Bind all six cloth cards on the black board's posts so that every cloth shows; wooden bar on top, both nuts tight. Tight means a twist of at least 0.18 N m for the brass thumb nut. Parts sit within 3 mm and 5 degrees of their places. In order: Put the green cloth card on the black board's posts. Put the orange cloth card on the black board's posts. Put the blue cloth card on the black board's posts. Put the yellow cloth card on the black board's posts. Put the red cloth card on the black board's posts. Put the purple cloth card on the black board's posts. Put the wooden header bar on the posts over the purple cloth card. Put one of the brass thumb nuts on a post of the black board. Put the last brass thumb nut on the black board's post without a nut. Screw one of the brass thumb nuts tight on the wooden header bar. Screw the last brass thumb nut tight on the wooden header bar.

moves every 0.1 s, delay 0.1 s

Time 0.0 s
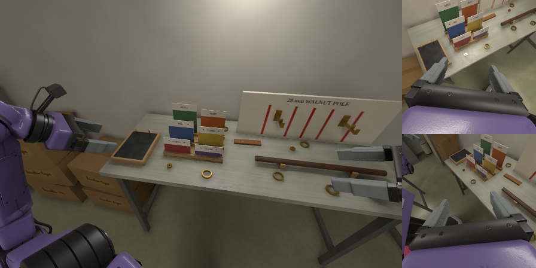C538 R572568308435554553563499578094e622554198 L429573341549567556569510428094e389614282 E532539

hold
B500500503
B500500509
B500500520
L499500500 B500500530
B500500541
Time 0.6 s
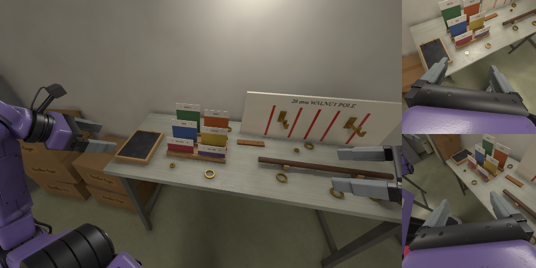C538 R572568308435554553563499578094e621554198 L429573341549567556569510428094e388614283 E532539

R498500501 B500500549
L499500499 B500500558
L499500499 B500500565
B500500573
B500500578
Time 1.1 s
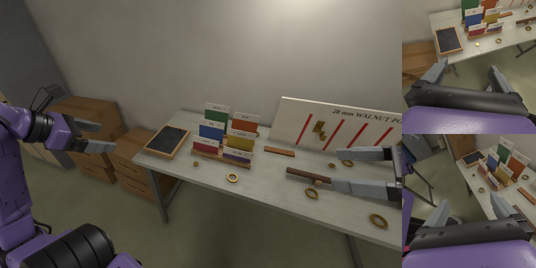C538 R572568308435554553563499578094e621554198 L428573341549567556569510428094e388614282 E532539

L499500500 B500500582
B500500585
R499500500 B500500588
B500500589
B500500589
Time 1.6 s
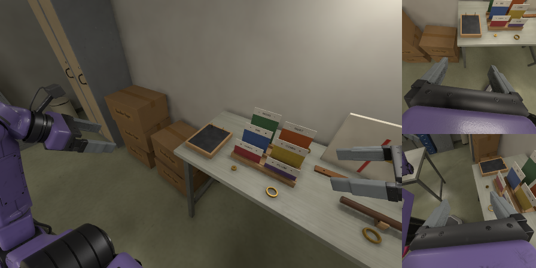C538 R572568308435554553563499578094e621554198 L428573341549567556569510428094e389614282 E532539

B500500587
B500500584
B500500580
B500500575
B500500568
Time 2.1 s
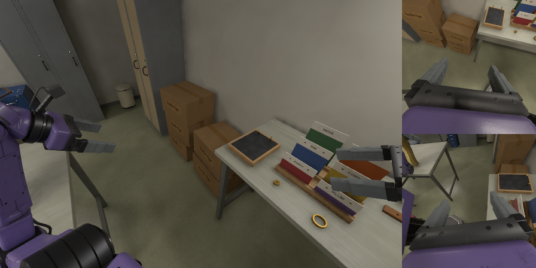C538 R572568308435555553563499578094e622554198 L428573341549567556569510428094e389615282 E532539

R501500500 B500500561
B500500553
B500500544
R501500499 L501500500 B500500534
B500500524
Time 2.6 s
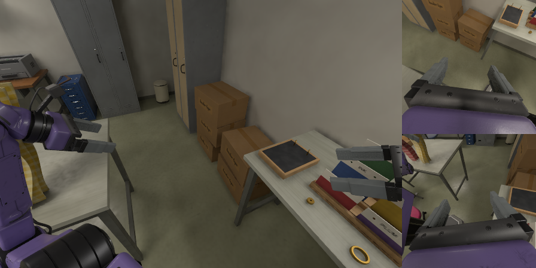C538 R572568308435555553563499578094e622554198 L428573341549567556569510428094e389615282 E532539

B500500514
R502499499 L502499500 B502500505
B508500500
B518500499
B529500499
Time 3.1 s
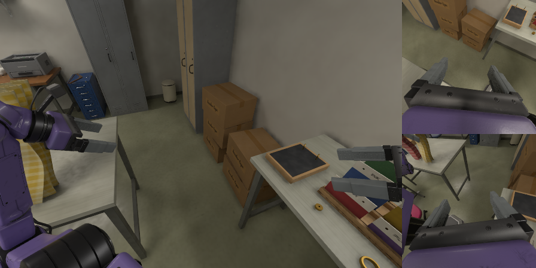C538 R573567308435554553563499578094e622554199 L429573341549566557569511428094e389614284 E532539

B539500499
B548500499
L501501502 B556500500
R500501500 B563500500
B568500500
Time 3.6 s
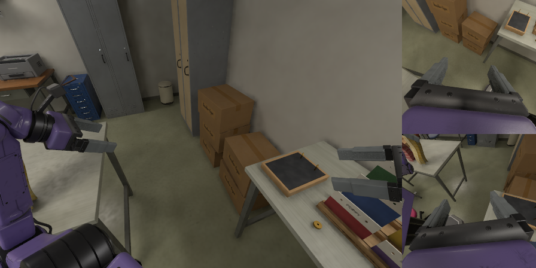C538 R572568308435554553563499578094e620554195 L429573341549566557569510428094e387615280 E532539

B572500500
B575500500
B575500500
B574500499
B571500499
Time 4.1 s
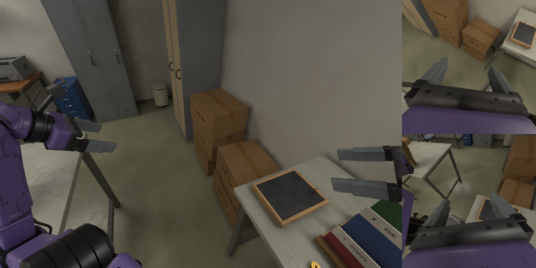C538 R572568308435554553563499578094e621554197 L429573341549567556569510428094e388614282 E532539

B568500499
B562500500
B555500500
B546500500
B537500500
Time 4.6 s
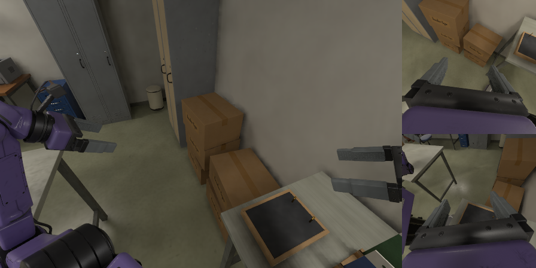C538 R572568308435554553563499578094e621554197 L428573341549567556569510428094e388614282 E532539

B527500500
B517500500
B507500498
B501500491
B499500477
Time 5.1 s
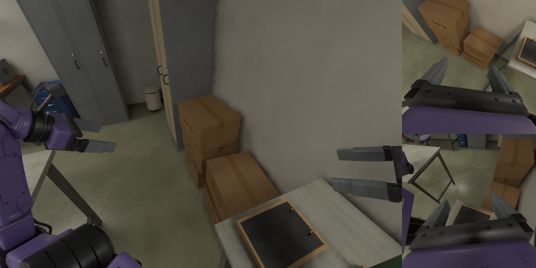C538 R572568308435555553563499578094e621554197 L429573341549567556569510428094e388614282 E532539

L500499499 B500500461
R503500500 L503500501 B500500447
B500500436
B500500427
R500499498 L500499499 B500500421
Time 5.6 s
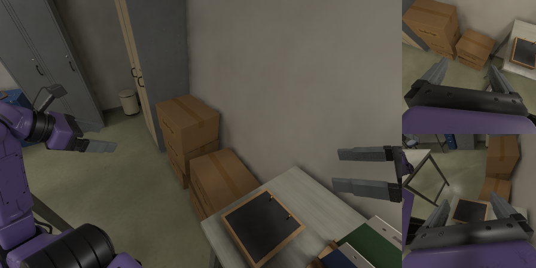C538 R573568308435555553563499578094e621554197 L429573341549567556569510428094e389614282 E532539

B500500419
R500500499 B500500420
B500500424
B500500430
B500500440
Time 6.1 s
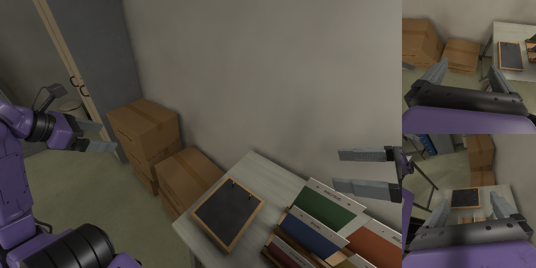C538 R573568308435554553563499578094e621554197 L429573341549567556569510428094e388614283 E532539

R499500500 B500500453
B500500467
B500500482
R499500501 L498500500
R498500501 L498500499
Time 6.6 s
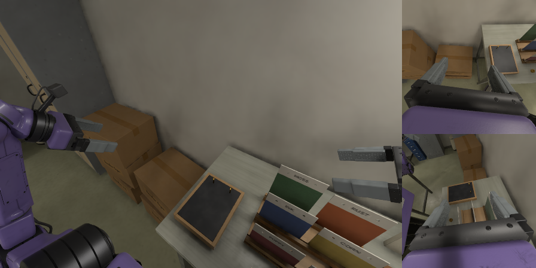C538 R573568308435554553563499578094e621554197 L429573341549567556569510428094e388614283 E532539

hold
hold
hold
hold
E490500
E464500
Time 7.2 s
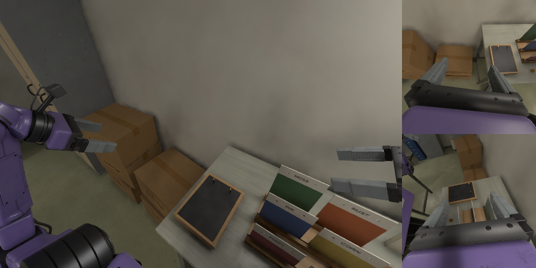C538 R572568308435554553562499578094e622554198 L428573341549567557569510428094e388614282 E532539

E431501
E402501
E391502
E402501
E433501
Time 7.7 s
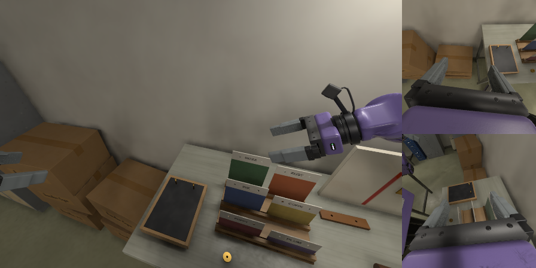C539 R532568332419554521524499597094e623554253 L388573302521567572593510464094e376614232 E507539

hold
hold
hold
hold
hold
hold
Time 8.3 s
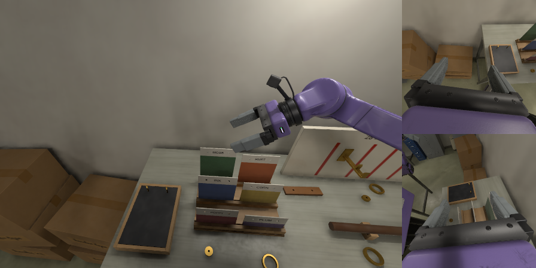C539 R519568336417554511512499599094e619554268 L380573288512567574596510475094e377614217 E500539

hold
L503499501500501499500
L509498502500503498500
L521496505499507495500
L535493508499512492500e493489500
L549490509498517488500e491484500
L562487508497521484500e489480500
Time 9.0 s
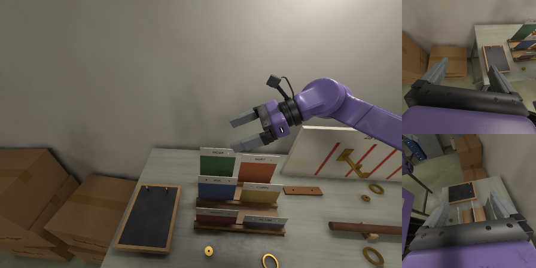C539 R519568336417554511512499599094e619554268 L389571290525566571593503465094e375611217 E500539

L574484505494524479500e487477502
L584481501491526475500e485473505
L590476496488528470500e485470507
L593470490484528466500e485468510
L592464486479527462500e486466512
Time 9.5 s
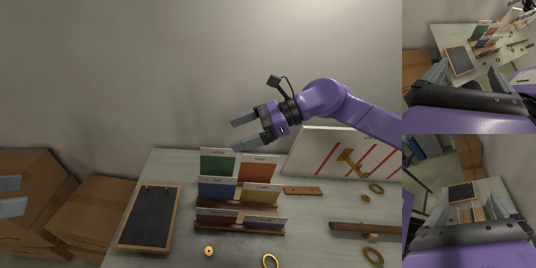C539 R519567336417554511512499599094e619554268 L423562290569557545569466436094e369599219 E500539

L587458485474524459500e487466515
L580453490468520457500e488465518
L570450498463515456500e491465522
L561450510458510457500e493466526
L552455524454504460500e495468528
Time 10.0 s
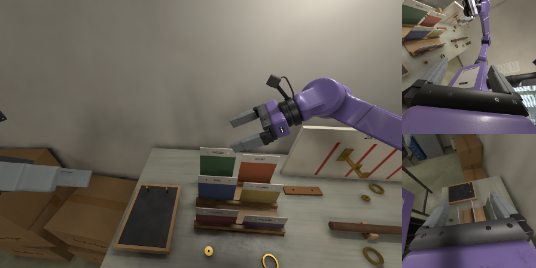C539 R519568336417554511512499599094e619554268 L456544287599515504515413453094e364584228 E500539

L544466539450499464500
L538480552448494469500
L534497561447491475500
L530514564447488481500
L527531563449487486500
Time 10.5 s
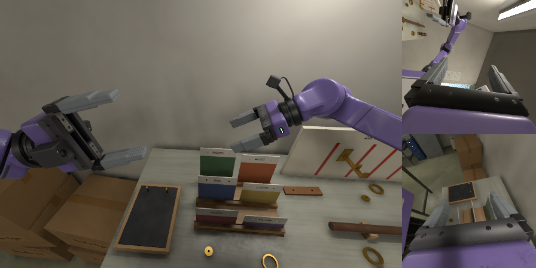C539 R519568336417555511512499599094e619554268 L473536307596477514475406523094e363572242 E500539

L524543557452486491500
L522551549456487496500
L519554539461488499500
L515552529467490501500
L512546520473492502500
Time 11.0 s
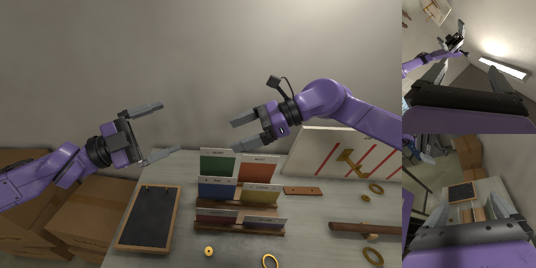C539 R519568336417554511512499599094e619554268 L482555327590488542460438567094e366568253 E500539

L508536513480494503500
L505523507487496502500
hold
L501504501
hold
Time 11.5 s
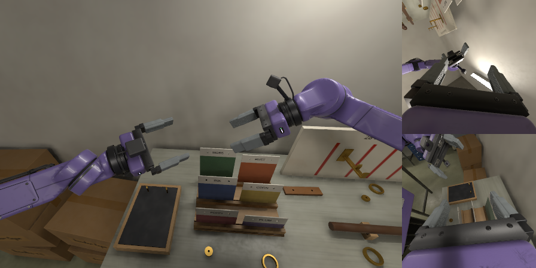C539 R519568336417554511512499599094e619554268 L484565330587498548457450576094e367568256 E500539

hold
hold
L500500502499500500500
L497501510494497498500
L492503526483493494500
L484508546469486489500
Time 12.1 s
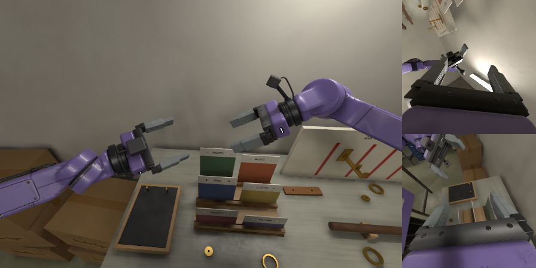C539 R519568336417554511512499599094e619554268 L483566333586500551454456577094e367567257 E500539

L477514564455480483500
L473522575442475476500e513495529
L471530577430471469500e517499535
L474539571420468463500e520503539
L483544556412467458500e524507542
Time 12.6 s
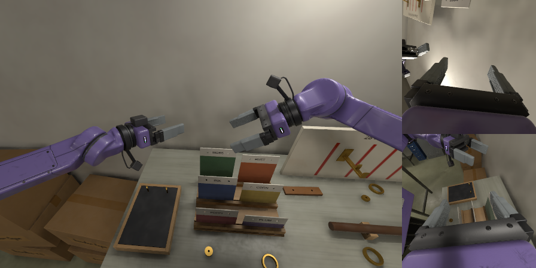C539 R519568336417554511512499599094e619554268 L473575362569525568429540558094e373566269 E500539

L497544537407469455500e527509542
L512538516404472453500e530514542
L526525497404477453500e532517540
L534509484407483455500e531520535
L536492477414490459500e529522529
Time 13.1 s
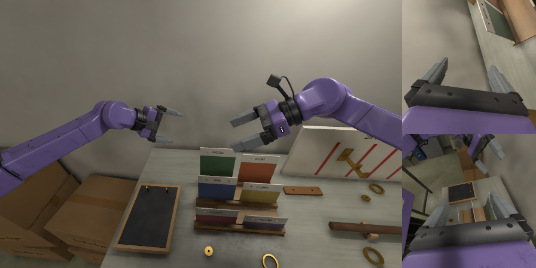C539 R519568336417554511512499599094e619554268 L478589370576555533476572435094e385571286 E500539

L531480476425496463500e526521524
L523473479438501469500e523520519
L515474485453503476500
L508480491469504484500
L504489495484502491500
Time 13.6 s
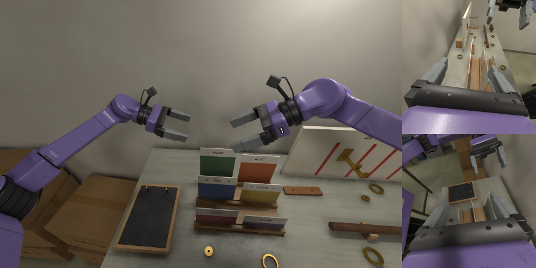C539 R519568336417554511512499599094e619554268 L487580362595529494494499400094e394578293 E500539

L501495498
hold
hold
hold
hold
R502500501499507500492
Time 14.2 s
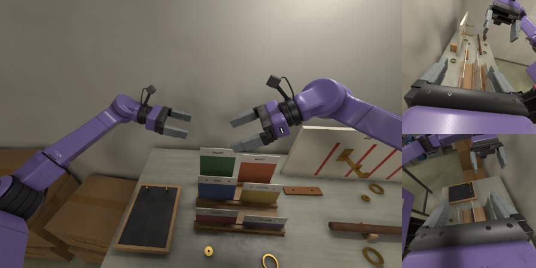C539 R519568336417554511512499599094e619554268 L487579361596526492493494400094e394579294 E500539

R505501502498515499487
R508502502497521498500
R511501501496523498496
R514502501496523499500
R517502501496523499496
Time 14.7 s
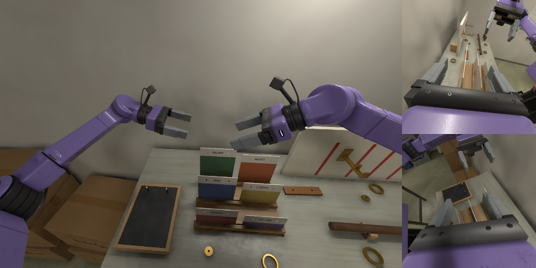C539 R522569337423557529537503593077e622554262 L487579361596526492493494400094e394579294 E500539

R521503501497523499500
R526503500497523498496
R531504499496523498500
R535504499496523498496
R539505498496524498500
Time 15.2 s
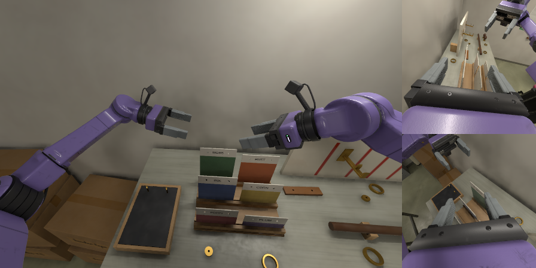C539 R533570337437560550566506575065e627556253 L487579361596526492493494400094e394579294 E500539

R543506498496524498496
R548507497496523498500
R552507496496523498500
R556508495496523498500
R558508494495523498500
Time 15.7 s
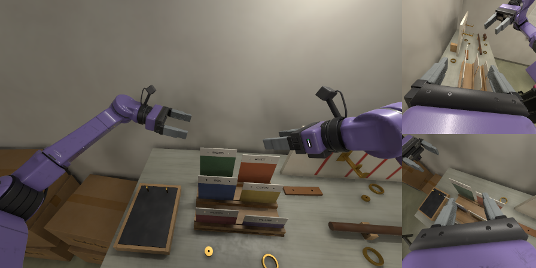C539 R553573335458564564587508549061e631567243 L487579361596526492493494400094e394579294 E500539

R559508494495523498500
R558508494495523497503
R557507493496524497500
R556507493496524497496
R554507493495524498500
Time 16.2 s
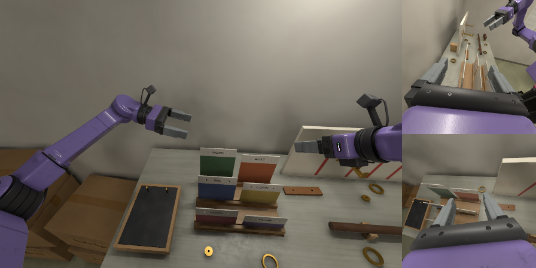C539 R577576332482568571598508517061e632579235 L487579361596526492493494400094e394579294 E500539

R553507493495523498500
R551507492495523498500
R550507492495523497500
R548506492496524497500
R546506492495524498500
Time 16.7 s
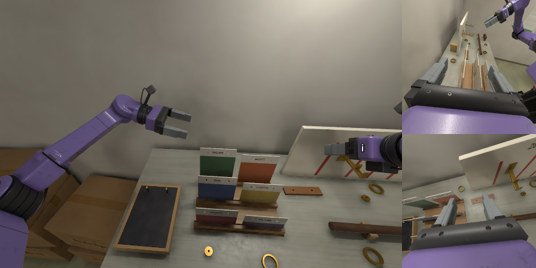C539 R598578329507573568598506484059e631584232 L487579361596526492493494400094e394579294 E500539

R544506491496524498500
R543506491495523498500
R543506491495523498500
R540505492496522498500
R528504494497516498500
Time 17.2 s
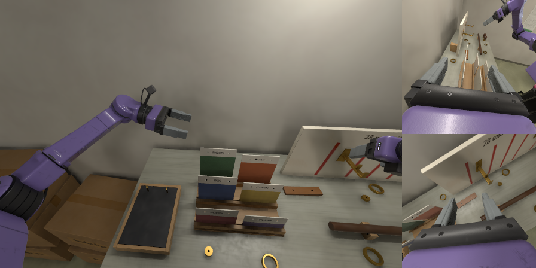C539 R617581326530576558588502452059e631584231 L487579361596526492493494400094e394579294 E500539

R515502496
hold
hold
hold
R500501500 L500501500
R500504500e500503501 L500504500e501504501
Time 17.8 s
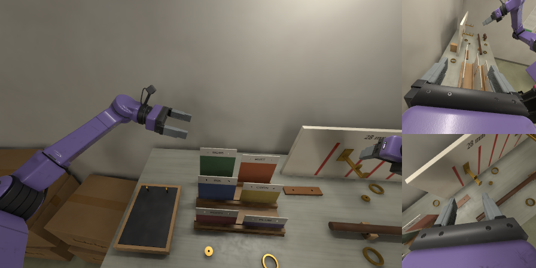C539 R620581325535576554584500445059e631584230 L487579361596526492493494400094e394579294 E500539

R500511500e500509501 L500511500e501511501
R500519500e500518501 L500519500e501519501
R500527500e500526500 L500527500e500526500
R500533500e500531499 L500533500e500531500
R500535500e500533499 L500535500e500533500
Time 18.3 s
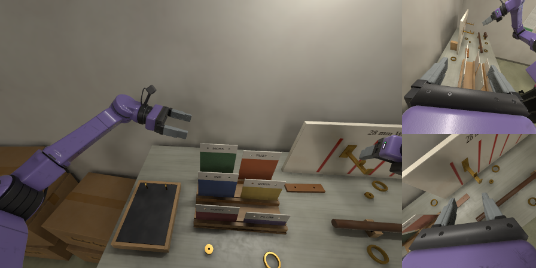C539 R620582325535576554584500445059e631583230 L488579361596526492493494400094e394579294 E500539

R500534500e500532499 L500534500e500532500
R500531500e500530500 L500531500e500530500
R500530500e500529500 L500530500e500529500
R499529500e500529501 L500529500e500530500
R499529500e500529501 L500529500e500530500
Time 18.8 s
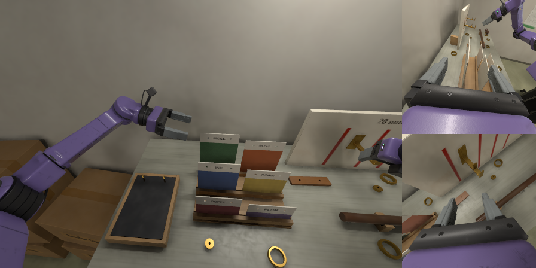C539 R620583325535576554584500445059e631584230 L488580362596526492493494400094e394580294 E500539

R499528500e500529501 L500528500e501529500
R500524500e500525501 L500524500e501525500
R500517500e500520503 L500516500e501520501
hold
hold
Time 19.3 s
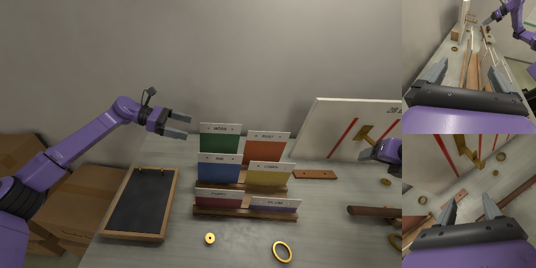C539 R620582325535576554584500445059e631584230 L488579362596526492493494400094e394579294 E500539

hold
hold
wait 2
L506503498501500500471
L513505496501501500460
L520507494502501500460
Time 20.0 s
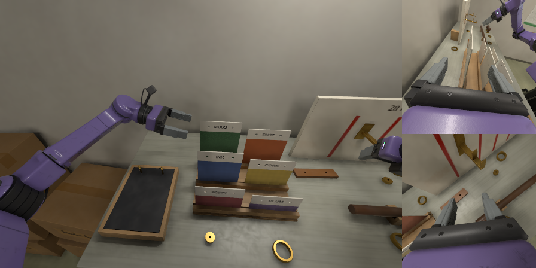C539 R620582325535576554584500445059e631584231 L488579361596526492493495400074e395580294 E500539

L525507494502501499465
L528508495
L529508496
L521506497
L512504498
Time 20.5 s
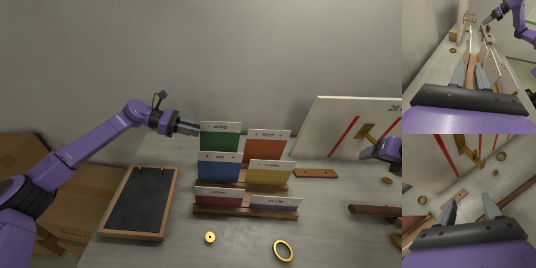C539 R620582325535576554584500445059e631584231 L499582359596525491491497400024e399582297 E500539

hold
L500500500500499500476
hold
hold
hold
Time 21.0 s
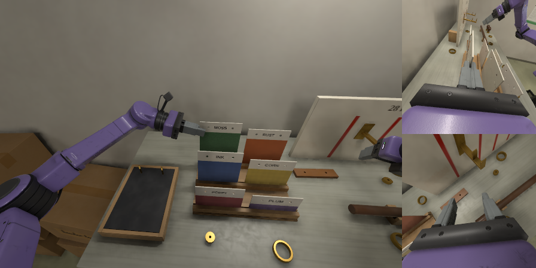C539 R620582325535576554584500445059e631584230 L501583359596525492492497400002e399582296 E500539

L500499500
L500492500
L500484500
L500474500
L500470500
L500477500
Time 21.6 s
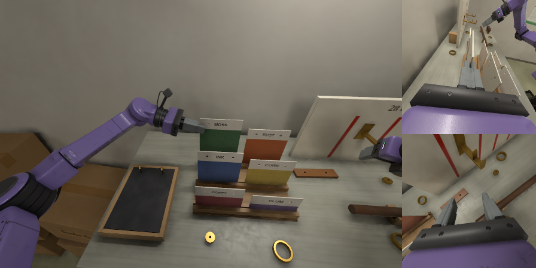C539 R620582325535576554584500445059e631584231 L501578359596526492492497400002e399579297 E500539

L500487500
hold
hold
hold
L479492501496500500500
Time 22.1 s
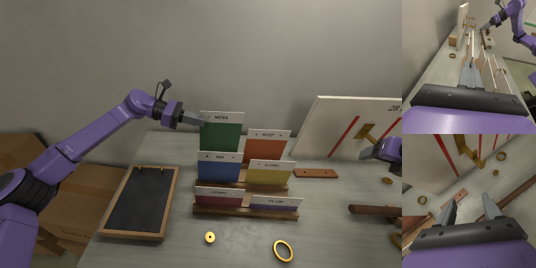C539 R620582325535576554584500445059e631584230 L501573359596525492492497400002e400577297 E500539

L459484501491500501500
L440478502486500501500
L434478501484500502500
L433480501483500502500
L434483500482500502500
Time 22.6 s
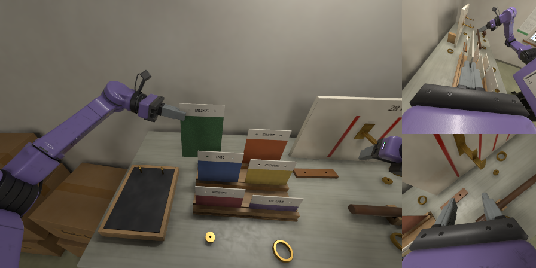C539 R620582325535576554584500445059e631584231 L480566360596526488493479402002e393573293 E500539

L438489497480501502500
L442496494478500502500
L452505491477500502500
L462514489476500502500
L472522487476500502500
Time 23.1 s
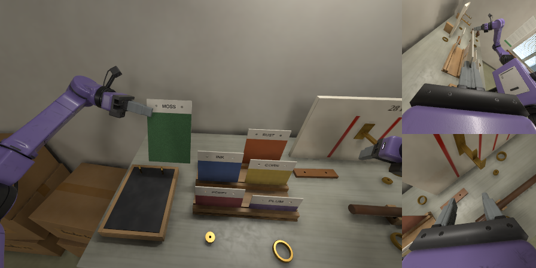C539 R620582325535576554584500445059e631584231 L457564358595523481495451413002e388571288 E500539

L480528485476500502500
L484531484476500502500
L487532483476500502500
L488533483476500502500
L488533483477500502500
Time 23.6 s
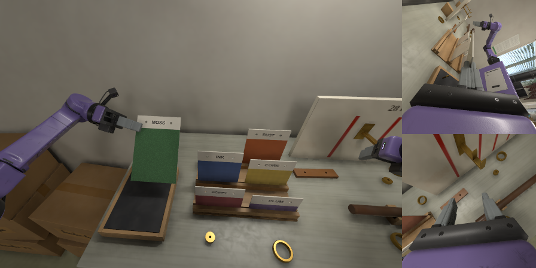C539 R620582325535576554584500445059e631584231 L450577351595518474497424435002e382576283 E500539

L488533483477500502500
L488533484477500502500
L488533484476500503500
L488533484476500503500
L488532484476500503500
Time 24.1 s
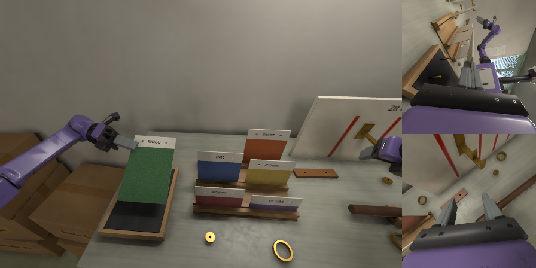C539 R620582325535576554584500445059e631584231 L444591345594512469500406465002e379580279 E500539

L488532484477500502500
L488532484477500502500
L489531485478500502500
L492522489484500501500
hold
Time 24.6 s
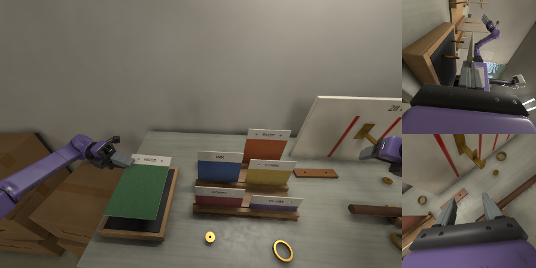C539 R620582325535576554584500445059e631584231 L440604338594504467503400496002e376584275 E500539

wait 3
L500500500
hold
L501502499
L501505498
L501507498
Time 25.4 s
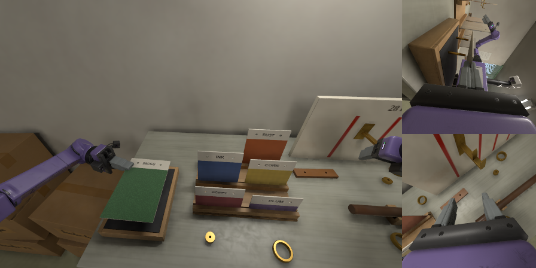C539 R620582325535576554584500445059e631584231 L440605338594503467503400498002e376584275 E500539

L500509499
L500509500
L500509500
hold
hold
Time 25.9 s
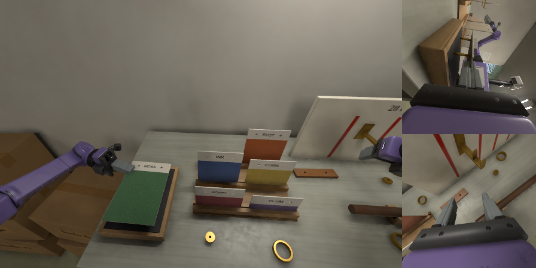C539 R620582325535576554584500445059e631584230 L440609337594503467503400498002e377585275 E500539

hold
hold
L500504500
L500507500500500500520
L500507500
hold
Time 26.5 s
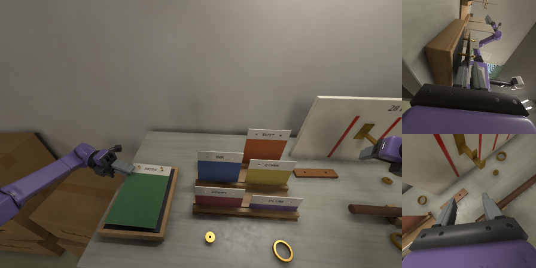C539 R620582325535576554584500445059e631584231 L440611337594503467503400498022e377586276 E500539

hold
L498500500
L486499504
L474496509
L470483512505500500500
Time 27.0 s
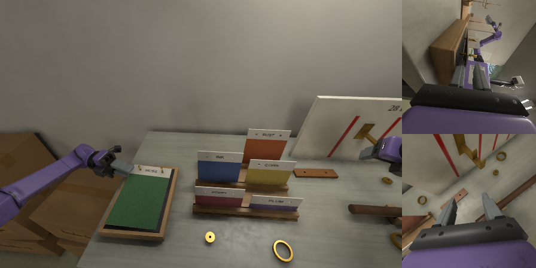C539 R620582325535576554584500445059e631584231 L436611339594503467503400498022e377586276 E500539

L480470513512500499500
L502463511518500499500
L525467510522500498505
L545475510523500498500
L557483511524500498500
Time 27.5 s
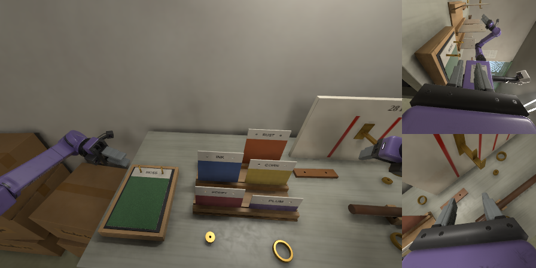C539 R620582325535576554584500445059e631584231 L438599343594509468501403475027e378582278 E500539

L563488511524500498500
L566489511524500498500
L566489512524500498500
L566489512524500498504
L566490512524500498500
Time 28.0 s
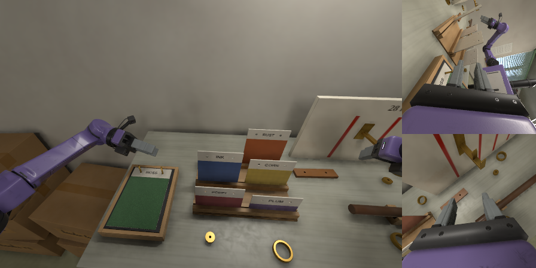C539 R620582325535576554584500445059e631584231 L464594348594517472498418443031e384581285 E500539

L565491511524500497500
L563491510524500497500
L562492510524500497500
L560492510524499498500
L559493510524499498503
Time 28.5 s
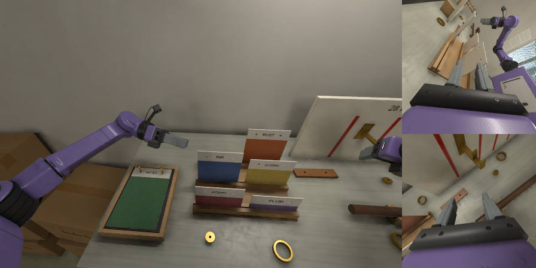C539 R620582325535576554584500445059e631584231 L491590352595522478495442419031e394581293 E500539

L558493509524499498500
L557494509524500498496
L557494509525500498500
L557494509525500498500
L557494509525500497500
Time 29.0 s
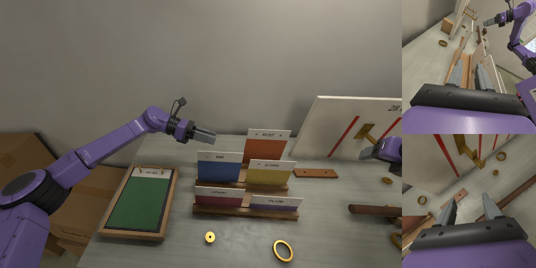C539 R620582325535576554584500445059e631584231 L515587356596526486493473404030e407581301 E500539

L554494508523500498500
L538496506516499498500
L520498503509499499500
hold
hold
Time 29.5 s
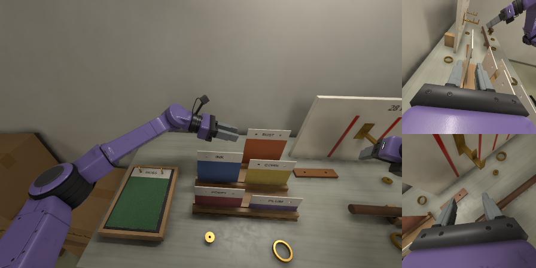C539 R620582325535576554584500445059e631584231 L529586358596526492493495400030e417581304 E500539

hold
hold
L516504497501500500494
L530507494502500499500
L539509492
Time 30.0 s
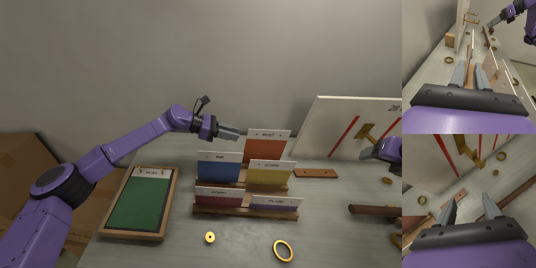C539 R620582325535576554584500445059e631584231 L533587358596526492493496400024e420582305 E500539

R501500500 L535508495
L522505497
hold
hold
L500500500501500500476
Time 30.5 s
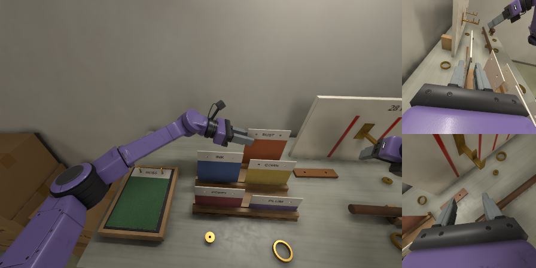C539 R620582325535576554584500445059e631584231 L542589356596525492493497400024e426583306 E500539

hold
hold
hold
L499499500
L499492500
L499484501
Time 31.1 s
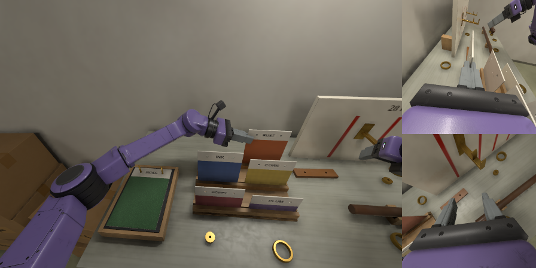C539 R620582325535576554584500445059e631584230 L542589356596526492493497400002e426583306 E500539

L500474501
L500470501
L500476500
L500487500
hold
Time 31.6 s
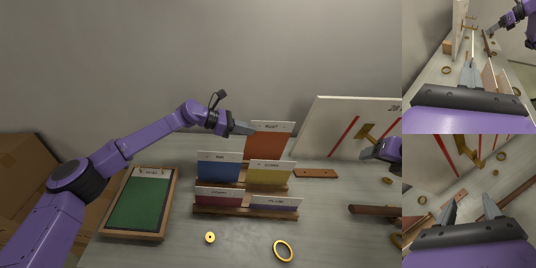C539 R620582325535576554584500445059e631584231 L542579356596526492493498400002e426578306 E500539

hold
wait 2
L479495500497500500500
L458490501494500500500
L437486502492500500500
L430487501492500501500e452493487
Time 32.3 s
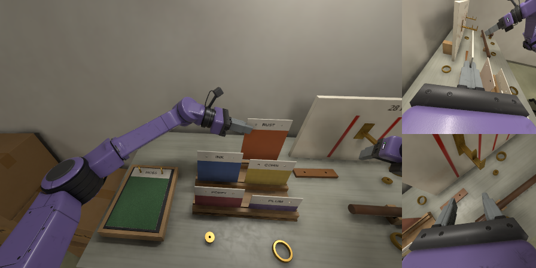C539 R620582325535576554584500445059e631584230 L534577357596526492493494400002e418578305 E500539

L429488501492500501500
L430489501491500501500
L430489501491501501500
L429489500491501500500
L429490501491501500500
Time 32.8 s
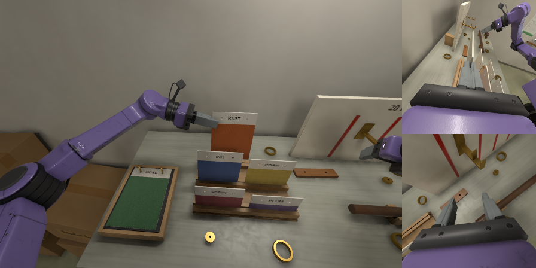C539 R620581325535576554584500445059e631584231 L505572357596526489494482402002e400575298 E500539

L429490501491500500500
L430490501491500501500
L429491500490500501500
L429494498488501501500
L431499496485501501500
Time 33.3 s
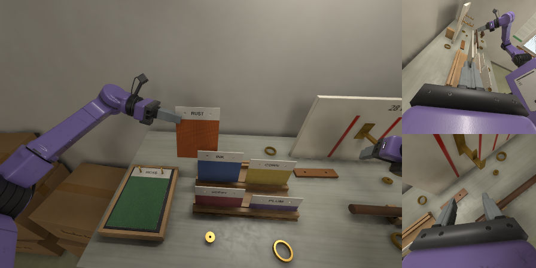C539 R620581325535576554584500445059e631584231 L476568358596525486495469405002e389574290 E500539

L439506492481501502500
L450513489478500502500
L464520487476500502500
L474524486476500502500
L482527485475500502500
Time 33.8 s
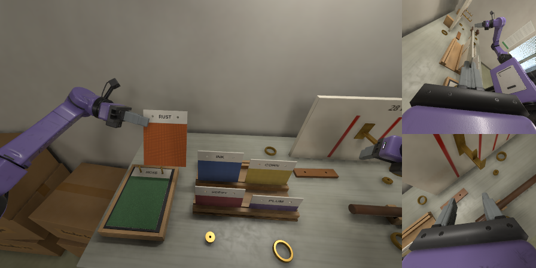C539 R620581325535576554584500445059e631584231 L454573354595522480496443418002e383574284 E500539

L486528484475500502500
L488528484475500502500
L489528484476500502500
L488528485476500502500
L489529484476500502500
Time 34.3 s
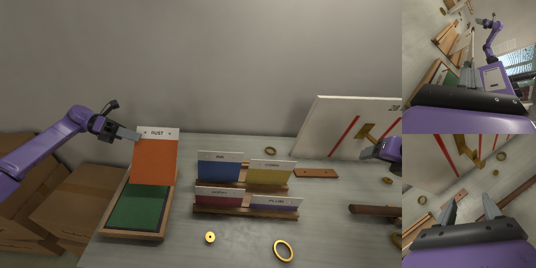C539 R620581325535576554584500445059e631583231 L448584348595516473498418443002e379578280 E500539

L488528484476500502500
L489528485476500502500
L488527485476500502500
L489528485476500502500
L489528485476500502500
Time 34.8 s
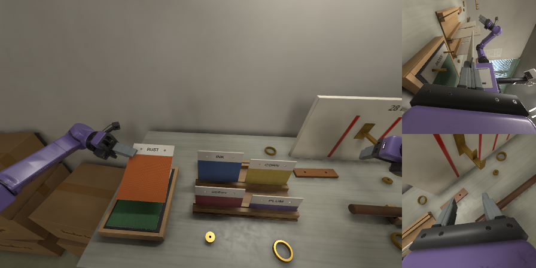C539 R620581325535576554584500445059e631583231 L443596342595509469501403475002e377582276 E500539

L489526486478500502500
L492518490484500502500
hold
L499503498
hold
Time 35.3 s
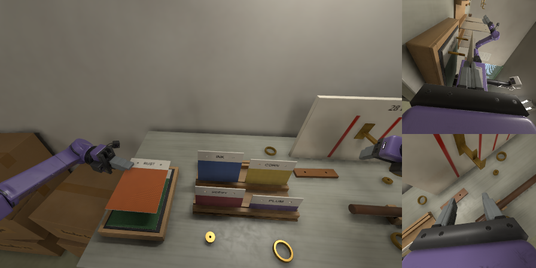C539 R620581325535576554584500445059e631583231 L440604337595503468503400499002e376584274 E500539

hold
hold
L500503501
L500507501
L500511501
L500512501
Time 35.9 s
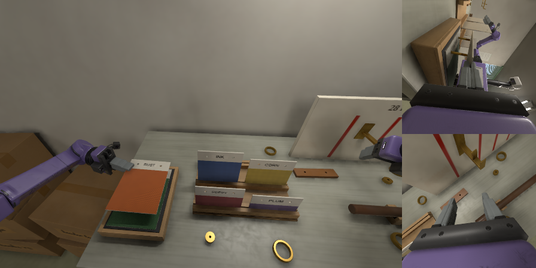C539 R620581325535576554584500445059e631583231 L439606337595504468504400499002e376584275 E500539

hold
L500504500
hold
hold
L500504500
L500508500500501500518
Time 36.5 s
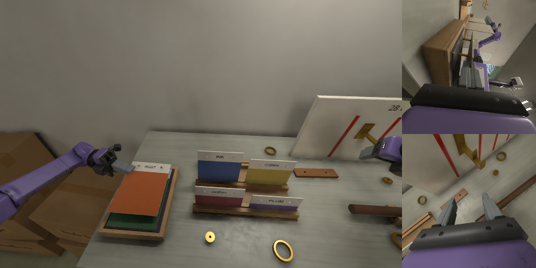C539 R620581325535576554584500445059e631583231 L440609338594504467504400499002e376585275 E500539

hold
hold
hold
L498500500
L486499505
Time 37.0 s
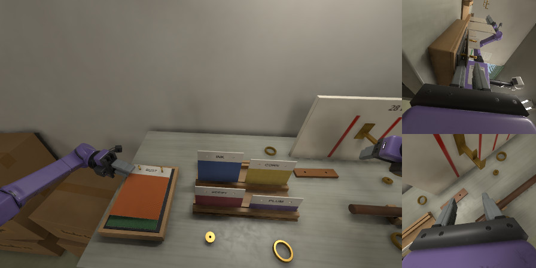C539 R620581325535576554584500445059e631583231 L440611338594504467504400499020e377585276 E500539

L474496510501500500500
L470483512506500499500
L479471511512500498505
L497465507518500498500
L516468504521500498500
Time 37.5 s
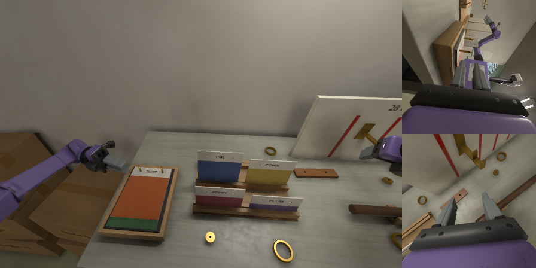C539 R620581325535576554584500445059e631583230 L431605341594505467502400491025e378583277 E500539

L531477500523501498500
L540486499524501498500
L544490498524501498500
L545492497524500497500
L544492497524500497505
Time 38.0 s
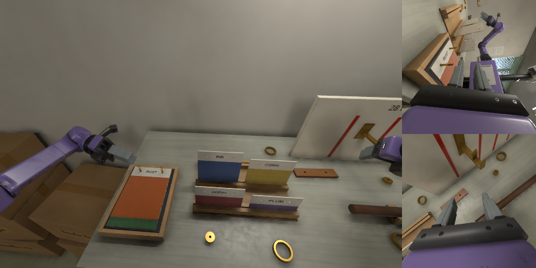C539 R620581325535576554584500445059e631583231 L445597341594513469499409459025e377581276 E500539

L542494497524500497504
L539494498524500498500
L537495497524500498500
L534495497524500498500
L532496497524500497500
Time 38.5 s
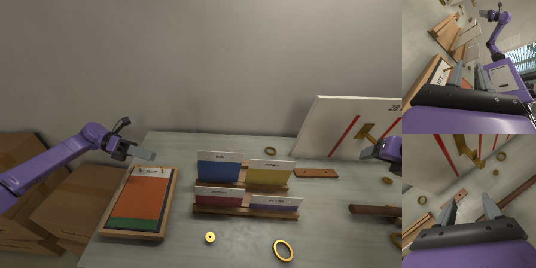C539 R620581325535576554584500445059e631583231 L461594340595520474496429430029e377580277 E500539

L529497497524500497500
L528497497524500497500
L527497497524500498500
L527497497524500498500
L527497498524500498500
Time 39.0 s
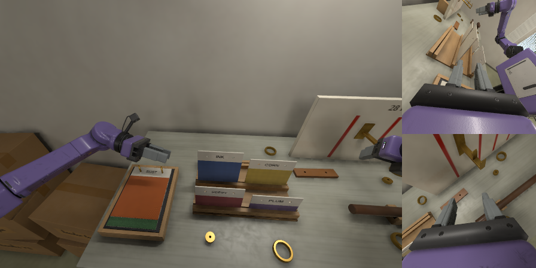C539 R620581325535576554584500445059e631583231 L474593339595524482493457410029e378581278 E500539

L527497498523500498500
L527496498523500497500
L525496497522500498500
L518497498516500498500
L510498499509500499500
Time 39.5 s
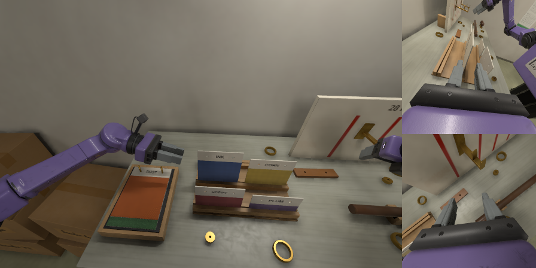C539 R620581325535576554584500445059e631583231 L485591338596526490492490401029e379582279 E500539

hold
L500500500
hold
hold
L515505497501500500496
L529509496503500500495
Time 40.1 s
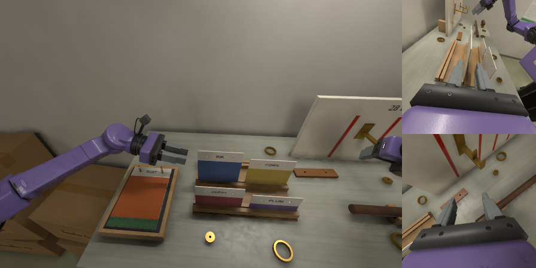C539 R620581325535576554584500445059e631583231 L487591338596526491492495400029e379582279 E500539

L538511495
L534509496
L521505497
L510503498
hold
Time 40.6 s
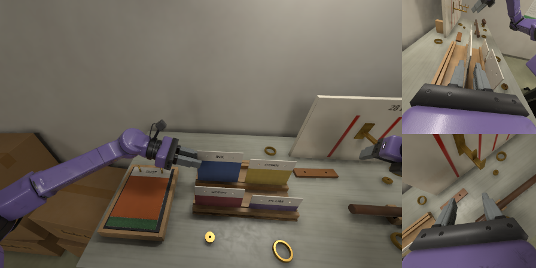C539 R620581325535576554584500445059e631583231 L499595336596526491492497400024e384584284 E500539

L500500500500500500476
hold
hold
hold
L500499500
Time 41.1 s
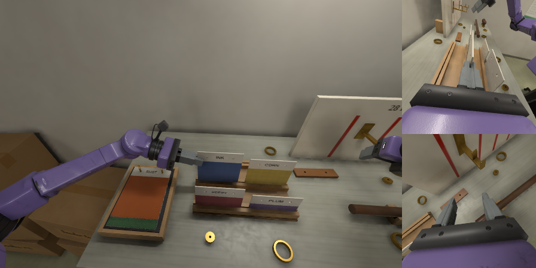C539 R620581325535576554584500445059e631583231 L499595336596526492492497400002e384584285 E500539

L500492500
L500484500
L500474500
L500470500
L500477500
L500487501
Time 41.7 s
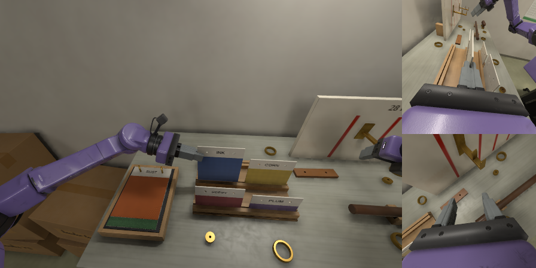C539 R620581325535576554584500445059e631583231 L499587336596526492492497400002e384581285 E500539

hold
hold
hold
hold
L482498500493500500500
L464496500485500501500
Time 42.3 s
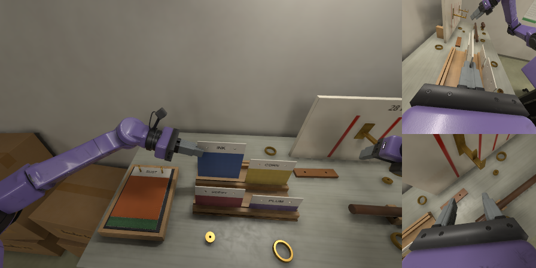C539 R620581325535576554584500445059e631583231 L499585337596526491492497400002e384580285 E500539

L447495501479499502500
L442496500477500502500
L441498501476500502500
L442498501476500502500
L443499501476500502500
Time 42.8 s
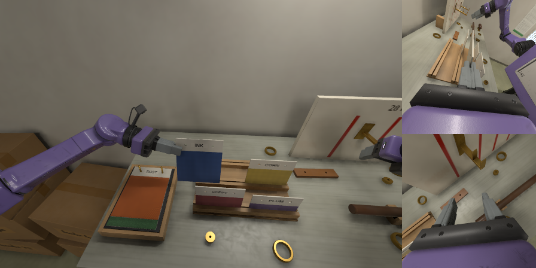C539 R620581325535576554584500445059e631584231 L478583337596525485493468406002e377578276 E500539

L445500500476500502500
L449502500475500502500
L454504501475500502500
L460508501476500502500
L466510501476500502500
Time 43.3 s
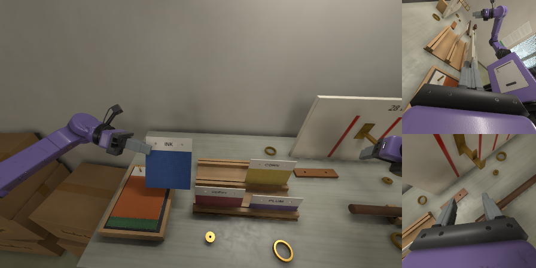C539 R620581325535576554584500445059e631584231 L456584338595521477495437422002e374577272 E500539

L473514500476500502500
L478517499476500503500
L484520499476500503500
L487521499476500502500
L490522500476500502500
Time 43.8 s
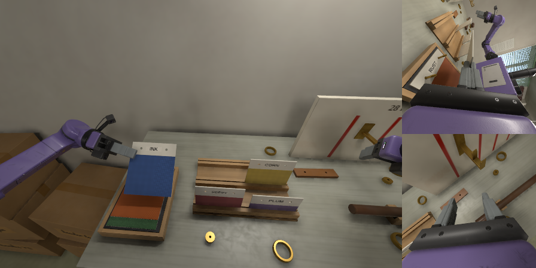C539 R620581325535576554584500445059e631583231 L446590337595516471498414448002e374579272 E500539

L490522500476500502500
L490522500476500502500
L490523500476500502500
L490523500476500502500
L491521500478499503500
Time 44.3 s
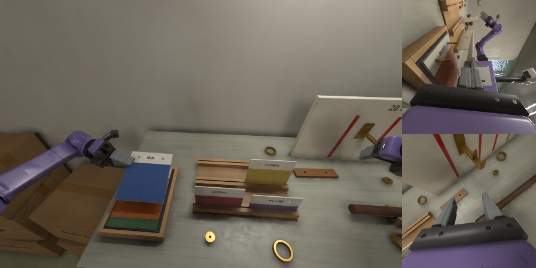C539 R620581325535576554584500445059e631583231 L442600338594507468501402481002e375582274 E500539

L493515500484499502500
hold
hold
hold
hold
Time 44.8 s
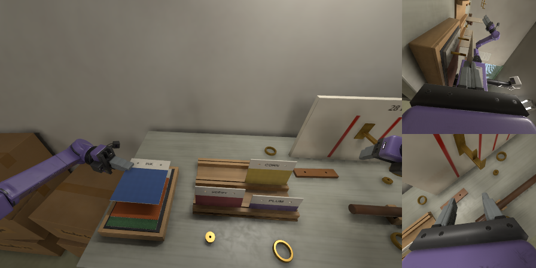C539 R620581325535576554584500445059e631583231 L439605338594504467503400499002e376583275 E500539

hold
L500504499
L500507499500501500500
L500511499
L500511499
L500509500
hold
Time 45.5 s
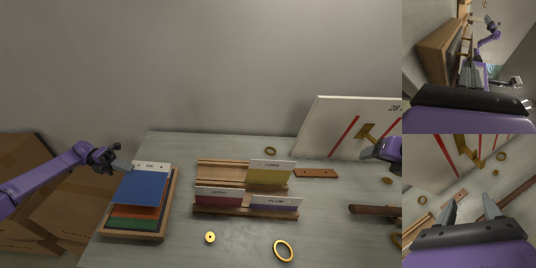C539 R620581325535576554584500445059e631583231 L440608337594503467503400499002e376584275 E500539

hold
hold
L500503500
L500507500500500500515
L500507500500500500512
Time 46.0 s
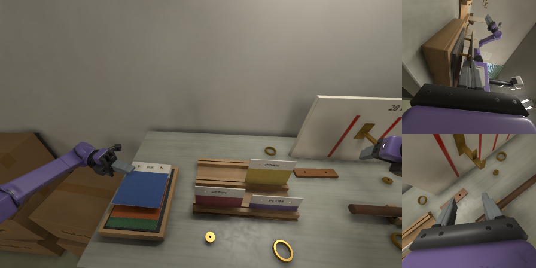C539 R620581325535576554584500445059e631583231 L439609337594504467503400498009e377584276 E500539

hold
hold
L498500500
L486499504
L474495509501500500500
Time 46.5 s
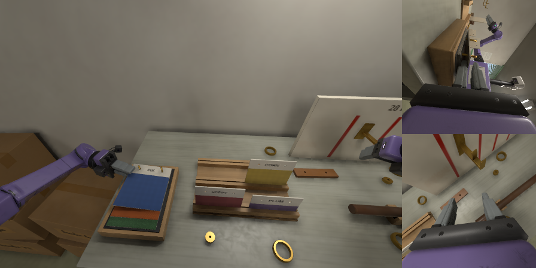C539 R620581325535576554584500445059e631583231 L439611338594504466503400498014e377585276 E500539

L471483512506500499500
L479470512512500499505
L500464509518500498500
L520467505521500498500
L540476503523501498500e499496499
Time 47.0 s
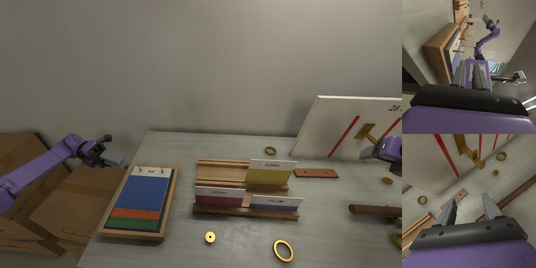C539 R620581325535576554584500445059e631584231 L433600342594508468502402481019e377581277 E500539

L550484502524501498504
L556488501524500498500
L557490501524500497500
L558490500524500497500
L558492500524500497504
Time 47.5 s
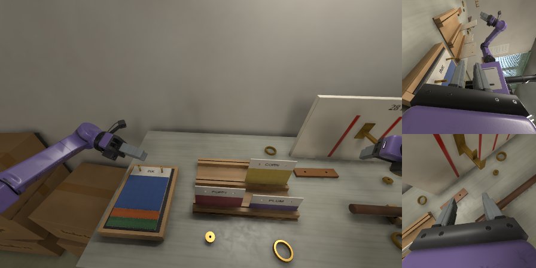C539 R620581325535576554584500445059e631583231 L455594342594515470498414449023e379580279 E500539

L559494499524500498500
L560496497524499498500
L561499496524499498500
L561501494524499497503
L562503493524500497500
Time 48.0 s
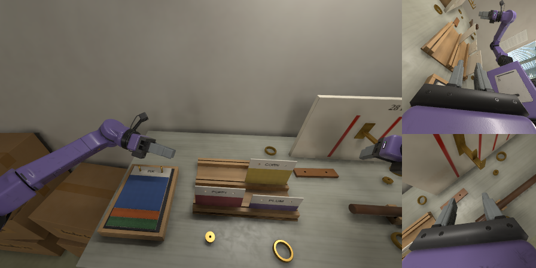C539 R620581325535576554584500445059e631583231 L480593341595522477496437423030e383581284 E500539

L562504492524500497500
L562505491524500498500
L562506491524500498500
L562506491524500498500
L563506491524500497500
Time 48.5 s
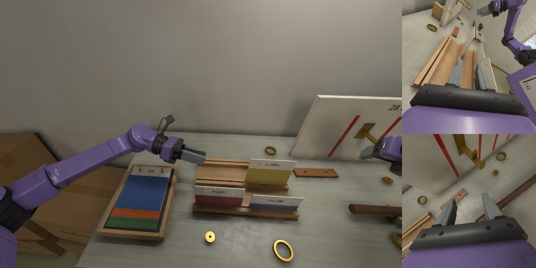C539 R620581325535576554584500445059e631583231 L506595338595525484493467406030e391584291 E500539

L563506491524500497500
L560505491523499497500
L542504494516499498500
L523502496509499499500
hold
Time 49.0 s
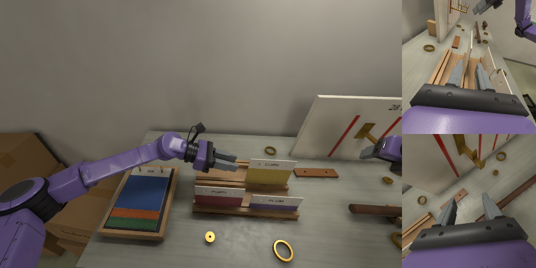C539 R620581325535576554584500445059e631583231 L527596335596526491492494400030e401586297 E500539

hold
hold
hold
L515505498501500500495
L529510496502500500494
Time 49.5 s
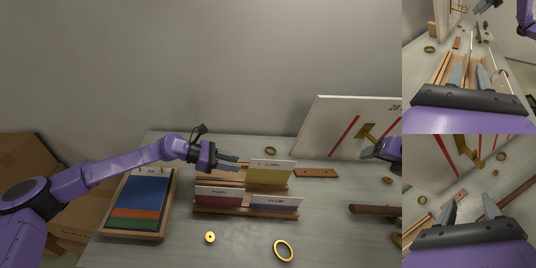C539 R620581325535576554584500445059e631583231 L528597335596526492493495400025e402586298 E500539

L537512495
L534510497
L522506498
hold
hold
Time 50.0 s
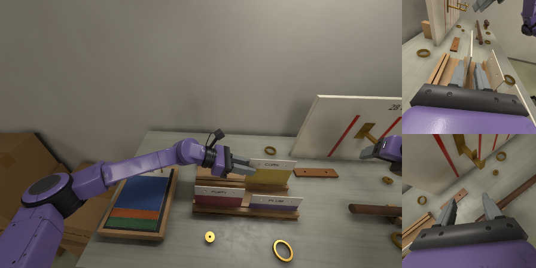C539 R620581325535576554584500445059e631583231 L540600333596526492493497400024e411587302 E500539

L499500500500500500476
hold
L500500500
hold
L500499500
L500492500
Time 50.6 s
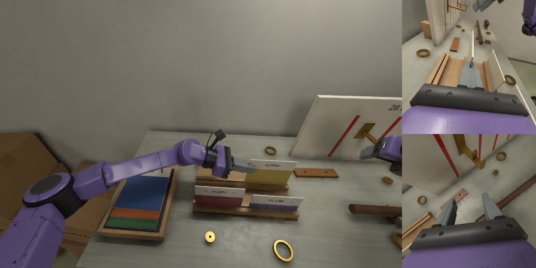C539 R620581325535576554584500445059e631583231 L540600333596526492493497400002e411587302 E500539

L500484500
L500474501
L500470501
L500476501
hold
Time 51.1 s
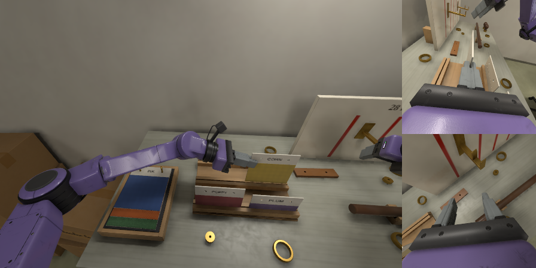C539 R620581325535576554584500445059e631583231 L540591334596526492493497400002e411582302 E500539

hold
hold
hold
L481493500493500501500
L462487501486500501500
L445482502479500502500e463491484
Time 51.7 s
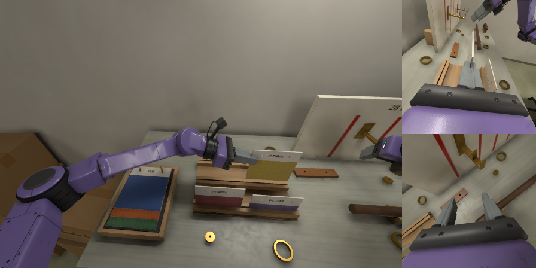C539 R620581325535576554584500445059e631583231 L538590334596526491493493400002e408581301 E500539

L440482502477500502500
L440482502476500502500
L440483503476500502500
L440483502475500502500
L439483502475500502500
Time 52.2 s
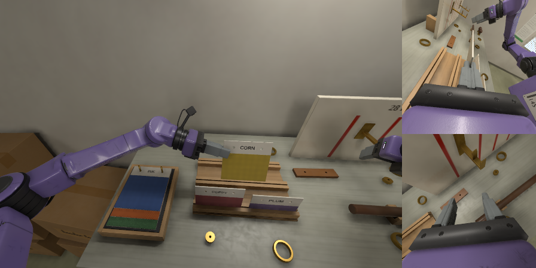C539 R620581325535576554584500445059e631583231 L513582335596525484494461408002e393578293 E500539

L439482502475500502500
L440483503476500502500
L441486503476500502500
L442491503476500502500
L443498502476501502500
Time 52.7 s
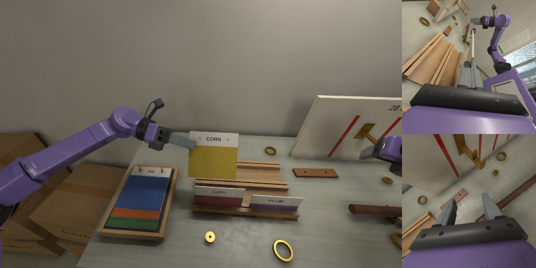C539 R620581325535576554584500445059e631583231 L489576336595521477497432427002e382576284 E500539

L444505502476501502500
L446514502476500502500
L447522502475500502500
L449531502475500502500
L450538502475500502500
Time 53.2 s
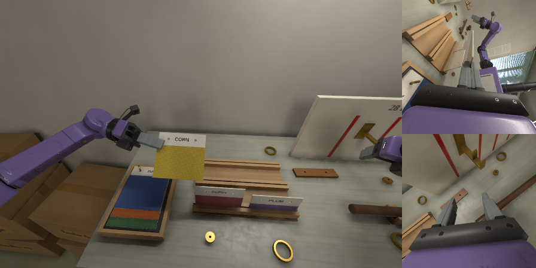C539 R620581325535576554584500445059e631583231 L466580337595514471499411454002e377577277 E500539

L452544501476500502500
L452546501476500502500
L452548501476500502500
L455546502477500502500
L468533501483500502500
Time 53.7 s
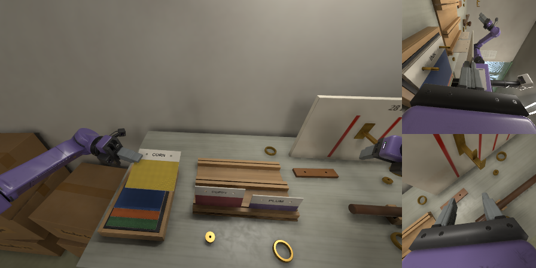C539 R620581325535576554584500445059e631583231 L446598337594506468502401487002e376582274 E500539

L483518500
hold
hold
hold
hold
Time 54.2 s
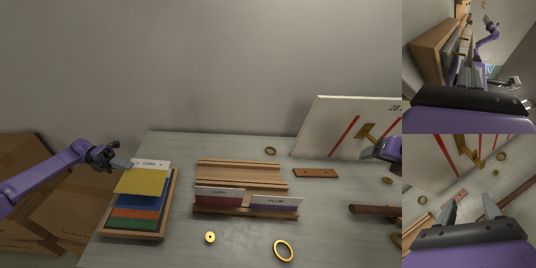C539 R620581325535576554584500445059e631583231 L439604338594504467503400499002e376583275 E500539

L500504500
L500508500
L500512500
L500512500
L500509500
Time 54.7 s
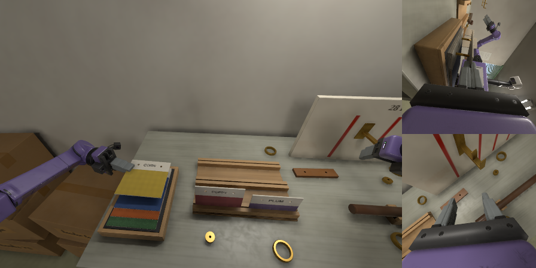C539 R620581325535576554584500445059e631583231 L440607338594503467503400499002e376584275 E500539

hold
hold
hold
L500502500
L500504500500500500514
L500504500500500500511
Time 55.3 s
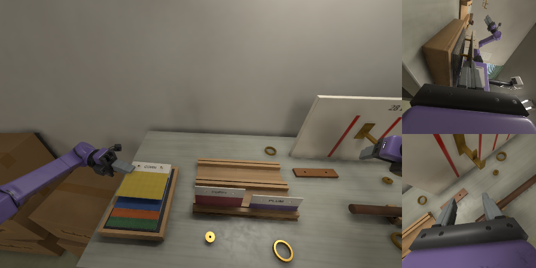C539 R620581325535576554584500445059e631583231 L440609338594504467503400499013e377585276 E500539

hold
hold
L498500500
L486499504
L473496509501500500500
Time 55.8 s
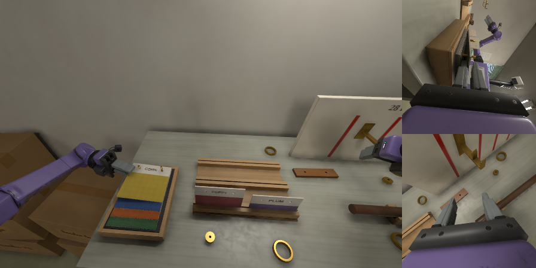C539 R620581325535576554584500445059e631583231 L439610338594504467503400499013e377585276 E500539

L470483512506500499500
L478470511512500499503
L498464503518500498500
L516468495522500498504
L532477486523501498500
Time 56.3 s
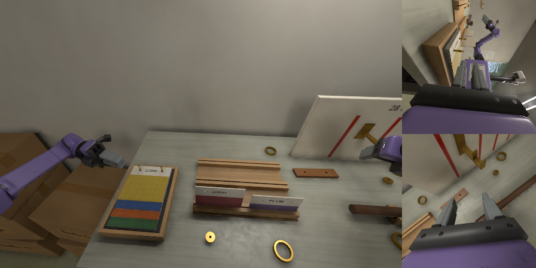C539 R620581325535576554584500445059e631583231 L433600341594508468502402482020e376581276 E500539

L539485481524501498503
L543490479524500498500
L544493478524500498500
L543495479524500497500
L541497479524500497505
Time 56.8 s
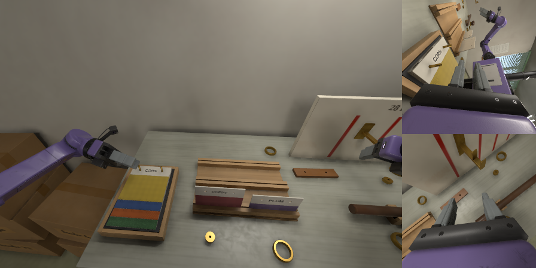C539 R620581325535576554584500445059e631583231 L450595332594516471499414449023e372579269 E500539

L538500481524500497500
L535501482524500498500
L532504484524500498500
L530507485524500498500
L528509486524500498500
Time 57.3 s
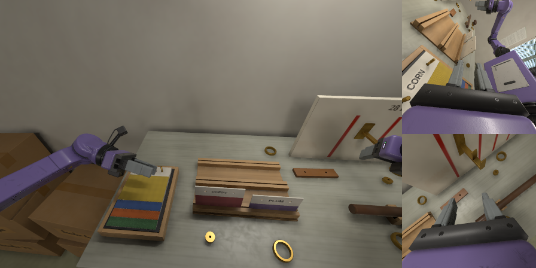C539 R620581325535576554584500445059e631583231 L465596325595521477496437423028e370579265 E500539

L527509487524501498505
L526509487524501498500
L526509487524500498500
L526510487524500498497
L525509487524500498500
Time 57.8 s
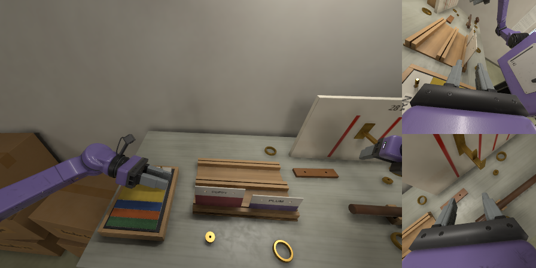C539 R620581325535576554584500445059e631583231 L476600320596525485494467406030e369581264 E500539

L525509487524500498500
L524508488522500498500
L518506491516500498500
hold
hold
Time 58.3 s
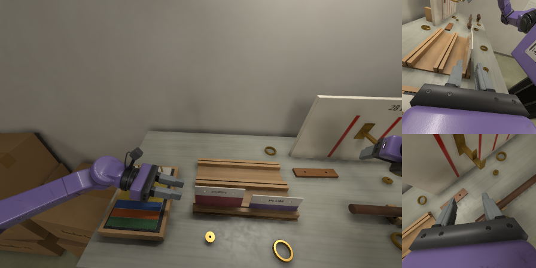C539 R620581325535576554584500445059e631583231 L485603315596526492493495400030e369582264 E500539

hold
hold
L515505498501500500494
L529509496
L538511495502501500500
L534509496
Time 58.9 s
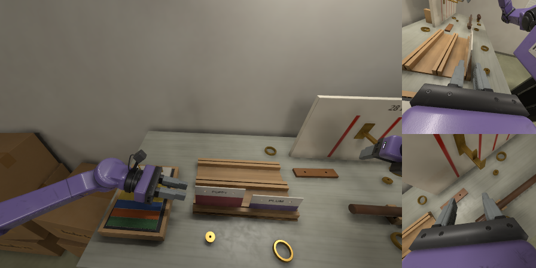C539 R620581325535576554584500445059e631583231 L490605315596526492493496400024e372584269 E500539

L522505498
hold
hold
L500500499500500500476
hold
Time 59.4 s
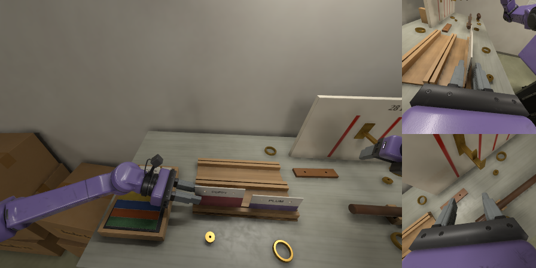C539 R620581325535576554584500445059e631583231 L497606314596526492492497400024e375585272 E500539

hold
hold
L500499500
L500493500
L500484501
L500475501
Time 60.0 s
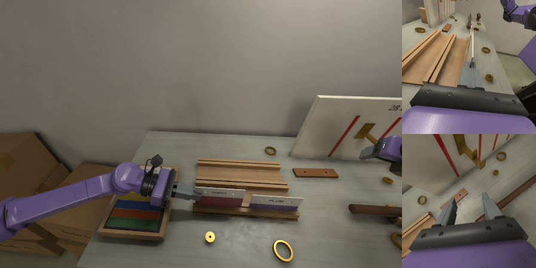C539 R620581325535576554584500445059e631583231 L497605314596526492492497400002e374584272 E500539

L500470501
L500477500
L500487500
L500496500
hold
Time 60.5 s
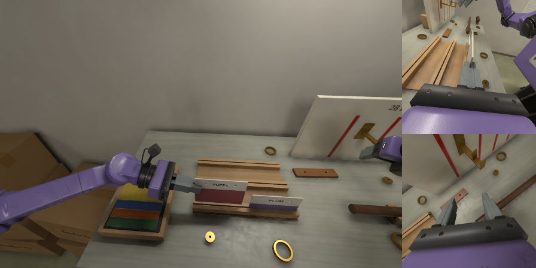C539 R620581325535576554584500445059e631583231 L497597314596526492492497400002e374581273 E500539

hold
hold
L480496505492500501500
L459491510485499502500
L441488515478499502500
L436488514477500502500
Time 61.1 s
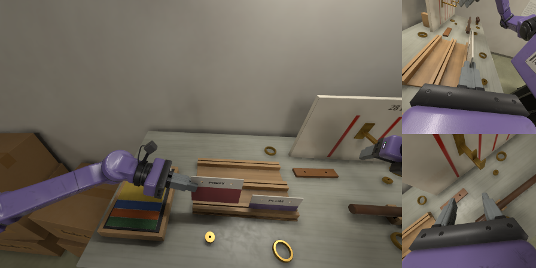C539 R620581325535576554584500445059e631583231 L490595316596526490493487401002e371580267 E500539

L438490514476500502500
L442491514476500502500
L448494514475500502500
L453497514475500502500
L461501513476500502500
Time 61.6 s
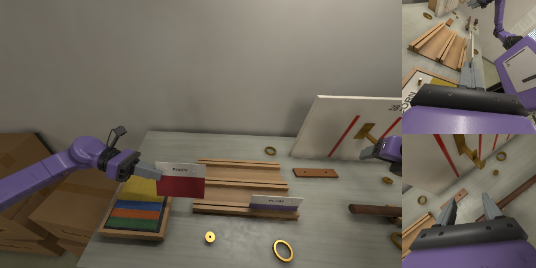C539 R620581325535576554584500445059e631583231 L466591322595524482494454411002e368577261 E500539

L467504513476500502500
L474508512476500502500
L479510512476500502500
L483511511476499502500e505507510
L484512511476499503500
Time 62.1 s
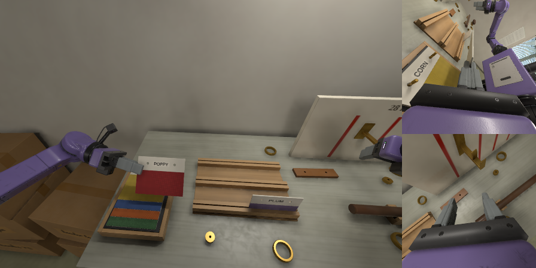C539 R620581325535576554584500445059e631583231 L453594327595519474496427432002e370578264 E500539

L485512511476499503500
L484512512476500502500
L485512512476500502500
L485512512476500502500
L485512511476499502500
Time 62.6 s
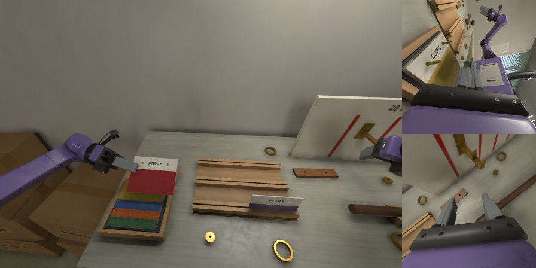C539 R620581325535576554584500445059e631583231 L446599332594512469500408462002e372581269 E500539

L485512511477499502500
L485512512477499502500
L486511512478500502500
L490508508484500502500
L495504504491500501500
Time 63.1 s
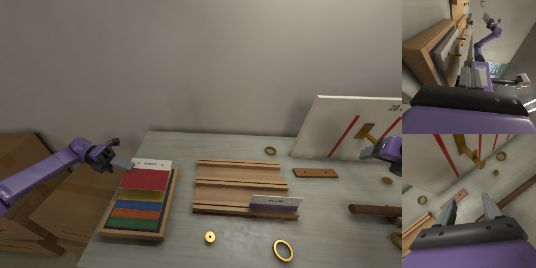C539 R620581325535576554584500445059e631583231 L440604337594505467503400494002e376583275 E500539

hold
hold
hold
hold
L500504500
L501507500500499500500
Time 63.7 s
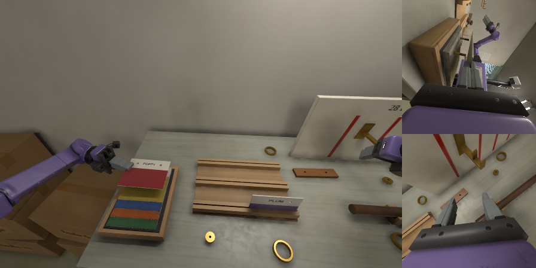C539 R620581325535576554584500445059e631583231 L439604338594504467504400499002e376583275 E500539

L501511500
L501511500
L500509500
hold
hold
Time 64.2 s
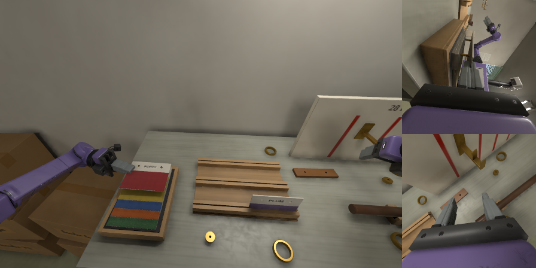C539 R620581325535576554584500445059e631583231 L440608338595503468504400500002e376584275 E500539

hold
L500501500
L500502500500500500515
L500502500500500500511
hold
hold
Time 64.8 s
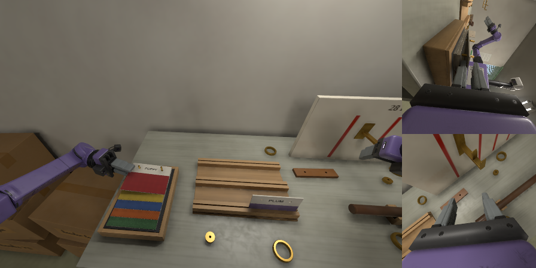C539 R620581325535576554584500445059e631583231 L440609338595504468504400499013e376584275 E500539

L497500500
L485499505
L473495509501500500500
L471482512506500499500
L480470510512501499503
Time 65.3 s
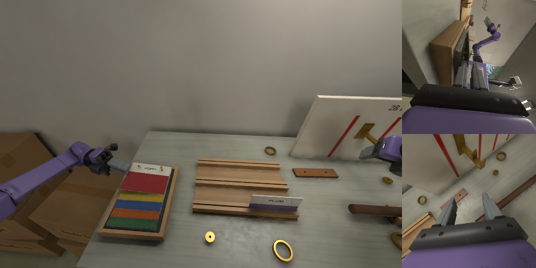C539 R620581325535576554584500445059e631583231 L433607340595504468504400498013e377584276 E500539

L503464503519501498500
L525466496522501498507
L546475488524501498500
L558483484524500498503
L565488482524500498500
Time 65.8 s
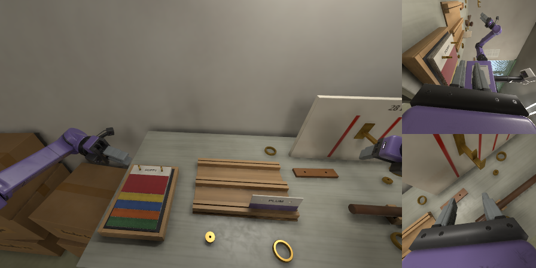C539 R620581325535576554584500445059e631583231 L443595338594511469501405468023e375580274 E500539

L567489481524500497503
L566492481524500498500
L564494481524500498500
L562499481524500498500
L560502481524500497504e505507507
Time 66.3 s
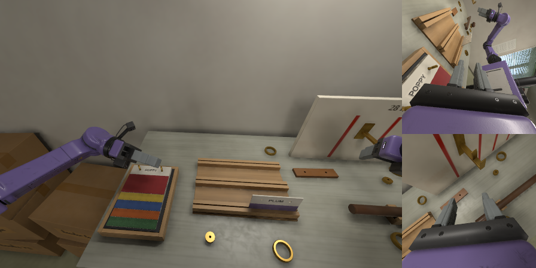C539 R620581325535576554584500445059e631583231 L470592331595519474498422438026e375579273 E500539

L559507481524500497500
L557510481524500497500
L555513481524500498500
L554515480525500498500
L554517481525500498500
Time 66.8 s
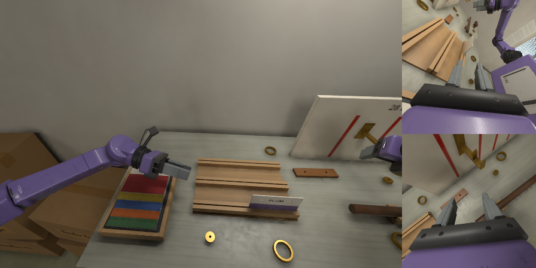C539 R620581325535576554584500445059e631583231 L494596323595523480495448415030e378582278 E500539

L554517481525500498500
L554517481524501498500
L554517481524501498500
L554516481524500497500
L551515482523500497500
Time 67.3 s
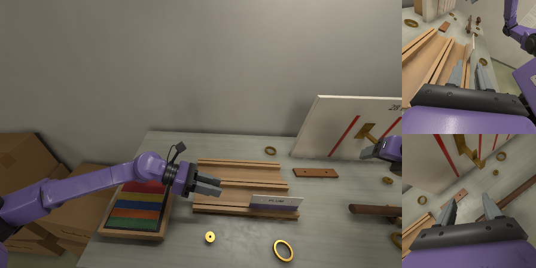C539 R620581325535576554584500445059e631583231 L516603315596526488492481402030e387586287 E500539

L536511486516500498500
L519506492509500499500
hold
hold
hold
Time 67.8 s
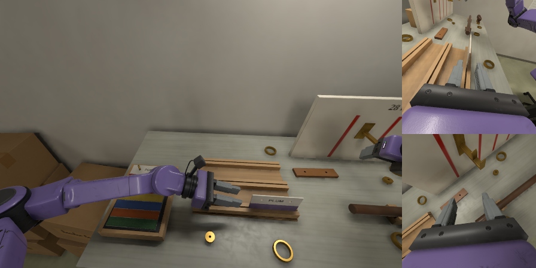C539 R620581325535576554584500445059e631583231 L525606312596526491492496400030e392586292 E500539

hold
L516505499500500500495
L530509498501500500494
L538511497
L534510498
L522506498
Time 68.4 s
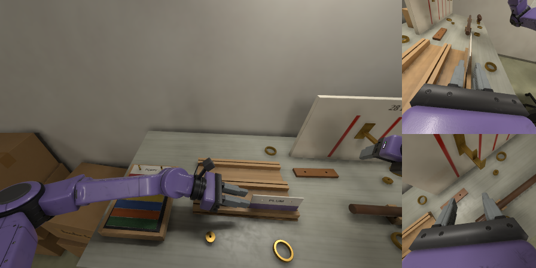C539 R620581325535576554584500445059e631583231 L534608311596526491492497400024e401586297 E500539

hold
hold
L500500500500499500476
hold
hold
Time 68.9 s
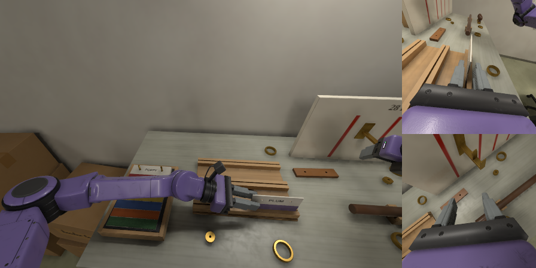C539 R620581325535576554584500445059e631583231 L538609311596526492492497400003e403586298 E500539

hold
L500499500
L500492500
L500484501
L500474501
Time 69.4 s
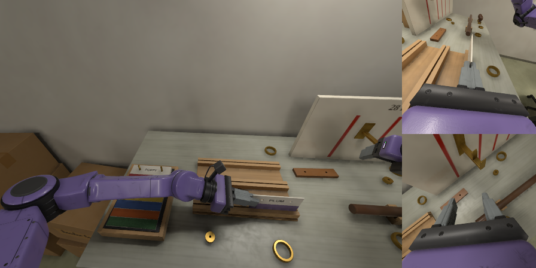C539 R620581325535576554584500445059e631583231 L538608311596526492493497400002e403584299 E500539

L500470501e500475502
L500476500e499480501
hold
hold
hold
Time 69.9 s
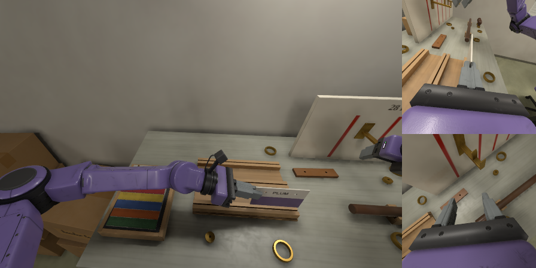C539 R620581325535576554584500445059e631583231 L538599311596526492493497400002e403577299 E500539

hold
L482492508493500501500
L463484516486500502500
L446478523479500502500
L440478524477500502500
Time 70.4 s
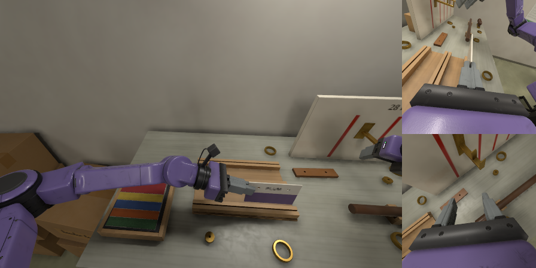C539 R620581325535576554584500445059e631583231 L529596315596527490494485401002e396579295 E500539

L439478525476500501500
L440479525476500502500e473496478
L440478525476500502500e476492479
L440478525476500502500
L439478525475500502500
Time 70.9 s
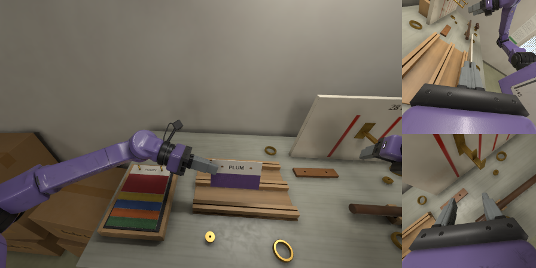C539 R620581325535576554584500445059e631583231 L504587325595524482495452412002e384579285 E500539

L440478525475500502500
L440479525476500502500
L441480525476500502500
L442486523476500502500
L443492520476500502500
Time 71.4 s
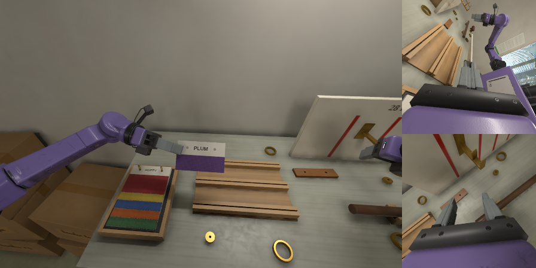C539 R620581325535576554584500445059e631583231 L479579336595519474498425434002e380575281 E500539

L446502516476500502500
L448511514476500502500
L450521510475500502500
L452530507475500502500
L455539503476500502500
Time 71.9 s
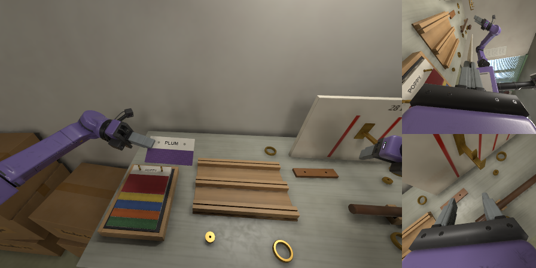C539 R620581325535576554584500445059e631583231 L457584341594512469500407464002e378577279 E500539

L457546500476500502500
L458550499476500502500
L460549498477500502500
L472536499483500502500
hold
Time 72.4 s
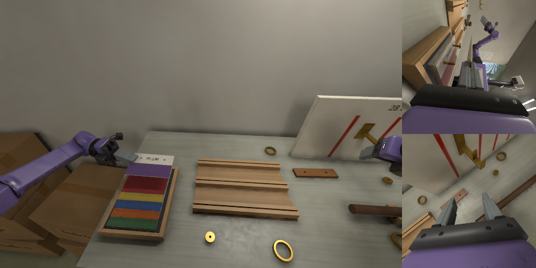C539 R620581325535576554584500445059e631583231 L441603341594504467503400496002e378582278 E500539

hold
L500501499
hold
hold
L499502499
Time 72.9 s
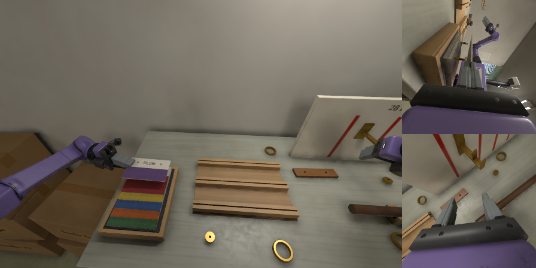C539 R620581325535576554584500445059e631583231 L440604341594504467504400499002e378582278 E500539

L500505498
L500508497
L500509498
L499509499
L499509500
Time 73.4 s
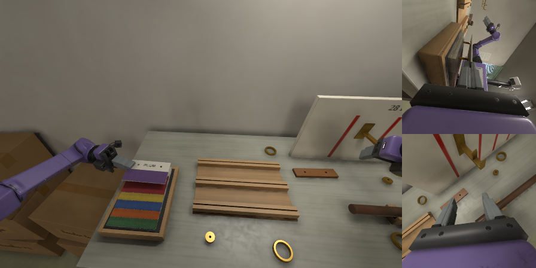C539 R620581325535576554584500445059e631583231 L439607340594504467504400499002e378583278 E500539

L500507500
hold
hold
hold
R498501505500507500504 L500499500
R496503511500514500506 L500498500500499500515
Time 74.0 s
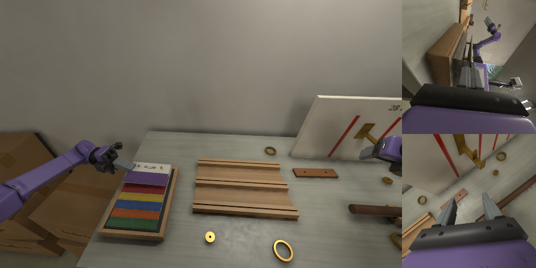C539 R620581325535576554584500445059e631583231 L439609340594504467504400499002e379584278 E500539

R494506516500520500500 L500498500500499500511
R493508518500522500500 L498499501
R492512517500523500500 L490499503
R491515516500523500500 L481498507
R490519516500522500500 L474498509
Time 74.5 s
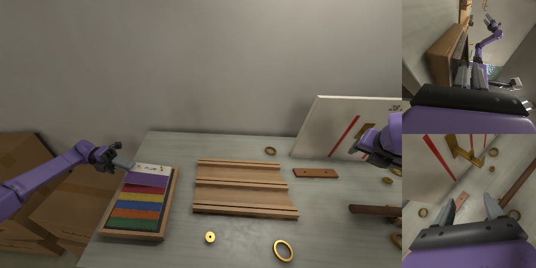C539 R618584331549577542564500424065e631570242 L438608341595504468504400499013e379584278 E500539

R489521516500521500505 L472495510501500500505
R489523515500522500500 L479482506504501501500
R488525514500522500497 L487470503508501503512
R488526514500522500500 L494472499513501505500
R488527513500521501500 L495485498518500507507
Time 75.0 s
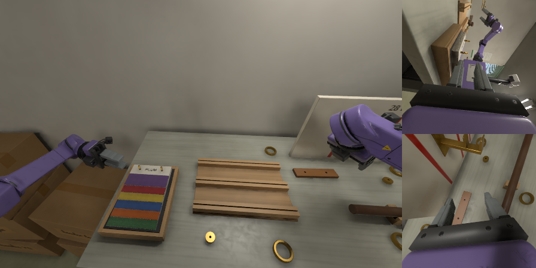C539 R613594338560577523537500407067e626560257 L429602344594507467505400493026e379580279 E500539

R488527513500521501500 L495498498521500507500
R487527513500522500500 L494503499522500508504
R486527513500522500500 L494504500521501508500
R487526512500521500500 L493503500521500508504
R490519509500514500500 L492502502521501508500
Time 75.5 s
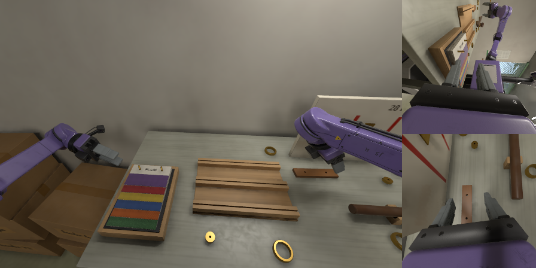C539 R608605344564577503505500400067e617557273 L427601343592527472516408465042e375577275 E500539

L492501502522500508505
L491499504522501508500
L490499504522500508503
L489498506521500508500
L487498507521500508500
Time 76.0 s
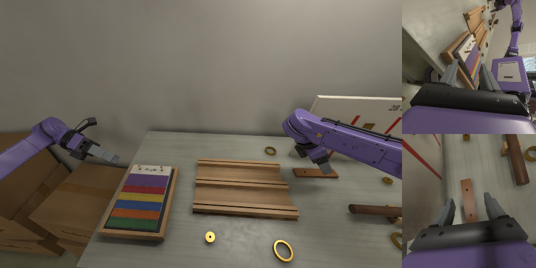C539 R606609345564577497496500400067e615557276 L423601345588544483525426438049e372574270 E500539

L488498506521500508500
L488497504522500508500
L489496500522500508500
L490496495522500508500
L491495490521500508500
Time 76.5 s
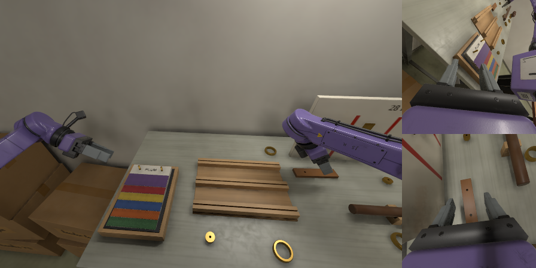C539 R606609345564577497496499400067e615557276 L418600346582557499532452418049e369573262 E500539

L493495485521501508500
L494495479521501508500
L496495474521501508500
L497494470521500508500
L498494469520500507500
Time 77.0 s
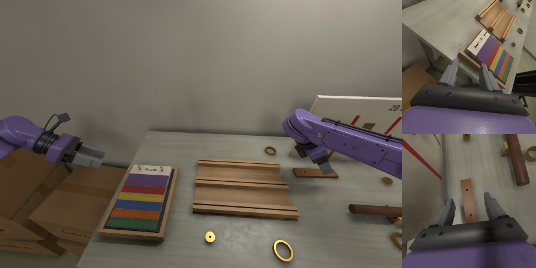C539 R606609345564577497496499400067e615557276 L415598339575564518536483408049e364574244 E500539

L499496477514500505500
L500498487
L500499496502501501500
hold
hold
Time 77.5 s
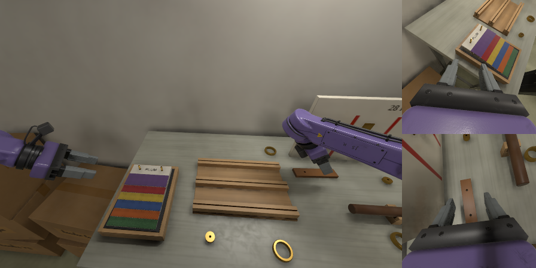C539 R606609345564577497496499400067e615557276 L415597332571564528536500407049e363575235 E500539

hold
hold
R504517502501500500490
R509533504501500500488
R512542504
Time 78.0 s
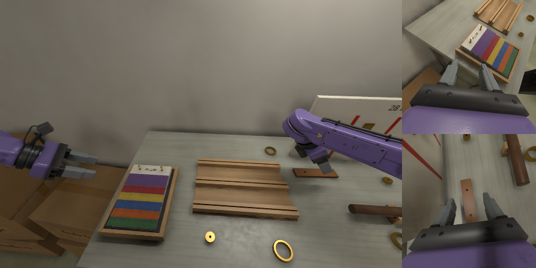C539 R607611346564577498496500400055e616560276 L415597332572564527536500407049e363575235 E500539

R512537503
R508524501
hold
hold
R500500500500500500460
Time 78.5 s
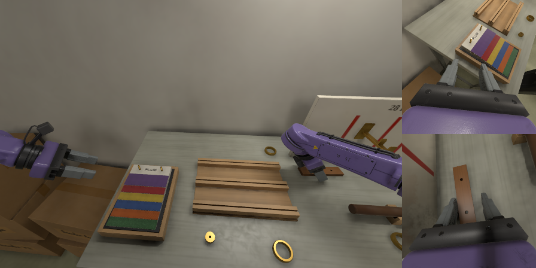C539 R610623346564577498496500400055e617565277 L415597332572564527536500407049e363575235 E500539

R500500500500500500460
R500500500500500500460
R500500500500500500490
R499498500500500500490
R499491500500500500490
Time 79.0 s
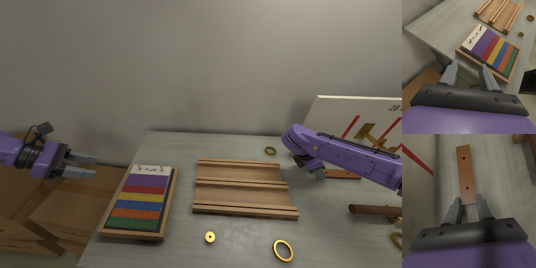C539 R610623347564577498496500400035e617565277 L415597332572564527536500407049e363575235 E500539

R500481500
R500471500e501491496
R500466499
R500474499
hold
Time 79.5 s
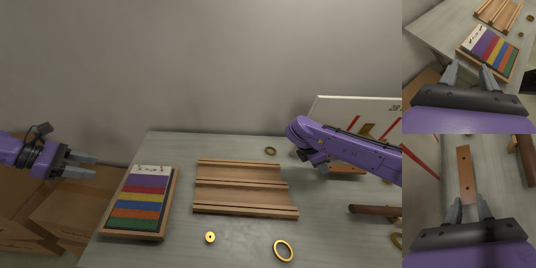C539 R610613346564577498496501400035e617561275 L415597332572564527536500407049e363575235 E500539

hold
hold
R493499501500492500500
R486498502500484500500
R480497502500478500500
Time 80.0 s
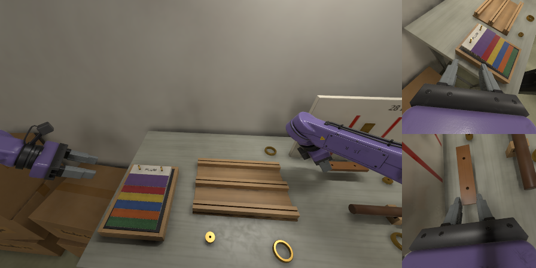C539 R608612347564577502503500400035e617561274 L415597332572564527536500407049e363575235 E500539

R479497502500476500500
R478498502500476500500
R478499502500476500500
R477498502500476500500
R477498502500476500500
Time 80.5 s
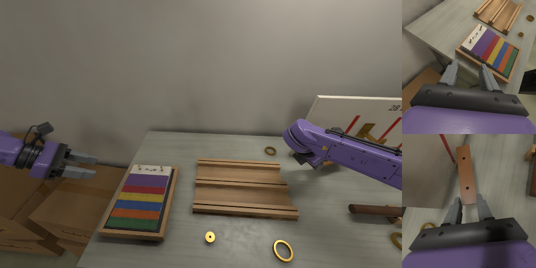C539 R599611348560577524537500407035e620562270 L415597332572564527536500407049e363575235 E500539

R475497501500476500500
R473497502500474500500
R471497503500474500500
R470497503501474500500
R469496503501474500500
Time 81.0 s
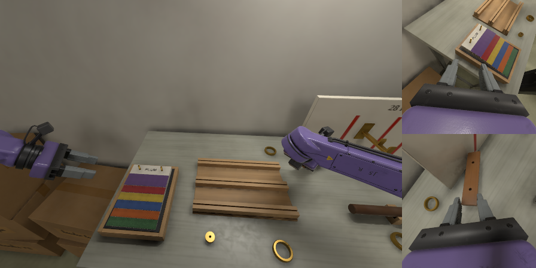C539 R588609348549576542566500425037e622563267 L415597332572564527536500407049e363575235 E500539

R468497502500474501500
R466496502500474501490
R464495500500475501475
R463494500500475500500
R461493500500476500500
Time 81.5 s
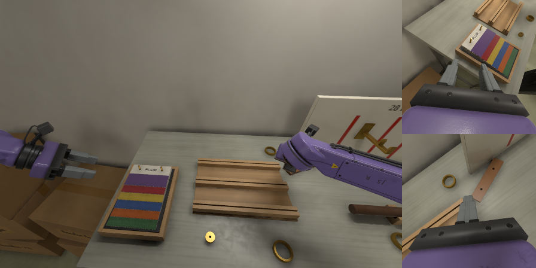C539 R574608349530576557589500454000e623564265 L415597332572564527536500407049e363575235 E500539

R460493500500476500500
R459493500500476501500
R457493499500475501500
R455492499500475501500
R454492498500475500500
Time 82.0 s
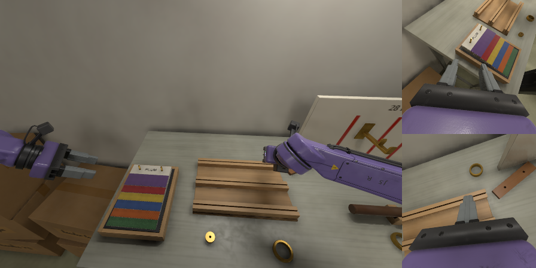C539 R556605349508576564599500487000e622563267 L415597332572564527536500407049e363575235 E500539

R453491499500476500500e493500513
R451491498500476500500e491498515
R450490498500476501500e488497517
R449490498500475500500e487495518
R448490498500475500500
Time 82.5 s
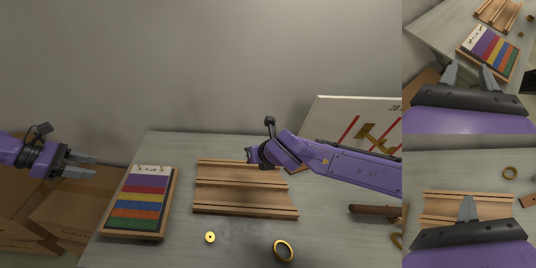C539 R536601348486577563598500522000e618561274 L415597332572564527536500407049e363575235 E500539

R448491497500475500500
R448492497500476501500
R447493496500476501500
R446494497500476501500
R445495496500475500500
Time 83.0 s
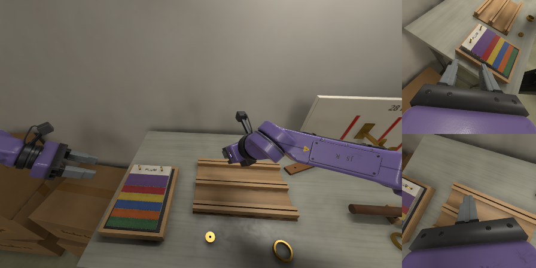C539 R514597347465577554584500554000e610559283 L415597332572564527536500407049e363575235 E500539

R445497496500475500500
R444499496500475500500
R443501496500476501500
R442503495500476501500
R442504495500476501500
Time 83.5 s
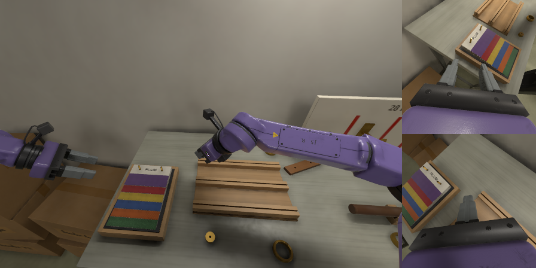C539 R491597345449577539560500580000e597559293 L415597332571564527536500407049e363575235 E500539

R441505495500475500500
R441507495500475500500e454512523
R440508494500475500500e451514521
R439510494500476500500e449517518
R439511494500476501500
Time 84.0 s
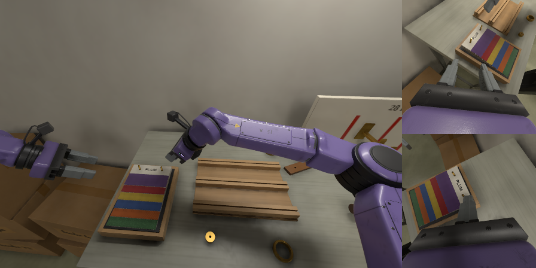C539 R466600343439577518527500596000e578563303 L415597332571564527536500407049e363575235 E500539

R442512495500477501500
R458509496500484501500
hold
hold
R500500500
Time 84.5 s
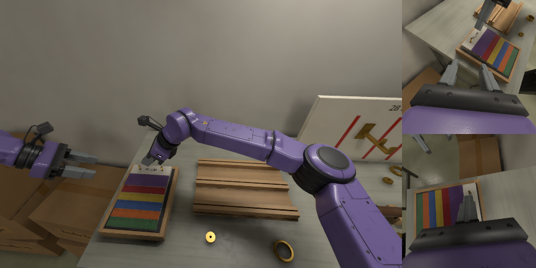C539 R450603341436577504507500600000e562568306 L415597332572564527536500407049e363575235 E500539

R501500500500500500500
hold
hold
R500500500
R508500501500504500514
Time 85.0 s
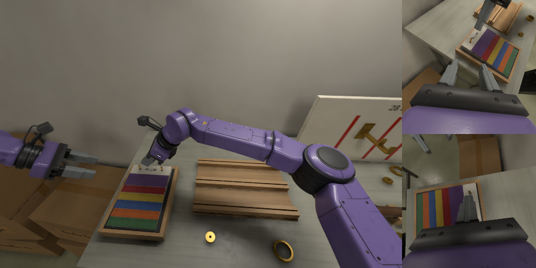C539 R450603341436577504507500600000e562568306 L415597332572564527536500407049e363575235 E500539

R521501503500512500510
R534501505500519500511
R542501506500523500500
R544501506500524500510
R543502506500524500500
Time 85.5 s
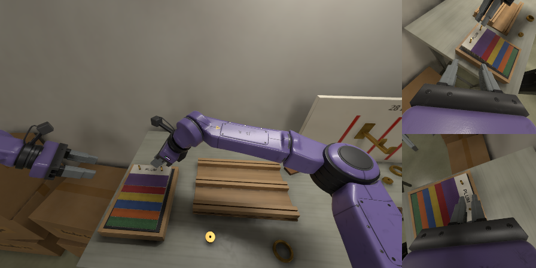C539 R462603343439576520531500595021e575565304 L415597332572564527536500407049e363575235 E500539

R542502506500524500505
R541502506500524500500
R541501505500524499506
R541502505500524499500
R541501505500524499505
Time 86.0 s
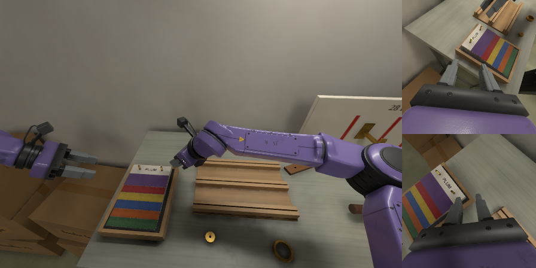C539 R480604345449576540561499579032e588560299 L415597332572564527536500407049e363575235 E500539

R541502505500524500500
R540501505500525500506
R540502504500525500500
R539501504500525499505
R539502504500524499500
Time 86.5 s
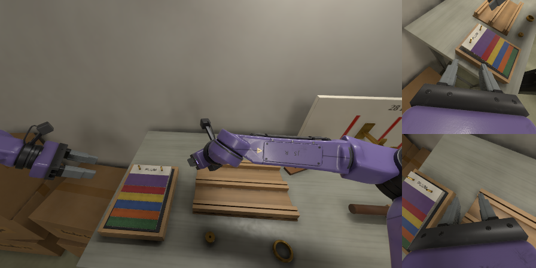C539 R497605347466576555585500553048e596557293 L415597332572564527536500407049e363575235 E500539

R538501504500524499506
R539502503499524500500
R538501502499525500505
R537501502500525500500
R536501502500525499506
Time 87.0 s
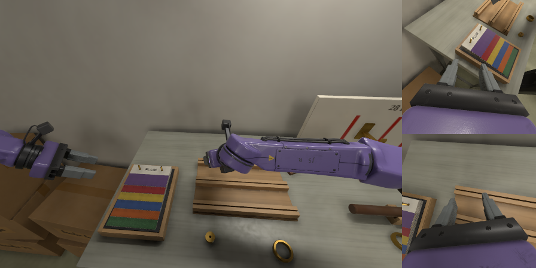C539 R513605349487576563598500520059e600554290 L415597332572564527536500407049e363575235 E500539

R535502502500524499500
R535501502500524499503
R535501501500524499500
R535501501500525499500
R535501500499525500500
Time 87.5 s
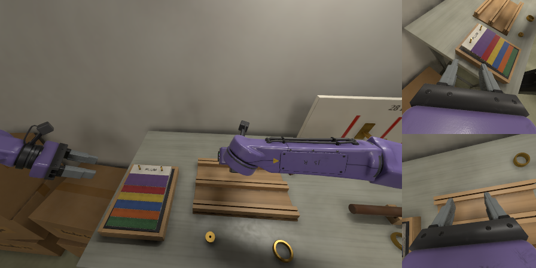C539 R529606349512576564598500482068e601551288 L415597332572564527536500407049e363575235 E500539

R535501500500525500500
R535501500500524500500
R536502500500524499500
R537501500499524499500
R538501499499525499500
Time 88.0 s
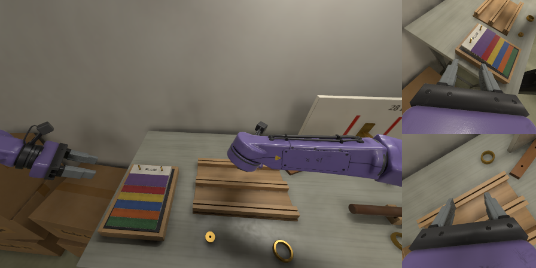C539 R542606349531576557588500452068e602549286 L415597332572564527536500407049e363575235 E500539

R540501499500525500500
R540501499500525500500
R542501499500524500500
R542501499500524500500
R544502499500524500500
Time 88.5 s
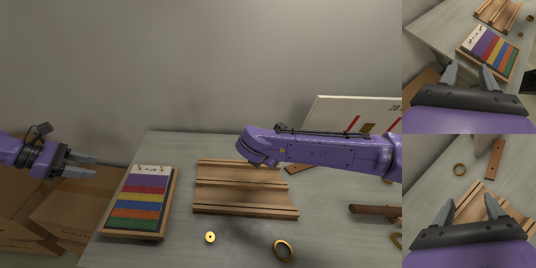C539 R560607349549577542565500424068e604548284 L415597332572564527536500407049e363575235 E500539

R544502499500524499500
R546502499500524499500
R546501498500524499500
R547501498500524500500
R548501498500525500500
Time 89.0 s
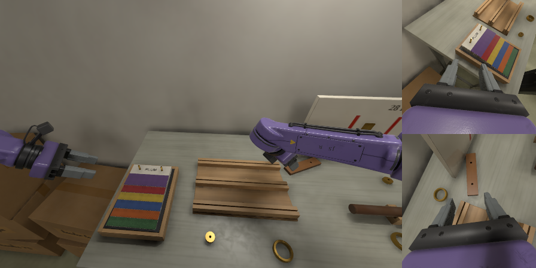C539 R578607348560576523536500407068e607549281 L415597332572564527536500407049e363575235 E500539

R550502499500525500500
R550502499500524500500
R551502499500524500500
R542501499500520499500
R527501499
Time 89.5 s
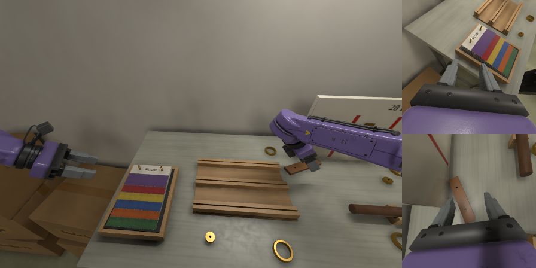C539 R599608348564577501501500400068e610550279 L415597332572564527536500407049e363575235 E500539

R511500500500505499500
L500500500
hold
hold
R498503505500494500496e504506499
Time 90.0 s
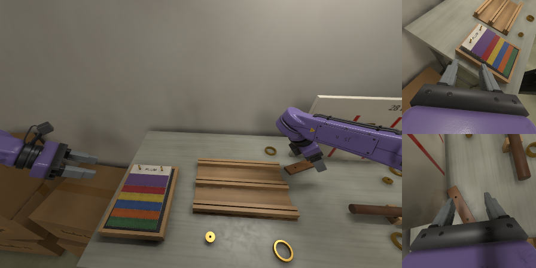C539 R602608348565576498497500400068e610550279 L415597332572564527536500407049e363575235 E500539

R497507509500487500491
R496509513500482500500
R496510514500480500496
R495509515500480501500
R495511514501481501496
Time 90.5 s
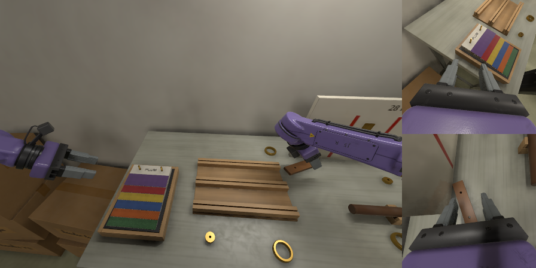C539 R600612352563576512519500402055e613554278 L415597332572564527536500407049e363575235 E500539

R499518512501485500500
R505525509501490500500
R508529506
R508526504
R506517502
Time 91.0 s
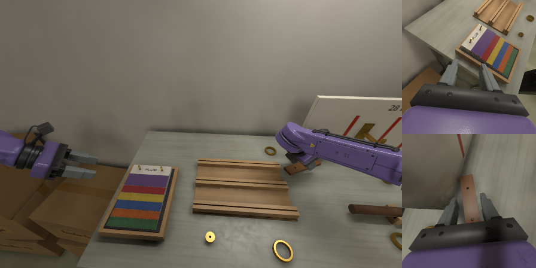C539 R602621356561576521533500406051e615559277 L415597332572564527536500407049e363575235 E500539

R503508501
hold
R500500500500500500460
R500500500500500500460
R500500500500500500460
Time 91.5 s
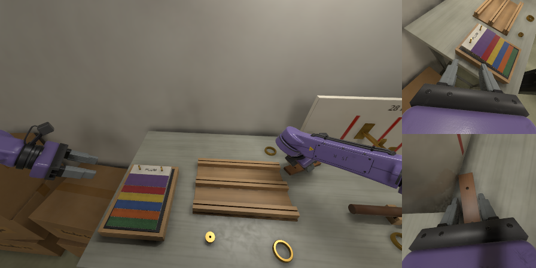C539 R603623357561577522533500406035e615560277 L415597332572564527536500407049e363575235 E500539

R500500500500500500490
R500498499500500500490
R499492497500500500490
R498483495
R497472491
R496466488
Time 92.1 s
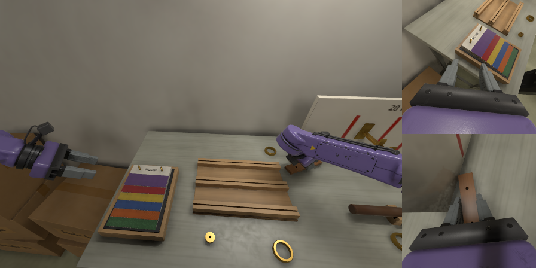C539 R602619355561577522533501406035e615558276 L415597332572564527536500407049e363575235 E500539

R497472489
hold
hold
hold
hold
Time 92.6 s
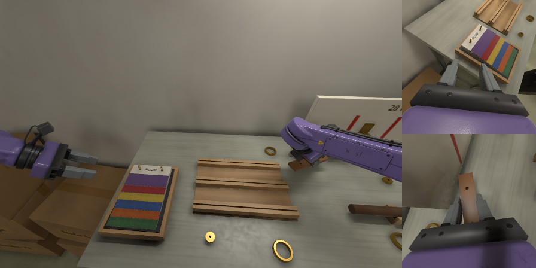C539 R601612352561577521533500406035e616555273 L415597332572564527536500407049e363575235 E500539

hold
R479497499500492500500
R459495497500485500500
R442492496500478500500
R439491495500477500500
R441491496500476500500
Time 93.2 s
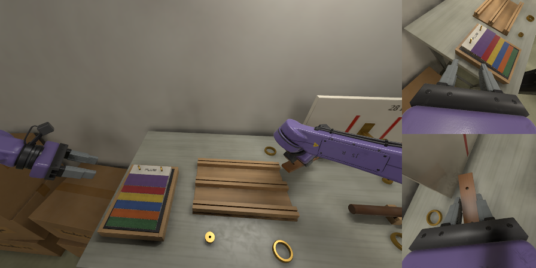C539 R588610352556576531548500412035e614553275 L415597332572564527536500407049e363575235 E500539

R443493496500476500500
R445493497500476500500
R446493497499477500500
R448492497500477500500
R450492498500476501500
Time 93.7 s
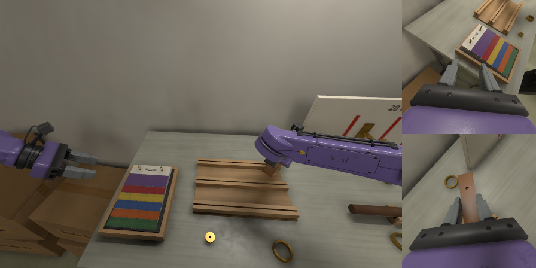C539 R565607350543576548575500433035e610550279 L415597332572564527536500407049e363575235 E500539

R453493497500476501500
R455492498500476501500
R457492498500476500500
R458492499500476500500
R460492499500476500500
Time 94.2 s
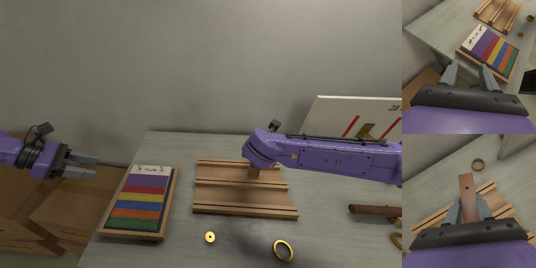C539 R545604349524576560593500463035e607550282 L415597332572564527536500407049e363575235 E500539

R462493499500477500500
R465492499500477501500
R467492499500477501500
R468492500500476501500
R469492500500476500500
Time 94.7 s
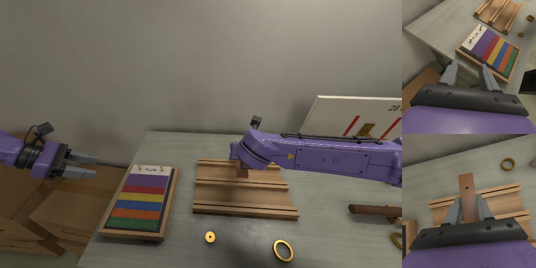C539 R530601349503576564600500495035e606550283 L415597332572564527536500407049e363575235 E500539

R470492500500476500500e501509503
R470492499500476500500
R470493499500476500500
R469493498500476501500
R468493498500477501500
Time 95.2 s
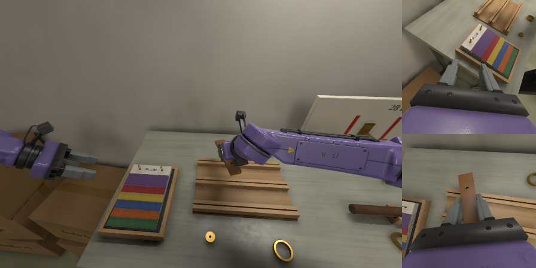C539 R517597349481577561595499530035e605553285 L415597332572564527536500407049e363575235 E500539

R467494497500477501500
R465495497500477500500
R464497497500476500500
R461499496500476500500
R460500496500476501500
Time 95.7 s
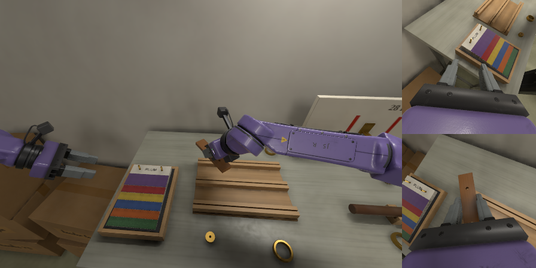C539 R502595348462577551580499560035e601554289 L415597332572564527536500407049e363575235 E500539

R457502495500476501500
R456502495500477501500
R454504494500477500500
R452505494500477500500
R450506494500476500500
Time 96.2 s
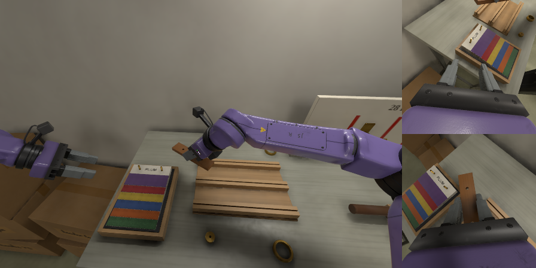C539 R484596346447577535555500583035e590557297 L415597332571564527536500407049e363575235 E500539

R449508493500476501500
R447509493500476501500
R446511492500477500500
R444512492500477500500
R445512492501478500500
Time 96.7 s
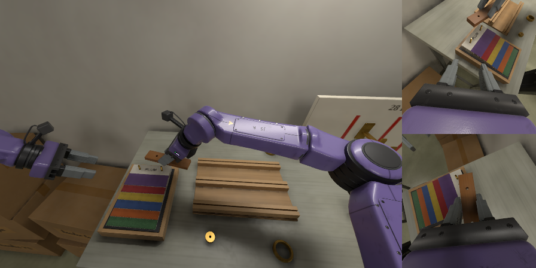C539 R462600343438577515523500597035e572562304 L415597332571564527536500407049e363575235 E500539

R460509494501484501500
R479505497
hold
hold
hold
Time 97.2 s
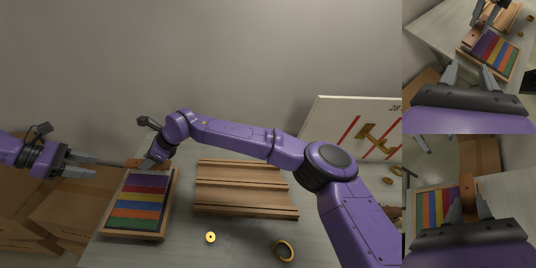C539 R450603341436577505506499600035e562566306 L415597332572564527536500407049e363575235 E500539

hold
R501503501
R503505503500501500500
R503508503
R502509502
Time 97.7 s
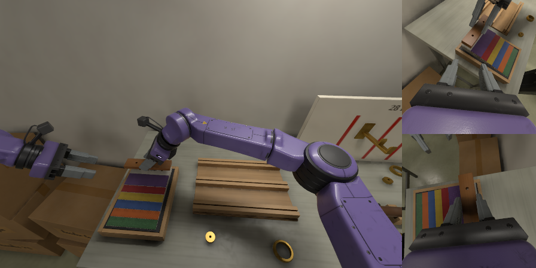C539 R450604342436577505507499600035e563566306 L415597332572564527536500407049e363575235 E500539

R501507500
R500504500
hold
hold
hold
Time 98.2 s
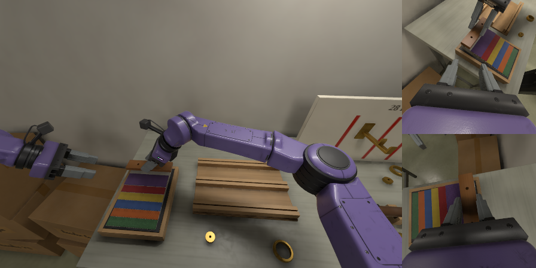C539 R450606342436577505507499600035e563567306 L415597332572564527536500407049e363575235 E500539

R500503500
R500507500
R501510500
R501510500500500500521
R501507500
R500504499
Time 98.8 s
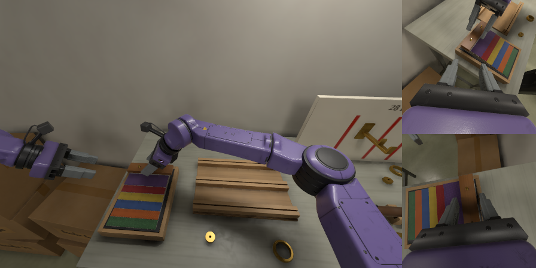C539 R451609342436577505507499600056e563569306 L415597332572564527536500407049e363575235 E500539

hold
R501497498
R508483492500498500500
R517468484500497500500
R530469471500494500504
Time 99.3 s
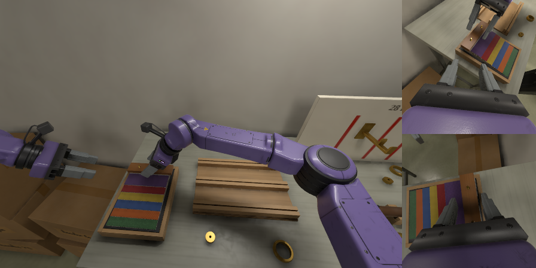C539 R453605340436577504506499600056e566567305 L415597332572564527536500407049e363575235 E500539

R541481461499492500500
R548496454499490500497
R551504453499490500500
R551509452499490499500
R551511452499490499500
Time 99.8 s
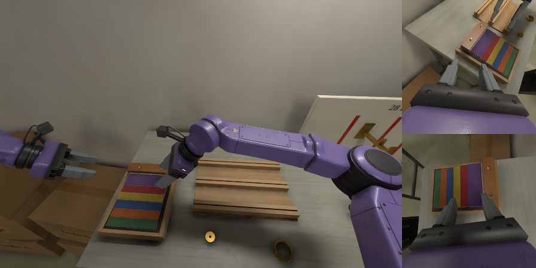C539 R471602322435576497494499600057e587566300 L415597332572564527536500407049e363575235 E500539

R551512452499490499500
R552512452499490500500
R552512453499489500500
R553511454499487499500
R553510456499484499500
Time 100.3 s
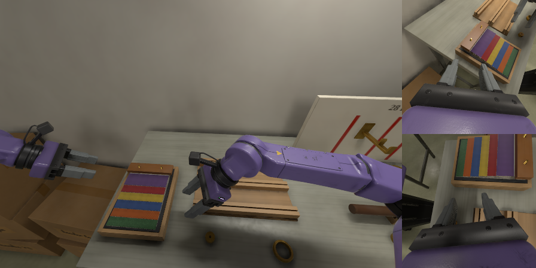C539 R492606303437576487480499598057e608570287 L415597332572564527536500407049e363575235 E500539

R550508460499483499500
R536505472499487500500
hold
R506501495
hold
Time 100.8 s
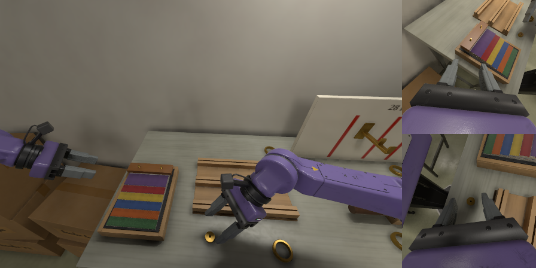C539 R506608292440576477465500594057e618572276 L415597332572564527536500407049e363575235 E500539

hold
hold
R493517497500500499489
R486533496500500499488
R485542495
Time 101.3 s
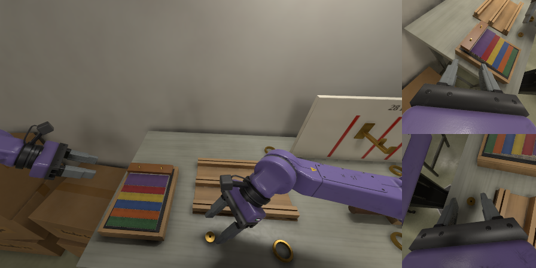C539 R504613292440577477464501593045e616573278 L415596332572564527536500407049e363575235 E500539

R491538497
R497525498
R500513499501500500500
hold
R500500500501500500460
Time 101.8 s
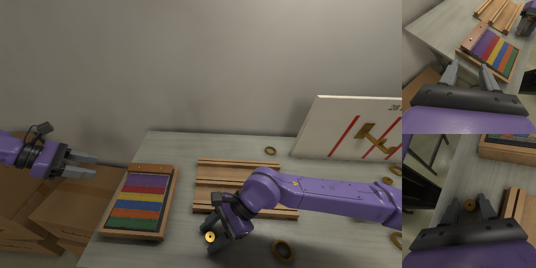C539 R501623291440577477464500593045e615576280 L415597332572564527536500407049e363575235 E500539

R500499500500500500460
R500499500500500500475
hold
R500499500
R500491500
R500482500
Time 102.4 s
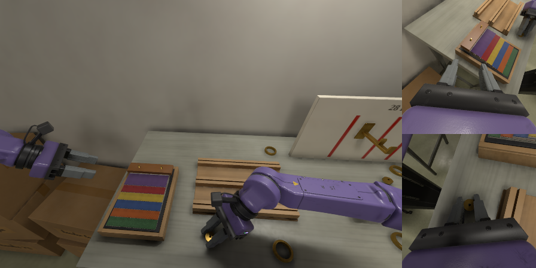C539 R502622291441577477464500593025e615576280 L415597332572564527536500407049e363575235 E500539

R500471500
R500467500
R500474500
hold
hold
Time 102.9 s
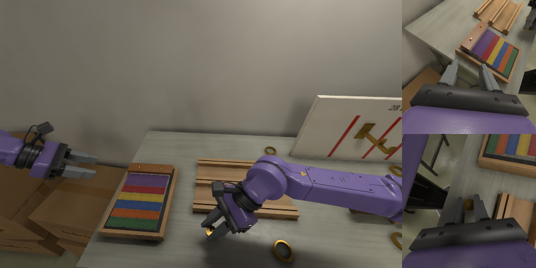C539 R502612291441577477464500593025e615572280 L415597332572564527536500407049e363575235 E500539

hold
hold
R483496514500508500500
R467492529500516500500
R453488541500522500500e465492534
R449487545500524501500e462492533
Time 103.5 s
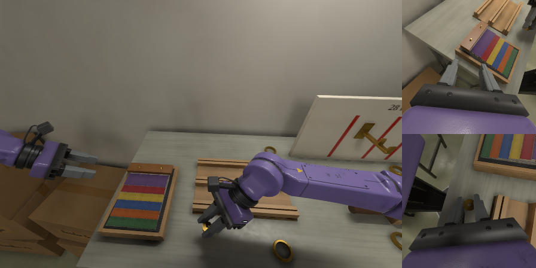C539 R495610296439577483474501596025e608570287 L415596332571564527536500407049e363575235 E500539

R449487545501525501500e459490531
R450487544501525501500
R450488544501525501500
R450488544501525501500
R450488545501525500500
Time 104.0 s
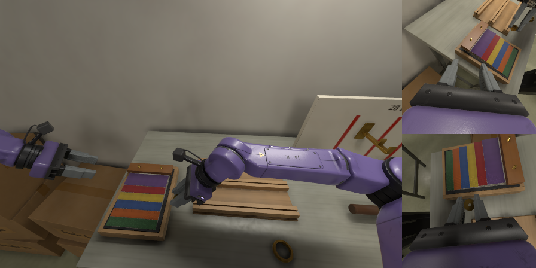C539 R474606315437577504508501600025e590565299 L415597332571564527536500407049e363575235 E500539

R451488544501525500500
R453489542501525500500
R456490540501525501500
R458491538501525501500
R461493535501525501500
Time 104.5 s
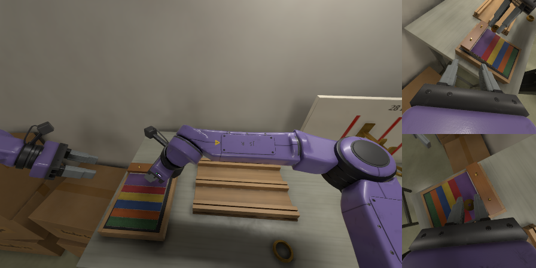C539 R455601332442577526542501591025e567559304 L415597332572564527536500407049e363575235 E500539

R464494532501525501500
R468495528501523500500
R478497519501517500500
R489498510
hold
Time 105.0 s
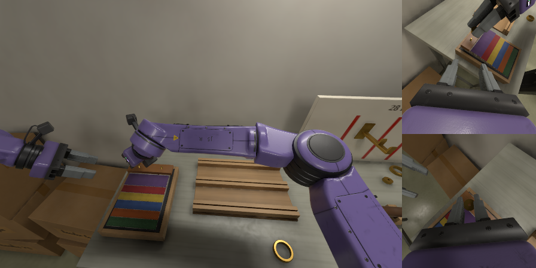C539 R441600344453577542567500574025e549555303 L415597332572564527536500407049e363575235 E500539

R501499501
hold
hold
R500508500
R501515500
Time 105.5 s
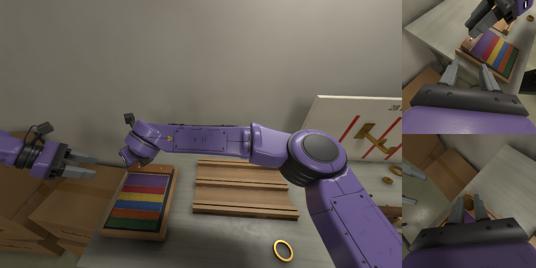C539 R441599344453577544568500573025e549555303 L415597332572564527536500407049e363575235 E500539

R501518499
R501513500
R500509500
R500507500
hold
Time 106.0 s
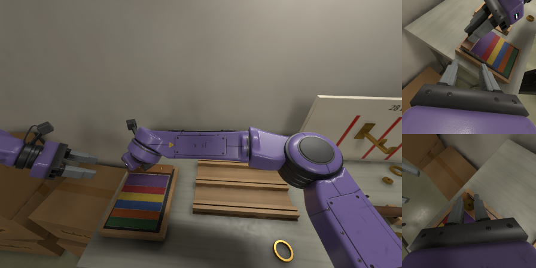C539 R441605344453577544569500573025e549558303 L415597332572564527536500407049e363575235 E500539

hold
R500501500
hold
hold
R500500500500500500520
hold
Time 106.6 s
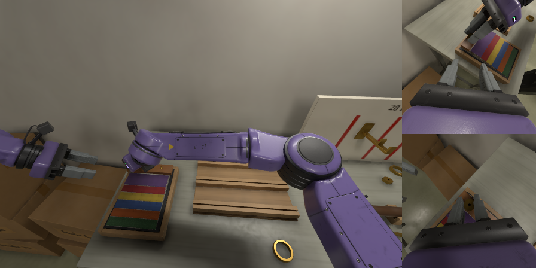C539 R441606344453577544569500573027e549558304 L415597332572564527536500407049e363575235 E500539

hold
hold
R502497500
R512485500500502500500
R526472501500504500504
R544475501500506500500
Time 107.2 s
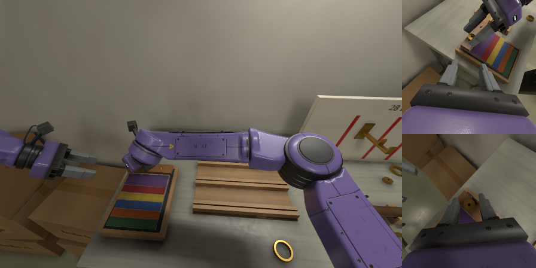C539 R443604344454577544569500572045e552556303 L415597332572564527536500407049e363575235 E500539

R558488502500508500500
R567502502500509500500
R571508502500509500503
R571508502500509500500
R572508501499510500500
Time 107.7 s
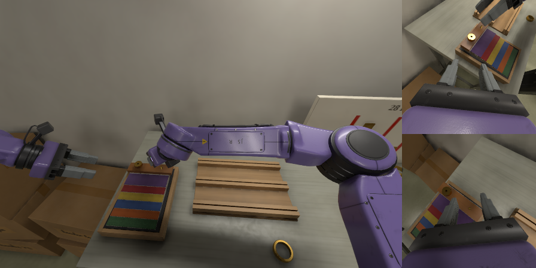C539 R467600345459576550577500564052e575553301 L415597332572564527536500407049e363575235 E500539

R572508501499510499500
R572508500499510499503
R571508500499510499500
R571507500500510500500
R571507499500510500500
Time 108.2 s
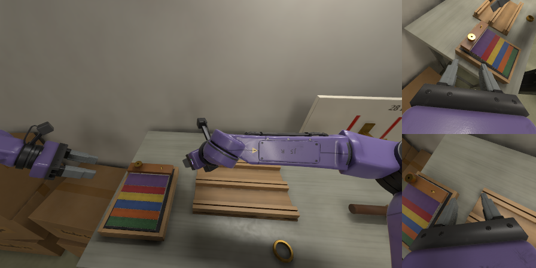C539 R497603345466576555585500553055e598554291 L415597332572564527536500407049e363575235 E500539

R572507498500511499500
R572506497499511499500
R572506497499511499505
R572506497499510500500
R572505496500510500497
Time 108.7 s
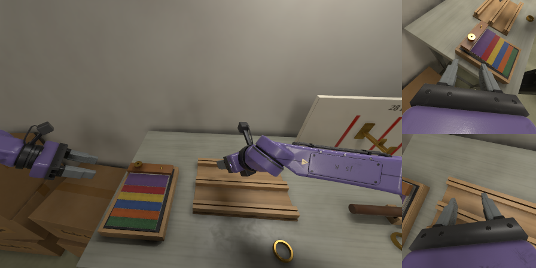C539 R526605344474576559592500540060e618559273 L415597332572564527536500407049e363575235 E500539

R572505496500511499500
R572505496500511499500
R572505496499511499500
R572505496499511500500
R572505496499511500500
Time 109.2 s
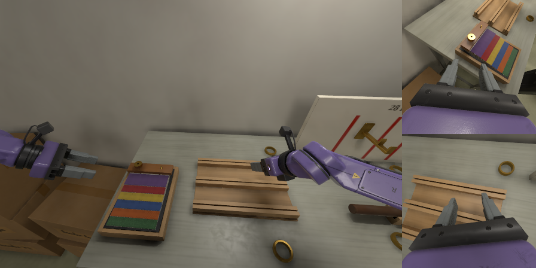C539 R556607343483576562597500526057e629569251 L415597332572564527536500407049e363575235 E500539

R572505495500511499500
R572505495500511499500
R572504495500512499500
R572504496499513500500
R571503496499513500500e499513468
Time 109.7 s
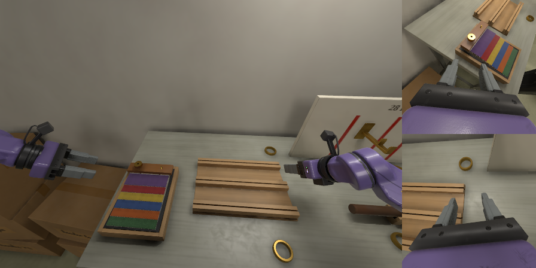C539 R586609341493576564599500510057e632579232 L415597332572564527536500407049e363575235 E500539

R570503496500513500500
R570502495500514499500
R570502495500515499500
R569501495500515499500
R569501495500515500500
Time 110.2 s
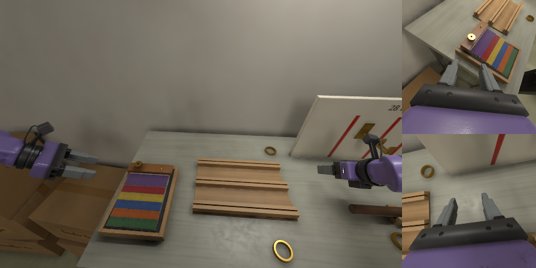C539 R615610339506576564600500491057e630583223 L415597332572564527536500407049e363575235 E500539

R568500494500516500500
R568500494500517500500
R568499494500517499500
R567498495500517499500
R567498494500517499500
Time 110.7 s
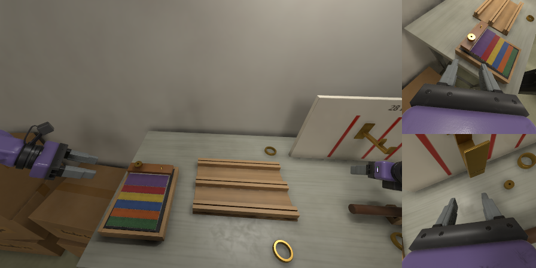C539 R643610336520577561595501468057e630585221 L415597332572564527536500407049e363575235 E500539

R566498494500518500500
R563498494500518500500
R545498496500513500500
R523499498500507499500
R506499500
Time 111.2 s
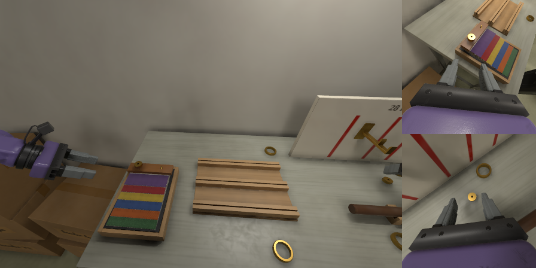C539 R668609334533577555585501448057e630583224 L415597332572564527536500407049e363575235 E500539

hold
hold
R500500500
R502508506500500500490
R505523516
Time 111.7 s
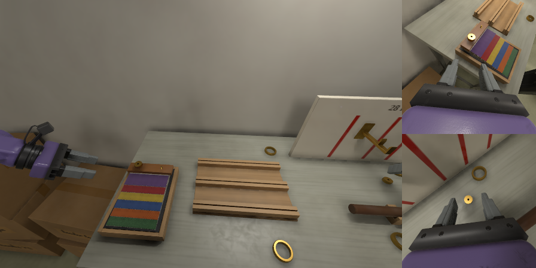C539 R669609334534577555585500447057e631583224 L415597332572564527536500407049e363575235 E500539

R506535521500500500495
R505539517
R502531509
R500518502
hold
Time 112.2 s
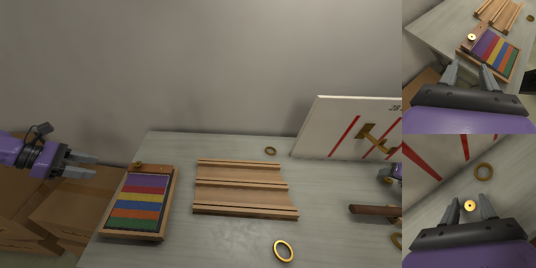C539 R671622340534577554585500447045e631582229 L415597332572564527536500407049e363575235 E500539

hold
R500500500500499500460
R500500500500499500460
R501500500500500500462
hold
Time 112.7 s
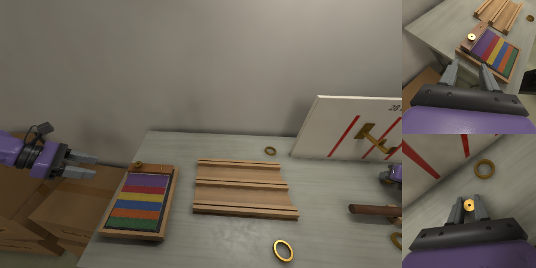C539 R670623340534577555585500447025e631582228 L415597332572564527536500407049e363575235 E500539

R500495500
R500486500
R500476501
R500467500
R499469500
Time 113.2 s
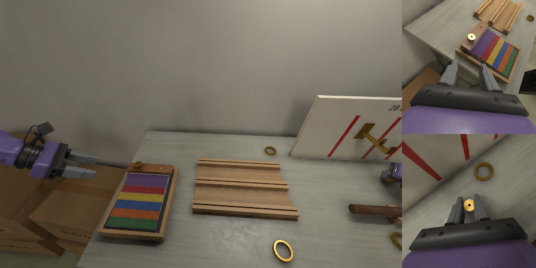C539 R671617340534577555585500447025e631581229 L415597332572564527536500407049e363575235 E500539

R499479500
hold
hold
hold
hold
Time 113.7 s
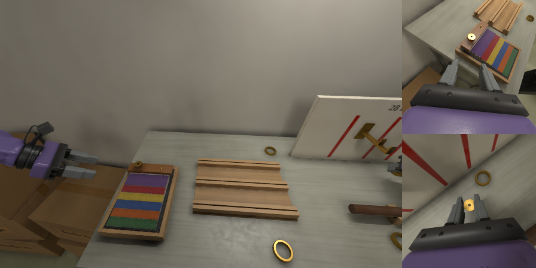C539 R670612340534577554585500447025e631581229 L415597332572564527536500407049e363575235 E500539

R479497490500493500500
R458494482500486500500e496511471
R438492478500481500500e494514464
R431491481500482500500e494511470
R429492490500484500500e496505483
R428494498499487500500e498502493
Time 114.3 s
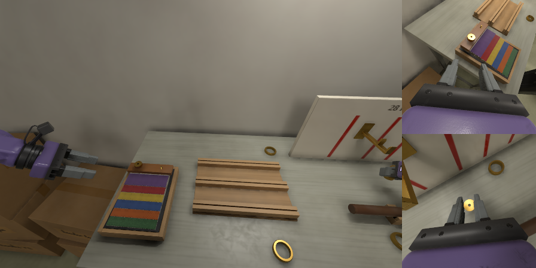C539 R651609334524576560593500464025e629585219 L415597332572564527536500407049e363575235 E500539

R428494504499489501500
R428493507500490501500
R428494508500490501500
R428493508500490500500
R428494508500490500500
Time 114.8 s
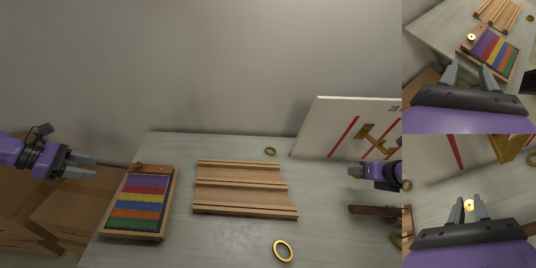C539 R622607336514576563598500479025e630584222 L415597332572564527536500407049e363575235 E500539

R428493508500491500500
R428493508500491501500
R429493508500491501500
R429493507500491500500
R429493507500491500500
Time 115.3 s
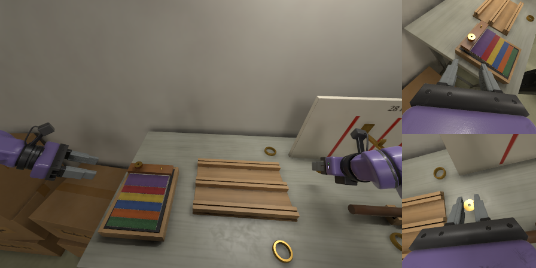C539 R592604339506576564600500492025e632577235 L415597332572564527536500407049e363575235 E500539

R429493507500491500500
R429493507500490501500e489474550
R429493508500490501500e486475551
R429493508500490501500e481477553
R429493508500491500500
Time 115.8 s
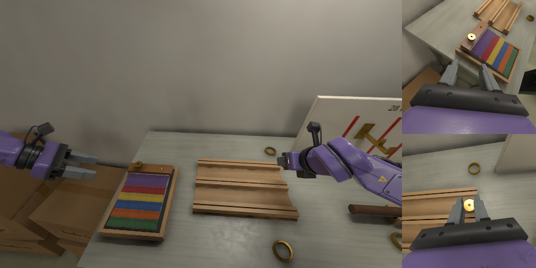C539 R562601342497577564600500505025e627565256 L415597332571564527536500407049e363575235 E500539

R429494507500491500500
R429494506500491500500
R429494506500490501500
R429494505500489501500
R430495504500488501500
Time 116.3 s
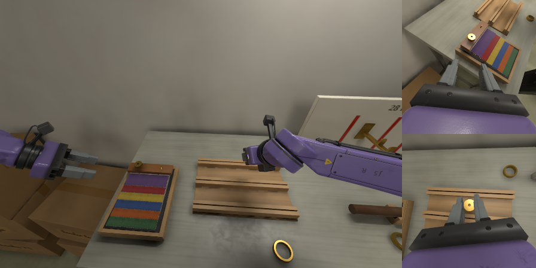C539 R533598345489577563598499518025e613556278 L415597332571564527536500407049e363575235 E500539

R430496503501488501500
R430498502501487501500
R430499500501486501500
R430499498500485500500
R431501497500484500500e455504527
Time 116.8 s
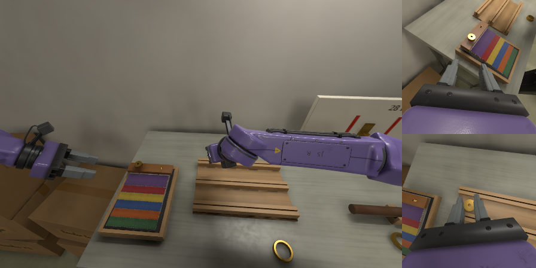C539 R503597346478577560594500535025e594551292 L415597332571564527536500407049e363575235 E500539

R432502496500484500500e455506524
R433503494500483501500
R433504493500483501500
R433505491501482501500
R437505491501482501500
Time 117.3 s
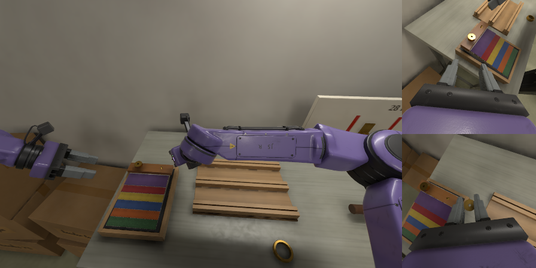C539 R475599344465577553583499556025e575554301 L415597332571564527536500407049e363575235 E500539

R455504493501486501500
R477501497
hold
hold
hold
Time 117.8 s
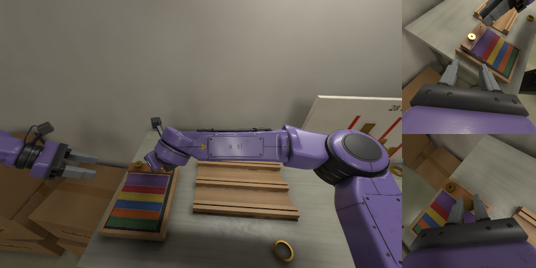C539 R460600342457576548574499567025e567556303 L415597332572564527536500407049e363575235 E500539

hold
hold
hold
hold
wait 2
R502507503
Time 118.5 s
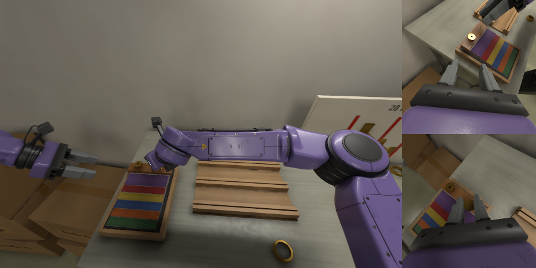C539 R461600342457576548574499567025e567556303 L415597332572564527536500407049e363575235 E500539

R503513505
R503515505
R502511503
R501508500
R500507499
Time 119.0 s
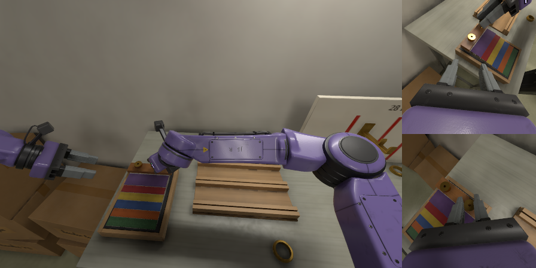C539 R461605343457577548574499567025e568558304 L415597332572564527536500407049e363575235 E500539

hold
hold
hold
R500501500500500500520 L505487504498498504496
R502498501500500500522 L510477508496497509493
R510486501499502500500 L518479513493496514500
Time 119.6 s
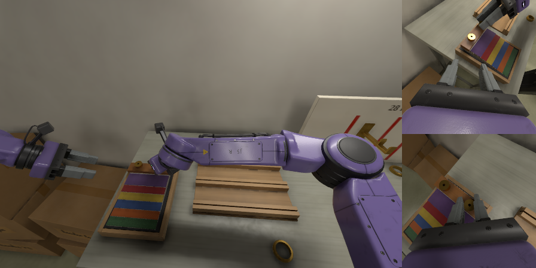C539 R461606343457577548574499567042e568559304 L416595332570566527536500407042e363575237 E500539

R522473503499503500500 L522493515490495517500
R539474503498506499500 L524505514489494519500
R552485504497507498503 L524509511489493520500
R561494503497509498500 L524510508490493520500
R564496502497509498500 L524511507490493520503e514490542
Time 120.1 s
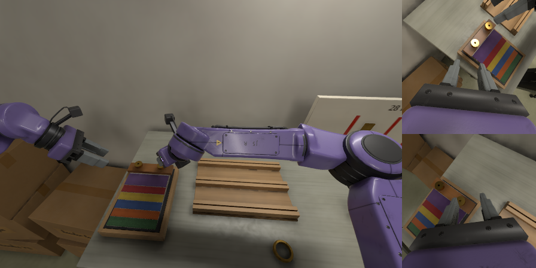C539 R474599344461578549578500562050e580554300 L425593338549584521544497410042e366570254 E500539

R565493501497509498500 L524511507490494520500e517489543
R564491500496509498500 L525511506489494520494e521489546
R564490500496510498500 L526510507489494520500e525485546
R564490500496510498500 L527509507489494520500
R564490500497510497500 L527509507490494521500
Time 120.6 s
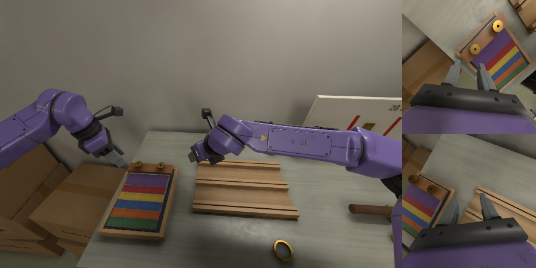C539 R501595344469581550586501552050e599553290 L435598340521597510553497415040e375565272 E500539

R564490501497510497500 L526508507490490519500
R563491501496511497500 L519506505492473513500
R559492501495512497500 L510503503495453507500
R541494500496509498500 L503501500498437502500
R521496500 L500500499500431500500
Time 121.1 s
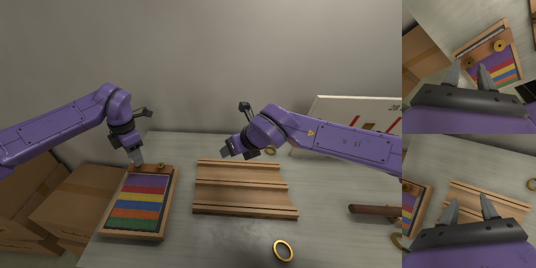C539 R526591345479584550593501538050e612554278 L443600343500600500580500440040e385560284 E500539

R506499500 L499500500501429500500e499511502
L499501500500429500500
L500500500500429500500
L500500500500429500500
L500499500500429500500
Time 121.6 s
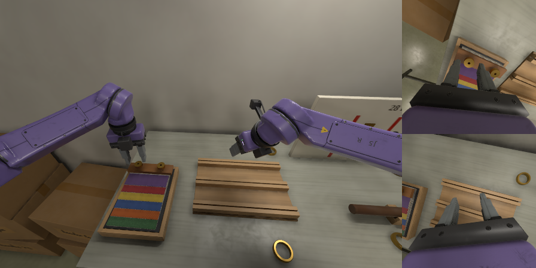C539 R530591345481585549594500535050e613554277 L443600342500600500593500537040e385564285 E500539

L500500500500430500500e501511503
L500500500500430500500
L500500500500430500500
L500500499500429500500
L500500499500429500500e502515504
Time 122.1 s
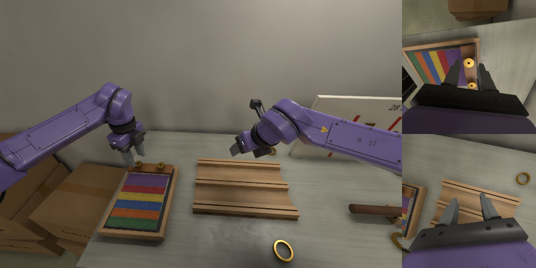C539 R530591345481585549594500535050e613554277 L443600343500600500517500599040e385568286 E500539

L500500499500429500500
L500500500500429500500
L500501500500429500500
L500500500500433500500
L501500500500452500500
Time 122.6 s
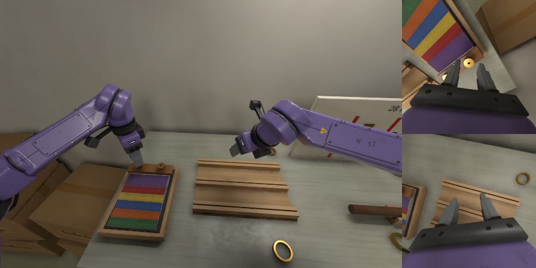C539 R530591345481585549594500535050e613554277 L443601342500600500424500565040e386575287 E500539

hold
hold
hold
hold
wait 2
L499507500500500500503
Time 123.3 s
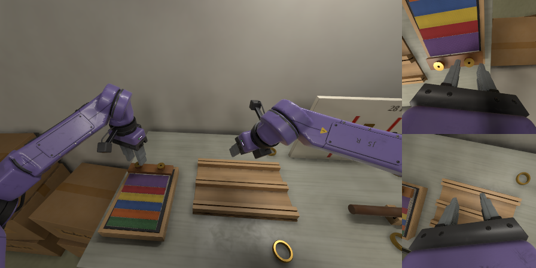C539 R530591345481585549594500535050e613554277 L443601343500600500408500538040e387576288 E500539

L499514500500500500496
L499521500
L499521500
L500515500
L500508499500500499500
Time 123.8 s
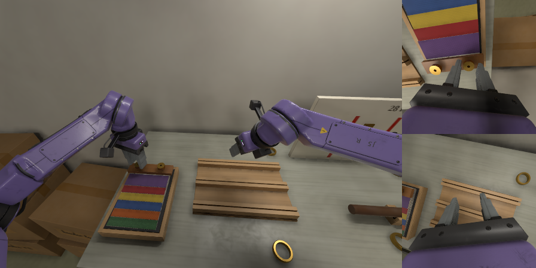C539 R530591345481585549594500535050e613554277 L443607343500600500408500538036e386580287 E500539

hold
L500500499500500500476
L500500500500500500500
hold
hold
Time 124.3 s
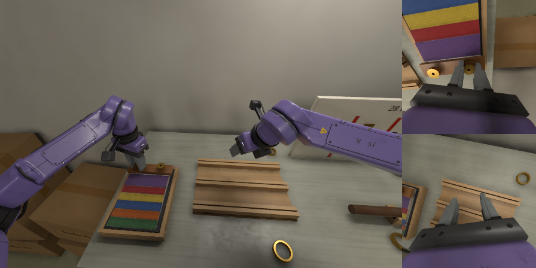C539 R530591345481585549594500535050e613554277 L443609342500600500408500538025e386581287 E500539

L500500501500503500500
L500500501500522500500
L500500501500545500500
L500500500500563500500
L500500500500569500500
L500500500500571500500
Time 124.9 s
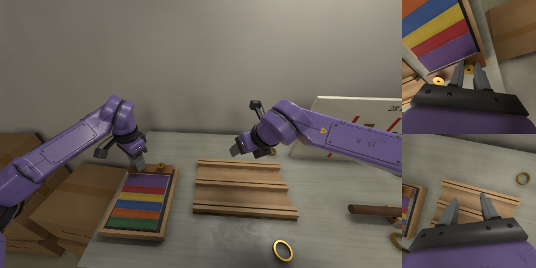C539 R530591345481585549594500535050e613554277 L443609343501600500437500578025e385577286 E500539

L500500500500571500500
L500500500500571500500
L500500500500571500500e499489498
L500500500500571500500
L500499500501571500500
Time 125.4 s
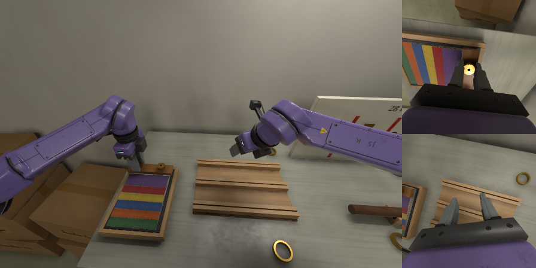C539 R530591345481585549594500535050e613554277 L443608343500600500534500594025e384571285 E500539

L500499499500571500500
L500499499500571500500
L500499499500571500500e499491498
L500499500500571500500
L500499500500571499500
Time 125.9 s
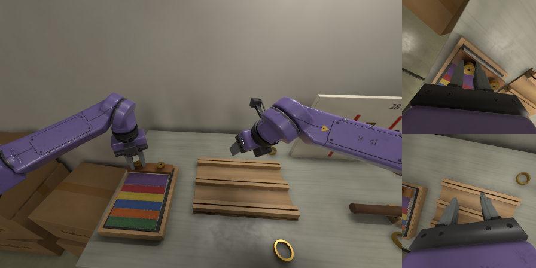C539 R530590345481585549594500535050e613553277 L443608342500600500598500519025e384566284 E500539

L500499500500571499500
L499499500500571499500
L499499500500571500500e499494498
L499499500501571500500
L499499500501570500500
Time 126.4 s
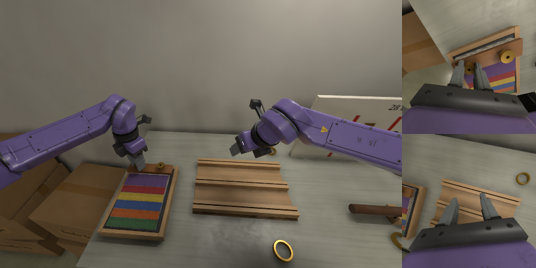C539 R530591345481585549594500535050e613553277 L443608342500600500567500426025e384563284 E500539

L499499500500570500500
L499499500500571500500
L499499500500571500500
L499499501500571500500
L499499501500571500500e501494499
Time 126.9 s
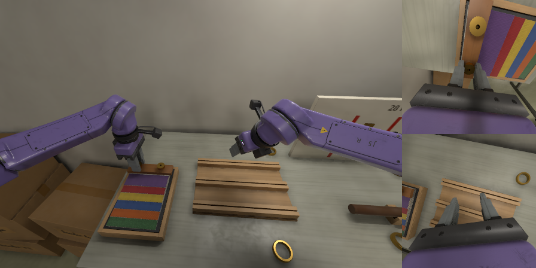C539 R530591345481585549594500535050e613554277 L443608342500600500471500404025e384560283 E500539

L499499501500569500500
L499499501500557500500
L499499501501542500514
L499499501501524500509
hold
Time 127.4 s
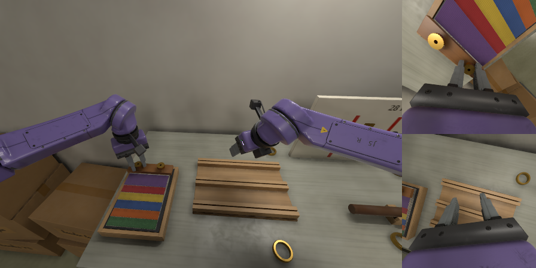C539 R530591345481585549594500535050e613554277 L443608343500600500410500457038e384558282 E500539

hold
L500500499500496500500
L500500499499477500500
L500500499499455500500
L500500500500437500500
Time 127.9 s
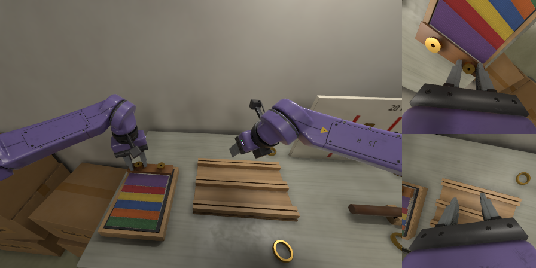C539 R530591345481585549594500535050e613554277 L443608342500600500413500451034e384558282 E500539

L500500500500431500500e499509502
L500499500500429500500
L500500500500429500500
L500500500500429500500
L500500500500429500500
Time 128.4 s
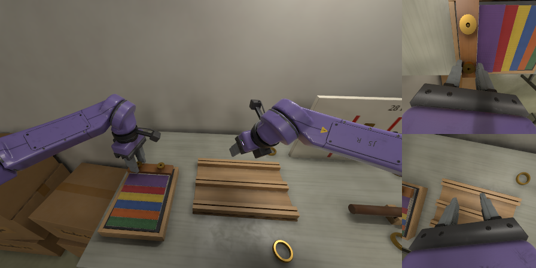C539 R530591345481585549594500535050e613554277 L443608343500600500493500400034e384561283 E500539

L500500500500429500500e500509502
L500500500500429500500
L500500500500428500500
L500500500500428500500
L500500500500429500500e500512503
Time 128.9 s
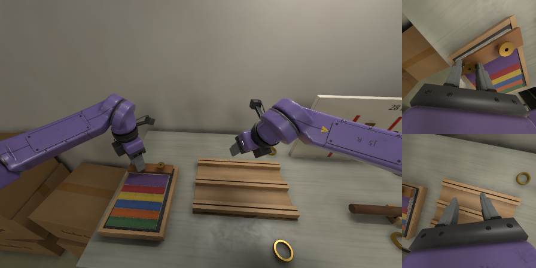C539 R530590345481585549594500535050e613554277 L443608343500600500582500443034e384564284 E500539

L500500500500429500500
L500500500500429500500
L500500500500429500500
L500500499499429500500
L500500500499429500500
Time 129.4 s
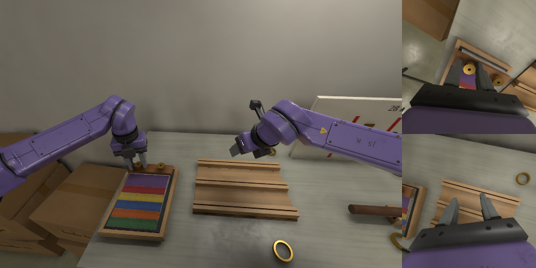C539 R530591345481585549594500535050e613554277 L443608343500600500591499541034e384569285 E500539

L500500500499429500500
L500500500500429500500e502513503
L500500500500429500500
L500500500500429501500
L500500500499429500500
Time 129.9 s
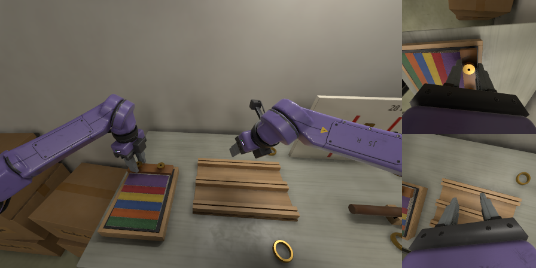C539 R530591345481585549594500535050e613554277 L443608343501600500511500599034e384573286 E500539

L500500500499429500500
L501500500500429500500
L500500499500433500500
L500500499500452500500
L500500500500474500500
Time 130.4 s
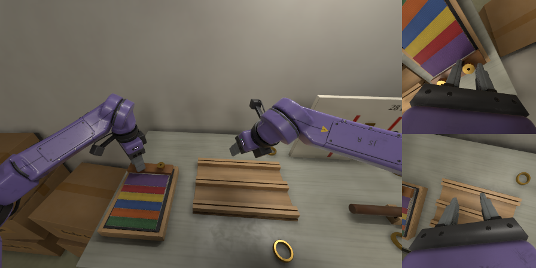C539 R530591345481585549594500535050e613554277 L443608342500600500422500562034e385578286 E500539

L500500500
L500500500500498500478
hold
hold
hold
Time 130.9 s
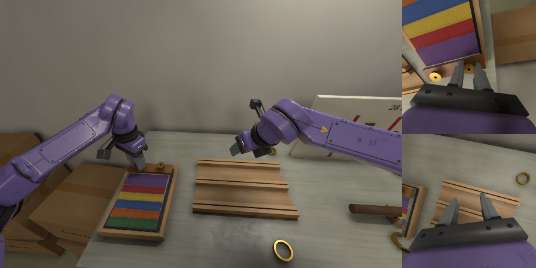C539 R530591345481585549594500535050e613554277 L443608342501600500414500551025e385578286 E500539

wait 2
L500500500500523500500
L500500500500546500500e499495499
L500500500500564500500
L500500500500569500500
L500500500500570500500
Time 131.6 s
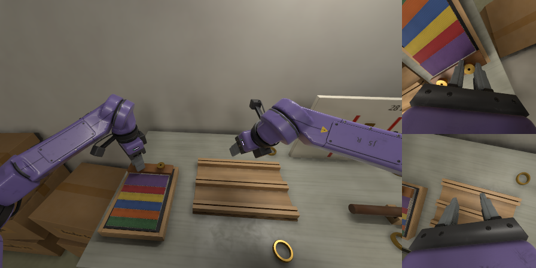C539 R530591345481585549594500535050e613554277 L443608343501600500448500586025e385576286 E500539

L500500500500570500500
L500500500500570500500
L500500500500570500500
L500500500500570500500
L500500500501570500500
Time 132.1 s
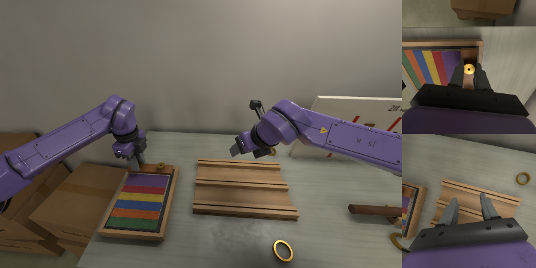C539 R530591345481585549594500535050e613554277 L443608343500600499546500589025e384570285 E500539

L500499500501570500500e499492498
L499499500501571500500
L499499500500571500500
L499499500500570500500
L500499500500570500500
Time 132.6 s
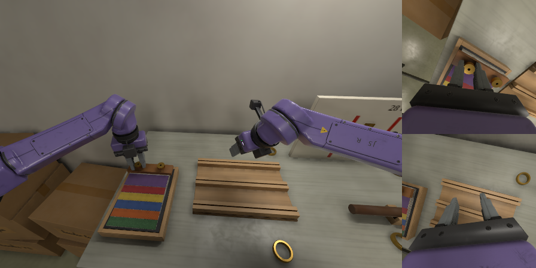C539 R530591345481585549594500535050e613554277 L443608343500600500600500507025e384566284 E500539

L499499500500570500500
L499499500500570500500e500493498
L499499500500570500500
L499499500500570499500
L499499500500571499500
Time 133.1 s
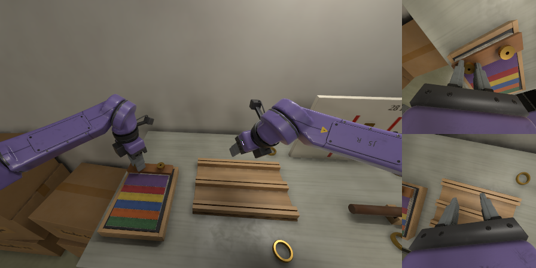C539 R530591345481585549594500535050e613554277 L443608342500600500559500419025e384562283 E500539

L499499500500571500500
L499499500500570500500
L499499500500570500500e501493499
L499499500500570500500
L499499500500570500500
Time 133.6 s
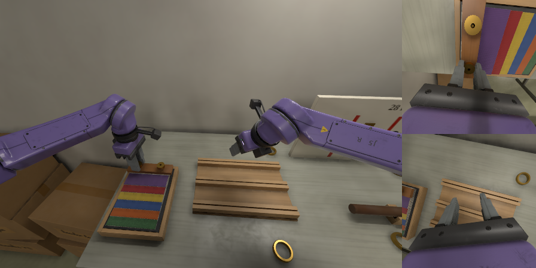C539 R530591345481585549594500535050e613554277 L443608342500600500462500407025e384559283 E500539

L499499500500568500500
L499499500501556500500
L499499500501542500515
L499499500501524500509
hold
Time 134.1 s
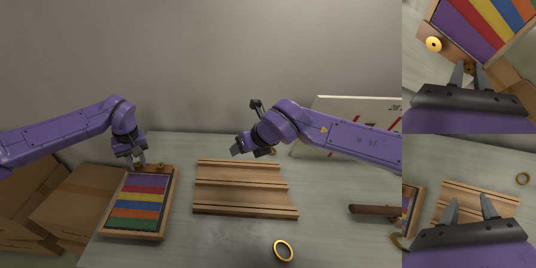C539 R530591345481585549594500535050e613554277 L443608342500600500406500465040e384557282 E500539

hold
L501500500500496500500
L500500500500477500500e500505502
L500500500500455500500
L500500500499438500500
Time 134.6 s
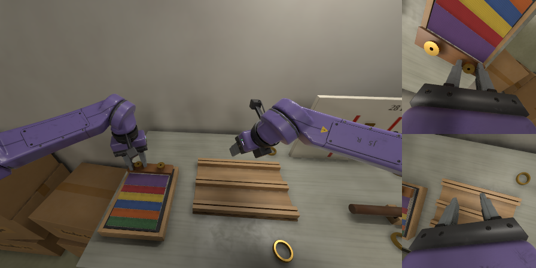C539 R530591345481585549594500535050e613554277 L443608343500600500409500459034e384558282 E500539

L500500500500431500500
L500500500500430500500
L500500500500429500500e499509502
L500500500500429500500
L500500500500429500500
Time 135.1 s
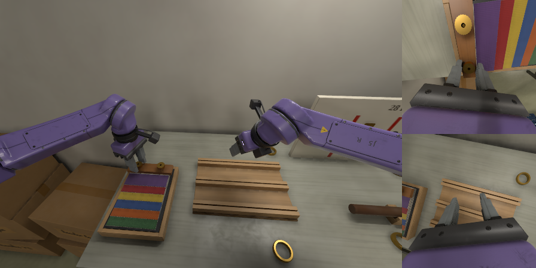C539 R530591345481585549594500535050e613554277 L443608343500600500484500401034e384561283 E500539

L500500500500429500500
L500500499500429500500
L500500500500429500500e499512502
L500500500500429500500
L500500500500430500500
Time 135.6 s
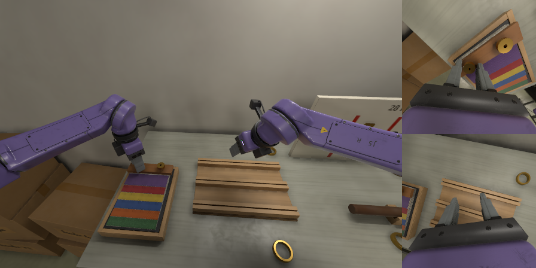C539 R530591345481585549594500535050e613554277 L443608343500600500582500443034e384564284 E500539

L500500500500430500500
L500500499500430500500
L500500500500429500500
L500500500500429500500
L500500500500429500500e501513503
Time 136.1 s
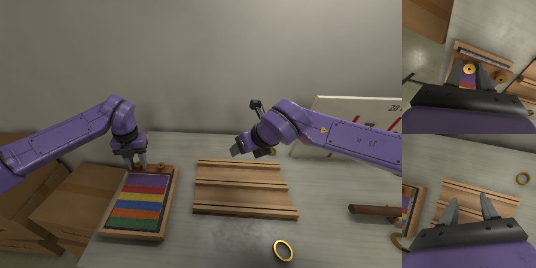C539 R530591345481585549594500535050e613554277 L443608342500600500595500531034e384568284 E500539

Re500503501 L500500500500429500500
L500500499499429500500
L500500500499429500500
L501499500499430500500
L500500500500430500500
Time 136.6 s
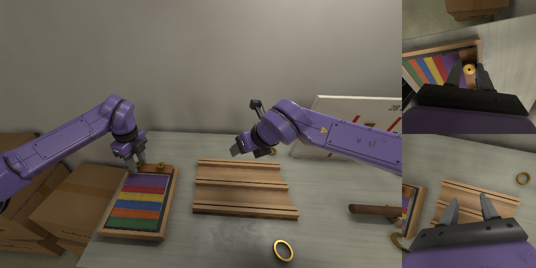C539 R530591345481585549594500535050e613554277 L443608343500600500522500598034e384573286 E500539

L500500500500430500500
L500500500500429500500
L500500500499433500500
L500500500499452500500
L500500500500474500500
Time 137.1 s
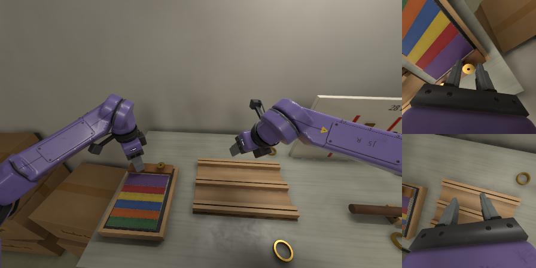C539 R530591345481585549594500535050e613554277 L443608343501600500430500571034e385578286 E500539

hold
L500500499500499500478
hold
hold
hold
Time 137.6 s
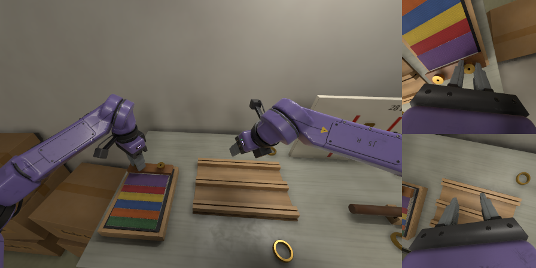C539 R530591345481585549594500535050e613554277 L443608342501600500421500561025e385578286 E500539

hold
hold
L500500500500522500500
L500500500500544500500
L500500500500562500500
L500500500500567500500
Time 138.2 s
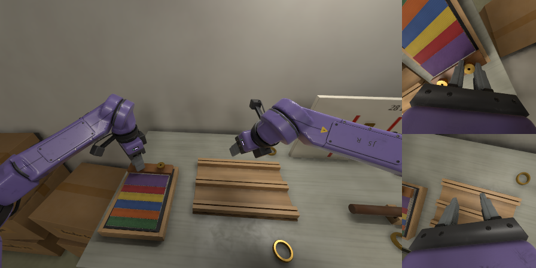C539 R530591345481585549594500535050e613554277 L443608343501600500449500586025e385576286 E500539

L500500500500568500500
L500500500501569500500
L500500500501569500500
L500500500501569500500e499491498
L500500500501569500500
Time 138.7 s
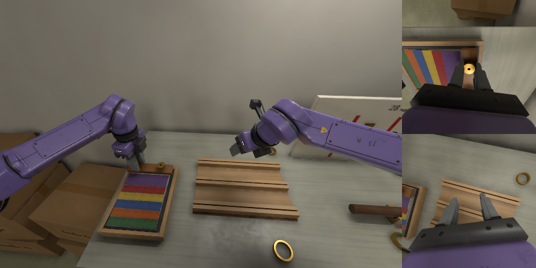C539 R530591345481585549594500535050e613554277 L443608343501600500545500590025e384570285 E500539

L500500500500569500500
L500500500500568500500
L500500500500568500500
L499500500501568500500
L499500500501569500500e499493498
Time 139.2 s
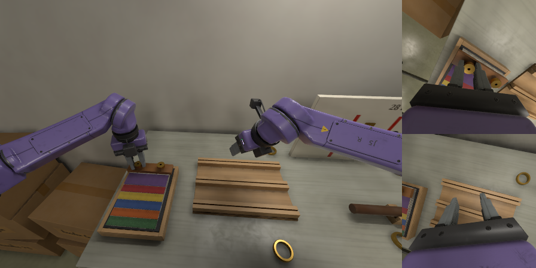C539 R530590345481585549594500535050e613554277 L443608343500600500599500512025e384565284 E500539

L499500500500569500500
L499500500500569500500
L499500500500569500500
L499499500500569500500
L499499500500568500500
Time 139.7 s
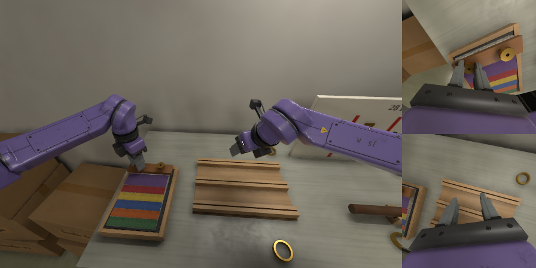C539 R530591345481585549594500535050e613554277 L443608343500600500563500423025e384562284 E500539

L499499500500568500500e500495499
L499499500500568500500
L499499500500569500500
L499499500500569500500
L499499500500569500500
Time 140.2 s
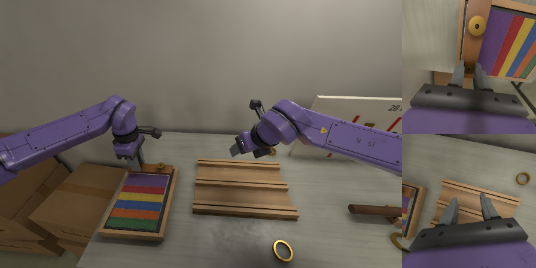C539 R530591345481585549594500535050e613554277 L443608342500600500470500405025e384560283 E500539

L499499500500569500500
L499499500500566500500
L499499500500555500500e501498500
L499499500500541500515
L499499500500524500509
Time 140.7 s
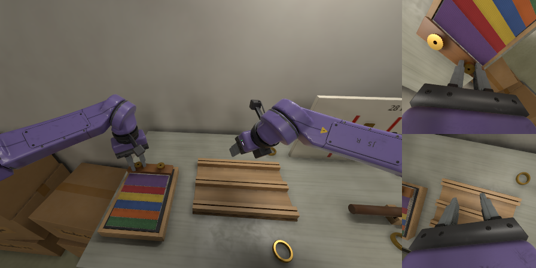C539 R530591345481585549594500535050e613554277 L443608342500600500408500462032e384558282 E500539

hold
hold
L501500500500496500500
L501500500500477500500
L500500500500455500500
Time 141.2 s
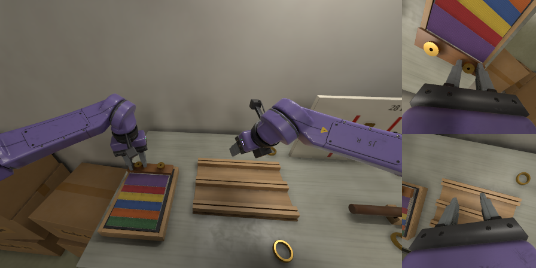C539 R530591345481585549594500535050e613554277 L443608342500600500406500465034e384558282 E500539

L500500500500438500500
L500500500500431500500
L500500500500430500500
L500500500500429500500
L500500500500429500500e499509502
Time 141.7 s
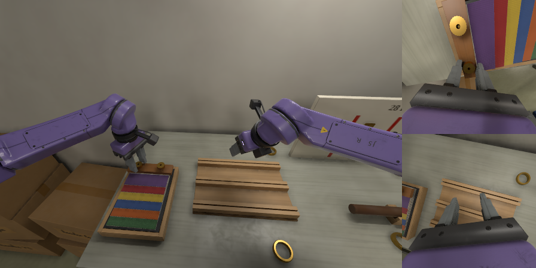C539 R530591345481585549594500535050e613554277 L443608342500600500474500404034e384559283 E500539

L500500500500429500500
L500500500500429500500
L500500500500429500500
L500500500500429500500
L500500499500429500500e500510502
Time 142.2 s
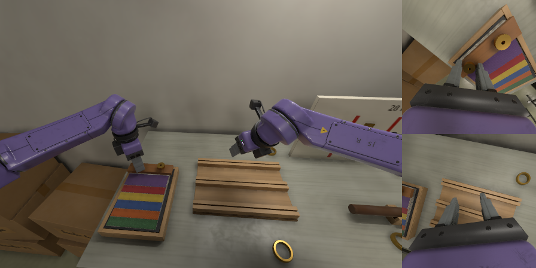C539 R530591345481585549594500535050e613554277 L443608343500600500569500428034e384563284 E500539

L500500499500430500500
L500500500500430500500
L500500500500430500500
L500500500499429500500
L500500500499429500500e501511503
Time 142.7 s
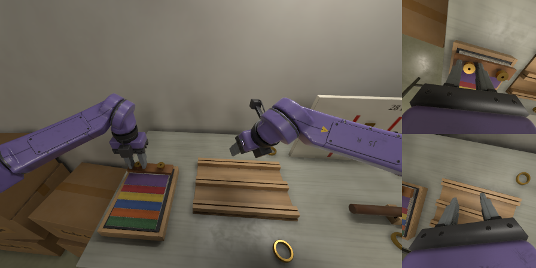C539 R530590345481585549594500535050e613554277 L443608342500600500598499521034e384566284 E500539

L500500500499429500500
L500500500500429500500
L500500500500429501500
L500500500500429501500
L500500500499430500500e502512503
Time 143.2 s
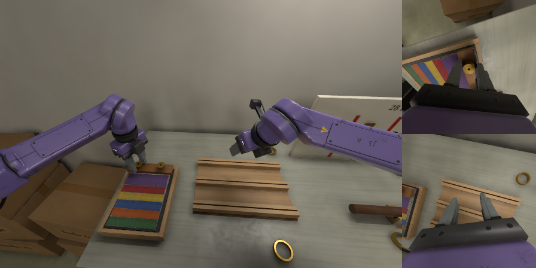C539 R530591345481585549594500535050e613554277 L443608343500600500532500595034e384571285 E500539

L500500500500430500500
L500500500500430500500
L500500499500429500500
L500500499500433500500
L500500500500452500500
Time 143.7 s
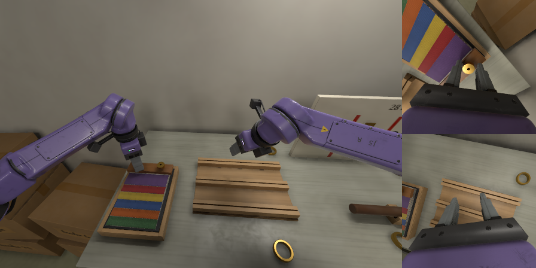C539 R530590345481585549594500535050e613554277 L443608342500600500436500577034e385575286 E500539

L500500500500474500500
hold
L500500500500498500478
hold
hold
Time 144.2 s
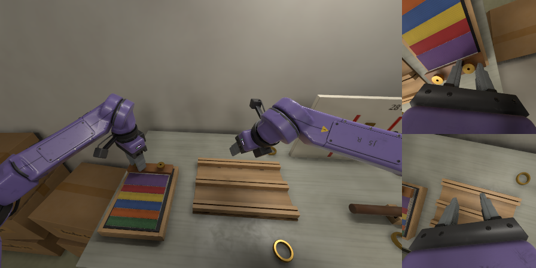C539 R530590345481585549594500535050e613554277 L443608343500600500420500560025e385577286 E500539

hold
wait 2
L500500500500523500500e500498500
L500500500500545500500
L500500500500563500500
L500500500500568500500
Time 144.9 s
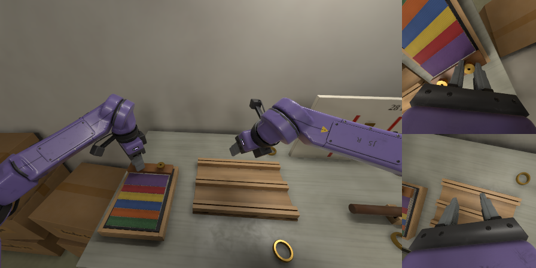C539 R530591345481585549594500535050e613554277 L443608343500600500458500591025e385575286 E500539

L500500500500569500500
L500500500500569500500
L500500500500569500500
L500499500500569500500e499490498
L500499500500569500500
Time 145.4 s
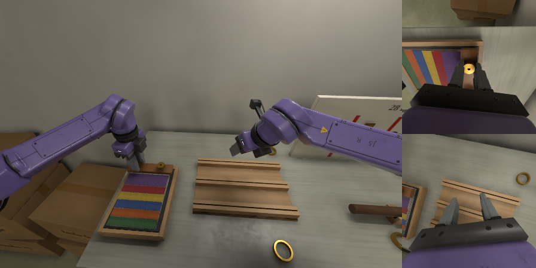C539 R530591345481585549594500535050e613554277 L443608343500600500545500589025e384570285 E500539

L500499499500569500500
L500499499500569500500
L500499499501569500500
L500499499500569500500e499493498
L500499500500569500500
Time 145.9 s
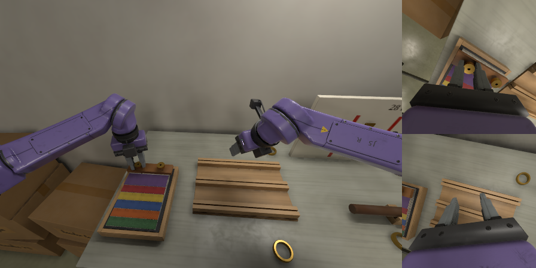C539 R530591345481585549594500535050e613554277 L443608342500600500599500510025e384566284 E500539

L500499500500569500500
L499499500500569500500
L499499500500569500500
L499499500500569499500
L499499500500569499500
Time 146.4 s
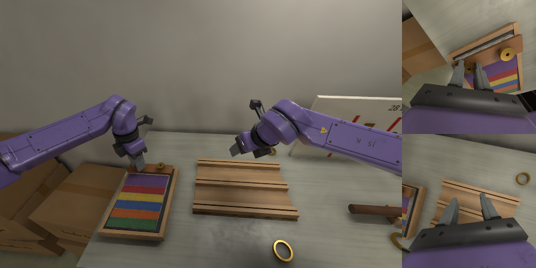C539 R530591345481585549594500535050e613554277 L443608342500600500562500422025e384562284 E500539

L499499500500569499500e500494498
L499499500500569500500
L499499500500569500500
L499499500501569500500
L499499501501569500500
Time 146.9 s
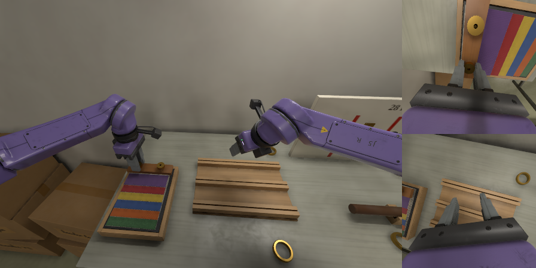C539 R530591345481585549594500535050e613554277 L443608342500600500468500405024e384559283 E500539

L499499501501569500500e501494499
L499499501500567500500
L499499501500555500500
L499499501501541500515
L499499501501523500509
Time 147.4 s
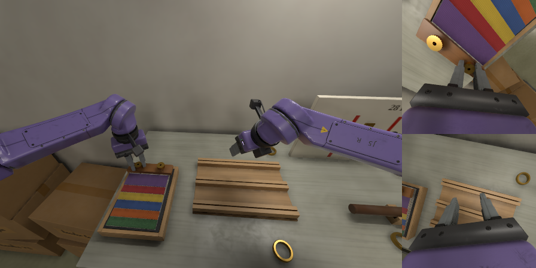C539 R530591345481585549594500535050e613554277 L443608342501600500407500464032e384557282 E500539

hold
hold
L500500500500497501500
L500500500500478500500
L500500500500456500500
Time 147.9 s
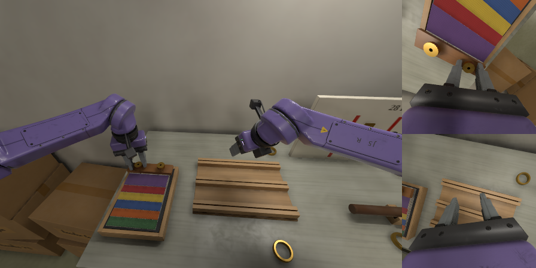C539 R530591345481585549594500535050e613554277 L443608343500600500405500468033e384556282 E500539

L500500499500438500500e499508502
L500500499500431500500
L500500499500430500500
L500500500500429500500
L500500500500429500500
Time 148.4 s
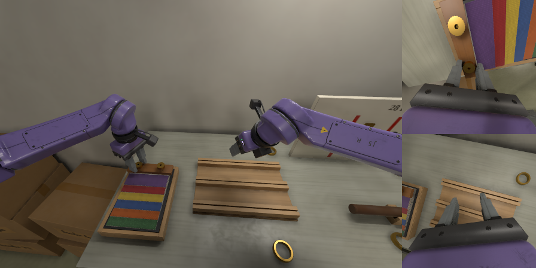C539 R530591345481585549594500535050e613554277 L443608342500600500470500404033e384559283 E500539

L500500500500429500500e499510502
L500500500500430500500
L500500500500430500500
L500499500500430500500
L500500500500430500500
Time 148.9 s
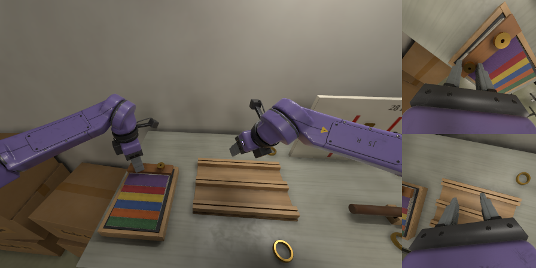C539 R530591345481585549594500535050e613554277 L443608342500600500566500425033e384563284 E500539

L500500500500430500500
L500500500500430500500e500510502
L500499500500429500500
L500500500500429500500
L500500500500429500500
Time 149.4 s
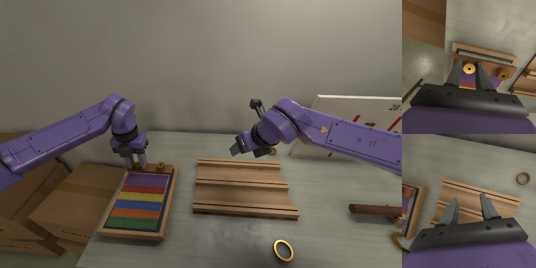C539 R530590345481585549594500535050e613554277 L443607343500600500599500517033e384566284 E500539

L500500500500430500500
L500500499500430500500e501512503
L500500500500430500500
L501501499499430500500
L500500500499430500500
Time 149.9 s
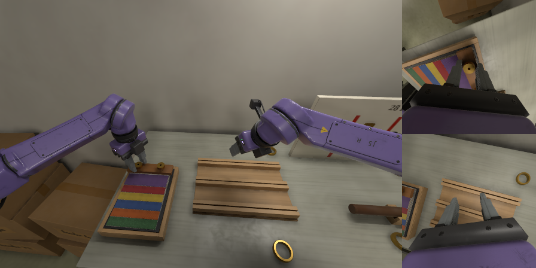C539 R530591345481585549594500535050e613554277 L443608342500600500537500593033e384571285 E500539

L500500500499430500500
L500500500500430500500
L500500500500430500500
Re500500500 L500500500500433500500e503514503
L500500500500452500500
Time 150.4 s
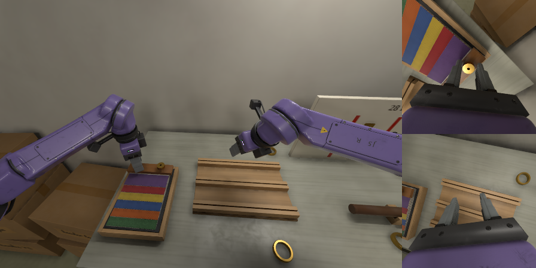C539 R530591345481585549594500535050e613554277 L443608343501600500441500581033e385575286 E500539

hold
L500500500500492500500
L501500499499499500478
hold
hold
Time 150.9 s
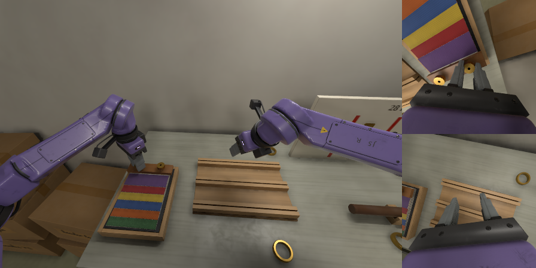C539 R530591345481585549594500535050e613554277 L443608342501600500424501565024e385577286 E500539

L499500500500500500500
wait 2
L500500500500523500500
L500500500501545500500
L500500500501564500500
L500500500501569500500
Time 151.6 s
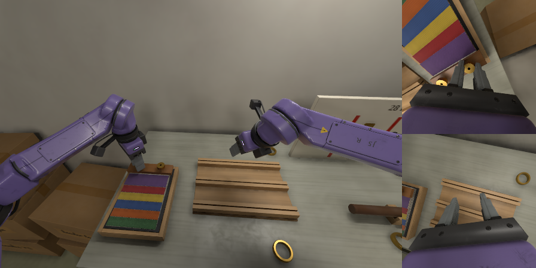C539 R530591345481585549594500535050e613554277 L443608342501600500447500584024e385575286 E500539

L500500500500571500500
L499500500500571500500
L499500500500571500500
L499500500501571500500e499491498
L499500500501571500500
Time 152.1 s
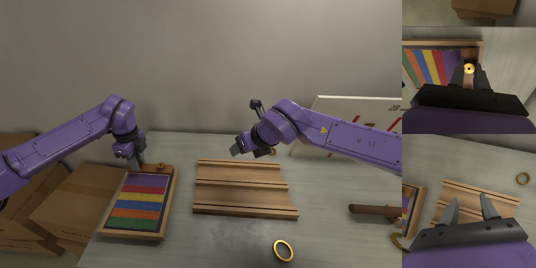C539 R530591345481585549594500535050e613554277 L443608342501600499544500590024e384569285 E500539

L500500500501571500500
L500500500501571500500
L500500500501571500500
L500500500501571500500
L499499500500571500500e500494499
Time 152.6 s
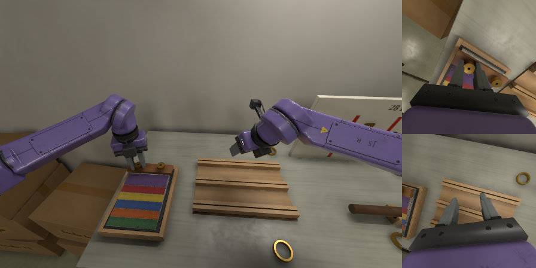C539 R530591345481585549594500535050e613554277 L443608342500600500600500508024e384565284 E500539

L499499500500570500500
L499499500500570500500
L499499500500570500500
L499499500500571500500
L499499500500571500500
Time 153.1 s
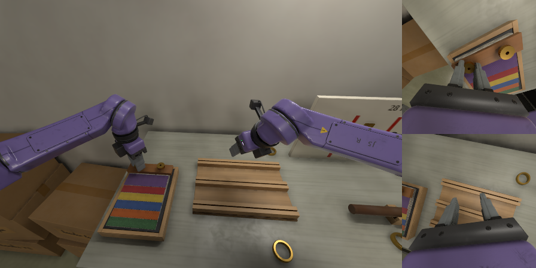C539 R530591345481585549594500535050e613554277 L443608342500600500559500419024e384562283 E500539

L499499500500571500500
L499499500500571500500
L499499500500569500500e500495498
L499499500500560500500
L500499500500548500500
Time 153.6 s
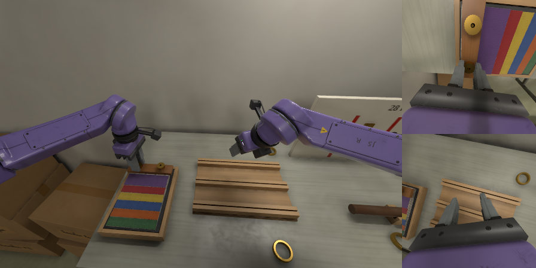C539 R530591345481585549594500535050e613554277 L443608342500600500463500407024e384559283 E500539

L500499500500530500500
hold
hold
hold
hold
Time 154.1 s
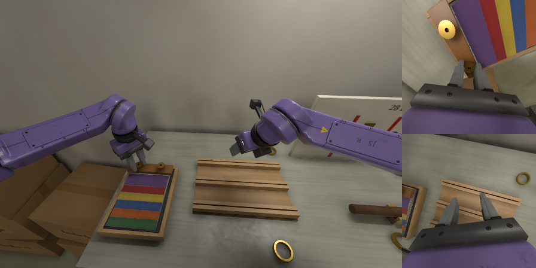C539 R530591345481585549594500535050e613554277 L443608343500600500434500425025e384558282 E500539

L500499499500512500500
L500499499500523500500
L500499499500526500500
L500499499500520500515
L500500500500511500509
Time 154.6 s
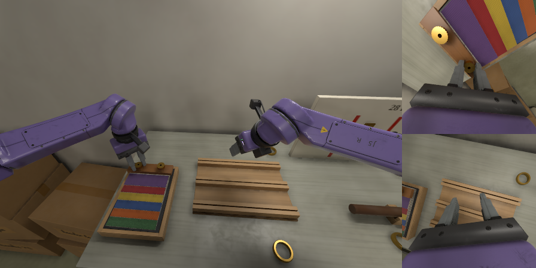C539 R530591345481585549594500535050e613554277 L443608342500600500418500443038e384557282 E500539

L500500500
hold
L501497500500500500506
L503485499500498500500
L508472499500495500500
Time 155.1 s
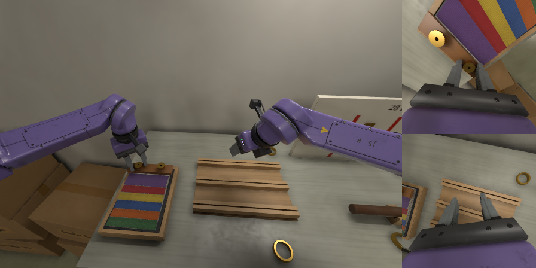C539 R530591345481585549594500535050e613554277 L443607342500600500416500446040e385557282 E500539

L518473498500489500500
L528484497500484500500
L534496497500480500500
L536500497500478500500
L536500497500478500500e519503517
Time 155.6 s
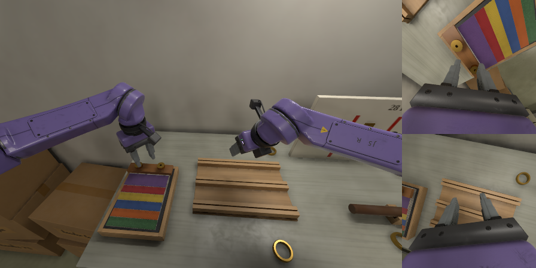C539 R530591345481585549594500535050e613554277 L454600342500600500430500429040e391553287 E500539

L535500497500476500500
L525500498500464500500
L513500499500450499500
L504500499500440499500
L500500499500435499500
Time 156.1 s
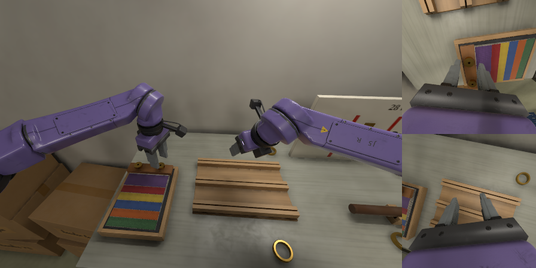C539 R530591345481585549594500535050e613554277 L463600341500600500479500402040e396555291 E500539

L499500500500434500500
L500500500500434500500e499510503
L500500500500434500500
L500500500500434500500
L500500500500434500500
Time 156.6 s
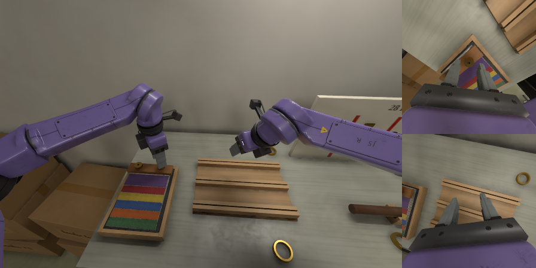C539 R530591345481585549594500535050e613554277 L463600341500600500568500426040e395559292 E500539

L500500500500434500500
L500500500500434500500e500512503
L500500500500434500500
L500500500500434500500
L500500500499434500500
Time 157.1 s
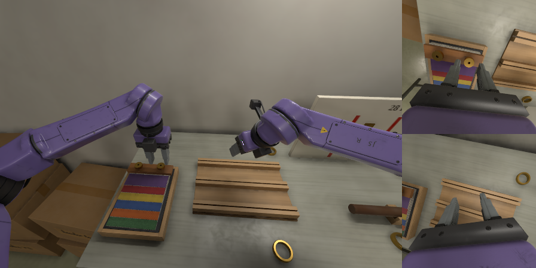C539 R530591345481585549594500535050e613554277 L463600341501600500599499513040e396563293 E500539

L500500499499434500500
L500500500499434500500
L500500499500434500500e503513504
L500500500500434500500
L500500500500434500500
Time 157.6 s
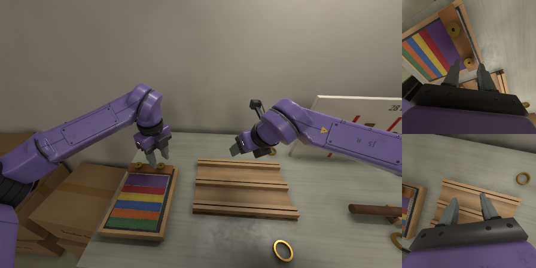C539 R530591345481585549594500535050e613554277 L463600341501600500546500589040e396568295 E500539

L500500500499434500500
L500500500499434500500
L500500500499434500500
L500500500500434500500
L500500500500438500500
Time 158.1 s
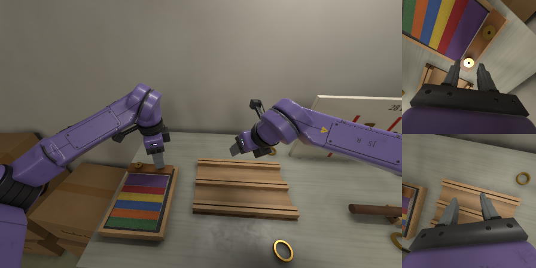C539 R530591345481585549594500535050e613554277 L463600341501600500454500589040e397573296 E500539

L500500499500455500500
hold
hold
hold
hold
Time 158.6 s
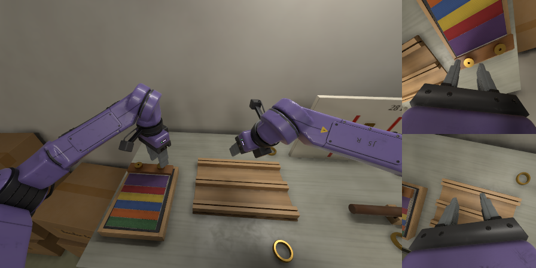C539 R530591345481585549594500535050e613554277 L463600341501600500423500564040e398575296 E500539

L500507500500500501503
L500515501500500501496
L501522501e501517500
L500522501
L500515500
L500508500
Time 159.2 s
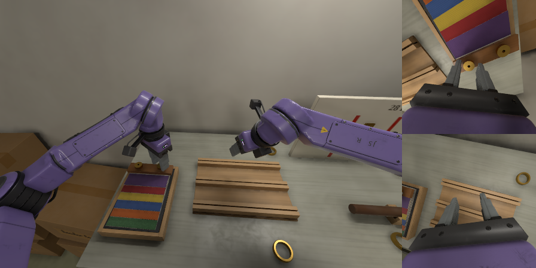C539 R530591345481585549594500535050e613554277 L463607341500600500423500564036e398580296 E500539

hold
L500500500500500500476
hold
hold
hold
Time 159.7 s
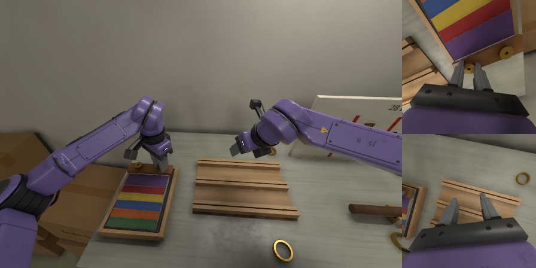C539 R530591345481585549594500535050e613554277 L463608341500600500423500564025e398581296 E500539

L500500500500504500500
L500500500500522500500
L500500500500544500500
L500500500500561500500
L500500500499568500500
L500500500499569500500
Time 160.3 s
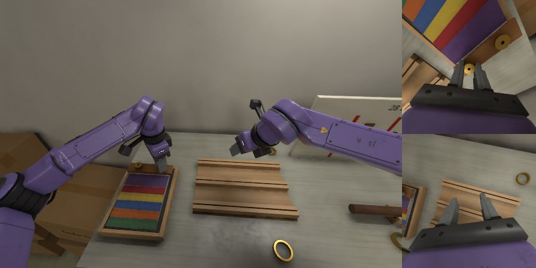C539 R530591345481585549594500535050e613554277 L463608341500600500462500593025e397577296 E500539

L500500500500569500500
L499500500500569500500
L499500500500569500500
L499500500500569500500
L500500500500569500500e500488499
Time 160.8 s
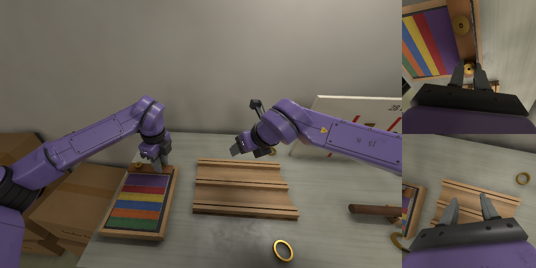C539 R530591345481585549594500535050e613554277 L463608341500600500558500582025e395570294 E500539

L500500500500569500500
L500500500500570500500
L500500500500570500500
L500500500500570500500
L500499500500569500500
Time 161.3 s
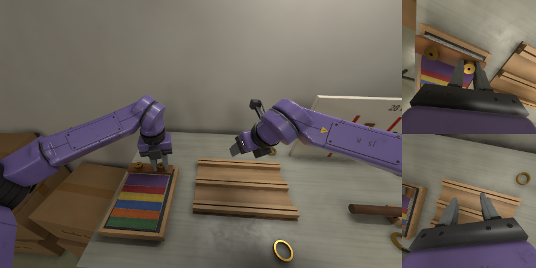C539 R530591345481585549594500535050e613554277 L463608341500600500600500495025e395565294 E500539

L500499500500569500500e501491499
L500499500500569500500
L500499500500569500500
L500499500500569500500
L500499500500569500500
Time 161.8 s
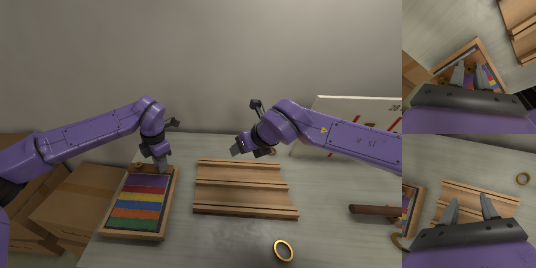C539 R530591345481585549594500535050e613554277 L463608341500600500549500413025e395561292 E500539

L500499500500570500500
L500499500500570500500e502492499
L500499500500570500500
L500499500500569500500
L500499500500569500500
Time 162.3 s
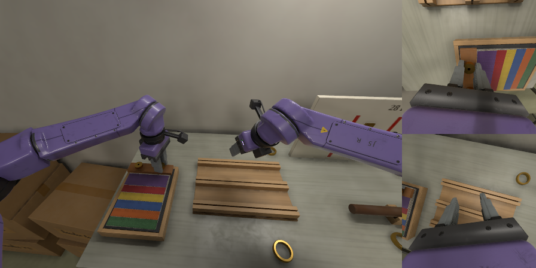C539 R530591345481585549594500535050e613554277 L463608341500600500453500412025e395557292 E500539

L500499499500567501500
L500499499500556501500
L500499499500541500515
L500499500499524500509
L500499500
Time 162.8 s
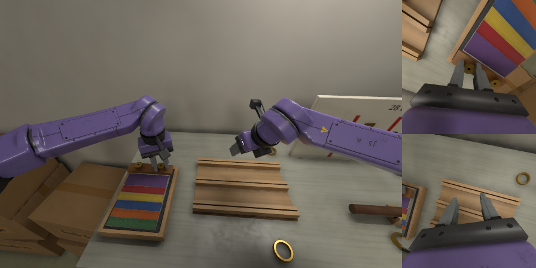C539 R530591345481585549594500535050e613554277 L463608341500600500403500474039e395554291 E500539

hold
L500500500500496500500e499504501
L500500500500477500500e498506501
L500500500501454500500
L499500500500437501500
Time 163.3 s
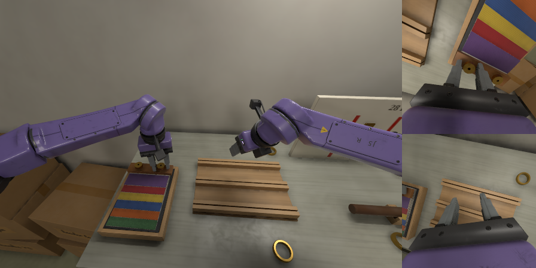C539 R530591345481585549594500535050e613554277 L463608341500600500405500468034e396556291 E500539

L500500500500430501500
L500500500500429500500
L500500499501428500500e498511502
L500500499501428500500
L500500500501428500500
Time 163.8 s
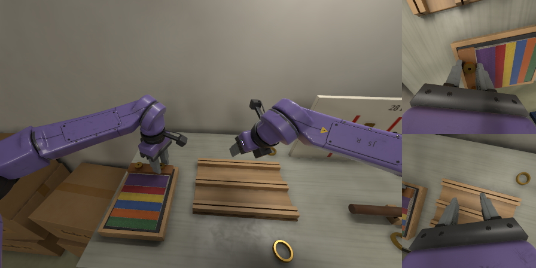C539 R530591345481585549594500535050e613554277 L463608341500600500476500403034e395559292 E500539

L500500500500429500500
L500500500500429500500
L500500500500429500500
L500500500500428500500e500514503
L500500500500428500500
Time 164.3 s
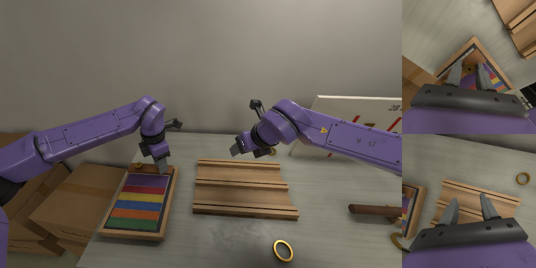C539 R530591345481585549594500535050e613554277 L463608341500600500571500430034e395563293 E500539

L500500500500428500500
L500500500501429501500
L500500500500429501500
L500500499500429501500
L500500500500428500500
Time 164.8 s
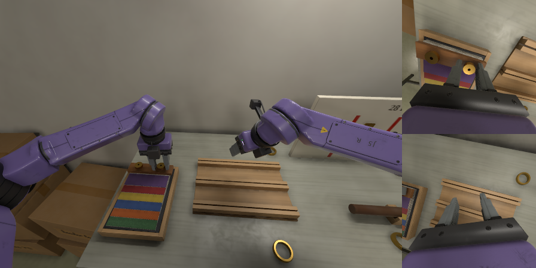C539 R530591345481585549594500535050e613554277 L463608341500600500597500526034e395568294 E500539

L500500500501428500500e502516503
L500500500501428500500
L500500500500429500500
L500500500500429500500
L500500500500429500500
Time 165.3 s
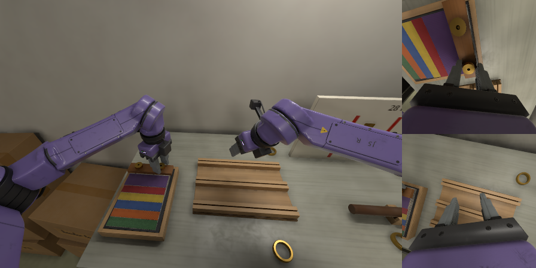C539 R530591345481585549594500535050e613554277 L463608341500600500527500596034e396574295 E500539

L500500500500428500500
L500501499500428500500
L500500500500432500500
L500500500500452500500
L500500500500474500500
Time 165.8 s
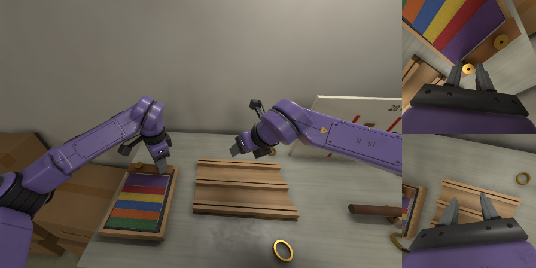C539 R530591345481585549594500535050e613554277 L463608341500600500432500573034e397580296 E500539

hold
L500500499500499500478
hold
hold
L500500500
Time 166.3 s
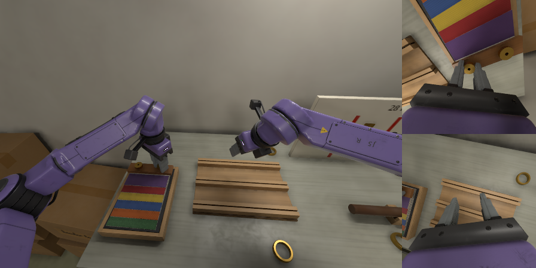C539 R530591345481585549594500535050e613554277 L463608341500600500423500563025e397580296 E500539

hold
hold
L500500500500522500500
L500500500500545500500
L500500500500564500500
L500500500500569500500
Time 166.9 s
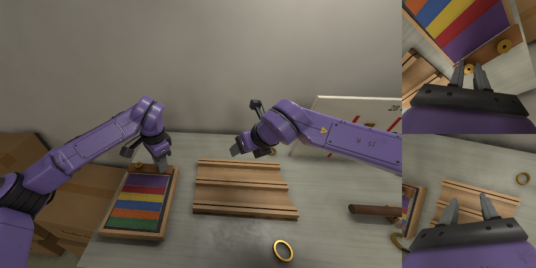C539 R530591345481585549594500535050e613554277 L463608341500600500453500588025e397578296 E500539

L500500500500569501500e497487498
L500500500500569501500
L500500500500570500500
L500500500500570500500
L500500500499570500500
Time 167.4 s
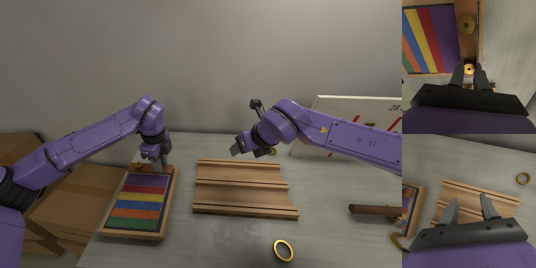C539 R530591345481585549594500535050e613554277 L463608341500600500550500587025e396571295 E500539

L500500500500570500500
L500500500500570500500
L500500500500570500500
L500500500500570500500e499490498
L500499500500570500500
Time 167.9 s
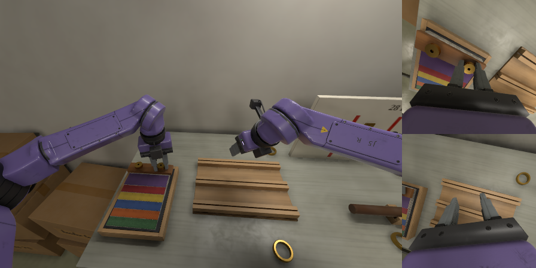C539 R530591345481585549594500535050e613554277 L463608341500600500600500504025e395566294 E500539

L500499500500570500500
L500499500500570500500
L500499500500570500500
L500499500500570500500e500492498
L500499500500570500500
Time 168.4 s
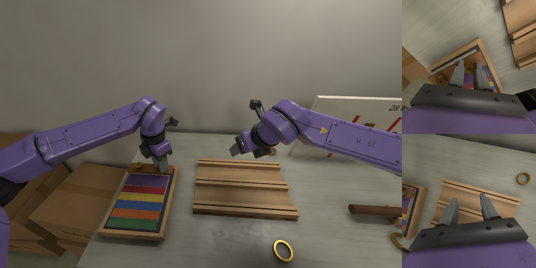C539 R530591345481585549594500535050e613554277 L463608341500600500556500417025e395561293 E500539

L500499500500570500500
L500499500500570500500
L500499500500570500500
L500499500500570500500
L500499500500570500500
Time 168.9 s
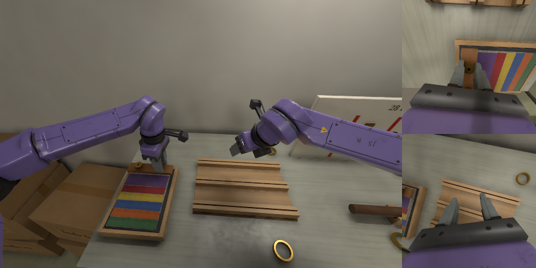C539 R530591345481585549594500535050e613554277 L463608341500600500459500409025e395557292 E500539

L500499500500570500500e502493499
L500499500500567500500
L500499500500556500500
L500499500500541500514
L500499500500524501509
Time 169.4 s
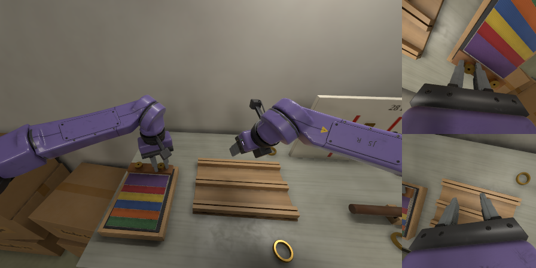C539 R530591345481585549594500535050e613554277 L463608341500600500403500474035e395555291 E500539

hold
hold
L500500500500497500500
L500500500500477500500
L500500500500455500500
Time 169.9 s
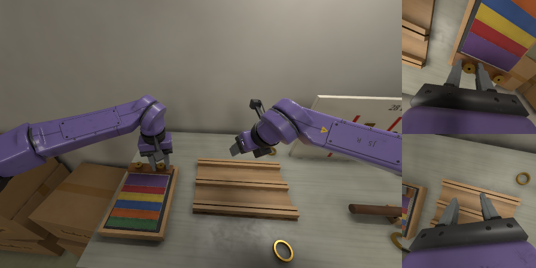C539 R530591345481585549594500535050e613554277 L463608341499600500402499478034e396554291 E500539

L500500500500437500500e498510502
L500500500500430500500
L499500499500428500500
L499500500501428500500
L500500500501429500500
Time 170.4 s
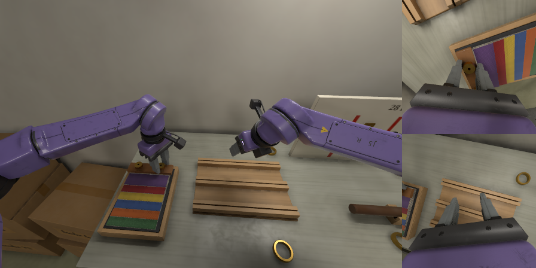C539 R530591345481585549594500535050e613554277 L463608341499600500463499407034e395557292 E500539

L500500500501429500500
L500500499500429500500e500510503
L500500500500429500500
L500500499500429500500
L500500500501428500500
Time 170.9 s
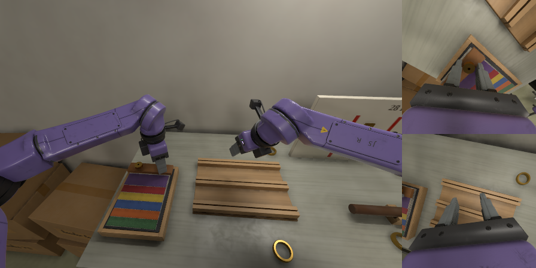C539 R530591345481585549594500535050e613554277 L463608341500600499560500420034e395561293 E500539

L500500500501428500500e499512502
L500500500500428500500
L500500500500429500500
L500500500500429501500
L501500500500429501500e503514504
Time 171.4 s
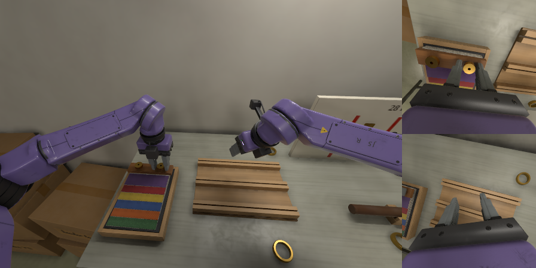C539 R530591345481585549594500535050e613554277 L463608341500600500599500511034e395566294 E500539

L501500500500429501500
L500500500501429500500
L500500500501429500500
L500500499501429500500
L500500499500428500500
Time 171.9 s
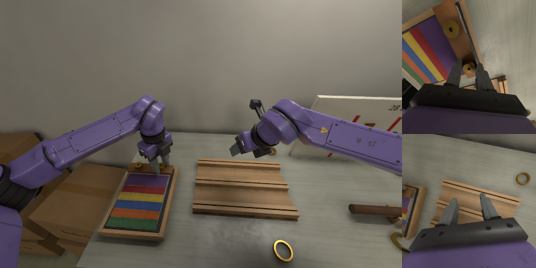C539 R530591345481585549594500535050e613554277 L463608341500600500541500591034e396572295 E500539

L500500500500428500500
L500500500500428500500
L500501500500429500500
L500501500500433500500
L500500500500452500500
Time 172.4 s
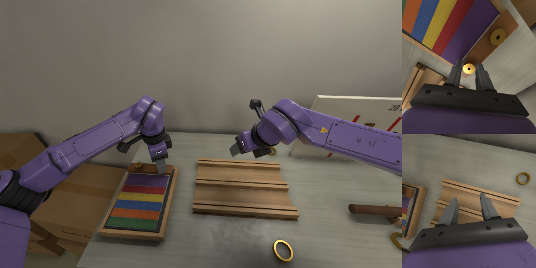C539 R530591345481585549594500535050e613554277 L463608341500600500443500582034e397577296 E500539

L500500500500474500500
hold
L500500500500499500478
hold
hold
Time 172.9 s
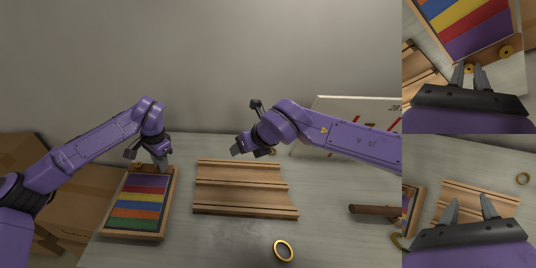C539 R530591345481585549594500535050e613554277 L463608341500600500426500567025e397579296 E500539

hold
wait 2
L500499500500522500500
L500499500500544500500e498493499
L500499500500563500500
L500499500500568500500
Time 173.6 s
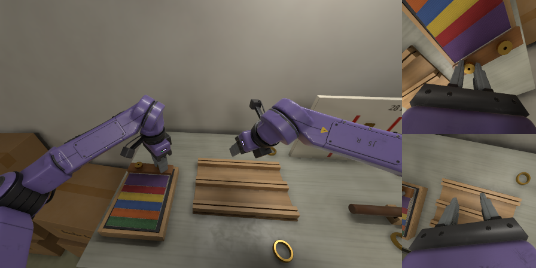C539 R530591345481585549594500535050e613554277 L463608341500600500448500585024e397577295 E500539

L500499500500570500500
L500499499500570500500
L500499500500570500500
L500499500500569500500
L500499500500569500500
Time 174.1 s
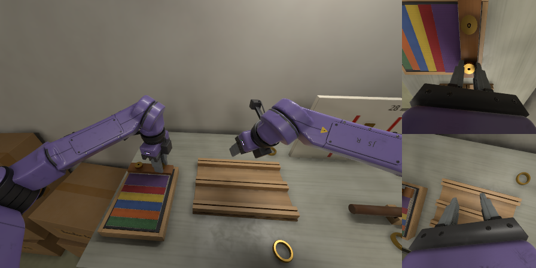C539 R530591345481585549594500535050e613554277 L463608341500600500545500589024e395571294 E500539

L500499500500569500500e499488498
L500499500500570500500
L500499500500570500500
L500499500500570500500
L500499500500569500500
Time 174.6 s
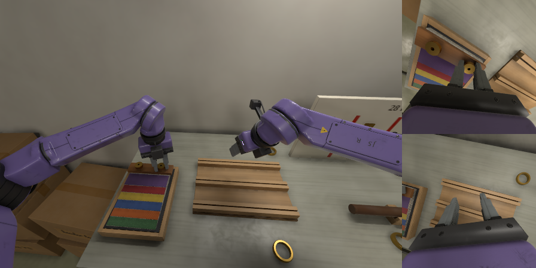C539 R530591345481585549594500535050e613554277 L463608341500600500599500510024e395565294 E500539

L500499500500569500500e500490498
L500499500500569500500
L500499500500570500500
L500499500500570500500
L500499499500570500500
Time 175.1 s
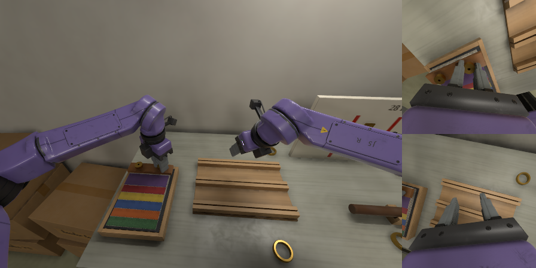C539 R530591345481585549594500535050e613554277 L463608341500600500562500421024e395561293 E500539

L500499499500570500500e500492498
L500499499500569500500
L500499500500569500500
L499499500500569500500
L500499500500570500500
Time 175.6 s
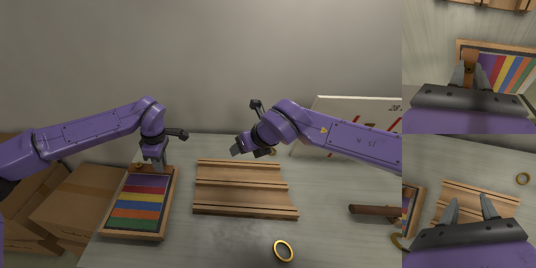C539 R530591345481585549594500535050e613554277 L463608341500600500467500406024e395557292 E500539

L500499500500570500500
L500499500500568500500e501495499
L500499500500556500500
L500499500500541500515
L500499500500523500509
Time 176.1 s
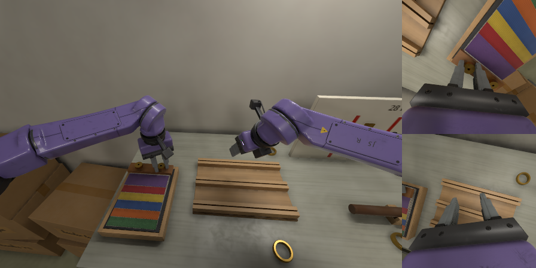C539 R530591345481585549594500535050e613554277 L463608341500600500404500471024e395555291 E500539

L500499499500511500500
hold
L500500500500497500500
L500500500500477500500
L500500500500455500500
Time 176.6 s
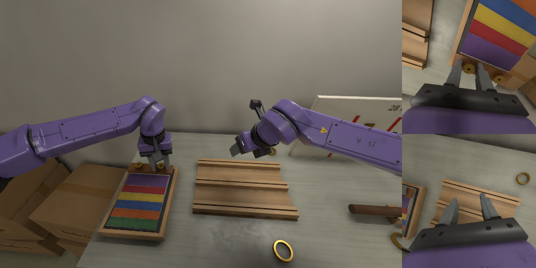C539 R530591345481585549594500535050e613554277 L463608341500600500401500484033e396555291 E500539

L500500500500437500500
L500500500500430500500
L500500500500429500500e499509502
L500500500500429500500
L500500500500429500500
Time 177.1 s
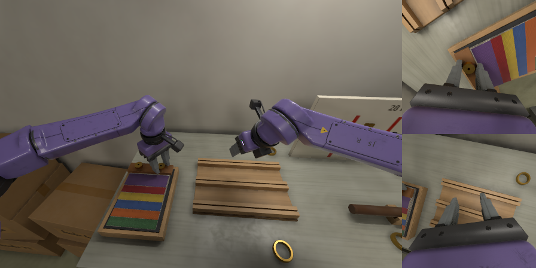C539 R530591345481585549594500535050e613554277 L463608341500600500451500413033e395557292 E500539

L500500500500428500500
L500500500500428500500e499510502
L500499500500429500500
L500500500500429501500
L500500500500429501500
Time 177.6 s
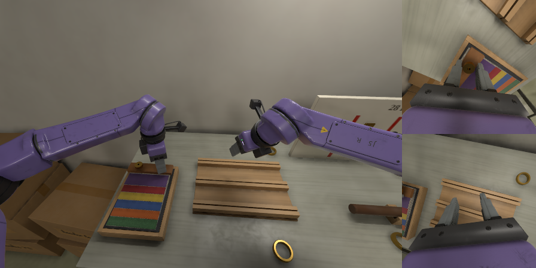C539 R530591345481585549594500535050e613554277 L463608341500600500550500413033e395561293 E500539

L500500499501429501500e500512503
L500500499501429500500
L500500499501429500500
L500500500500429500500
L500500500500429500500
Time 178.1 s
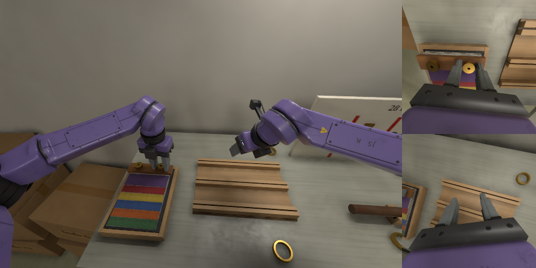C539 R530591345481585549594500535050e613554277 L463608341500600500600500498033e395566294 E500539

L500500500500429500500
L500500500500428500500
L500500500500428500500e501515502
L500500500500429500500
L500500500500429501500
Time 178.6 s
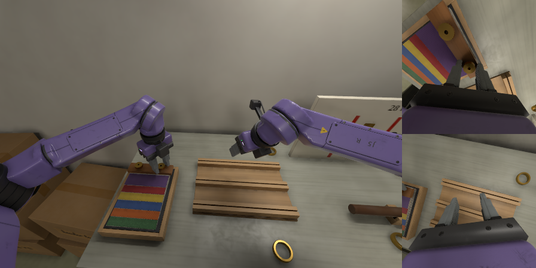C539 R530591345481585549594500535050e613554277 L463608341500600500552500585033e396571295 E500539

L500500500500429501500
L500500500500429501500
L500500500500429500500
L500500500500433500500e504518502
L500501499500452500500
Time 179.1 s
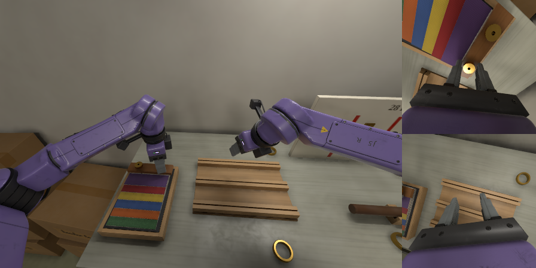C539 R530591345481585549594500535050e613554277 L463608341500600500454500589033e397577296 E500539

L500500499500474500500
L500500500
L500500500500498500478
L500500500
hold
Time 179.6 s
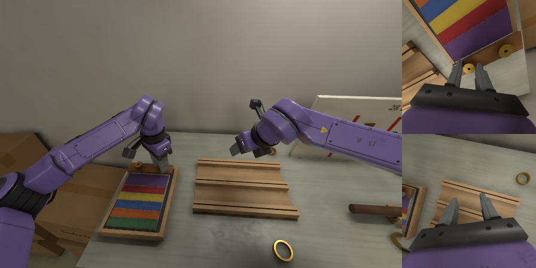C539 R530591345481585549594500535050e613554277 L463608341500600500428500569025e397579296 E500539

hold
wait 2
L500500500500523500500
L500500500500545500500
L500500500500563500500
L500500500500568500500
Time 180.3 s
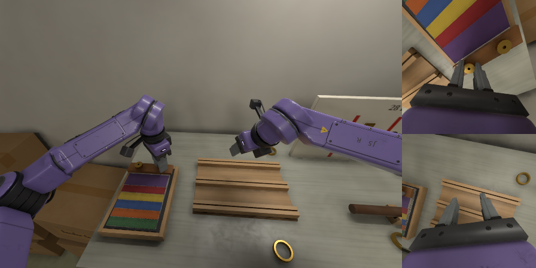C539 R530591345481585549594500535050e613554277 L463608341500600500451500587024e397576296 E500539

L500500500500569500500
L500500500500569500500
L500500500500569500500
L500500500500569500500
L500500499500569500500
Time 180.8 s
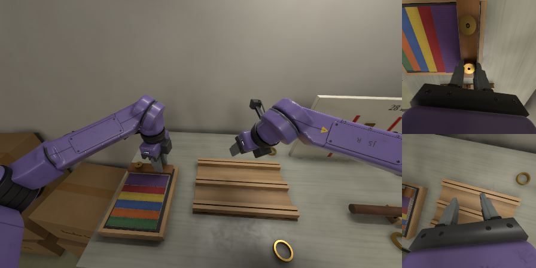C539 R530591345481585549594500535050e613554277 L463608341500600500546500589024e395570294 E500539

L500500499500569500500
L500500499500569500500e499490498
L500500499500569500500
L500500500500569500500
L500500500500569500500
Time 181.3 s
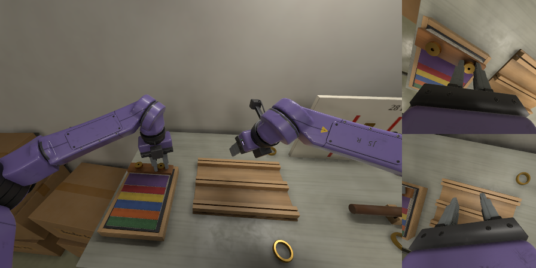C539 R530591345481585549594500535050e613554277 L463608341500600500600500509024e395565293 E500539

L500500500500569500500
L499500500500569500500
L499500500500569500500e500491498
L499500500500569500500
L499500500500569500500
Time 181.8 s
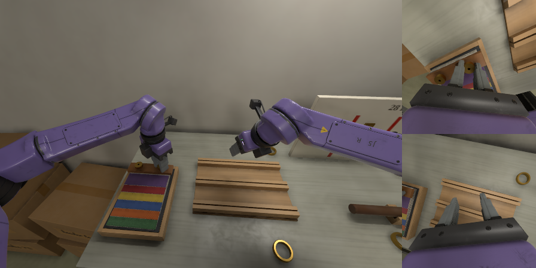C539 R530591345481585549594500535050e613554277 L463608341500600500561500421024e395561293 E500539

L499500500500569500500
L499500500500569500500
L500500500500569500500e501494499
L500499500500569500500
L500499500500570500500
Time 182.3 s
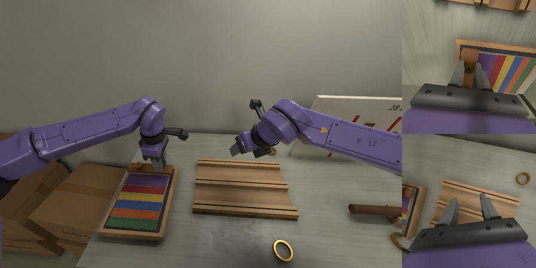C539 R530591345481585549594500535050e613554277 L463608341500600500467500406024e395557292 E500539

L500499500500570500500
L500499500500567500500
L500499500500555500500
L500499500500541501514
L500499500500524501509
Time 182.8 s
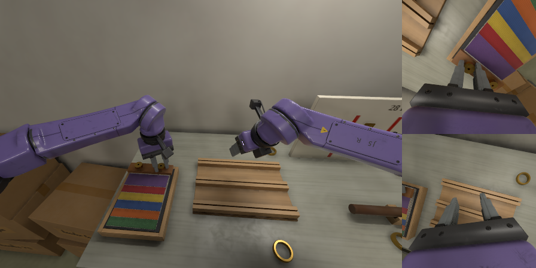C539 R530591345481585549594500535050e613554277 L463608341500600500404500471024e396554291 E500539

hold
hold
L500500500500496500500
L500500500500477500500
L500500500500455500500e498509502
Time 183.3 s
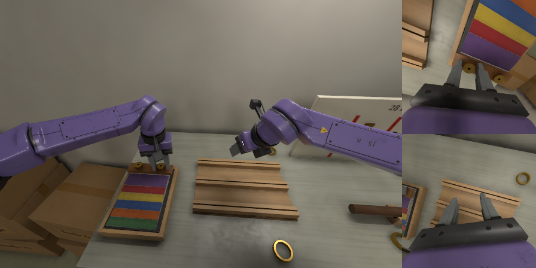C539 R530591345481585549594500535050e613554277 L463608341499600500402499479033e396553291 E500539

L500500500500437500500
L499500500500430500500
L499500500501429500500
L500500500501429500500
L500500499501429500500
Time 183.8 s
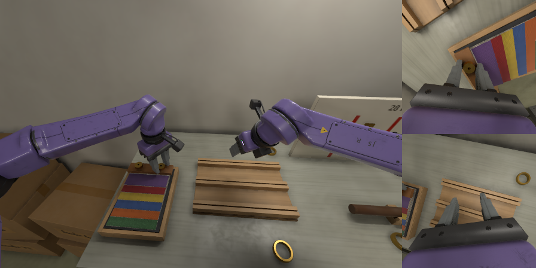C539 R530591345481585549594500535050e613554277 L463608341499600500451499413033e395557292 E500539

L500500500501429500500
L500500500500429500500e499510502
L500500500500428500500
L500500500500428500500
L500500500501428500500
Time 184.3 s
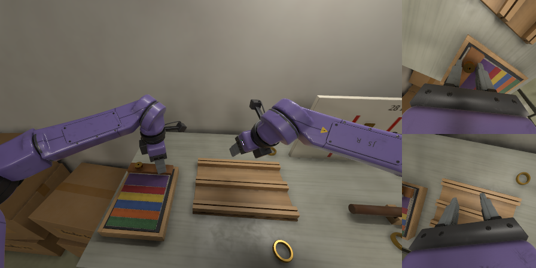C539 R530591345481585549594500535050e613554277 L463608341500600500550500414033e395561293 E500539

L500500500501429500500e500513503
L500500500501429500500
L500500499500429500500
L500500500500429500500
L500500499500429500500
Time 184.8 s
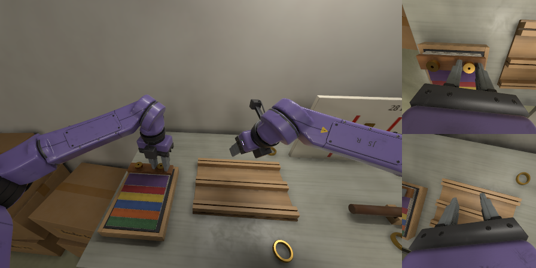C539 R530591345481585549594500535050e613554277 L463608341500600500600500499033e395566293 E500539

L500501500500429500500
L500500500500429500500
L500500500500429500500e502515503
L501500500500429501500
L501500500500429501500
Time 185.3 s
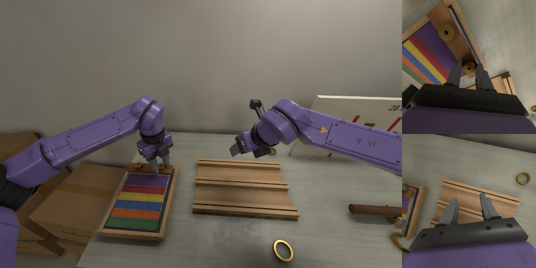C539 R530591345481585549594500535050e613554277 L463608341500600500552500585033e395571295 E500539

L500500500500428500500
L500500500500428500500
L500500499500429500500
L500500499500433500500
L500500500500452500500
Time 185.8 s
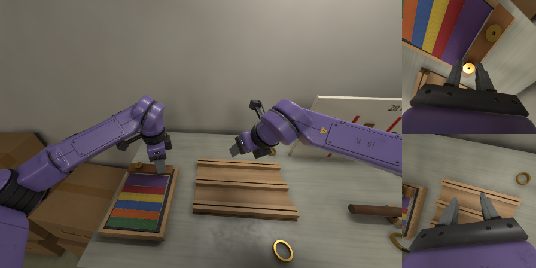C539 R530591345481585549594500535050e613554277 L463608341500600500453500588033e397577296 E500539

L500500500500474500500
L500500500
L500500500500499500478
hold
hold
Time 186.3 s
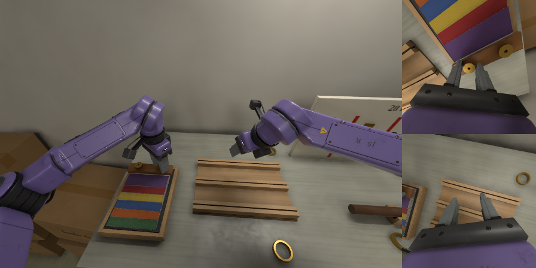C539 R530591345481585549594500535050e613554277 L463608341500600500427500569024e397578296 E500539

hold
hold
hold
L500500500500523500500
L500500500500546500500
L500500500500565500500
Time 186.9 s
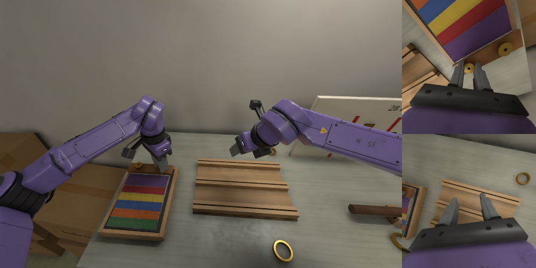C539 R530591345481585549594500535050e613554277 L463608341500600500443500582024e397577296 E500539

L500500500500570500500
L500500500500571500500e499488499
L500500500500572500500
L500500500500572500500
L500500500500572500500
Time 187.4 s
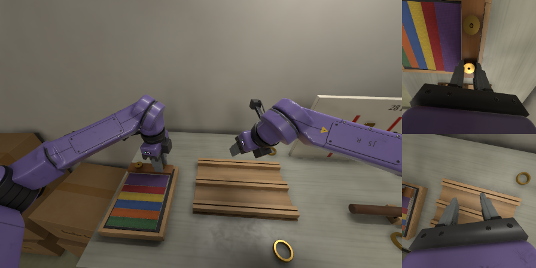C539 R530590345481585549594500535050e613554277 L463608341500600500541500591024e396571295 E500539

L500500500500572500500
L500500500500572500500
L500500500500572500500
L500500500500572500500
L500500500500572500500e501490499
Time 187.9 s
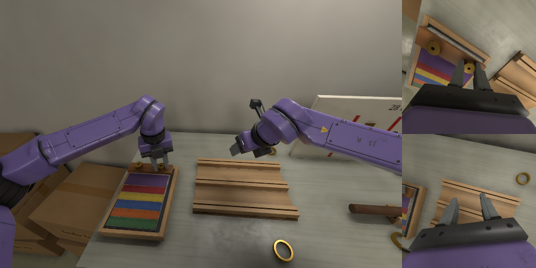C539 R530590345481585549594500535050e613554277 L463608341500600500599500511024e395565294 E500539

L500500500500572500500
L500500500500572500500
L500500500500572500500
L500500500500572500500
L500500500500572500500
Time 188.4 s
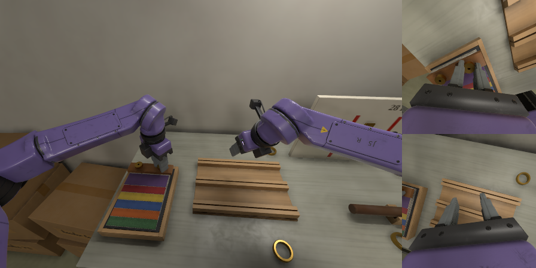C539 R530591345481585549594500535050e613554277 L463608341500600500559500419024e395560293 E500539

L500500500500572500500e500492498
L500500500500572500500
L500500500499572500500
L500499500499570500500
L500499500500561500500
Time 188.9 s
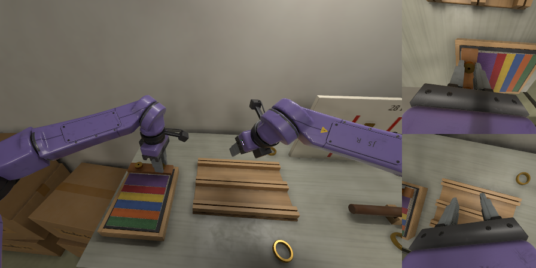C539 R530591345481585549594500535050e613554277 L463608341500600500461500408024e395557292 E500539

L500499500500548500500
L500499500500530500500
hold
hold
hold
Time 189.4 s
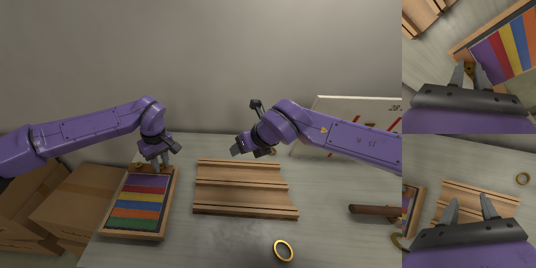C539 R530591345481585549594500535050e613554277 L463608341500600500426500433025e396555291 E500539

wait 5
L500499500500510500500
L500499500500518500500e500501500
L500499500500519500500
hold
hold
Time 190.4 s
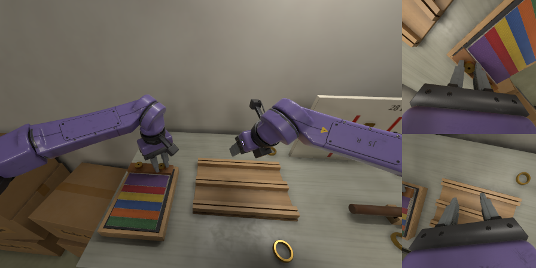C539 R530591345481585549594500535050e613554277 L463608341500600500416500446025e396555291 E500539

hold
hold
L500499499500512500500
L500499499500522500500
L500499499500526500500
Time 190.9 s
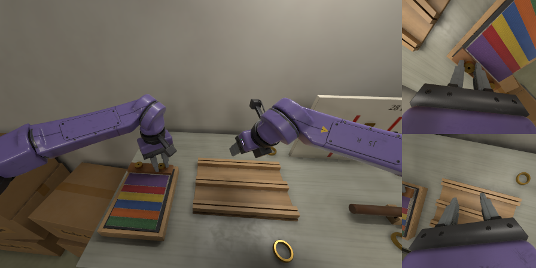C539 R530591345481585549594500535050e613554277 L463608341500600500410500455025e396555291 E500539

L500499499500521500515
L500499499500512500509
hold
hold
L500498500500500500511
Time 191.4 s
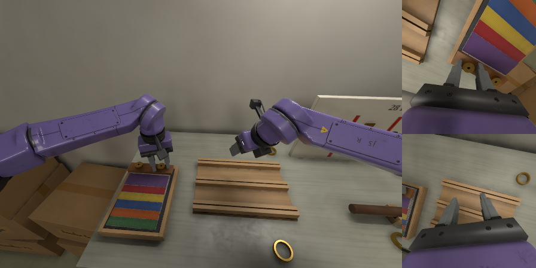C539 R530591345481585549594500535050e613554277 L463607341500600500404500473034e396554291 E500539

L500486500
L498471499500500500513
L491461494
L483459488500500500505
L473461482
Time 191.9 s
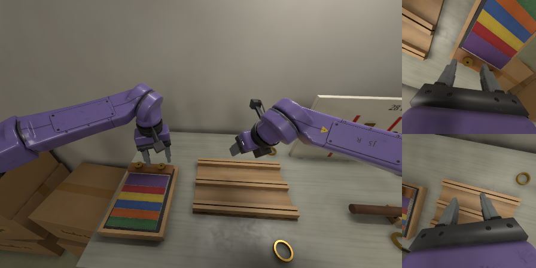C539 R530591345481585549594500535050e613554277 L461597339500600500404500473059e394549288 E500539

L470465480
L476476485
hold
hold
L500500500
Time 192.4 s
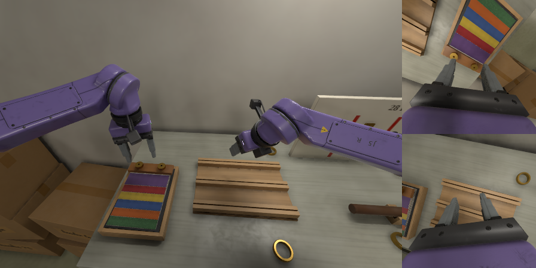C539 R530590345481585549594500535050e613554277 L453588334500600500404500473059e389546281 E500539

hold
hold
hold
hold
hold
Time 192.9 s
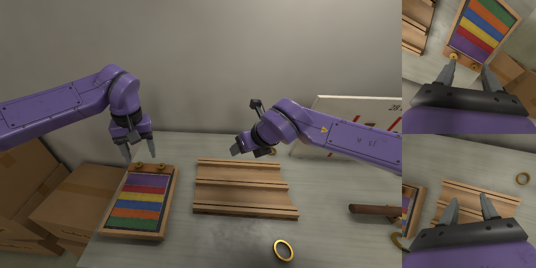C539 R530591345481585549594500535050e613554277 L453588334500600500404500473059e389546281 E500539

hold
hold
hold
hold
hold
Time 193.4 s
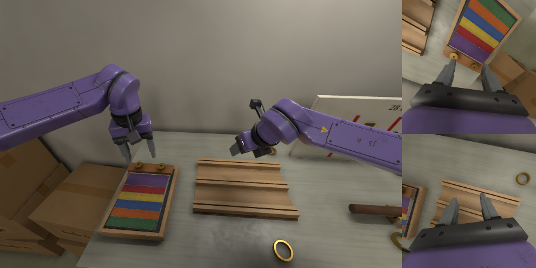C539 R530591345481585549594500535050e613554277 L453588334500600500404500473059e389546281 E500539

done
